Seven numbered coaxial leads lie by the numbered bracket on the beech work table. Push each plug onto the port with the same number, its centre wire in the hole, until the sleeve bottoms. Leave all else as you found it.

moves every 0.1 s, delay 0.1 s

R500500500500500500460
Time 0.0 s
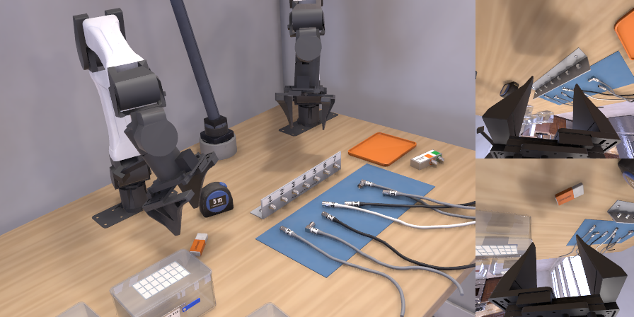C528 R465632440545589493533491594075 L530631528489593464596501473075

R504503500500503501460
R510507500500508503462
R519509502500512504500
R529510506501515505500
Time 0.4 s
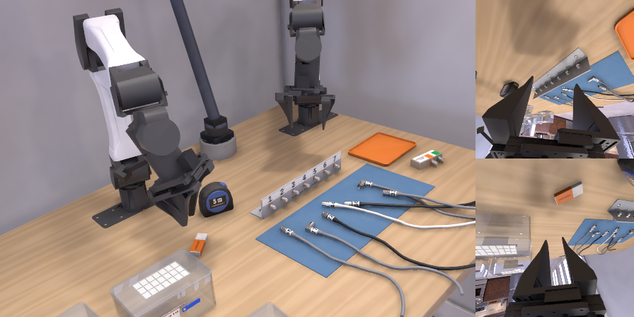C528 R466632440544590493534491594026 L530631528489593464596501473075

R539509508500516505500
R547507507499518504500
R554507508499519504500
R559509509499520505500
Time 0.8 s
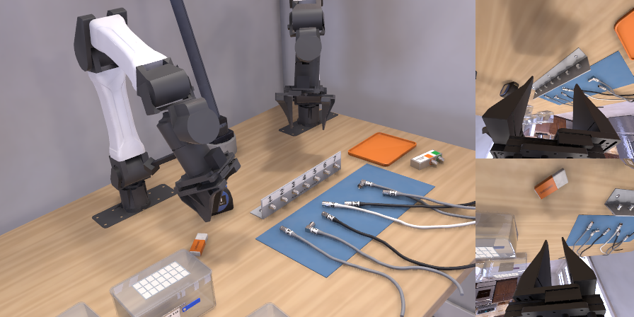C528 R477634445539592490542492590026 L530631528489593464596501473075

R564509510499521505500
R568511513498521506500
R567512517499521507500
R563514520500521508500
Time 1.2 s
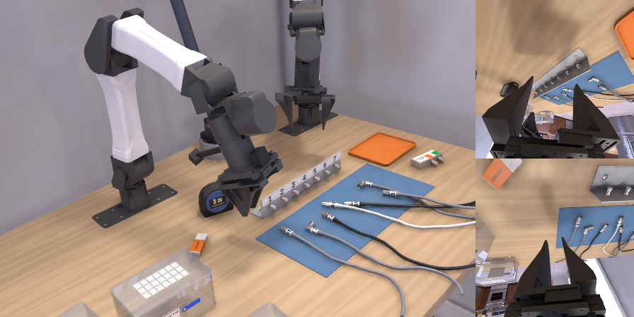C528 R495637451532594488552494585026 L530631528489593464596501473075

R559514521500520508500
R553515522500520509500
R549515522500518509500
R547514520500517509500
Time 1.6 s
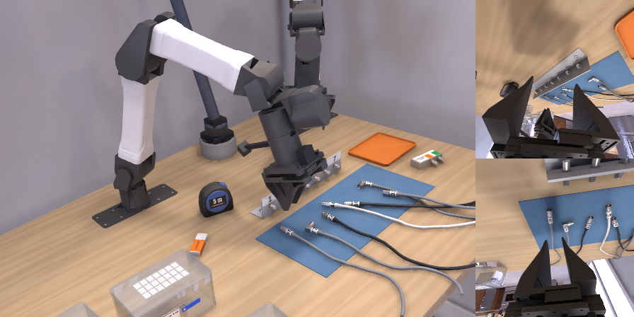C528 R514641459525596484563497578026 L530631528489593464596501473075

R543513517500515508500
R538511514500513507500
R530510511
R521509508500508506500
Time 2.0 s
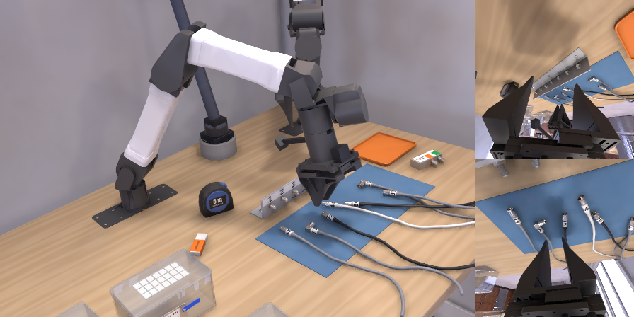C528 R530644464520596482570499571026 L530631528489593464596501473075

R514508506500507505500
R509507504
R504506503
hold
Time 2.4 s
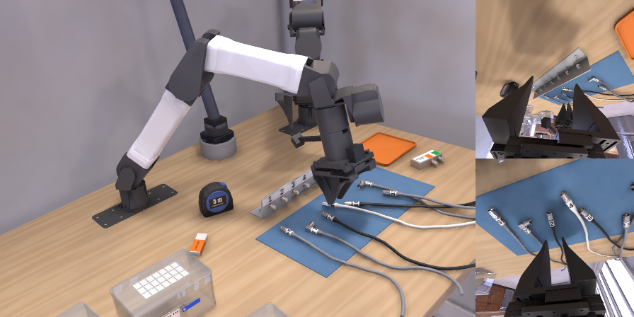C528 R536645466517597481574500567026 L530631528489593464596501473075

hold
hold
R500508500
R503519498501501501500
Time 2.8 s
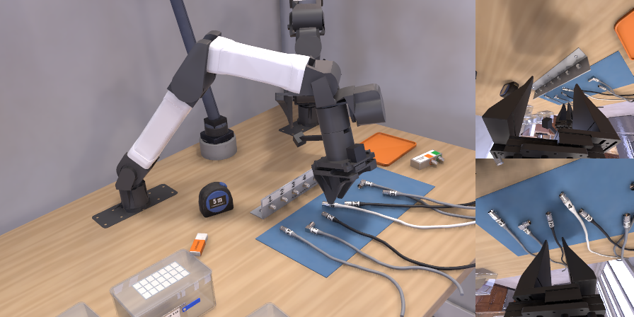C528 R536645466516597481575500566026 L530631528489593464596501473075

R506532495502501499500
R504540495
R501546496503501500500
R498542497503501502500
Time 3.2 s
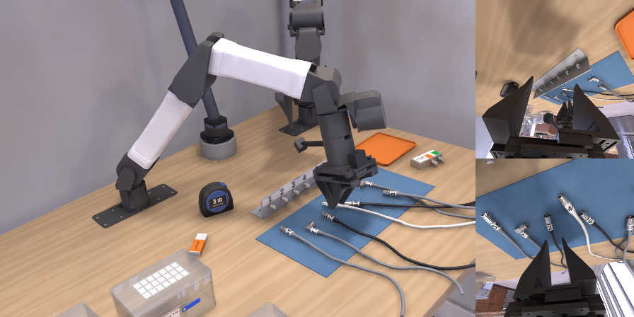C528 R536649466517597482575500566026 L530631528489593464596501473075

R500534497
R501525498
R501520499502500500500
R500517500
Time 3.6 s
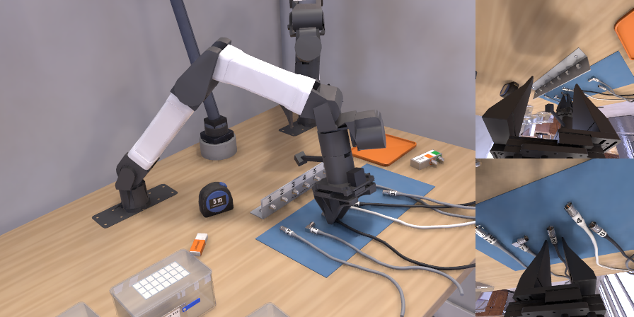C528 R535657465515597483576500565026 L530631528489593464596501473075

R500517500502500501474
hold
hold
hold
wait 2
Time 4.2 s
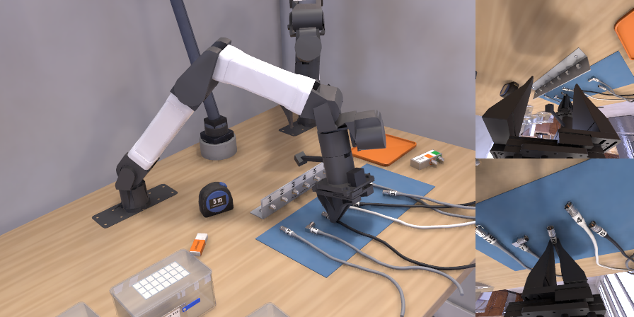C528 R535657465515597483576500565009 L530631528489593464596501473075

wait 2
R499492500501499500500
R498471500500498498500
R495459503500496497500
R491452506500494496500
R487455509499492493500
R482466511498492492500
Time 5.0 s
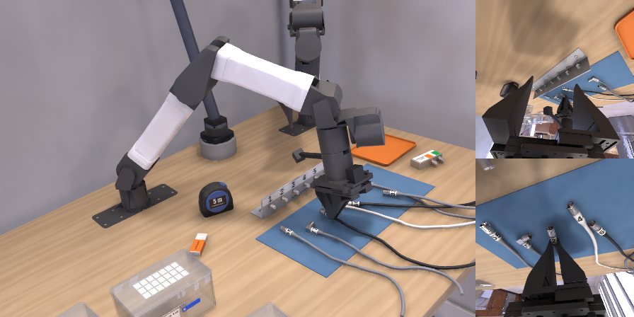C528 R534653465514598483575500567009 L530631528489593464596501473075

R473484515499492495500
R470501518
R476509517499496499500
R484510516498498498500
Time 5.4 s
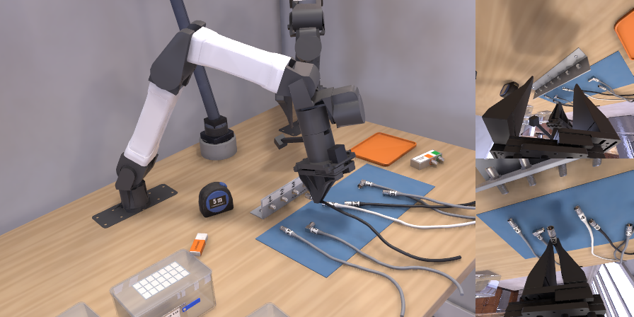C528 R526646468519597483571499570009 L530631528489593464596501473075

R492505512
R498502509497500495500
R501499505497501495500
R502498504497501496500
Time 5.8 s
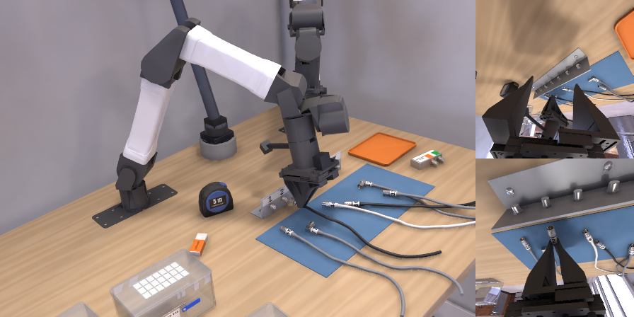C528 R519651473516597484569500572009 L530631528489593464596501473075

R503497503
hold
hold
hold
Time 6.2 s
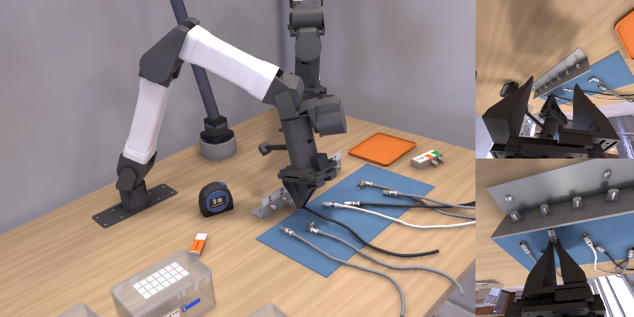C528 R519652475517597484569500572009 L530631528489593464596501473075

R499496501498501500500
R495498502498501503500
R494498503
R493499504499501504500
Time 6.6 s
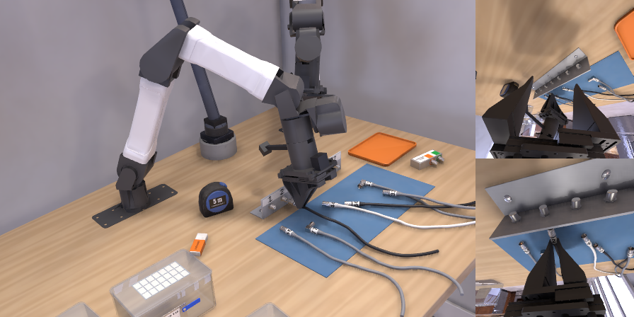C528 R519652475516597483569501572009 L530631528489593464596501473075

R491499505500501505500
R489500506501501505500
R490503506
R490506506501500504500
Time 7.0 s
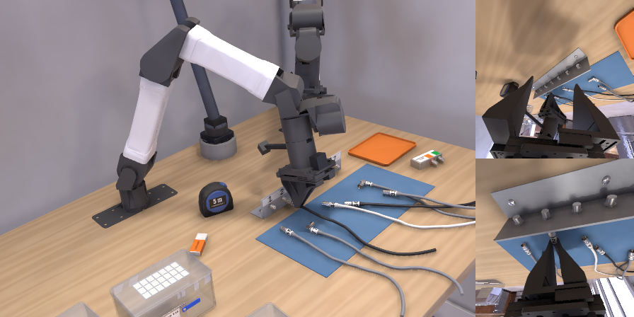C528 R518652476514597483569502572009 L530631528489593464596501473075

R490507506
R489508507501500505500
R483505512504499507500
R477504518507498510500
R475503520508498511500
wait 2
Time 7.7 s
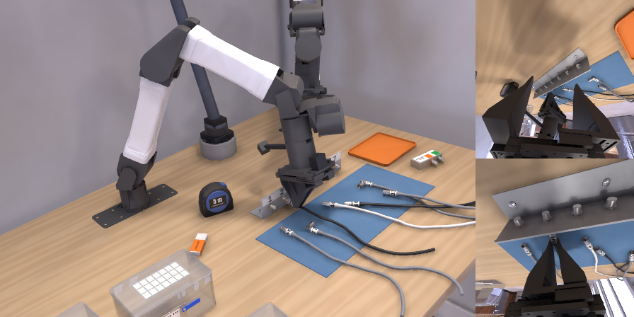C528 R517653476513598484569503572009 L530631528489593464596501473075

hold
R462502529511498517500
R446501540516497523500
R430499551520497530500
R414496561524497536500
R399492571528497543500
R384487581532497549500
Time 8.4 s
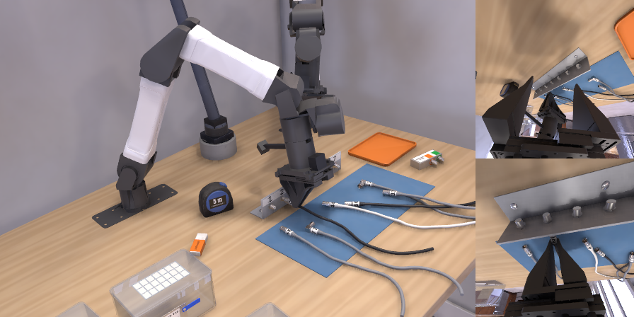C528 R516653477512598485569503572009 L530631528489593464596501473075

R370480589536497556500
R359473595539498561500
R357471596540498563500
R361471594539498562500
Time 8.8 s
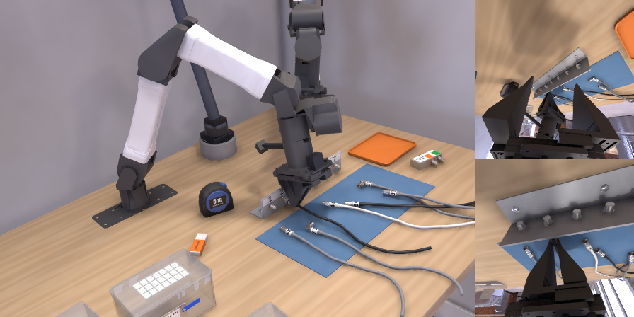C528 R514653478511598485569503572009 L530631528489593464596501473075

R373477587536497557500
R386484578533496551500
R400490570529496544500
R414494562525496538500
R425498553521496532500
R438501543517496527500
R452503533513496520500
R466504524509497514500
R479503514505497508500
R492501504501498502500
R506497495497499497500
R516493488494500492500
R510495492496499495500
R501497498498498499500
R499498500499498499500
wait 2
R499498500499498499510 L508499499497495499500
R498496500499498500509 L516498499495491499500
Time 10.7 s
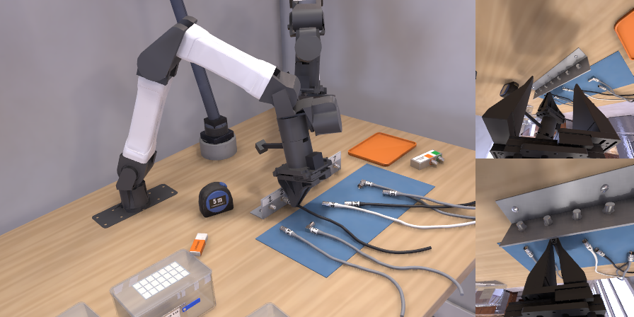C528 R516653477514597483570502571009 L530631528489593464596501473075

R496484499500498500500 L524497501492486498500
R496472499500497501500 L532496504491482498500
R503467500501493501500 L537495506490479497500
R515466502502488500500 L541494506489477497500
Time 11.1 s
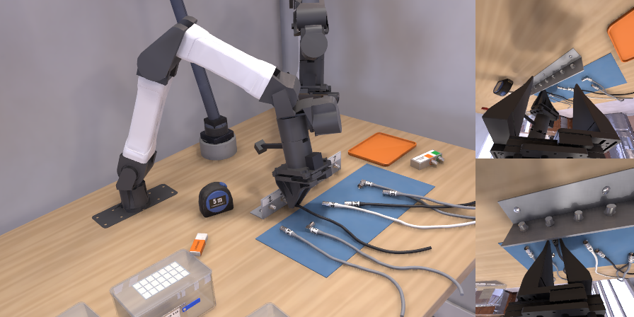C528 R515652477513598483569503572018 L534631528493591460598499482075

R527474503502483499500 L543494505489476497500
R531487506503479500505 L544495505489476497500
R530504509503476503500 L544495506489476498500
R528515511504475504500 L544495508489476498500
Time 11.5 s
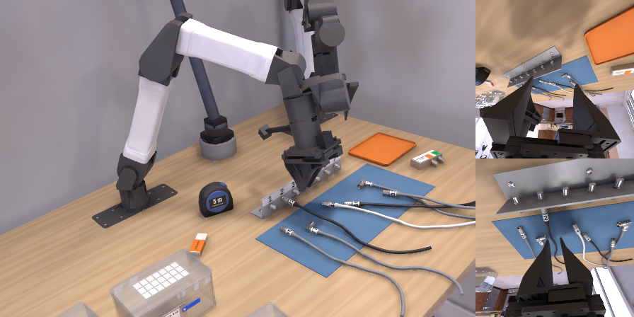C528 R523641476520597484562500578023 L546629531505587451600496503075

R526517510503476504500 L545495509488477498500
R527514507503478502500 L545496508488477497500
R525511505502482501500 L545496507488477497500
R522508505502485500500 L544495506488477498500
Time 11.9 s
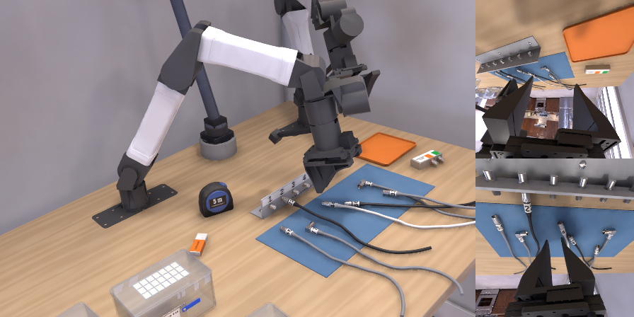C528 R532645478520597490545500589023 L559627535518582446596496526075

R516507505501488501500 L544494505488478499500
R511506505501491501500 L542493506488478499500
L539494506488480499500
L534495506490482499500
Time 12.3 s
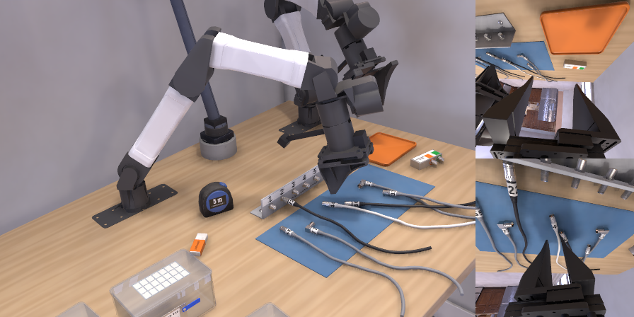C528 R539646479523597492535499594023 L572626538533576444588497548075

L528497505491485500500
R500505503502497502500 L522498503493488500500
L516500502494491501500
R501505503 L511502501496494501500
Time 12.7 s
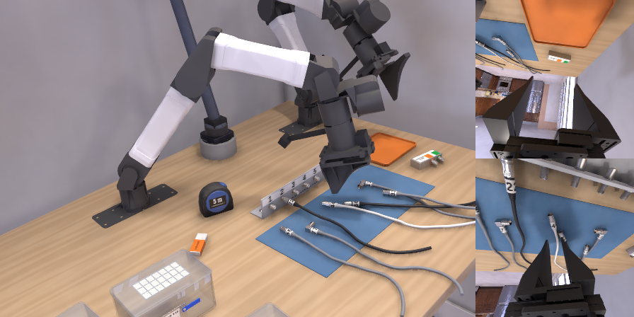C528 R539646479523597492533499594023 L582625541544572446578499562075

hold
L503504499
hold
hold
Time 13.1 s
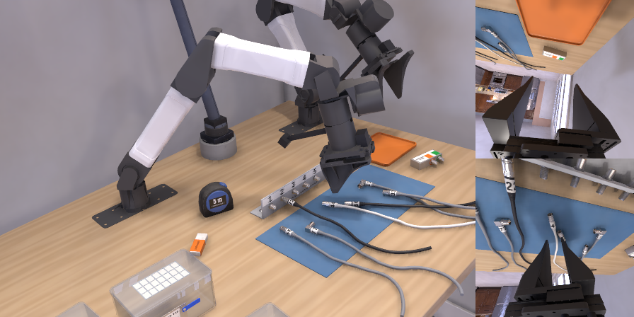C528 R539646479523597493532499595023 L585624542547570446575501566075

R502519502
R504532500501498501500
R503540500
R500545500
R499540500502499502500
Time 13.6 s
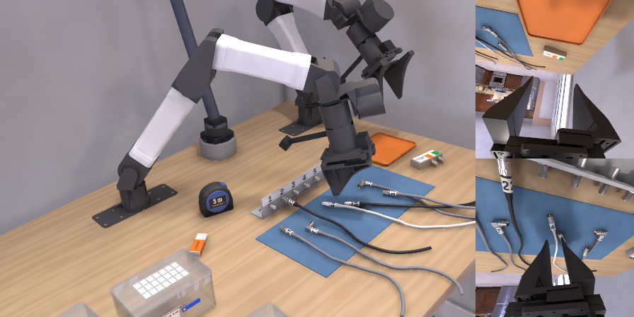C528 R539649479524597493532499595023 L585624542547570446575501566075

R500531500502499501500
R503523499
R502519499501499500500
hold
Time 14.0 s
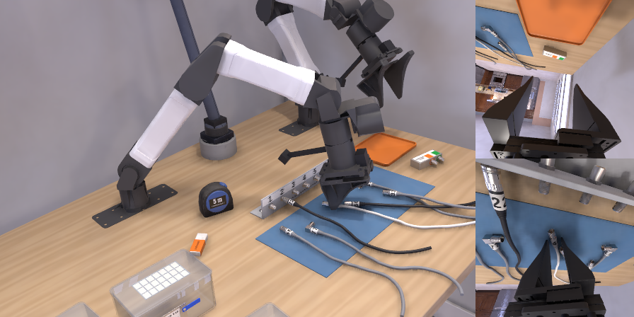C528 R538656479521598494532499595023 L585624542547570446575501566075

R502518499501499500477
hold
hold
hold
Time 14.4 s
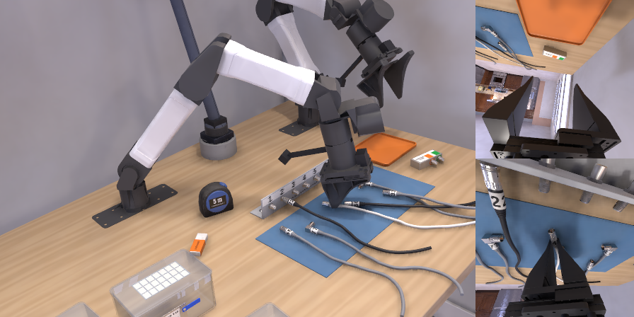C528 R538656479522597494532499595009 L585624542547570446575501566075

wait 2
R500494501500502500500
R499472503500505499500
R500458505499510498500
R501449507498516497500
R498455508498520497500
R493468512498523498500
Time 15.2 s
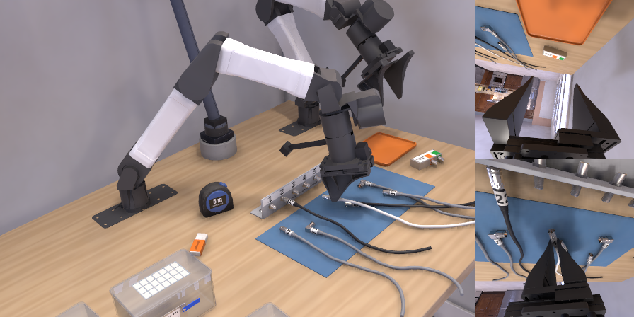C528 R539650480521597493538499592010 L585624542547570446575501566075

R492482513499525498500
R495492512499526498500
R495499512499525498500
R495502512499522498500
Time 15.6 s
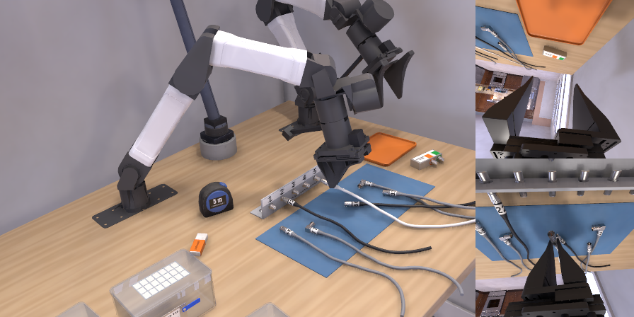C528 R538646483521597488556498583009 L585624542547570446575501566075

R494503512498517497500
R493502511
R494501509498508496500
R496500506498505496500
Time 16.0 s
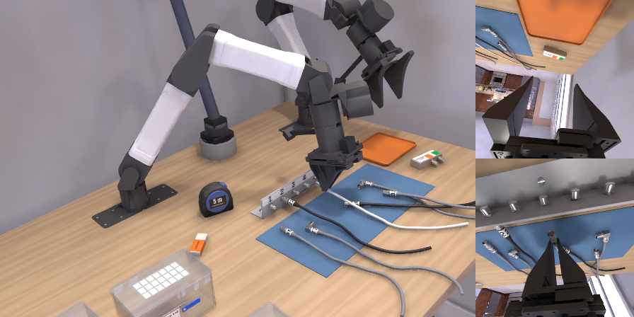C528 R534650487517597485567500574009 L585624542547570446575501566075

R498498504
R499497503498502497500
hold
R501493502499501497500
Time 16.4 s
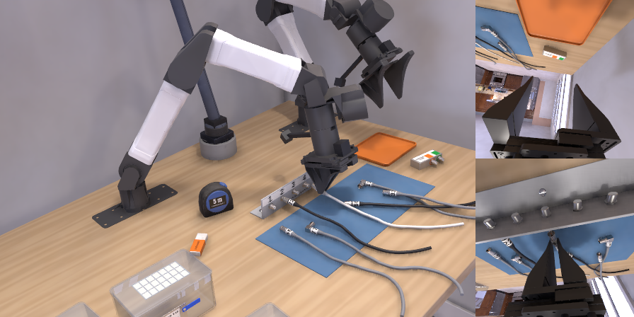C528 R532652488517597484569500573009 L585624542547570446575501566075

R501493502
hold
R501492501498501496500
R505491500494502491500
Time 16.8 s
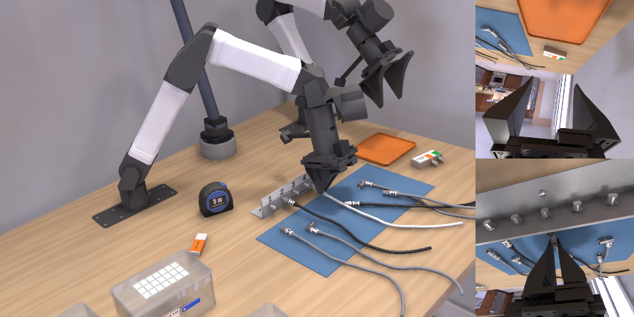C528 R532652488517597484569500573009 L585624542547570446575501566075

R508490498489502486500
R508489499486502484500
R506489499486502485500
R505489499488502487500
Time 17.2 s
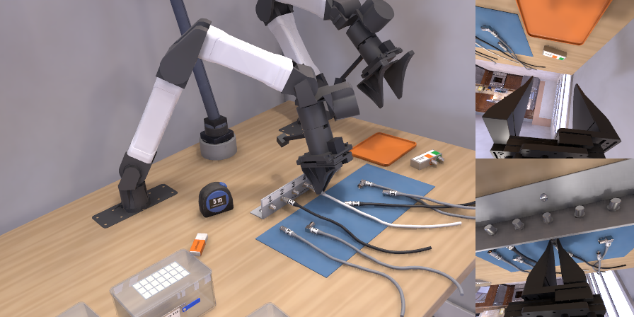C528 R531653489523595477569500573009 L585624542547570446575501566075

R502491499491502489500
R502492498
hold
hold
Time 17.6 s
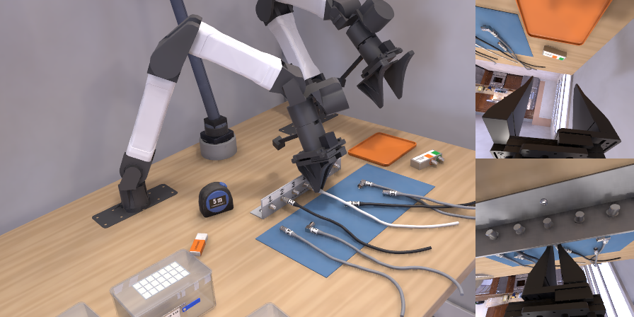C528 R531652489530591471569500572009 L585624542547570446575501566075

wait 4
R502492499498501497500
hold
R500494499498501498500
R497497500498501501500
R495499500498501502500
hold
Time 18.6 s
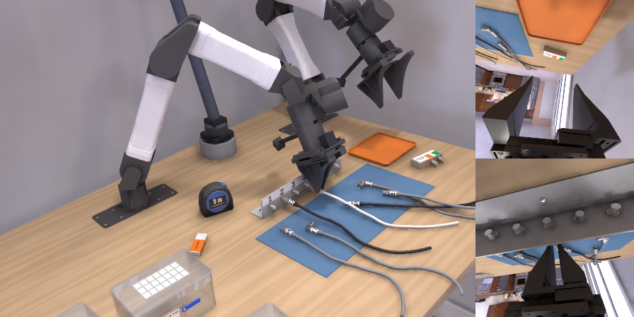C528 R531652489531590470569501572009 L585624542547570446575501566075

R493500502499501503500
R490501505500501505500
R483503509502500508500
R475505514504498511500
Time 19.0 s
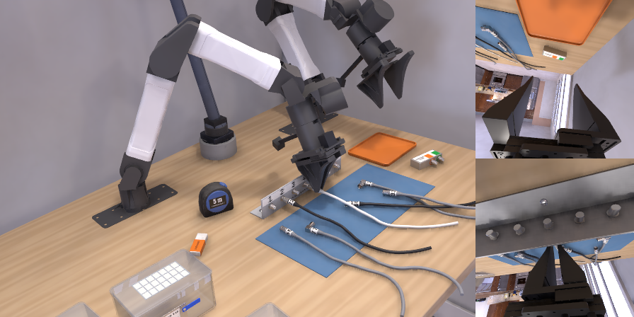C528 R531652489530590470569501572009 L585624542547570446575501566075

R472506515505498513500
R472506515
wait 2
R460508524508496518500
R446510535512494523500
R431511544515493529500
R416512553519491535500
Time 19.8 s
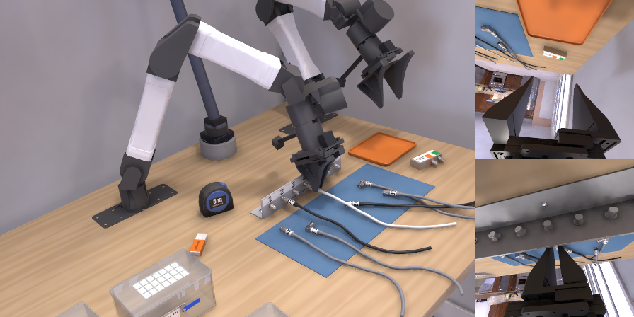C528 R530653491528591470569502572009 L585624542547570446575501566075

R401512562522491540500
R386510571526490546500
R371508579529490552500
R361506585532489557500
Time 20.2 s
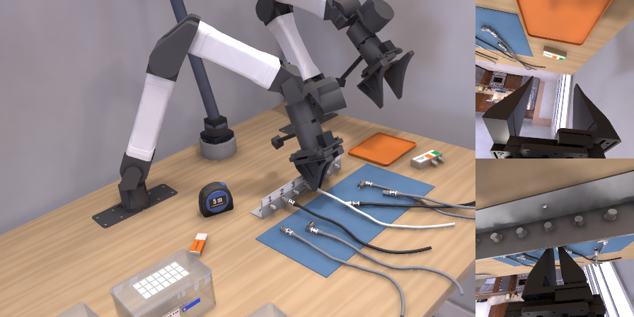C528 R528653492528592471569502573009 L585624542547570446575501566075

R359505586532489558500
R362506584
R376508576529490552500
R393511567525490545500
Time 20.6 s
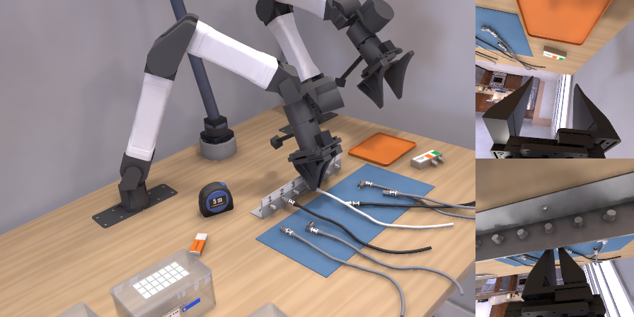C528 R529652491530591470570500571009 L585624542547570446575501566075

R410513557521491538500
R427513547517491531500
R444513538513493525500
R460511528509494518500
R476507518506496511500
R491502507502497505500
R506495496498500498500
R516490488495501493500
R511492492496500495500
R504495499498499499500
R503496502
R502496502499499500500
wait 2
R502496501499499500510 L501500491499495501460
R502494500499499500509 L502498482499492501460
R500483499500499500500 L500501472501490503460
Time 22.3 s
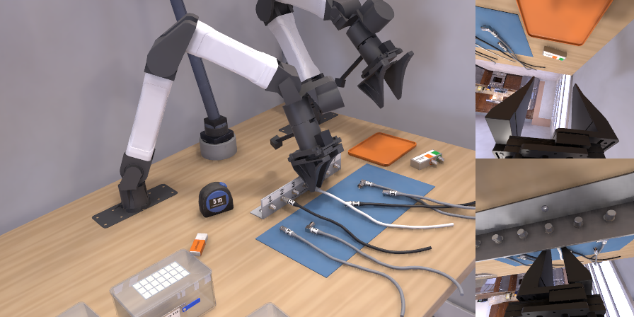C528 R529652491530590470570501571019 L584625541547570446575501567060

R498469497501498500500 L499502464502489504472
R497455491499498497500 L497504459503489505500
R494446485498498494500 L493509458505489506500
R482450475495499493500 L492513457506489507500
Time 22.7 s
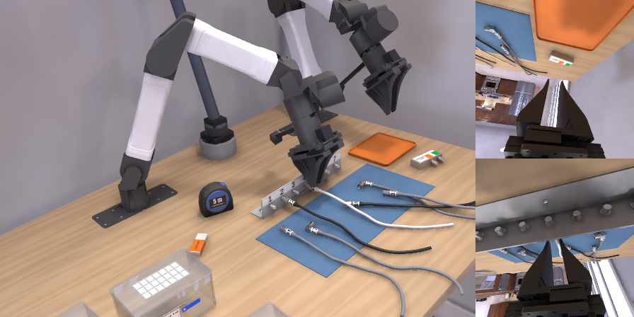C528 R529648490530590470570501572018 L582628532545576453571502570021

R468462467493499493508 L491515457507488507500
R455476463492499495500 L491515458507488507500
R444490463492499499500 L491515459508488507500
R447493465493498499500 L490515460508489507500
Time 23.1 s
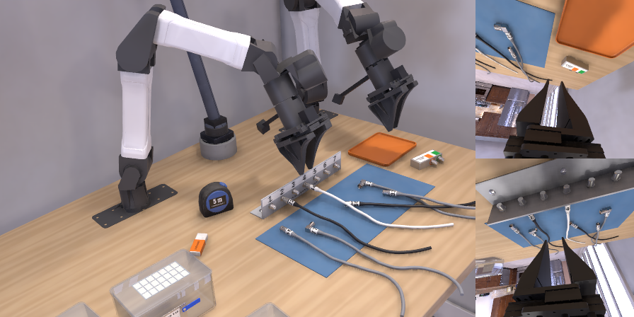C528 R521636482536587466570499571026 L580633518541582461566502575021

R454490468494496496500 L489516461508489507500
R457486468494495493500 L489518464509489507500
R455485467494495493500 L488519465510489508500
R454486466493495493500 L486518465510490508500
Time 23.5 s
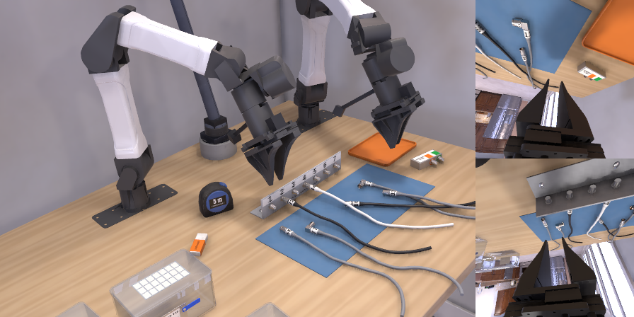C528 R505635471537584461571502571026 L577637504538587469561502579021

R454488466493495493500 L485517464509491509500
R455490467493495494500 L485515465508492508500
R456491469493495494500 L488514468507493507500
R460491471494494495500 L490513475506495507500
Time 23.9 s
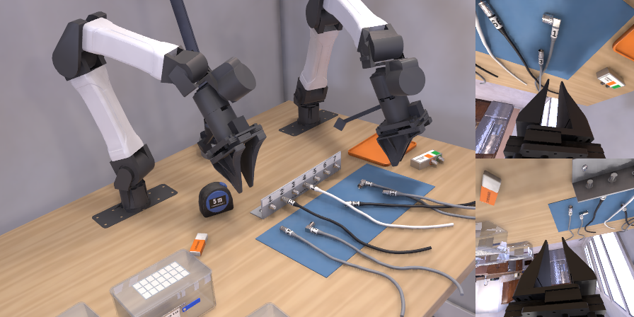C528 R489631460541579455572502569026 L575641491534591476555501583021

R463492473494495495500 L492512482505496506500
R467491476494495496500 L493510488
R472491479495496496500 L494508492
R478492484496496497500 L494507495
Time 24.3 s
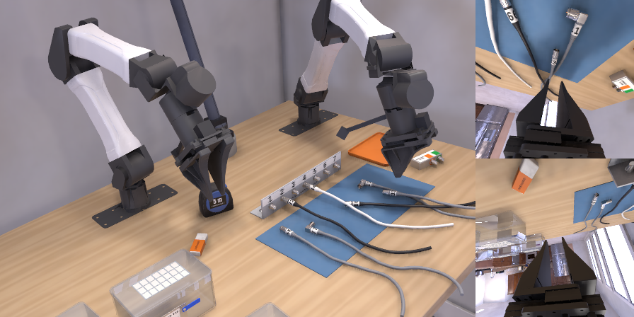C528 R477628450543575450574502568026 L574643485531593480552501585021

R484495487497496497500
R489497491498496498500 L494505498502499502500
R493500495498497498500
R497500497
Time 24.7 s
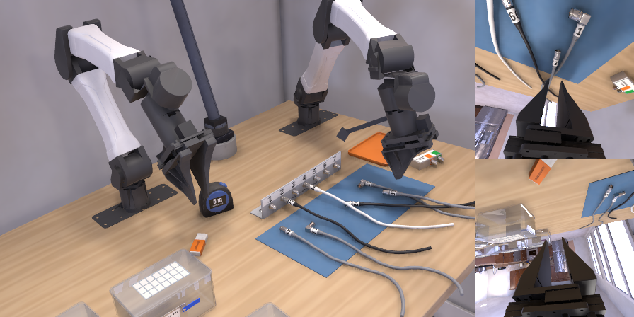C528 R471626445545573448574503567026 L574644484531593481552500586021

hold
hold
R501500500499498499500
hold
L496507498501500501497
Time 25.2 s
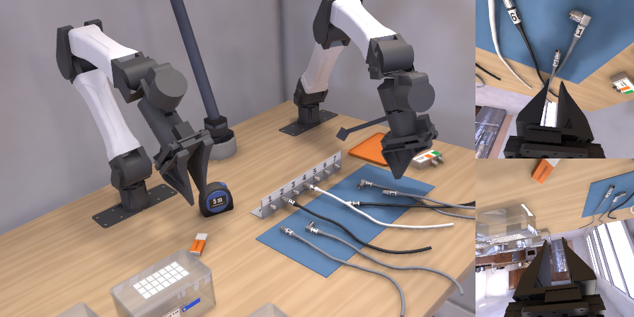C528 R470626445546572448573503568026 L574644484531593481551500586021

L497518495500499500500
L498530494499499498500
L497539494
L496544498
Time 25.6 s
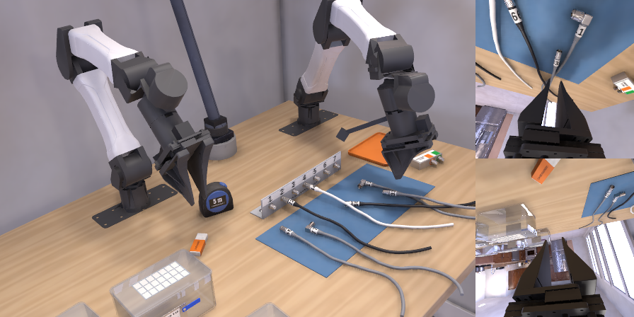C528 R470626445546572448573503568026 L574644483531593480551501586018

L497538499501499498500
L499530498500499498500
L499523498
L499520499
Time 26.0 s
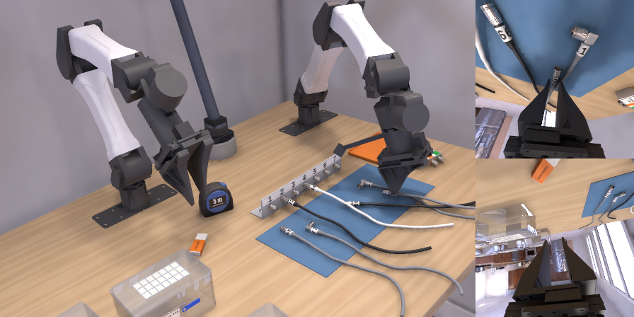C528 R470626445546572448573503568026 L572654484531593482551500586018

L498517500501499499500
hold
hold
L499512500501499499482
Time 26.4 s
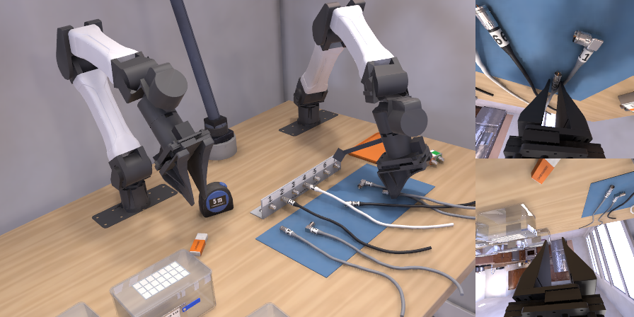C528 R470626445546572448573503568026 L572656484532593481551500586018

hold
hold
hold
hold
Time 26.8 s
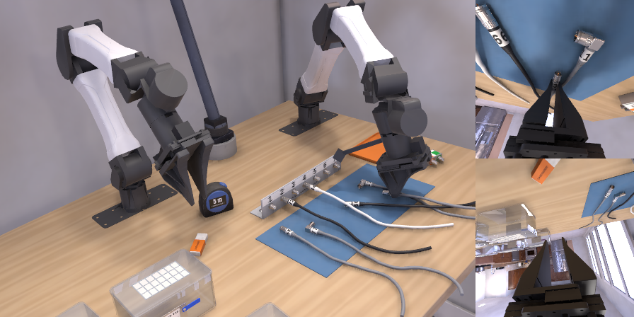C528 R470626445546572448573503568026 L572656484532593481551500586009

hold
L496489503501500501500
L493468504500500502500
L486450500498501504500
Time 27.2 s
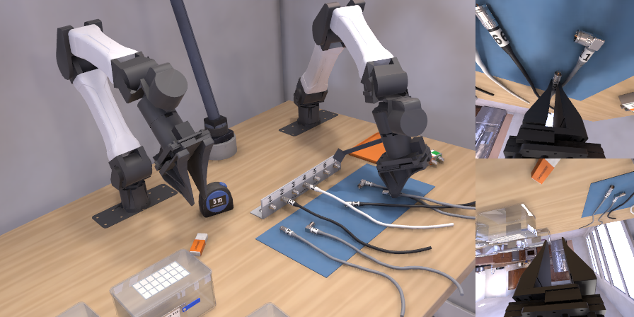C528 R470626445546572448573503568026 L572656484532593481551500586009

L476437493494503505500
L459439486491505507500
L440451486491509509500
L426473490494511511500
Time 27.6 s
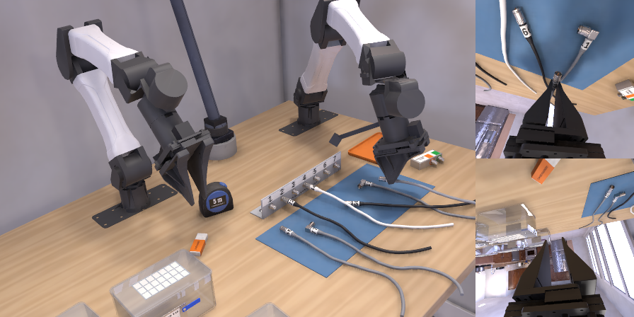C528 R470626445546572448573503568026 L568644482529593477554504584009

L419494494497512513500
L418506490497512513500
L422511486497511513500
L428512491496510511500
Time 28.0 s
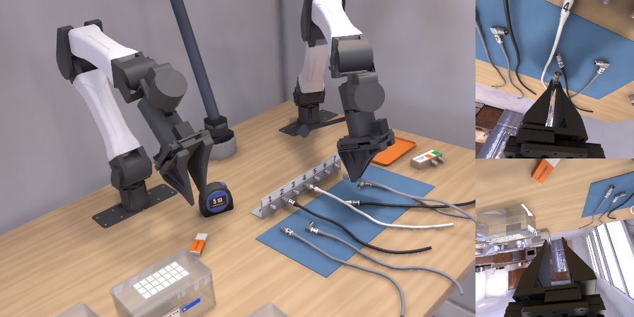C528 R470626445546572448573503568026 L546641478517594470564513576009

L436512498495508509500
L452517506497506506500
L469519513499502503500
L484510509498500502500
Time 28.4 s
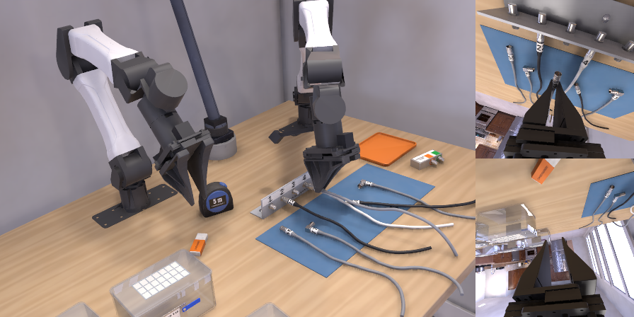C528 R470626445546572448573503568026 L528647479508595468570517569009

L491501502
L495496498494499501500
L496495498
hold
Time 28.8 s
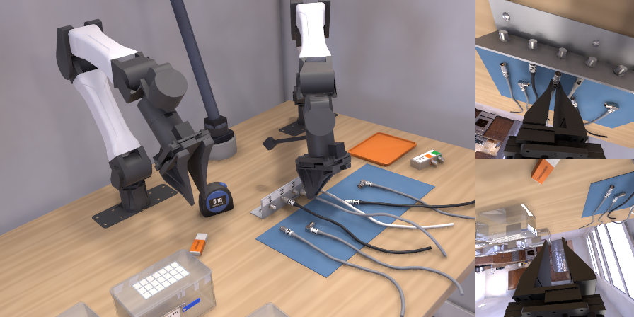C528 R470626445546572448573503568026 L525651482507595470570517569009

hold
hold
L497490497
hold
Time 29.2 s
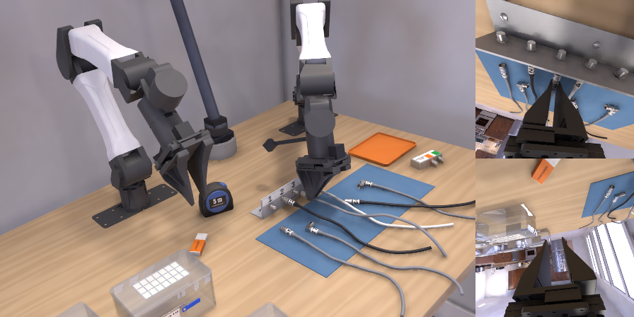C528 R470626445546572448573503568026 L525652482507595469570517569009

hold
hold
hold
hold
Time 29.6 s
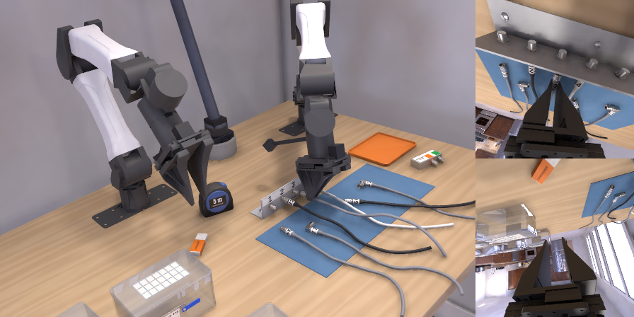C528 R470626445546572448573503568026 L525652481507595469570518569009

hold
hold
hold
hold
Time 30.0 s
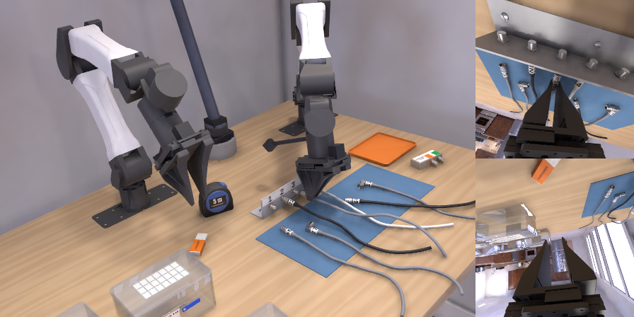C528 R470626445546572448573503568026 L525652481507595469570518569009

hold
hold
hold
hold
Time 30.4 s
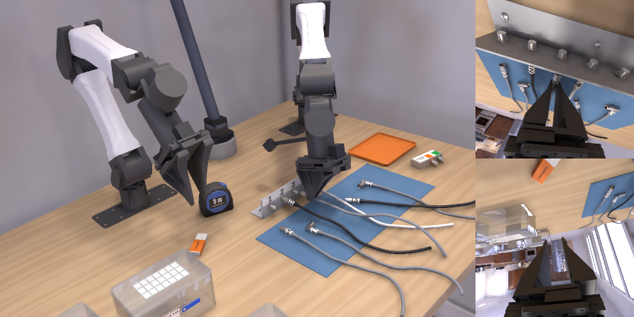C528 R470626445546572448573503568026 L525652481507595469570518569009

hold
hold
hold
hold
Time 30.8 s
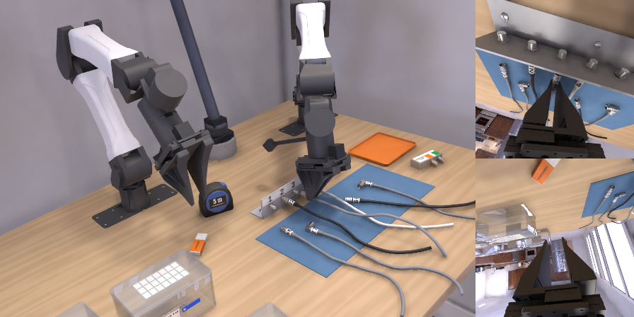C528 R470626445546572448573503568026 L525652481507595469570518569009

hold
hold
hold
hold
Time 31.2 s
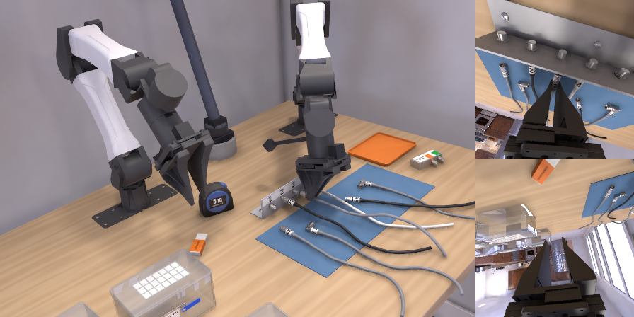C528 R470626445546572448573503568026 L525652481507595469570518569009

hold
hold
hold
hold
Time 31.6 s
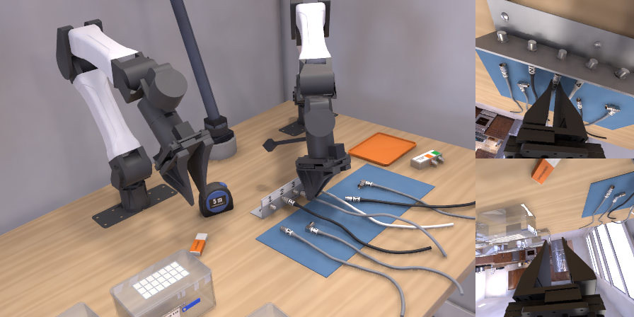C528 R470626445546572448573503568026 L525652481507595469570518569009

hold
hold
hold
hold
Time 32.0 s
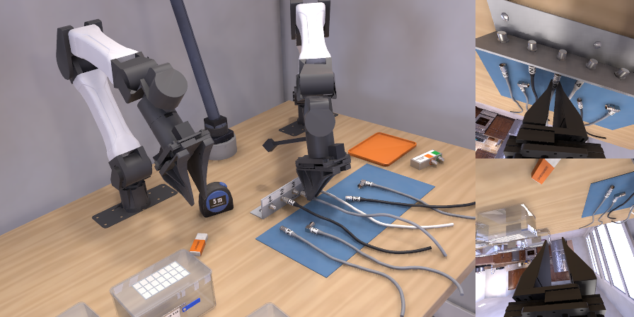C528 R470626445546572448573503568026 L525652481507595469570518569009

hold
hold
hold
hold
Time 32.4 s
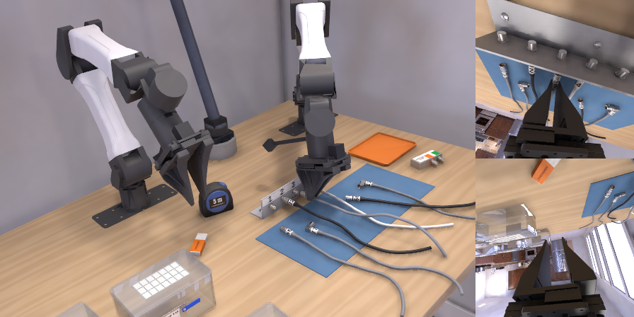C528 R470626445546572448573503568026 L525652481507595469570518569009

hold
hold
hold
hold
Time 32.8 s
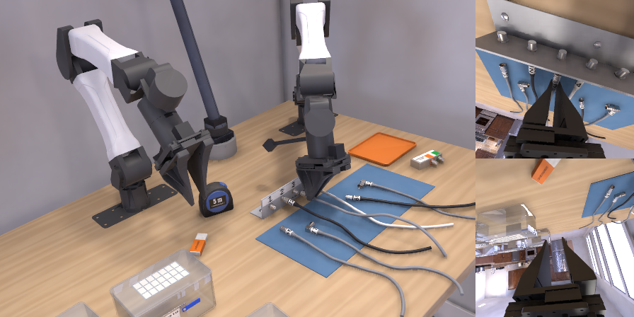C528 R470626445546572448573503568026 L525652481507595469570518569009

hold
hold
hold
hold
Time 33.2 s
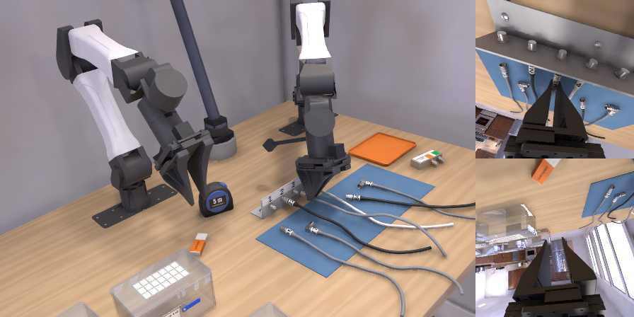C528 R470626445546572448573503568026 L525652481507595469570518569009

hold
hold
hold
hold
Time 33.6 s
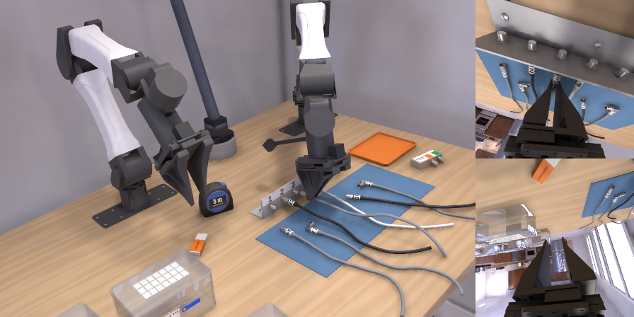C528 R470626445546572448573503568026 L525652481507595469570518569009

hold
hold
hold
hold
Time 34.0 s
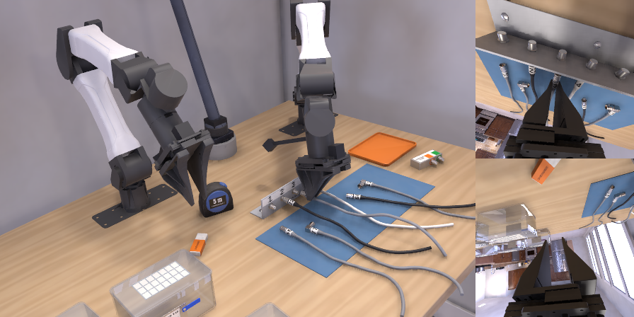C528 R470626445546572448573503568026 L525652481507595469570518569009

hold
hold
hold
hold
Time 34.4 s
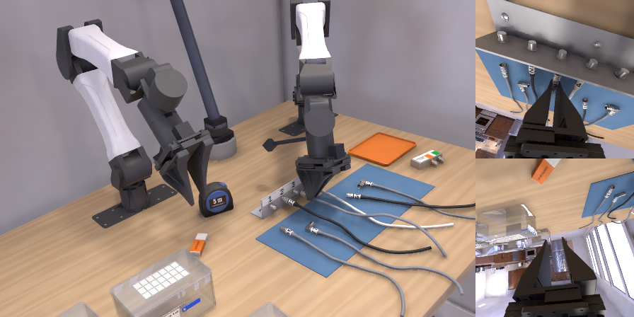C528 R470626445546572448573503568026 L525652481507595469570518569009

hold
hold
hold
L497495502499499500500
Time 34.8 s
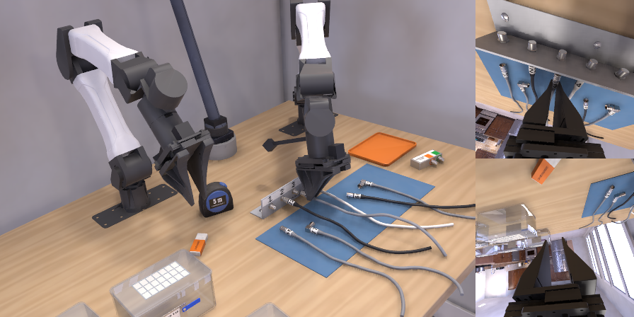C528 R470626445546572448573503568026 L525652481507595469570518569009

L496498505501499499500
L495499506502499499500
L494499507
hold
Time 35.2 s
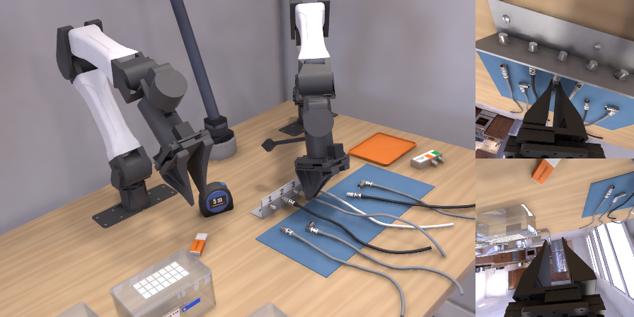C528 R470626445546572448573503568026 L524652482507595469570517570009

L496499505502499499500
L495500508503500500500
L492501513505501501500
L487502521509502502500
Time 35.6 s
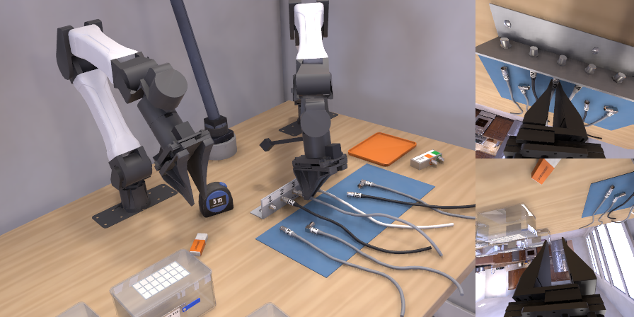C528 R470626445546572448573503568026 L523652482507595470570517570009

L483504528512503504500
L482504530513503504500
hold
hold
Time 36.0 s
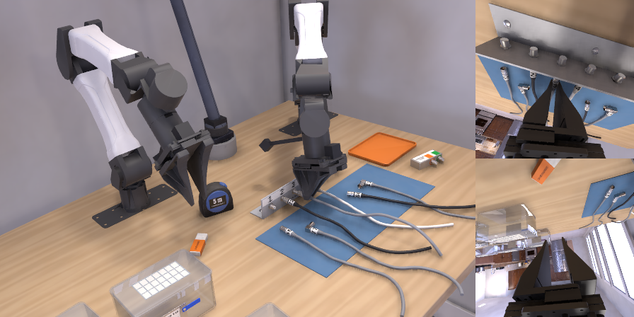C528 R470626445546572448573503568026 L523653483508595471570516570009

hold
hold
hold
hold
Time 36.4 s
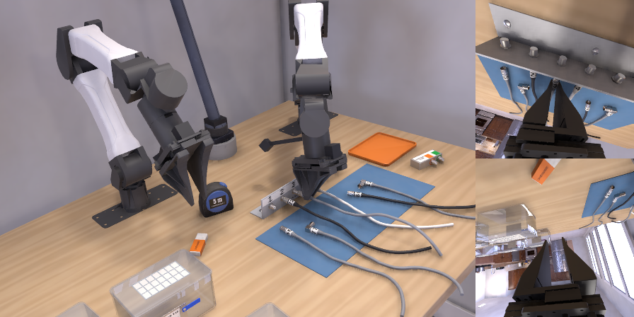C528 R470626445546572448573503568026 L523653483508595471569516570009

hold
hold
hold
hold
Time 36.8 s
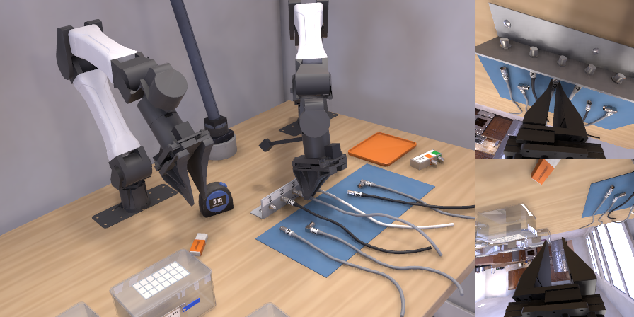C528 R470626445546572448573503568026 L523653483508595471569516570009

hold
hold
hold
hold
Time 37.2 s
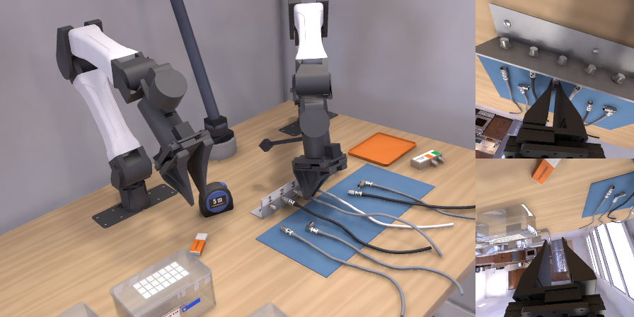C528 R470626445546572448573503568026 L523653483508595471569516570009

hold
hold
hold
hold
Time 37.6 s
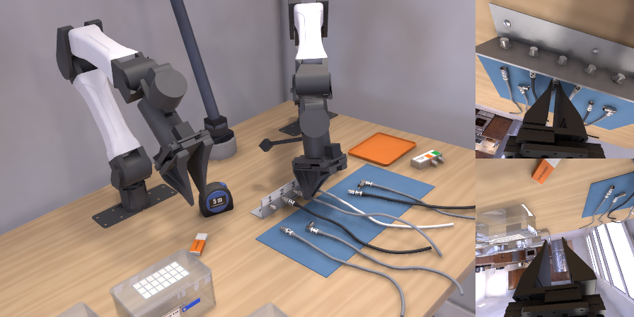C528 R470626445546572448573503568026 L523653483508595471569516570009

hold
hold
hold
hold
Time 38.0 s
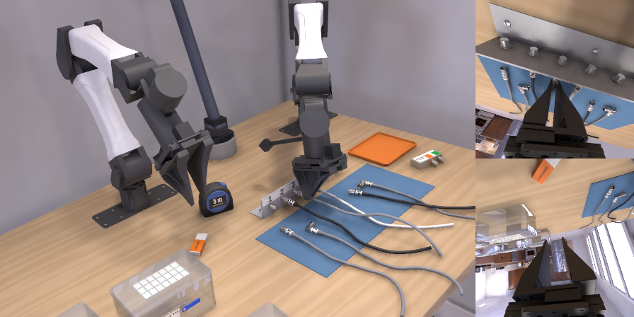C528 R470626445546572448573503568026 L523653483508595471569516570009

hold
hold
hold
hold
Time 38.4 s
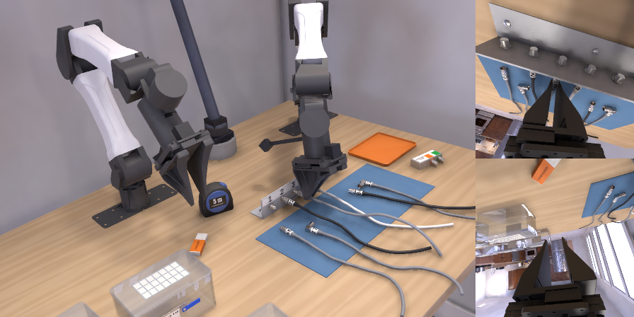C528 R470626445546572448573503568026 L523653483508595471569516570009

hold
hold
hold
hold
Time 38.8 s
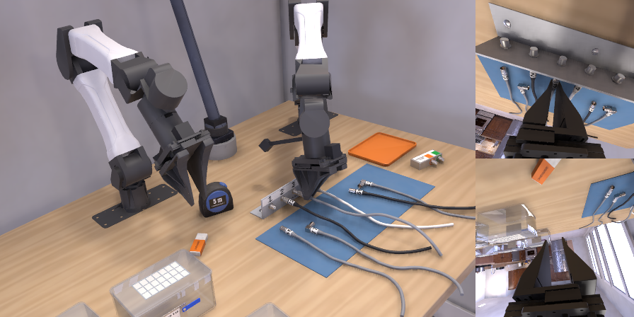C528 R470626445546572448573503568026 L523653483508595471569516570009

hold
hold
hold
hold
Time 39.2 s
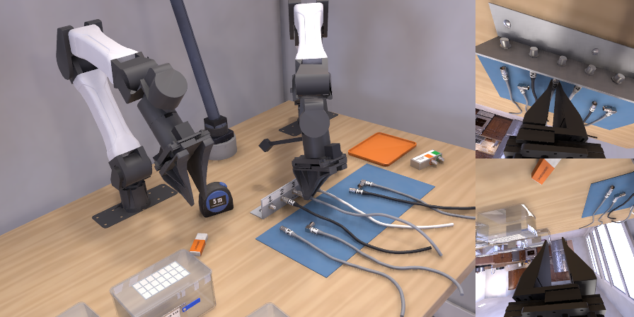C528 R470626445546572448573503568026 L523653483508595471569516571009

hold
hold
hold
hold
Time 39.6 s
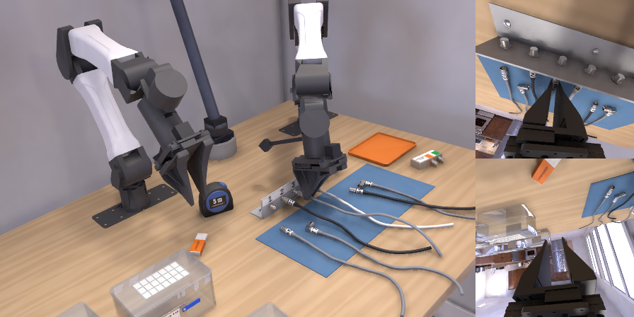C528 R470626445546572448573503568026 L523653483508595471569516571009

hold
hold
hold
hold
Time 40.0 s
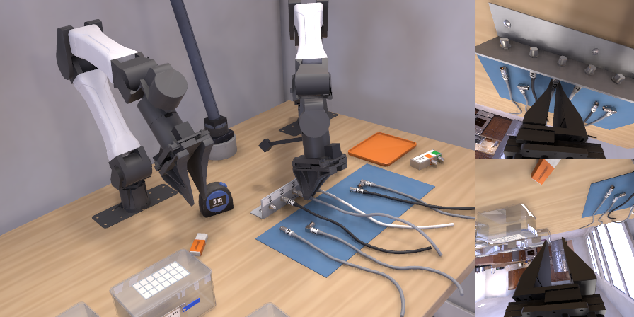C528 R470626445546572448573503568026 L523653483508595471569516571009

hold
hold
hold
hold
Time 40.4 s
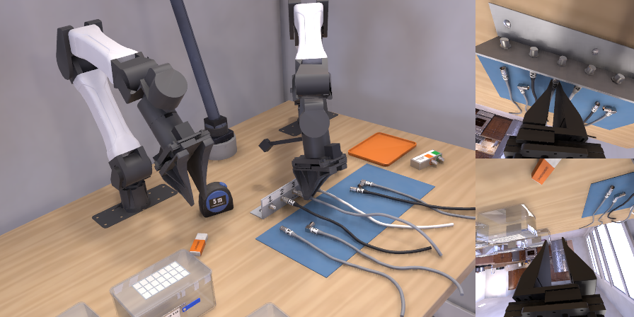C528 R470626445546572448573503568026 L523653483508595471569516571009

hold
hold
hold
hold
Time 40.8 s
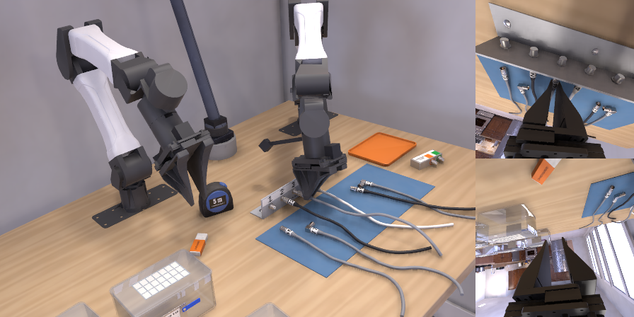C528 R470626445546572448573503568026 L523653483508595471569516571009

hold
hold
hold
hold
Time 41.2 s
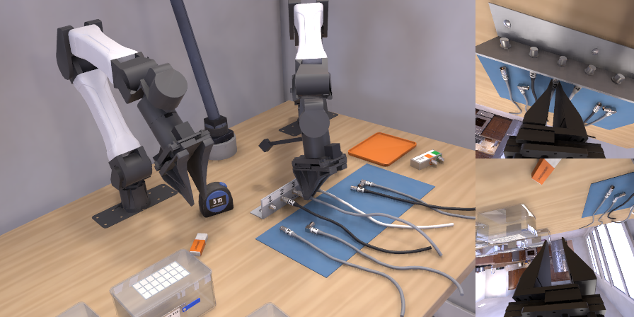C528 R470626445546572448573503568026 L523653483508595471569516571009

hold
hold
hold
hold
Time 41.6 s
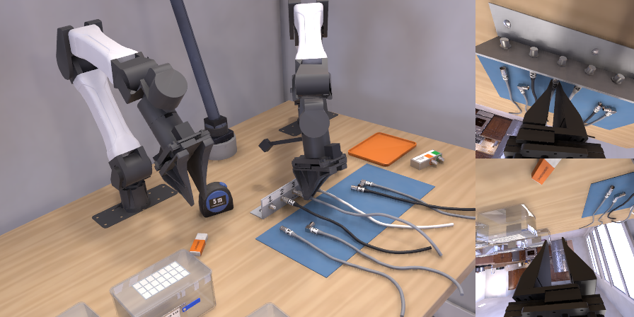C528 R470626445546572448573503568026 L523653483508595471569516571009

hold
hold
hold
hold
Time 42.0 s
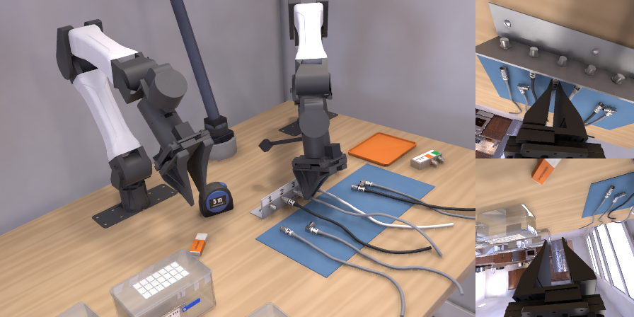C528 R470626445546572448573503568026 L523653483508595471569516571009

hold
hold
hold
hold
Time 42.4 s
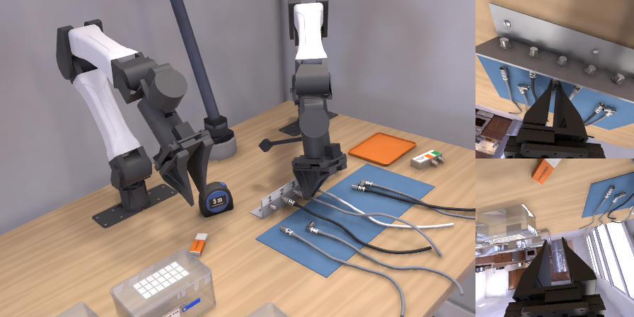C528 R470626445546572448573503568026 L523653483508595471569516571009

hold
hold
hold
hold
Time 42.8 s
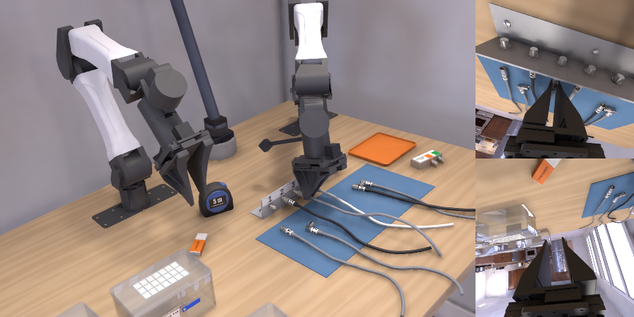C528 R470626445546572448573503568026 L523653483508595471569515571009

hold
hold
hold
hold
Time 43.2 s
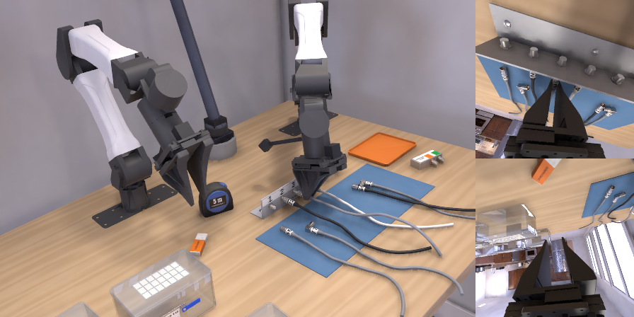C528 R470626445546572448573503568026 L523653483508595471569515571009

hold
hold
hold
hold
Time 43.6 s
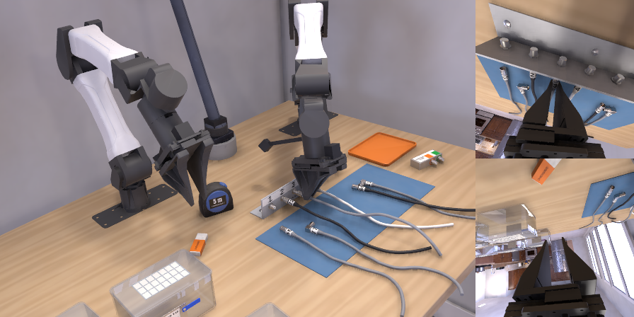C528 R470626445546572448573503568026 L523653483508595471569515571009

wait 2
L484502524510505505500
L487498510504504505500
L489494495498502506500
L490493492497502506500
L489494493497502507500
L488493493
L487494496498503507500
L484498509504504506500
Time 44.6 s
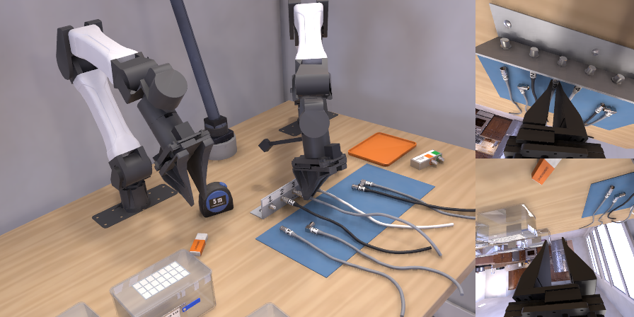C528 R470626445546572448573503568026 L523653483508595471569516571009

L482502521509505506500
L482503524510505506500
hold
L482502524510505506500
hold
L481502525511506506500
L472504539516508509500
L461505555522510512500
L453504570528512515500
L444503586534513519500
L436501603541514522500
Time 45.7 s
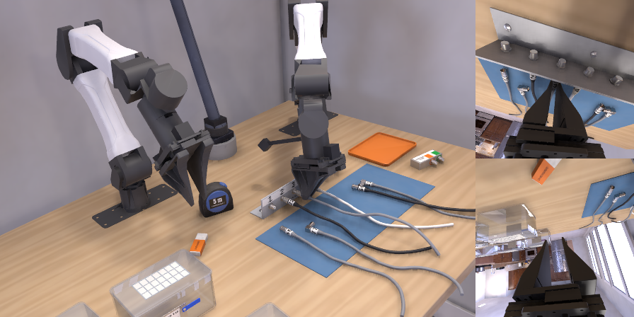C528 R470626445546572448573503568026 L522653484507596472570515570009

L429499620547515525500
L422495637553516528500
L416491650559516530500
L416490651560516529500
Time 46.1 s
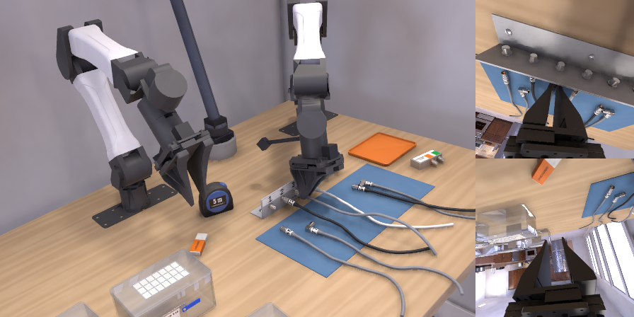C528 R470626445546572448573503568026 L520653485505596473571515569009

L418490648559516529500
L426494634554515526500
L435497617547514522500
L444500599539512519500
L453503581532511516500
L462504564525509512500
L472504546518507509500
L482501528511504506500
L492498511504502502500
L504495494498499499500
L513491482492497496500
L510493487495498497500
L505496496498499499500
L500496499499501500500
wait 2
L500496499499500500510
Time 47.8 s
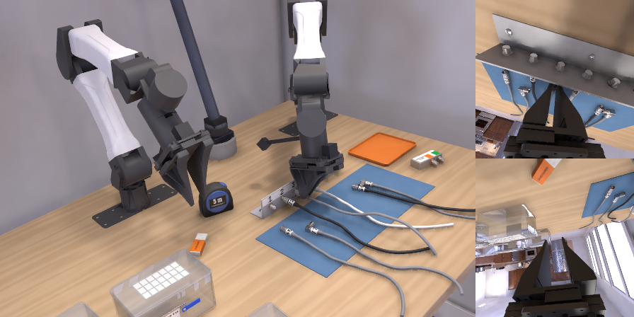C528 R470626445546572448573503568026 L522653484507595470570517570009

L501496499499500500509
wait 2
L501494499
L505484503500501500500
L510471506501501500500
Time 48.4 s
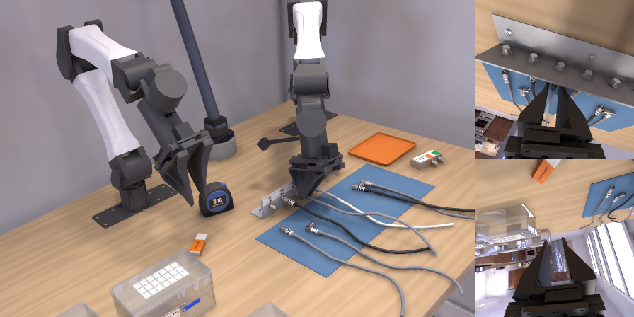C528 R470626445546572448573503568026 L522653484507595470569517570018

L518459506500500498500
L527449503498499497500
L541456508500496494500
L553472513503493493504
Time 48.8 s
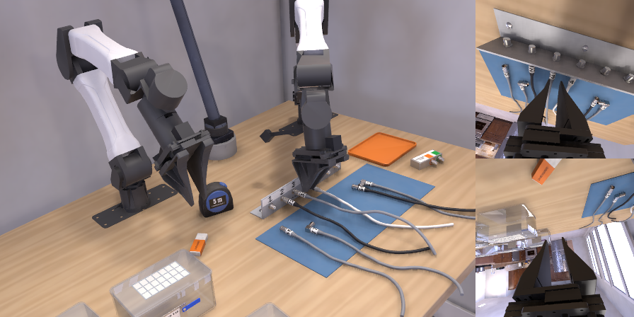C528 R470626445546572448573503568026 L526646485508596472569515571018

L560497518509492492500
L563516521513491492500
L561517517512491492500
L556515512509492493500
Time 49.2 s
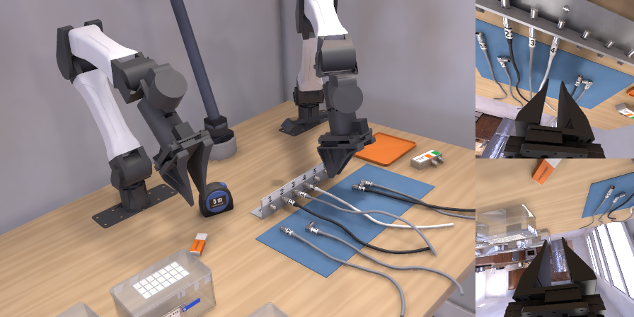C528 R470626445546572448573503568026 L542643488515596477563509577022

L547512508508493494500
L537506505505495495500
L528502502503497496500
L521502502503498497500
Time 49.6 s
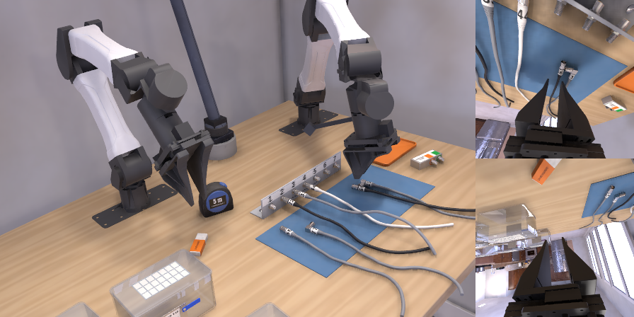C528 R470626445546572448573503568026 L555646491521597485556501583022

L514503502
hold
hold
hold
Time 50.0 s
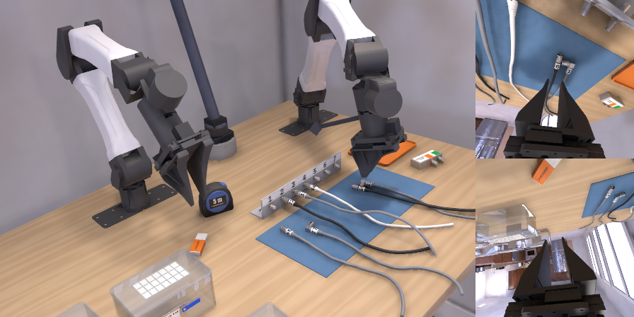C528 R470626445546572448573503568026 L558646492522596486555500584022

L504514498500501498500
L502524496499501497500
L501533497
L500538501501502497500
L500534501
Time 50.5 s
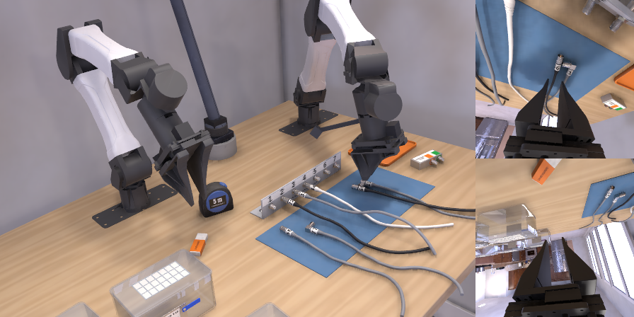C528 R470626445546572448573503568026 L558649491523596485555500584022

L500529499
L500523499501501498500
L501519500
L501516500
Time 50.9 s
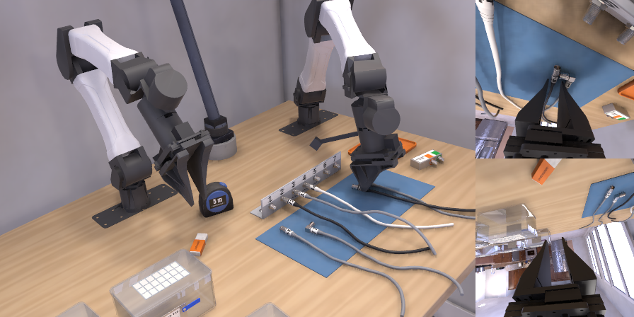C528 R470626445546572448573503568026 L558655492523596485555499583022

hold
hold
L501512503502501499478
hold
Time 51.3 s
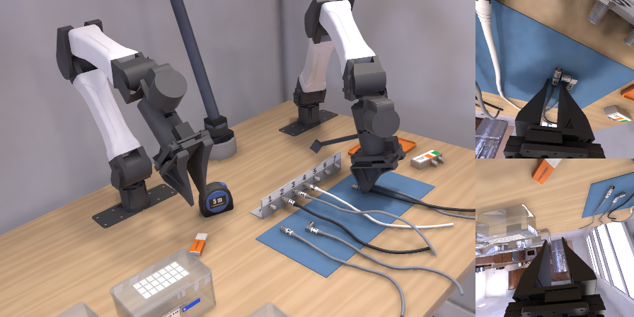C528 R470626445546572448573503568026 L558656492523596485555500583022

hold
L500512503
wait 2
L499490501501503499500
L497470500499506499500
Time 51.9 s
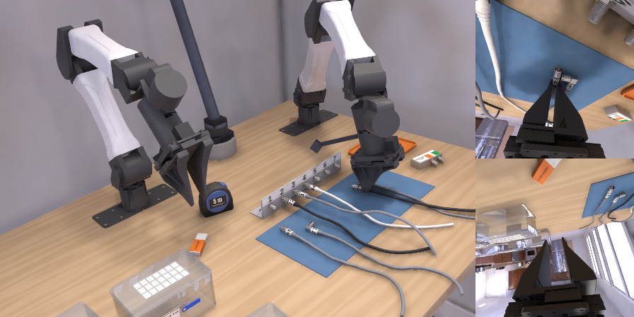C528 R470626445546572448573503568026 L558656492524596485555500583009

L491458498497510499500
L485451496494515500500
L477461500493518500500
L471477508494519501500
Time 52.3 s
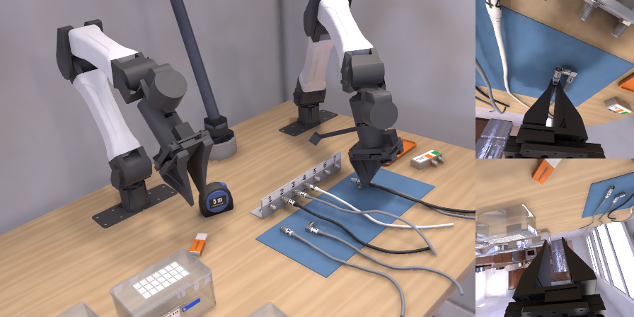C528 R470626445546572448573503568026 L557650491523596482561500579009

L470495516497517501500
L473509522501513501500
L480513520501508500500
L487508513499503500500
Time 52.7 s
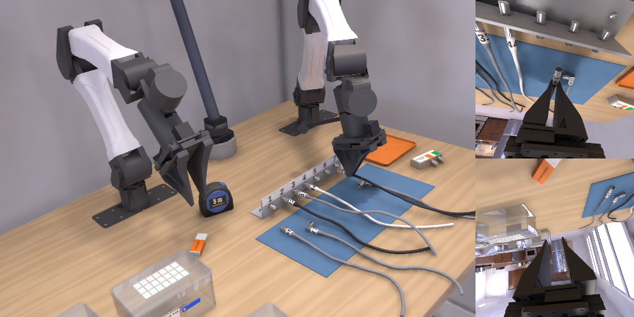C528 R470626445546572448573503568026 L549648496520596479571501570009

L492502506
L495497502
hold
hold
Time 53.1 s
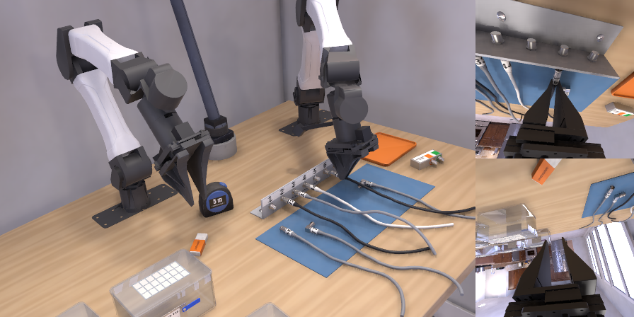C528 R470626445546572448573503568026 L547652500520596480573500569009

L498496501499499498500
L498496504502499497500
L498497505503499496500
L498498507503499496500
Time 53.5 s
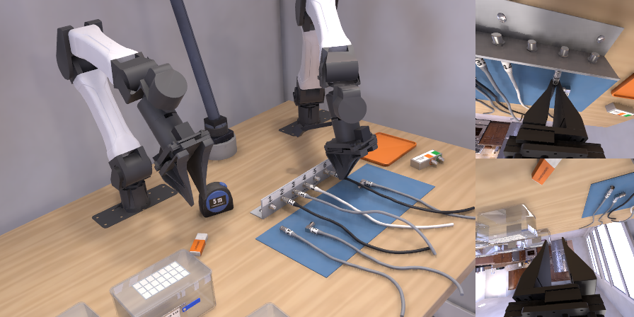C528 R470626445546572448573503568026 L546652500520596480573499569009

L497498507504499497500
L495500509504500499500
L494503510505500500500
L493507511505500502500
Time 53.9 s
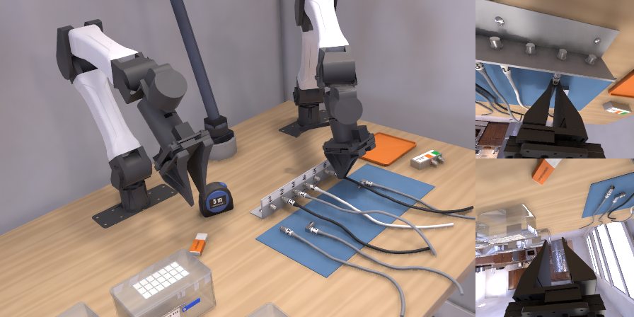C528 R470626445546572448573503568026 L546652501523596481572497569009

L494508511
L493509512
L490507519508501504500
L487506525512502505500
L486505527512503506500
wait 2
R502499499 L488505514507502505500
L489506505502501505500
L489506503501501505500
L489506503
hold
L490506506
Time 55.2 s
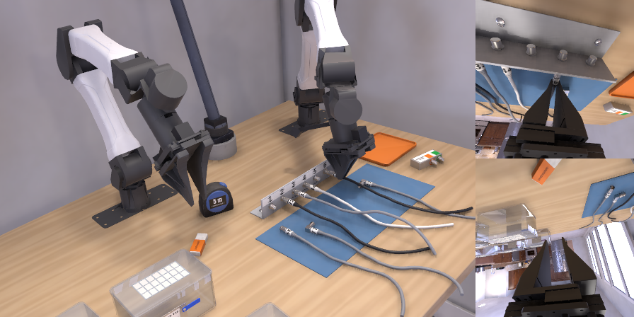C528 R470626445546572448573503568026 L545652501522596481573497569009

L488505515507502505500
L487504524511502505500
L487503525511502505500
L488503524511502505500
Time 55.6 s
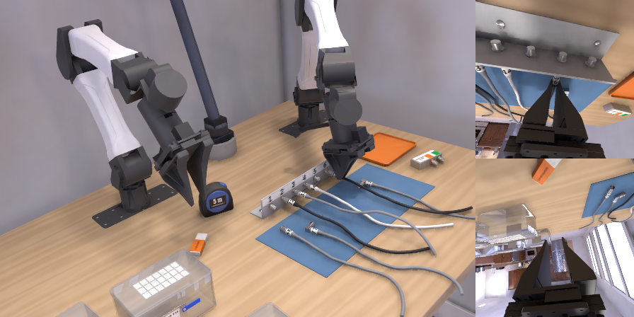C528 R470626445546572448573503568026 L545652501521596481573498569009

L488503523
hold
L487503525511502505500
L479504540517503508500
L469505557524504512500
L460504574531505515500
L452503591538505518500
L445499608545505521500
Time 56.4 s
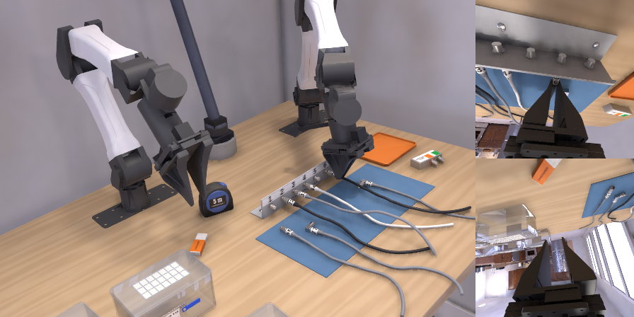C528 R470626445546572448573503568026 L544653503520596483573497568009

L438494625552505524500
L432488640559504527500
L428483650564504529500
L428482653566504530500
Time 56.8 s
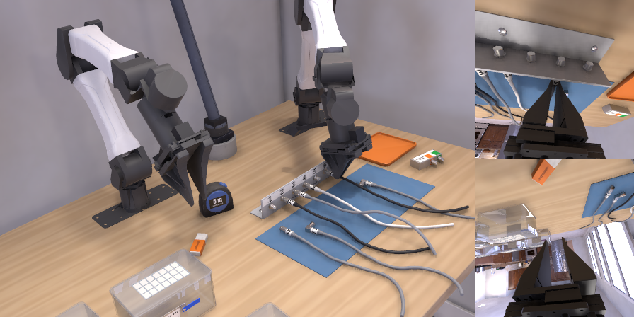C528 R470626445546572448573503568026 L543653504519597484574497568009

L429482649565504529500
L436485636559504527500
L443490622552504524500
L450494608546504521500
L456498594539504519500
L463501580533504516500
L470503566527504513500
L477503552521503510500
L484503538515502507500
L491501523508501504500
L499499509502500501500
L506496493496499498500
L511493482491498496500
L507495488494499497500
L501497496498500499500
L499498498499501500500
L499498499
L499498499499500500500
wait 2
L500498498499500500510
L500498498499500500509
L500496499
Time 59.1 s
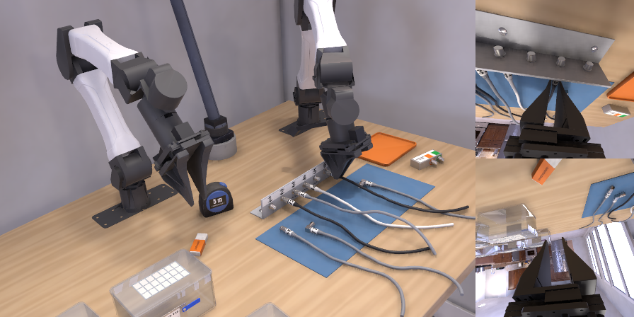C528 R470626445546572448573503568026 L544652503521596482573497569019

L501485501500500500500
L503473502
L509468496500498501500
L517468487498495503500
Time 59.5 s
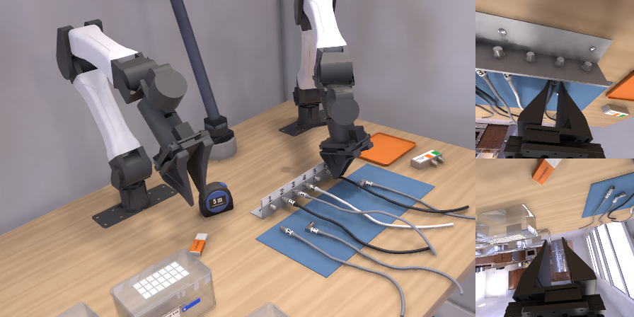C528 R470626445546572448573503568026 L545652503521596483572496569018

L531477480495490503500
L542490480495486504505
L542503485497486504500
L535511490500488504500
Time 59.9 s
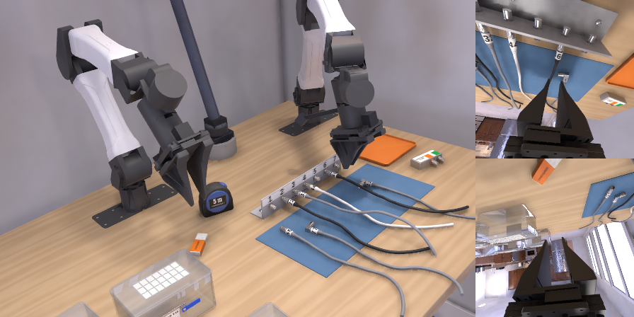C528 R470626445546572448573503568026 L552643498521595479567502574023

L524512491500491503500
L516508490499494503500
L509503490498496502500
L505501490
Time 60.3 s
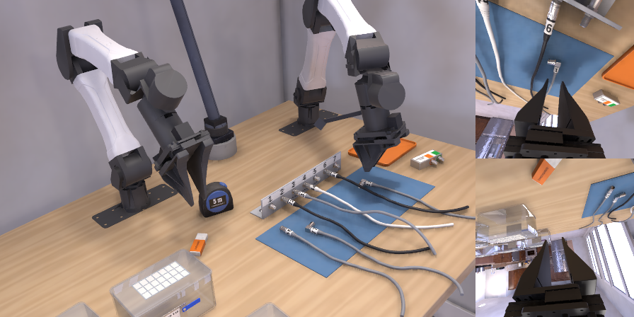C528 R470626445546572448573503568026 L562646498522596483559501581023

hold
hold
L499516495
L498528497500499501500
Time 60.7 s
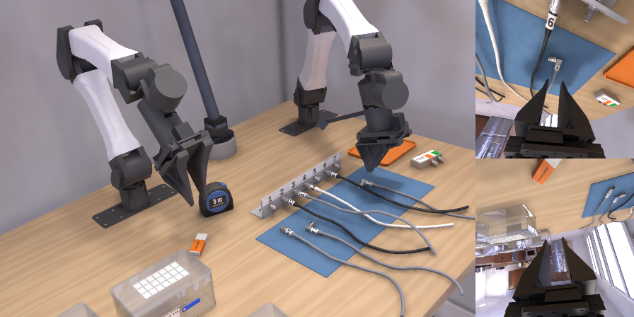C528 R470626445546572448573503568026 L563646497522596482558502581023

L498537500501500501500
L497542505
L498537504503500501500
L499528501
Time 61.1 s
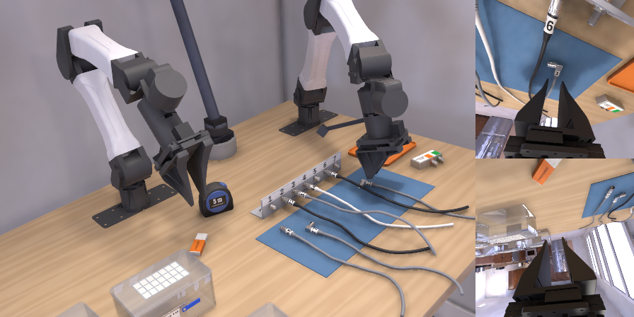C528 R470626445546572448573503568026 L562652497521596482558502581023

L499520498500500501500
L499516498
L498514500501501501500
L498513500501501501477
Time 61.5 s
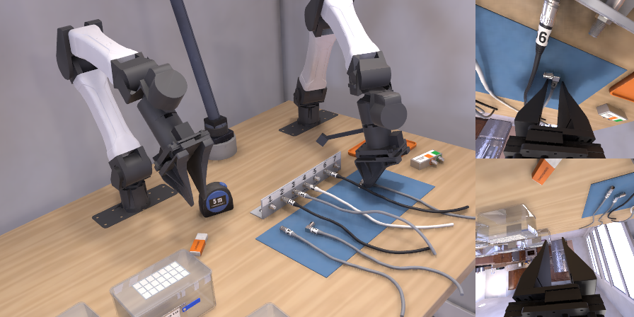C528 R470626445546572448573503568026 L562656498521596483558502581023

hold
hold
hold
hold
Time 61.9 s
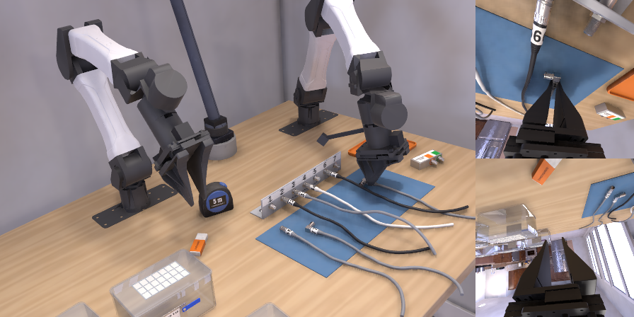C528 R470626445546572448573503568026 L563656498522596484559500581009

hold
L494499508500500502500
L492486520501500502500
L488478536502500502500
L485470550504500502500
L483461558505501502500
L482455558505502502500
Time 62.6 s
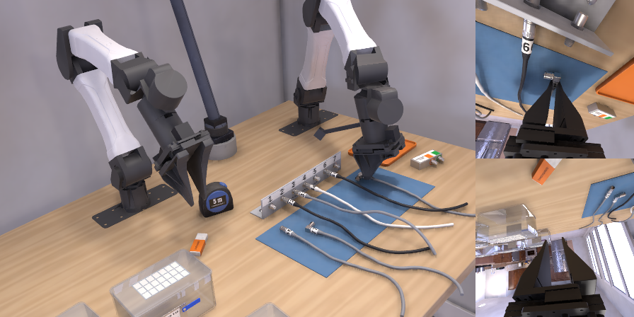C528 R470626445546572448573503568026 L561654505522597485559499581009

L483445541502506502500
L485436520499510501500
L482440495497517501500
L478447473494523500500
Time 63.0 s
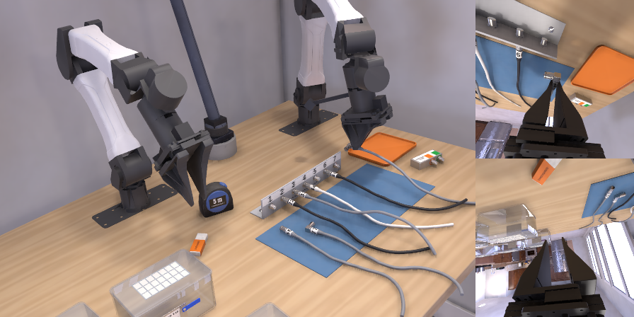C528 R470626445546572448573503568026 L557640517521597486561499579009

L474463463493528500500
L472483465495530499500
L470501470498531499500
L469508472498531499500
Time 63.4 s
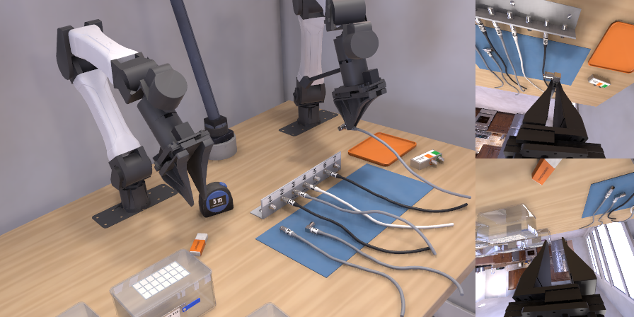C528 R470626445546572448573503568026 L551624507518594472576505565009

L469506468496531499500
L470503464494532499500
L471501462492532499500
L471501462492532499500
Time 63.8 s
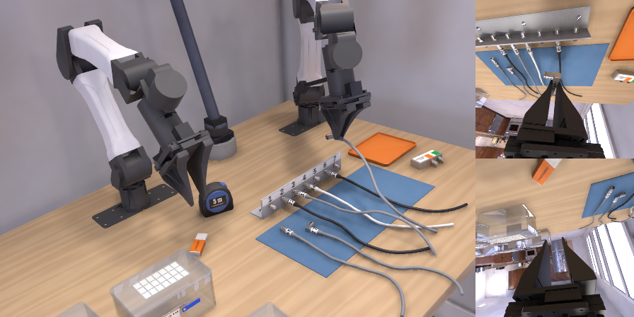C528 R470626445546572448573503568026 L543627501511594469591503542009

L470502464493532500500
L469502464493532500500
L469502463493532500500
L469501464493533500500
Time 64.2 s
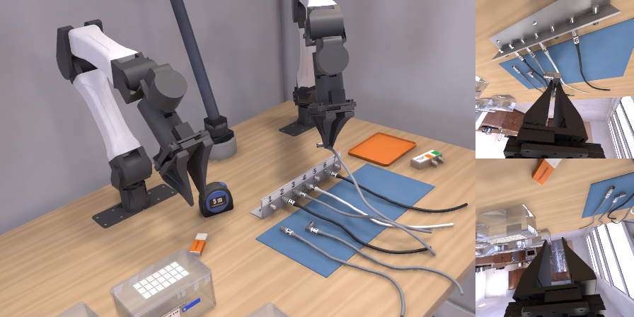C528 R470626445546572448573503568026 L536628493503593463599504516009

L469502464493533500500
L469502465493533500500
L469504469495533500500
L469506474497533500500
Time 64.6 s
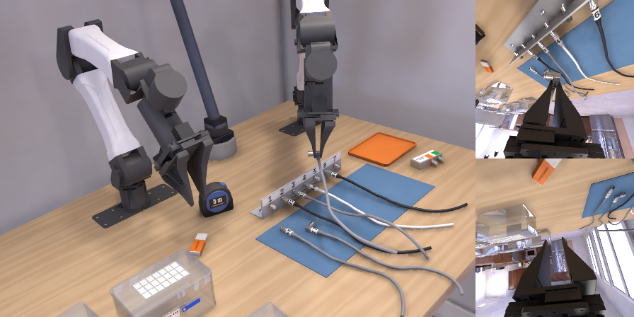C528 R470626445546572448573503568026 L528629484493591459599503489009

L469507476497533499500
L469507478498533499500
L469507478498533499500
L468508475497532500500
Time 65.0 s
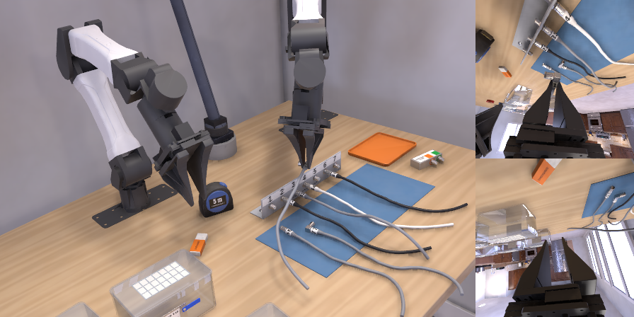C528 R470626445546572448573503568026 L521630475483589458593501462009

L467512470495530500500
L466520470495527500500
L467539480499522500500
L471556494504517499500
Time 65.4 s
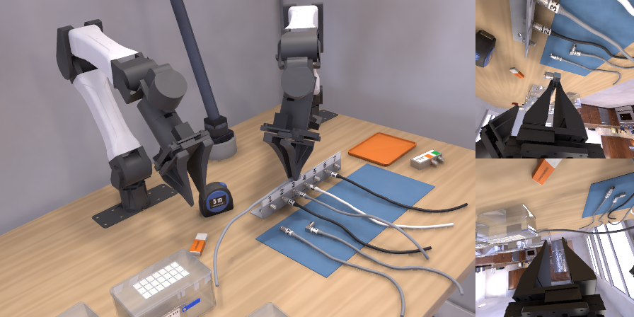C528 R470626445546572448573503568026 L513631466473587459580497440009

L479562507508510498500
L486558510508505497500
L492548509507502498500
L494536505504501498500
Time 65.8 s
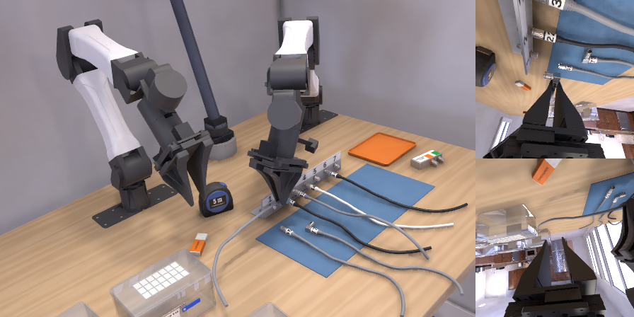C528 R470626445546572448573503568026 L507644466470590467572499431009

L495526502
L496521502501500499500
hold
hold
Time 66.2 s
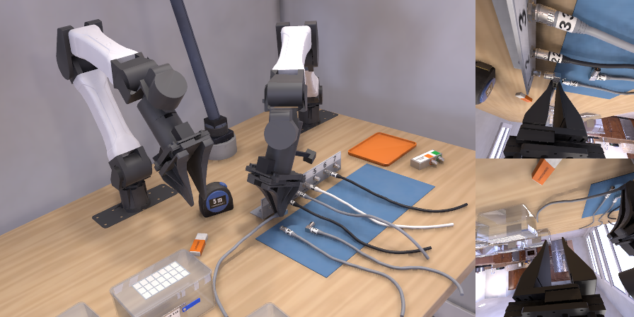C528 R470626445546572448573503568026 L506652468471591471572501430009

hold
hold
hold
L497498499498501500500
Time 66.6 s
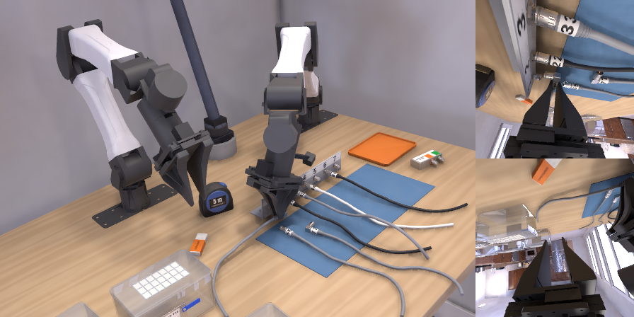C528 R470626445546572448573503568026 L505653468471591471572501430009

L497490497496502501500
L498486497496502502500
L499484497495502502500
L500483496
L500482496
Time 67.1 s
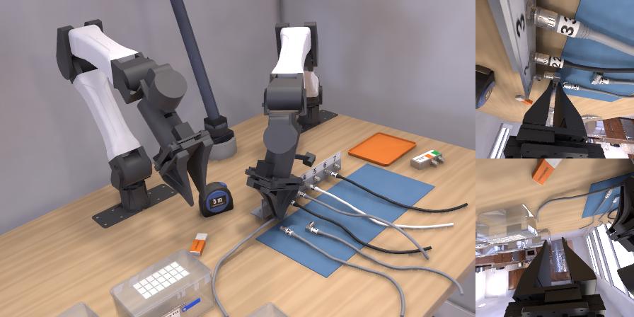C528 R470626445546572448573503568026 L505653468470591471571501430009

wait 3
L499480496
L499476496495502502500
L499474496
L499473496
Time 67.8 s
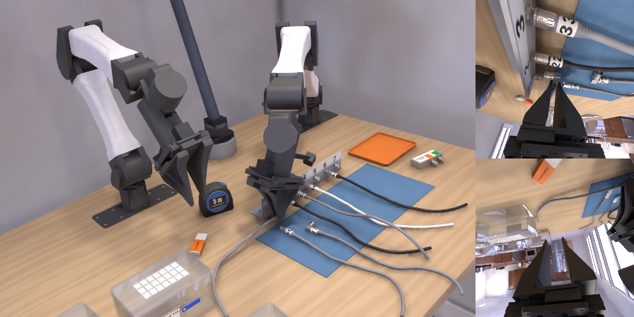C528 R470626445546572448573503568026 L506652468471591470571500430009

hold
hold
hold
hold
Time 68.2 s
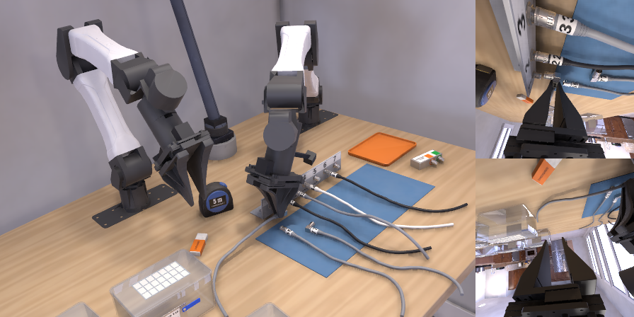C528 R470626445546572448573503568026 L506651468470591470571500430009

L497487499498501503500
L496495503501500503500
L495497503
L495497504502499503500
L493497506503500504500
L492497508504500504500
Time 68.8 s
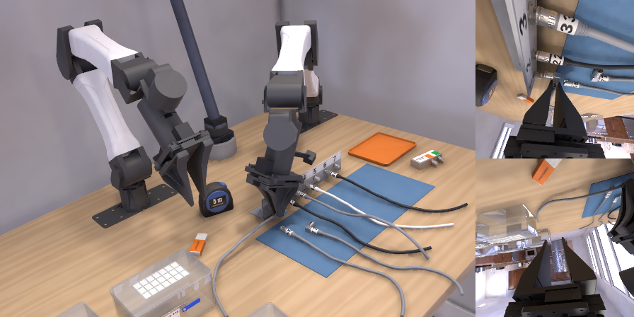C528 R470626445546572448573503568026 L506652468470591471571501429009

L492493506503501504500
L492488503501501504500
L492486503
L492488505
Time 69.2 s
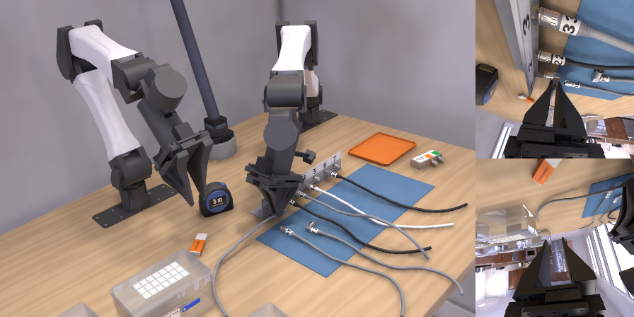C528 R470626445546572448573503568026 L505651469469591472571502429009

L487495514505501505500
L482500523509502506500
L481501525510502506500
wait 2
L489505517507502503500
L495508511505502501500
L496509510504502500500
L496510510
hold
L495508511504502501500
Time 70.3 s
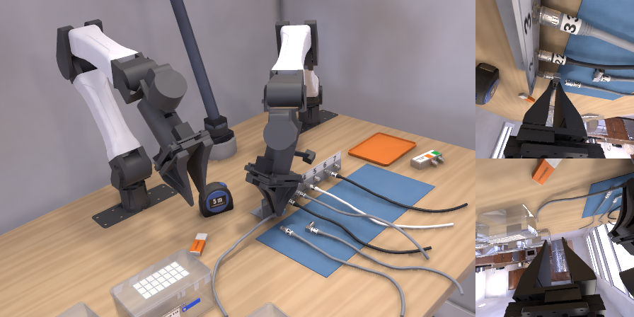C528 R470626445546572448573503568026 L505651469469591472570502429009

L488504518507502503500
L481501525509502506500
L479500527510502506500
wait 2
L488495517505502504500
L495490508502502502500
L496489506501502502500
L496488505
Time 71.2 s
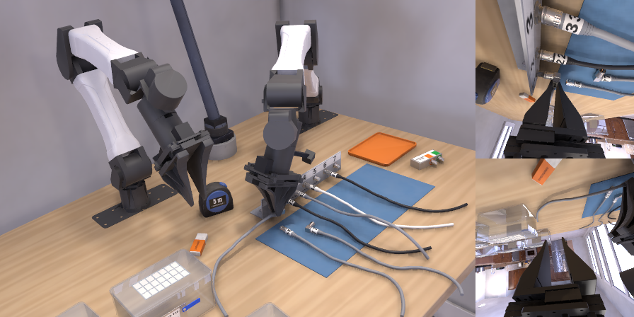C528 R470626445546572448573503568026 L504651469468590472570503429009

hold
L494488507
L488493515505503503500
L482499523509503505500
L481500525510503505500
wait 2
L471501540515504508500
L460502556521505511500
L450501572527505513500
L441500587533506515500
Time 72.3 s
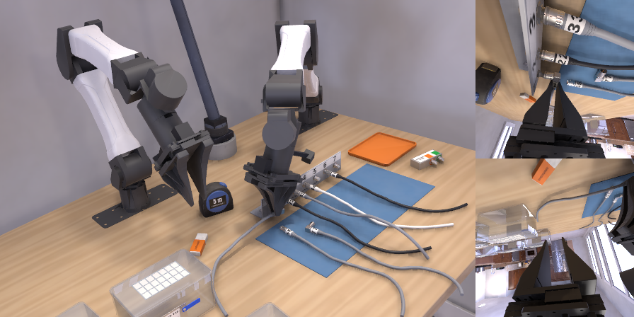C528 R470626445546572448573503568026 L503651470468591473570503429009

L432498603540506517500
L424496618546506519500
L417492634553506520500
L413489646558507521500
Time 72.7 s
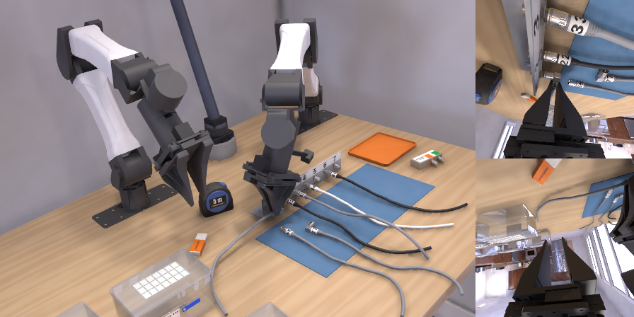C528 R470626445546572448573503568026 L502651471467590473569504428009

L413488648559506522500
L416489645558506521500
L424492630552506519500
L433495612546506517500
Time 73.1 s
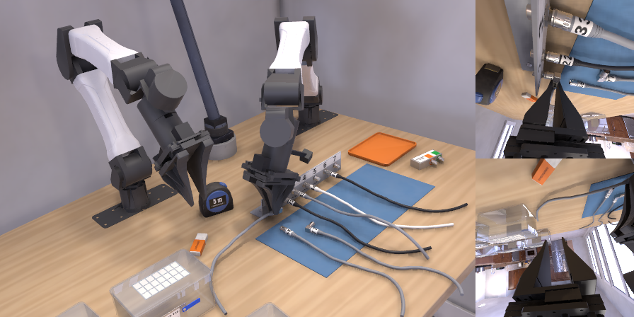C528 R470626445546572448573503568026 L501651472466590473569504428009

L443497594538505514500
L451499576531505512500
L461499558524504509500
L471499541517503506500
L483498523510502503500
L495496506503500500500
L506493489497499497500
L515491478492497495500
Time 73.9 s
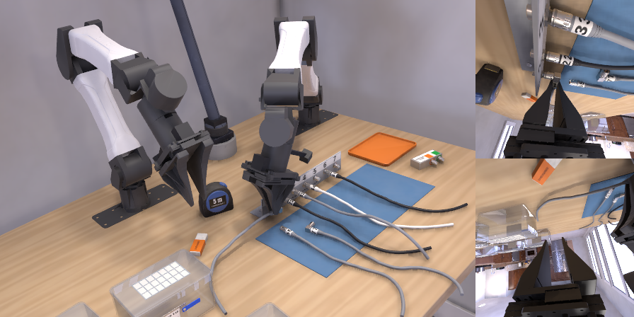C528 R470626445546572448573503568026 L503651471468590471570502429009

L510493484494498496500
L503495492497499498500
L498495495498500499500
hold
L499495495
hold
L500500500500500500500
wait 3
L500500500500500500510
L500500500500500500509
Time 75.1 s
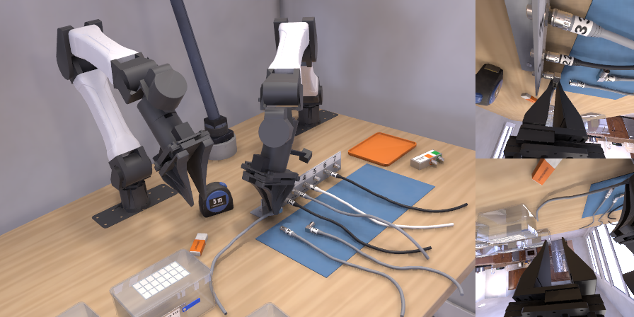C528 R470626445546572448573503568026 L503651470469590471571501429009

hold
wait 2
R506500500501501501500 L502495501501500499500
R510502500503504503500 L505488501502499498500
R518506502506505505500 L508470498499496499500
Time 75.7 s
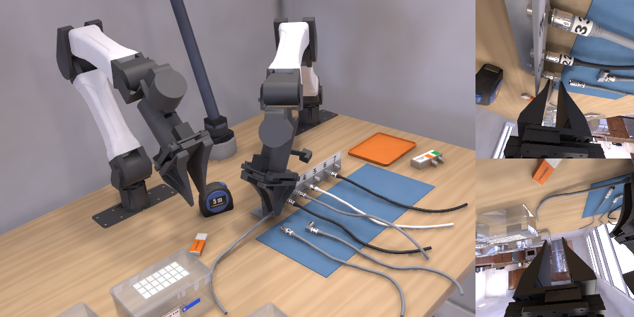C528 R470626445546572448573503568026 L503651470469590471571501429018

R525509504508505506500 L512450491493492500500
R530511505509504507500 L519451496491488501500
R532514507510504508500 L527458505491484501508
R533516508511503509500 L534464515491481501500
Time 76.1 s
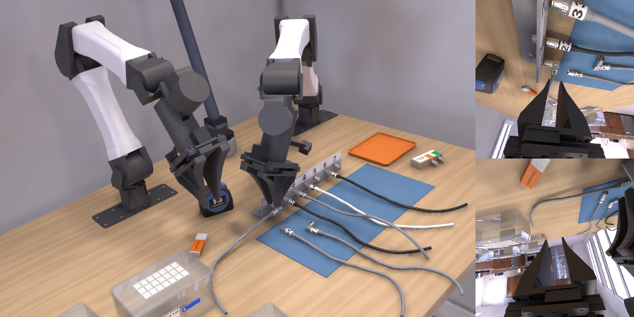C528 R477630447542578453573502569026 L505644469470590467573499431018

R534517509511503510500 L536473520492480501500
R533517510511503510500 L537483522492478501500
R533517510511503510500 L539488523492477501500
R531518512512502510500 L542489526491475501500
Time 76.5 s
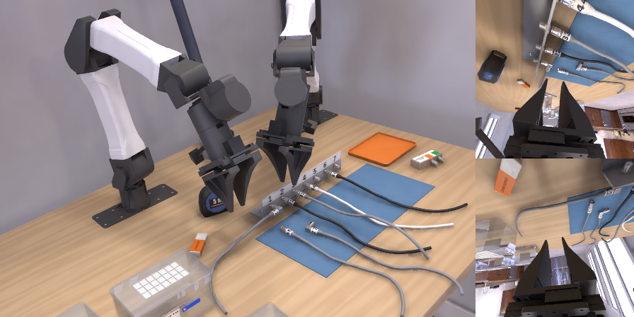C528 R488635450535586463572501569026 L514637476476588459583497444026

R531519514513502509500 L544486529490474501500
R531519515513501509500 L546484530489473501500
R531519516513501509500 L547484532489472501500
R533517515512500509500 L549486534489471501500
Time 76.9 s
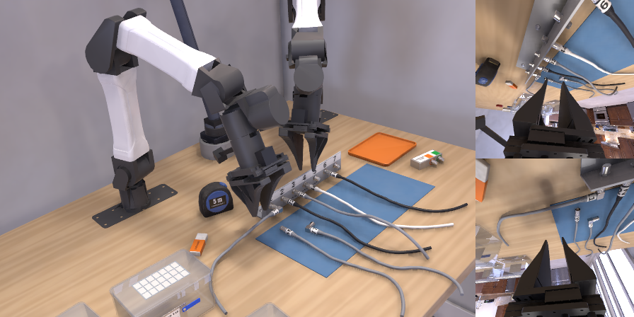C528 R499640453527592472572500570026 L526636488485587453593495463026

R532515513511500508500 L550488535490471501500
R527513511509501507500 L551490536491471500500
R521510509508501506500 L551491536491472500500
R515508508 L551492536491472500500
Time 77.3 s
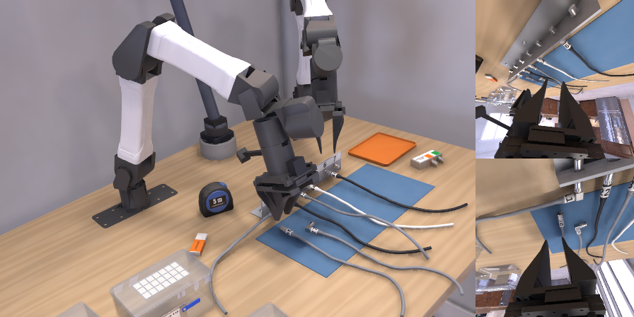C528 R509645455521596480571500571026 L540634501498583445599494488026

R511506507 L550493536491472500500
R507504506 L549493539493472500500
L547493542494473501500
L547492545494473501500
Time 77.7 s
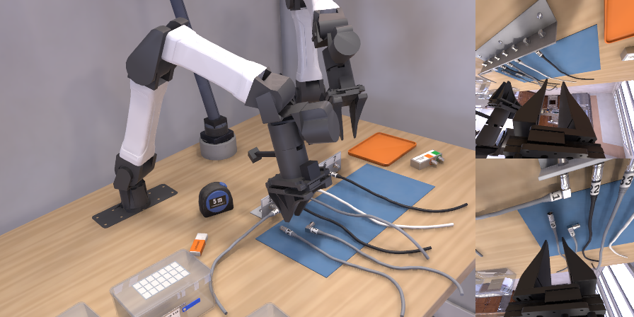C528 R513646456517597483571500570026 L554632513513579441599494514026

R502502504503500501500 L546491546494473501500
L543492546495474502500
L540494545495476503500
L537497543496477504500
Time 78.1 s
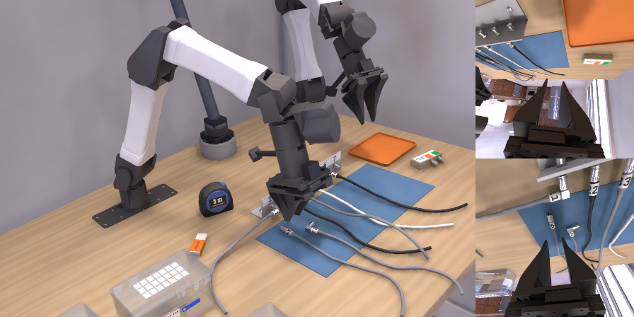C528 R513646456517597484571499570026 L568628525529574439592496539026

L532501540497480504500
L524503533498484504500
L517504526498488504500
L511504519499492503500
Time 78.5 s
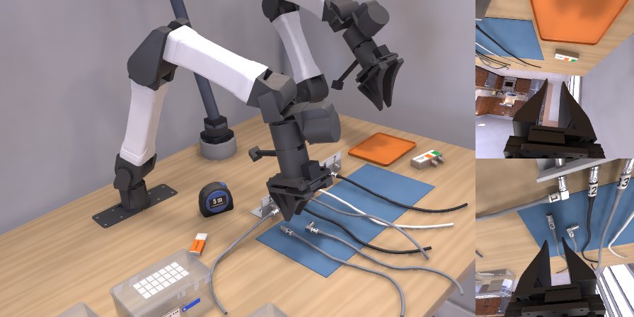C528 R513646457517597484571499570026 L581625537542571444580499559026

L507504515499494503500
L503504510
hold
hold
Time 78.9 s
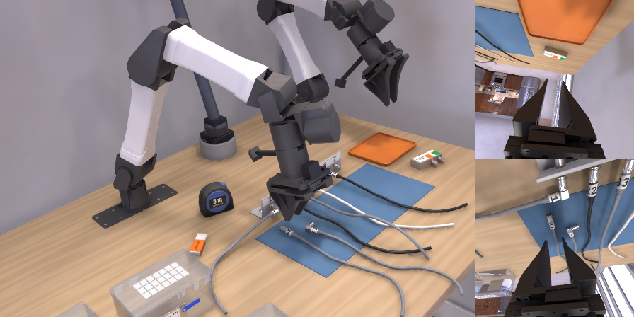C528 R513646457517597484571499570026 L585624541547570446575501566026

hold
R502515499500500501500
R502526496499499500500
R500535494499499501500
R497540494499500502500
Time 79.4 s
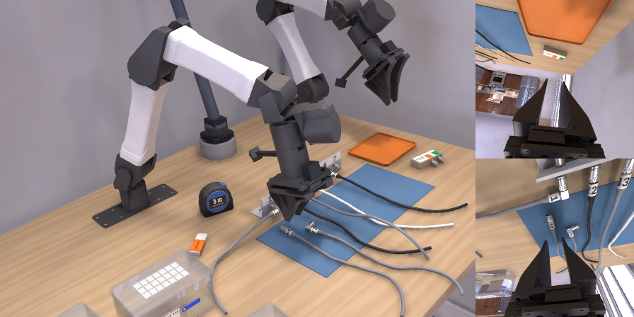C528 R513647456517597484571499570026 L585624541547570446575501566026

R496536495499500503500
R497529494
R498521494498500501500
R498516494
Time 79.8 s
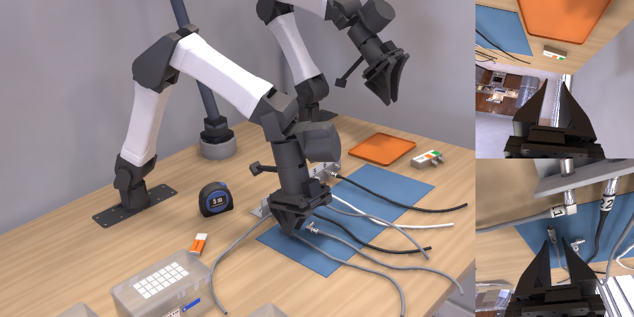C528 R512656456515598484571500570026 L585624541547570446575501566026

hold
R498513495499500501474
hold
hold
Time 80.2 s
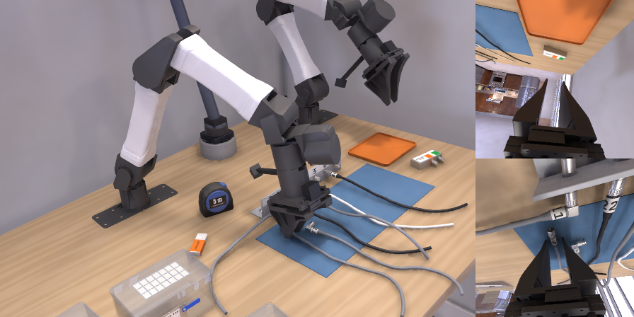C528 R512657456516597484571500570018 L585624541547570446575501566026

R497513496499500502500
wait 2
R496491501500500502500
R494470506
R493452510501501503500
R496436512502501501500
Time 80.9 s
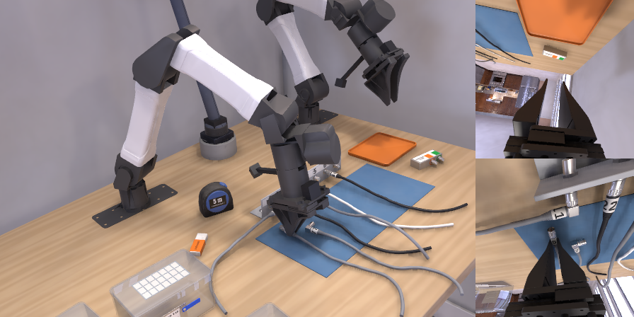C528 R512656457514598485571501570009 L585624541547570446575501566026

R505421510501503497500
R512420511501503493500
R522441523503503494500
R531469538506502496500
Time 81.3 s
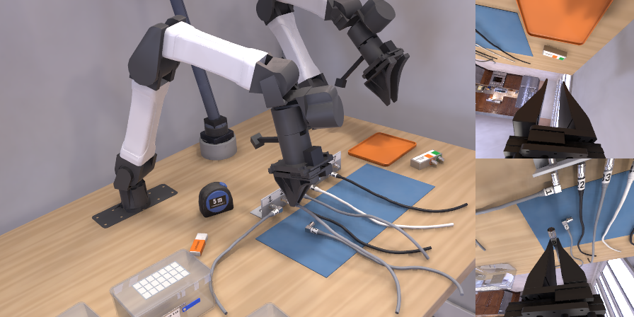C528 R516636457519597484572498569009 L585624541547570446575501566026

R539491552508500497500
R546506559509500497500
R550515559509500496500
R552516558508501494500
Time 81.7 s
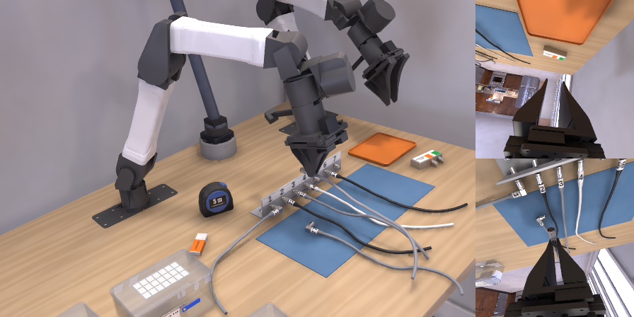C528 R527630470525596488570491571009 L585624541547570446575501566026

R557515556507500491500
R559516554505500488500
R545522546504500489500
R524528535
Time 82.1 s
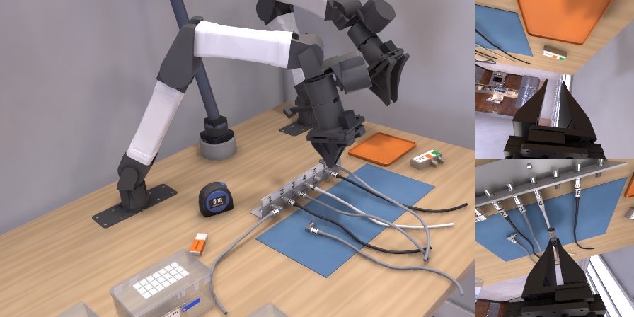C528 R539635487529595494567484572009 L585624541547570446575501566026

R507532521502502496500
R497535511501502499500
R498524504500502498500
R504513501499502496500
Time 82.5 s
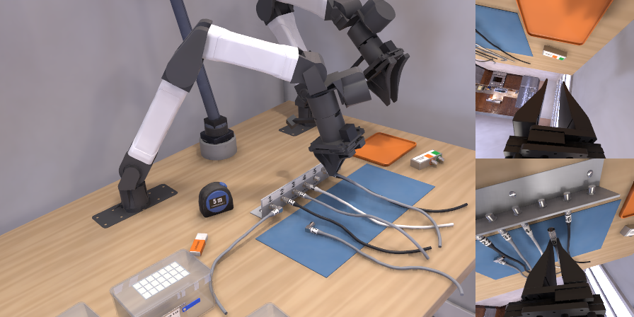C528 R539646495528596496567483572009 L585624541547570446575501566026

R506507500
R505504499498502496500
hold
R503499499
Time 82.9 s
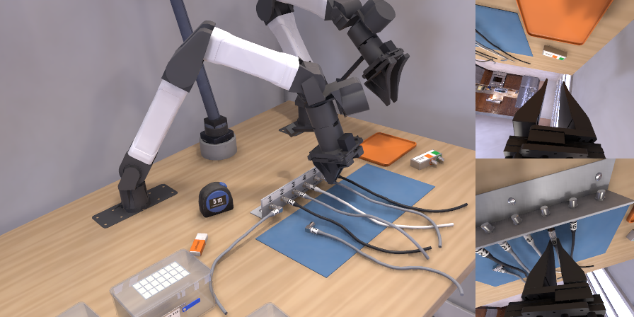C528 R539651495529596496567483572009 L585624541547570446575501566026

R503497499499501497500
hold
hold
R499497501498501500500
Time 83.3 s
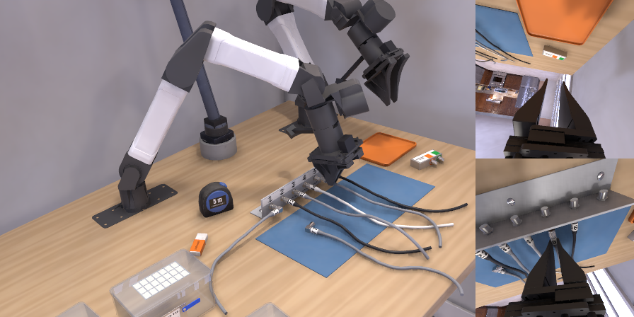C528 R539651495529596495568483572009 L585624541547570446575501566026

R496499501496501502500
R495500502495501503500
R493500503495501504500
R491500505497501505500
R489501506499501505500
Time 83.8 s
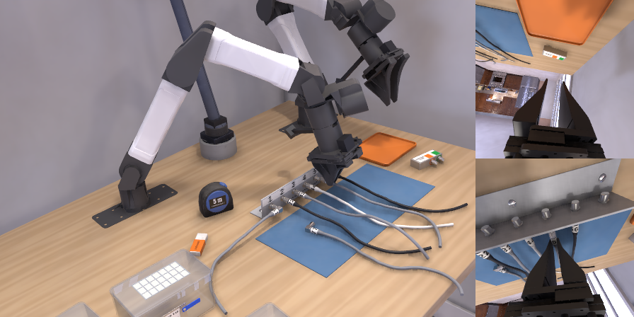C528 R539652495528596493568486572009 L585624541547570446575501566026

R490505505500501505500
R489509504
R489510504
R488510505501500505500
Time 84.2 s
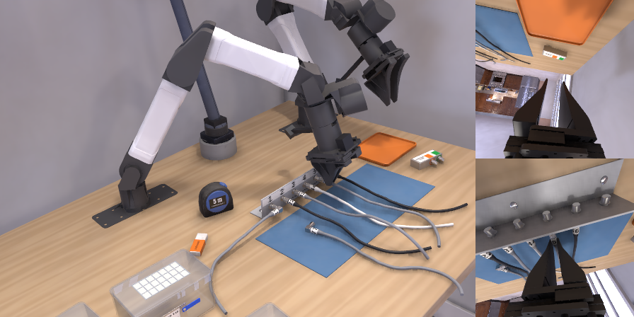C528 R538652496527596491568487572009 L585625541547570446575501566026

R483508513504498508500
R477505520507496510500
R476505521507496511500
hold
R476505520
hold
R476505520507496511500
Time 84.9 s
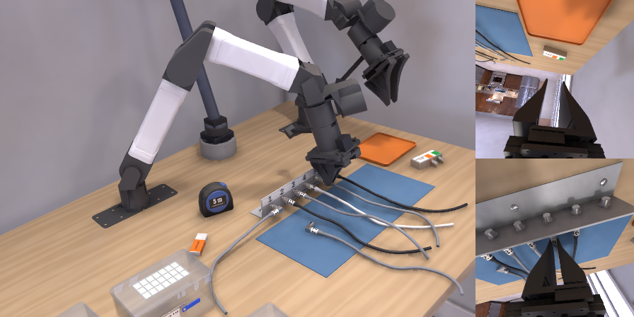C528 R538652497526596492568487572009 L585625541547570446575501566026

R465505528510495515500
R453504538513494520500
R440503548517493525500
R428502557520492531500
R415500565524492536500
R403497573527491541500
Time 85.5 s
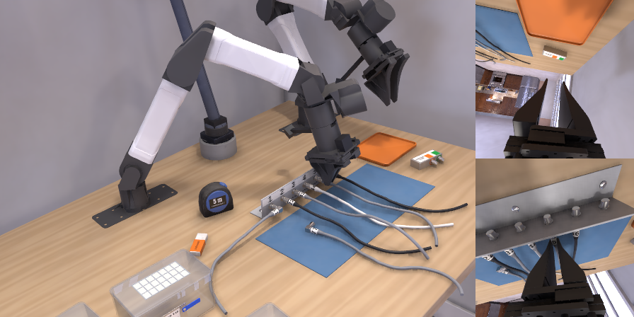C528 R537652497525597493568487572009 L585625541547570446575501566026

R392495580531491546500
R380491587534491551500
R369487594537491557500
R361482599539491561500
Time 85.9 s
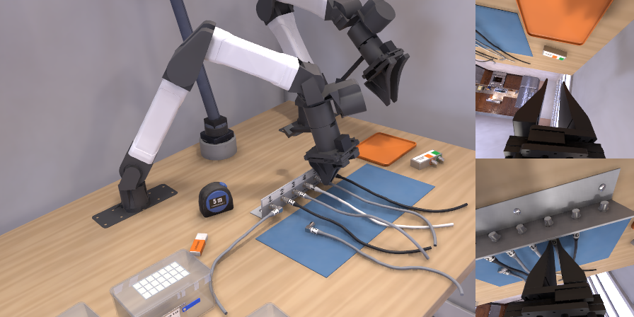C528 R535652498523597495568488573009 L585625541547570446575501566026

R359481600539491562500
R361482598539491560500
R373486592536491555500
R387491583532492549500
R400494574529492543500
R413498564525492537500
R426500556521493531500
R439502547517493525500
R453502538514494519500
R467502528510496514500
R480502517506497508500
R493501506502499502500
R507497493498500496500
R517494484495502492500
R510495490497501495500
R502497498499499498500
R501497502500499499500
R500498502
R500498501500499499500
hold
R500498500500499499510
R500498500500499499509
hold
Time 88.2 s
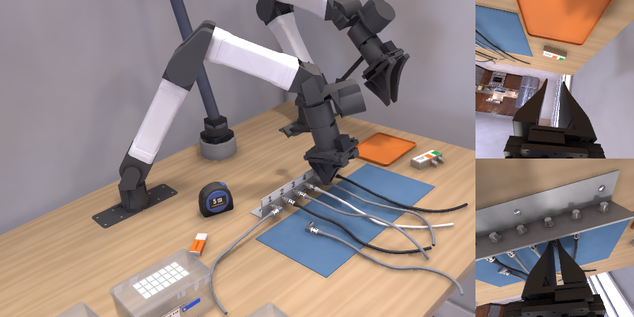C528 R537652497525597493569487572018 L585625542547570446575501566026

hold
R500495500
R497483498500498500500
R494468495500496500500
R494456485498493499500
R496449472497491496500
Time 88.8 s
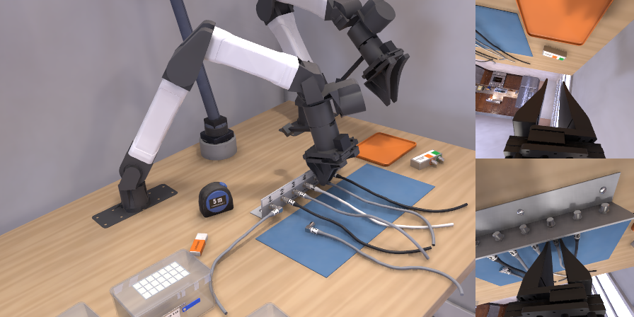C528 R536651497524597493568488572018 L585625542547570446575501566026

R492459454494489497500
R483479440492488500508
R474504432492488506500
R469523431492487510500
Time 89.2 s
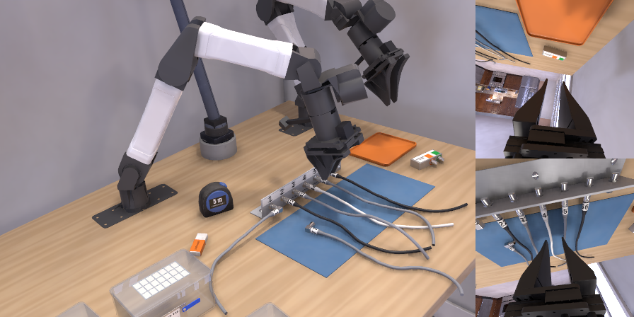C528 R535642484527596490563490577026 L585625542547570446575501566026

R468527435493488511500
R473526440494488510500
R483518449494489506500
R491511458494491503500
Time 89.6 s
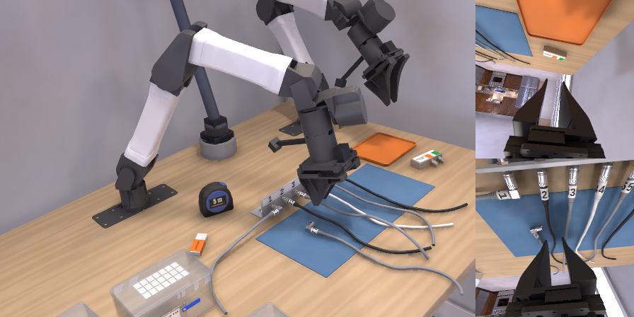C528 R527646465521597487558499581026 L585625542547570446575501566026

R497505468
R501502476
R503502483
R505502488497497500500
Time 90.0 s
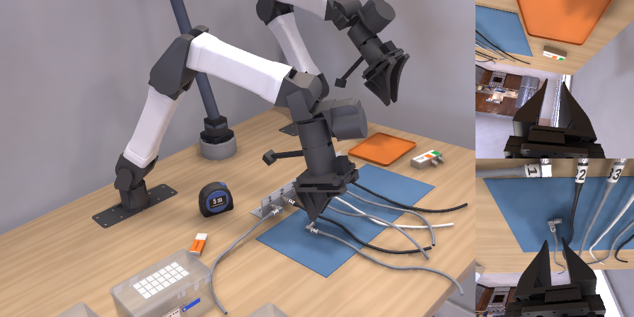C528 R525647456520597485554502584026 L585625542547570446575501566026

hold
hold
R501517497499500501500
R500528499
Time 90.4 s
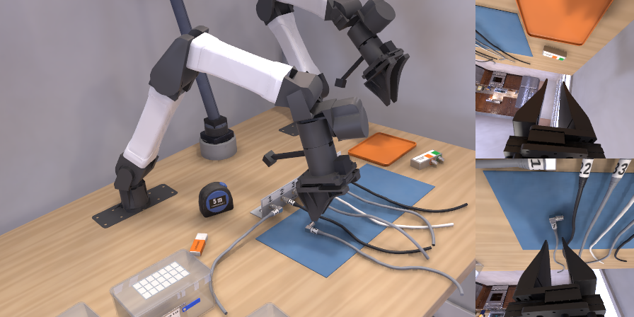C528 R525647455520597484552503585026 L585625542547570446575501566026

R498536501500501502500
R495541504
R496536503500502503500
R499529501
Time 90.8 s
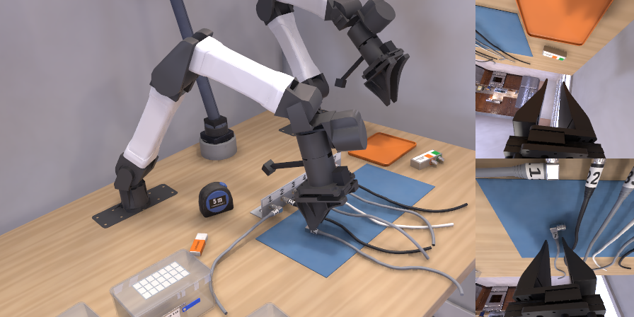C528 R524654456519597485552503585026 L585625542547570446575501566026

R500521500499502501500
R501517499
R501517500499501501474
hold
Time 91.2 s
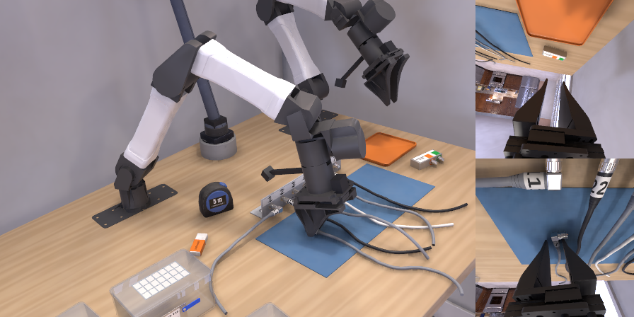C528 R524657457518597485553503585026 L585625542547570446575501566026

hold
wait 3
R495493501500499502500
R493470506501497502500
R492451510502496502500
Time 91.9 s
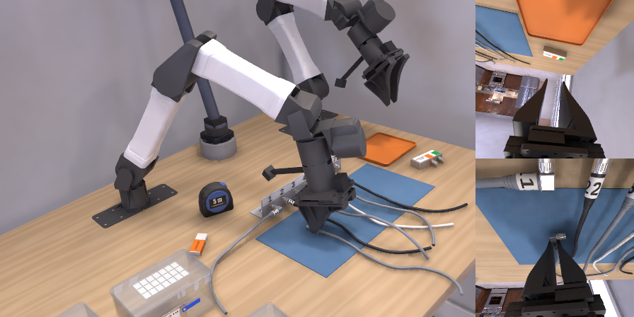C528 R524657457519597486552502585009 L585625542547570446575501566026

R493435512502494502500
R502429510502492499500
R509432511502489498500
R515444517501484496500
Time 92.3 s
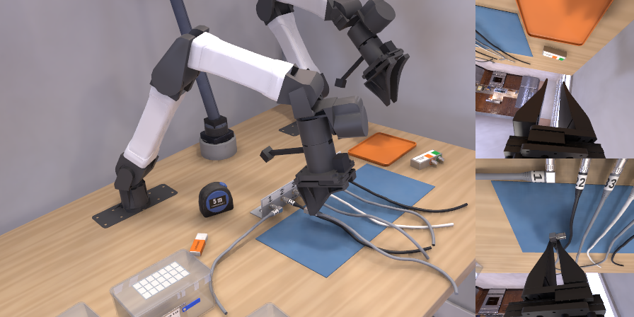C528 R525643459518597487549502587009 L585625542547570446575501566026

R518458525501479496500
R519480532501475497500
R520497536502472498500
R523504536501471497500
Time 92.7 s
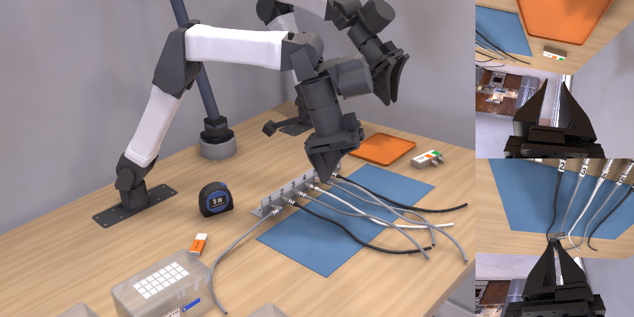C528 R531630464527596489534501594009 L585625542547570446575501566026

R527505533501471495500
R532504531500471493500
R535503531500471491500
R535502532500470491500
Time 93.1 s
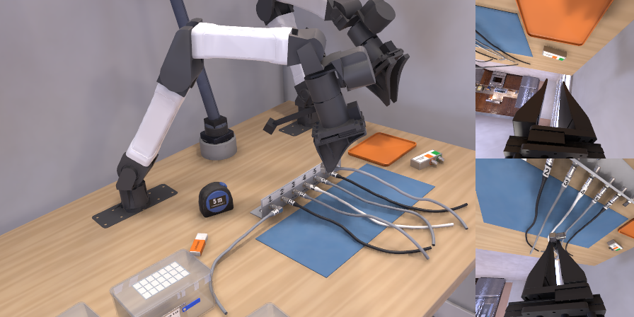C528 R536631474531595498510499600009 L585625542547570446575501566026

R533502533500470491500
R532503534500470491500
R531505534500470492500
R531506534500470492500
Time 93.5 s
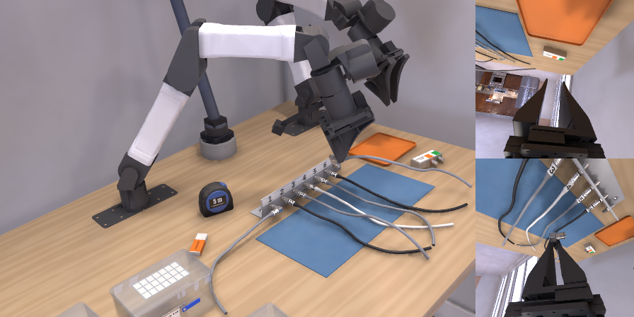C528 R543631484536593506484500599009 L585625542547570446575501566026

R532506535500470493500
R529507535500470494500
R526507535501470495500
R525507535501471495500
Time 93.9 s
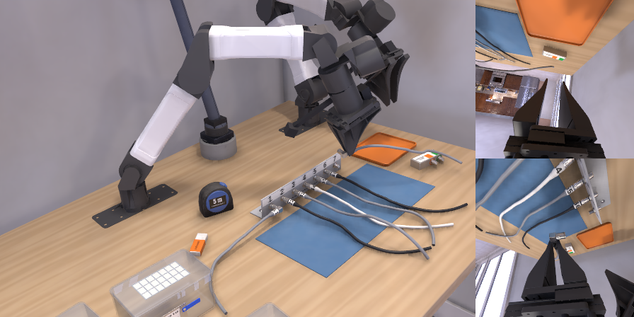C528 R550631493539591515459502591009 L585625542546570446575501566026

R527508535501471494500
R531515536500473492500
R531522538500475491500
R518527534500481494500
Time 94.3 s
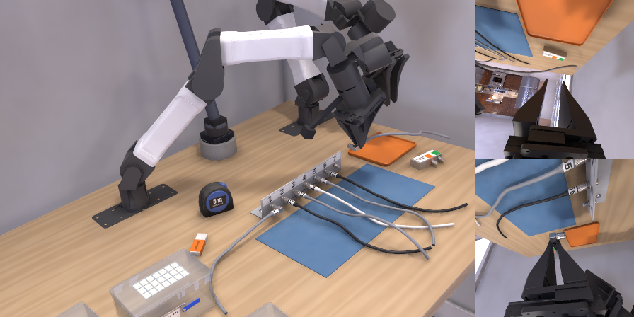C528 R558632502540588525439506579009 L585625542546570446575501566026

R506528528501487496500
R496529520501493499500
R491527513501496501500
R495512510501498498500
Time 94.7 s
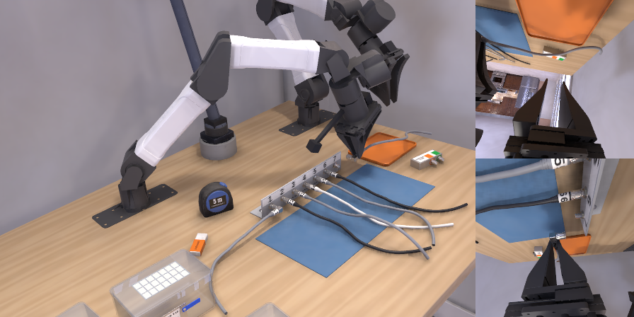C528 R557645510534590529430503571009 L585625542546570446575501566026

R503499508501499494500
R506491507501499493500
R507488506
R507487506
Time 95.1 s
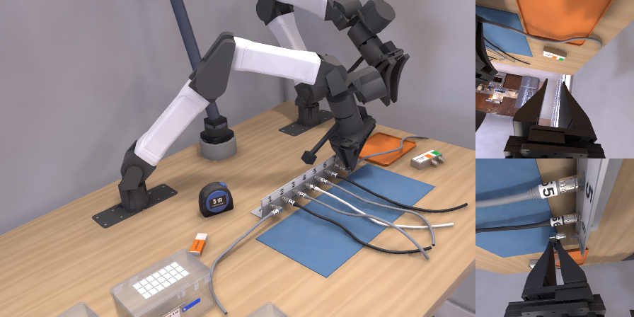C528 R554651511531590529429502570009 L585625542546570446575501566026

hold
hold
hold
R499493507501499499500
R495498510502499502500
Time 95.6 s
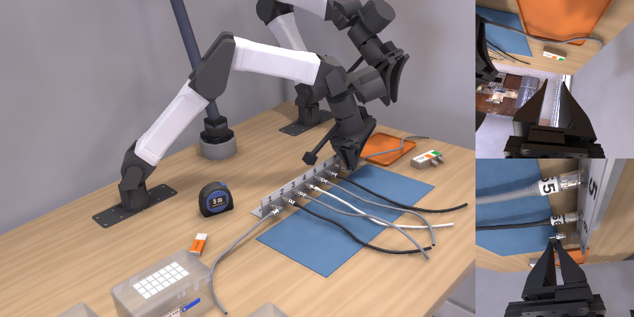C528 R555651512532590529429503570009 L585625542546570446575501566026

R494499512
R494499512503499503500
hold
R494498508
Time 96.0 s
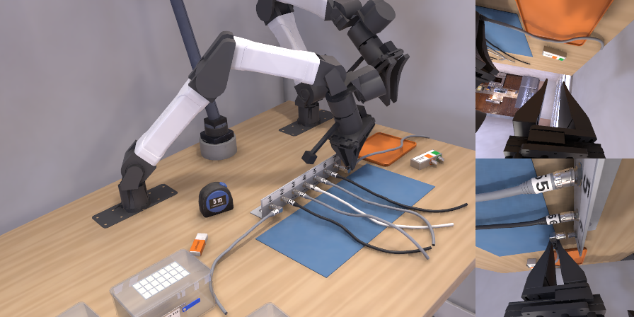C528 R554652513531590530428502570009 L585625542546570446575501566026

R492499509504499503500
R490498511504499504500
R492494510504499503500
R494490509503500502500
R495488509502500502500
R493489510
R484496516505499506500
R477504521507498510500
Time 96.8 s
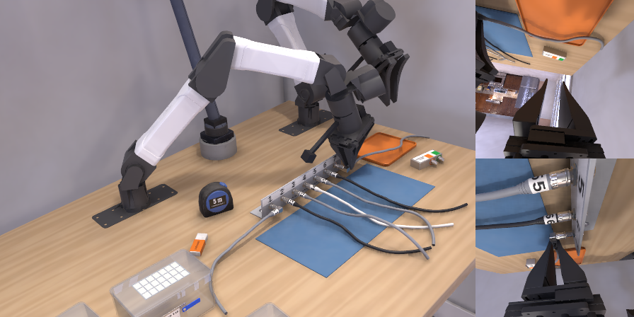C528 R554651514530590530428501570009 L585625542546570446575501566026

R475506522508497511500
R475506522
hold
R477505520507498510500
R477505520
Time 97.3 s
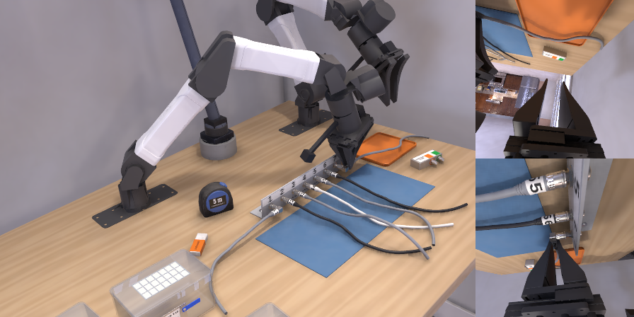C528 R553651514529590531428500569009 L585625542546570446575501566026

R474505522508498511500
R462505534510497516500
R447505547514496522500
R432505559517496528500
R418504570520496533500
R404501579523496540500
R389498588525496546500
R375494596528496553500
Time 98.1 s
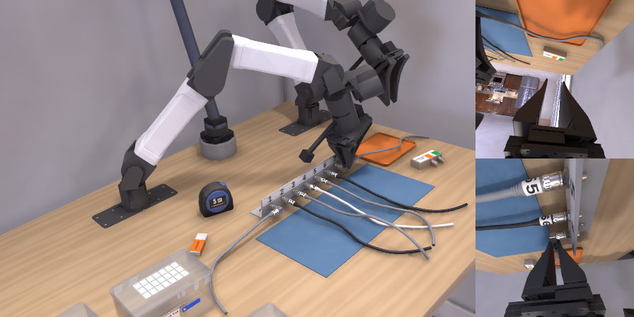C528 R552651515529590532427499569009 L585625542546570446575501566026

R365490602530496558500
R363489603530497560500
R366490601530497559500
R380494591527497553500
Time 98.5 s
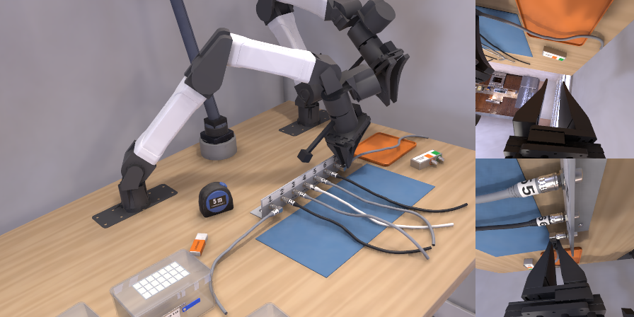C528 R551651517529590532427499568009 L585625542546570446575501566026

R396497580524497546500
R413499570520497539500
R429501560517497531500
R446501547513497524500
R462500534509498517500
R477499522505498510500
R492497508501499504500
R507494495497501497500
R517492485494502493500
R512494491495501495500
R504496499498500498500
R502497503499499499500
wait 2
R502497502499500499510
R502497502499500499509
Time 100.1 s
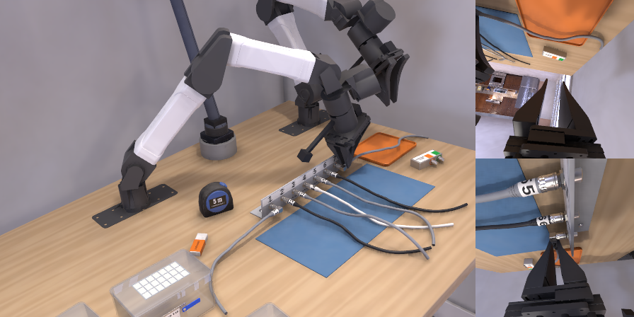C528 R552651515532590530428502570009 L585625542546570446575501566026

R502497501
R502497501
R501494500498500501500
R498489497498501503500
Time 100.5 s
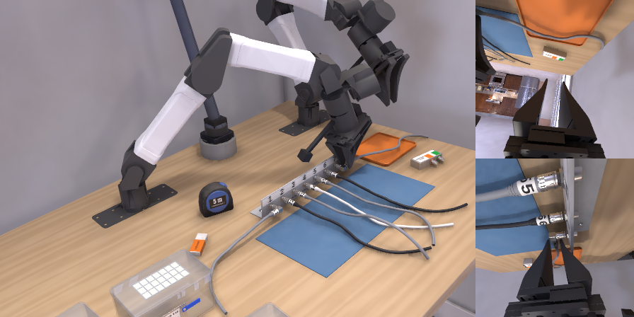C528 R553651515532590530428502570018 L585625542546570446575501566026

R498473494498504501500
R499455490499507497500
R491449485499512495500
R481450480500517493500
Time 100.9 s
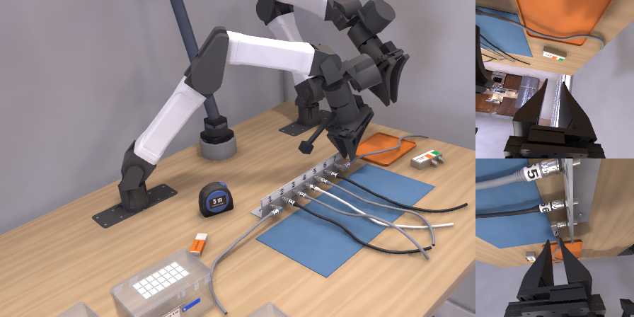C528 R554646514533590528430504571018 L585625542546570446575501566026

R473450474500520492532
R466458468500523492500
R466468465499524493500
R465476464499525494500
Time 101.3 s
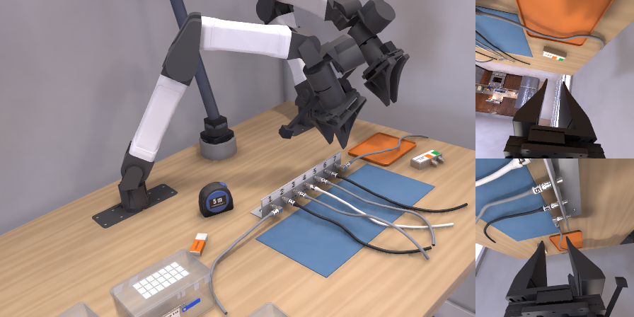C528 R545633507542588523442506581050 L585625542546570446575501566026

R463478463499526495500
R462475462499526494500
R462472462499526493500
R463472464499524492500
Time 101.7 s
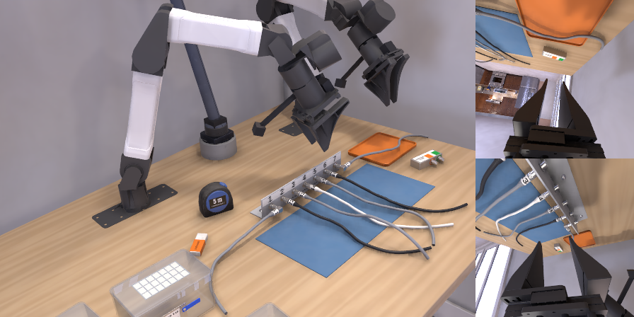C528 R533628497547587513461508592050 L585625542546570446575501566026

R466476470499521494500
R471483477500517496500
R476489484500513498500
R480494488500510500500
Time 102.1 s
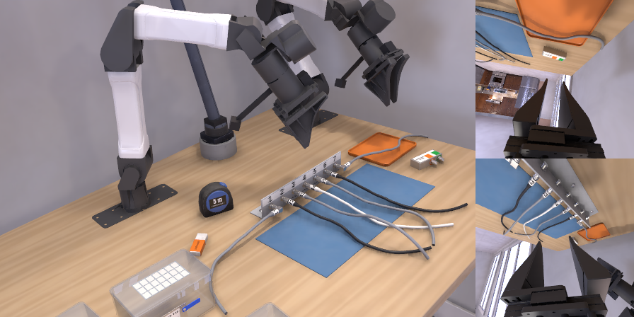C528 R523621488553585503479510597050 L585625542546570446575501566026

R484497492500508500500
hold
hold
hold
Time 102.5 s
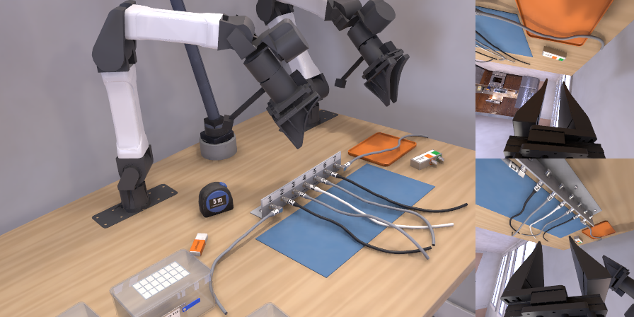C528 R520621487554584500485509598050 L585625542546570446575501566026

hold
hold
hold
hold
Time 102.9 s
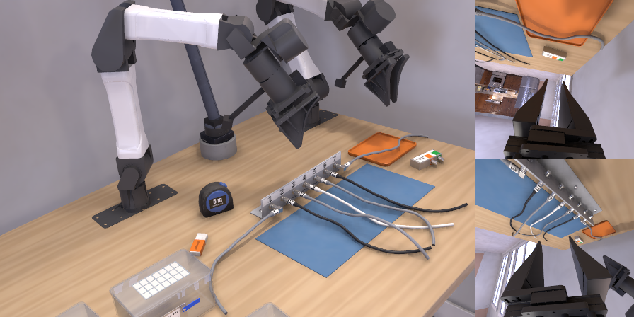C528 R520621486554584500485509598050 L585625542546570446575501566026

hold
hold
hold
hold
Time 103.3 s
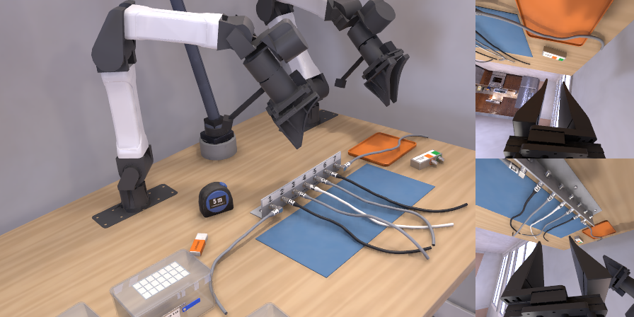C528 R520621486554584500485509598050 L585625542546570446575501566026

done
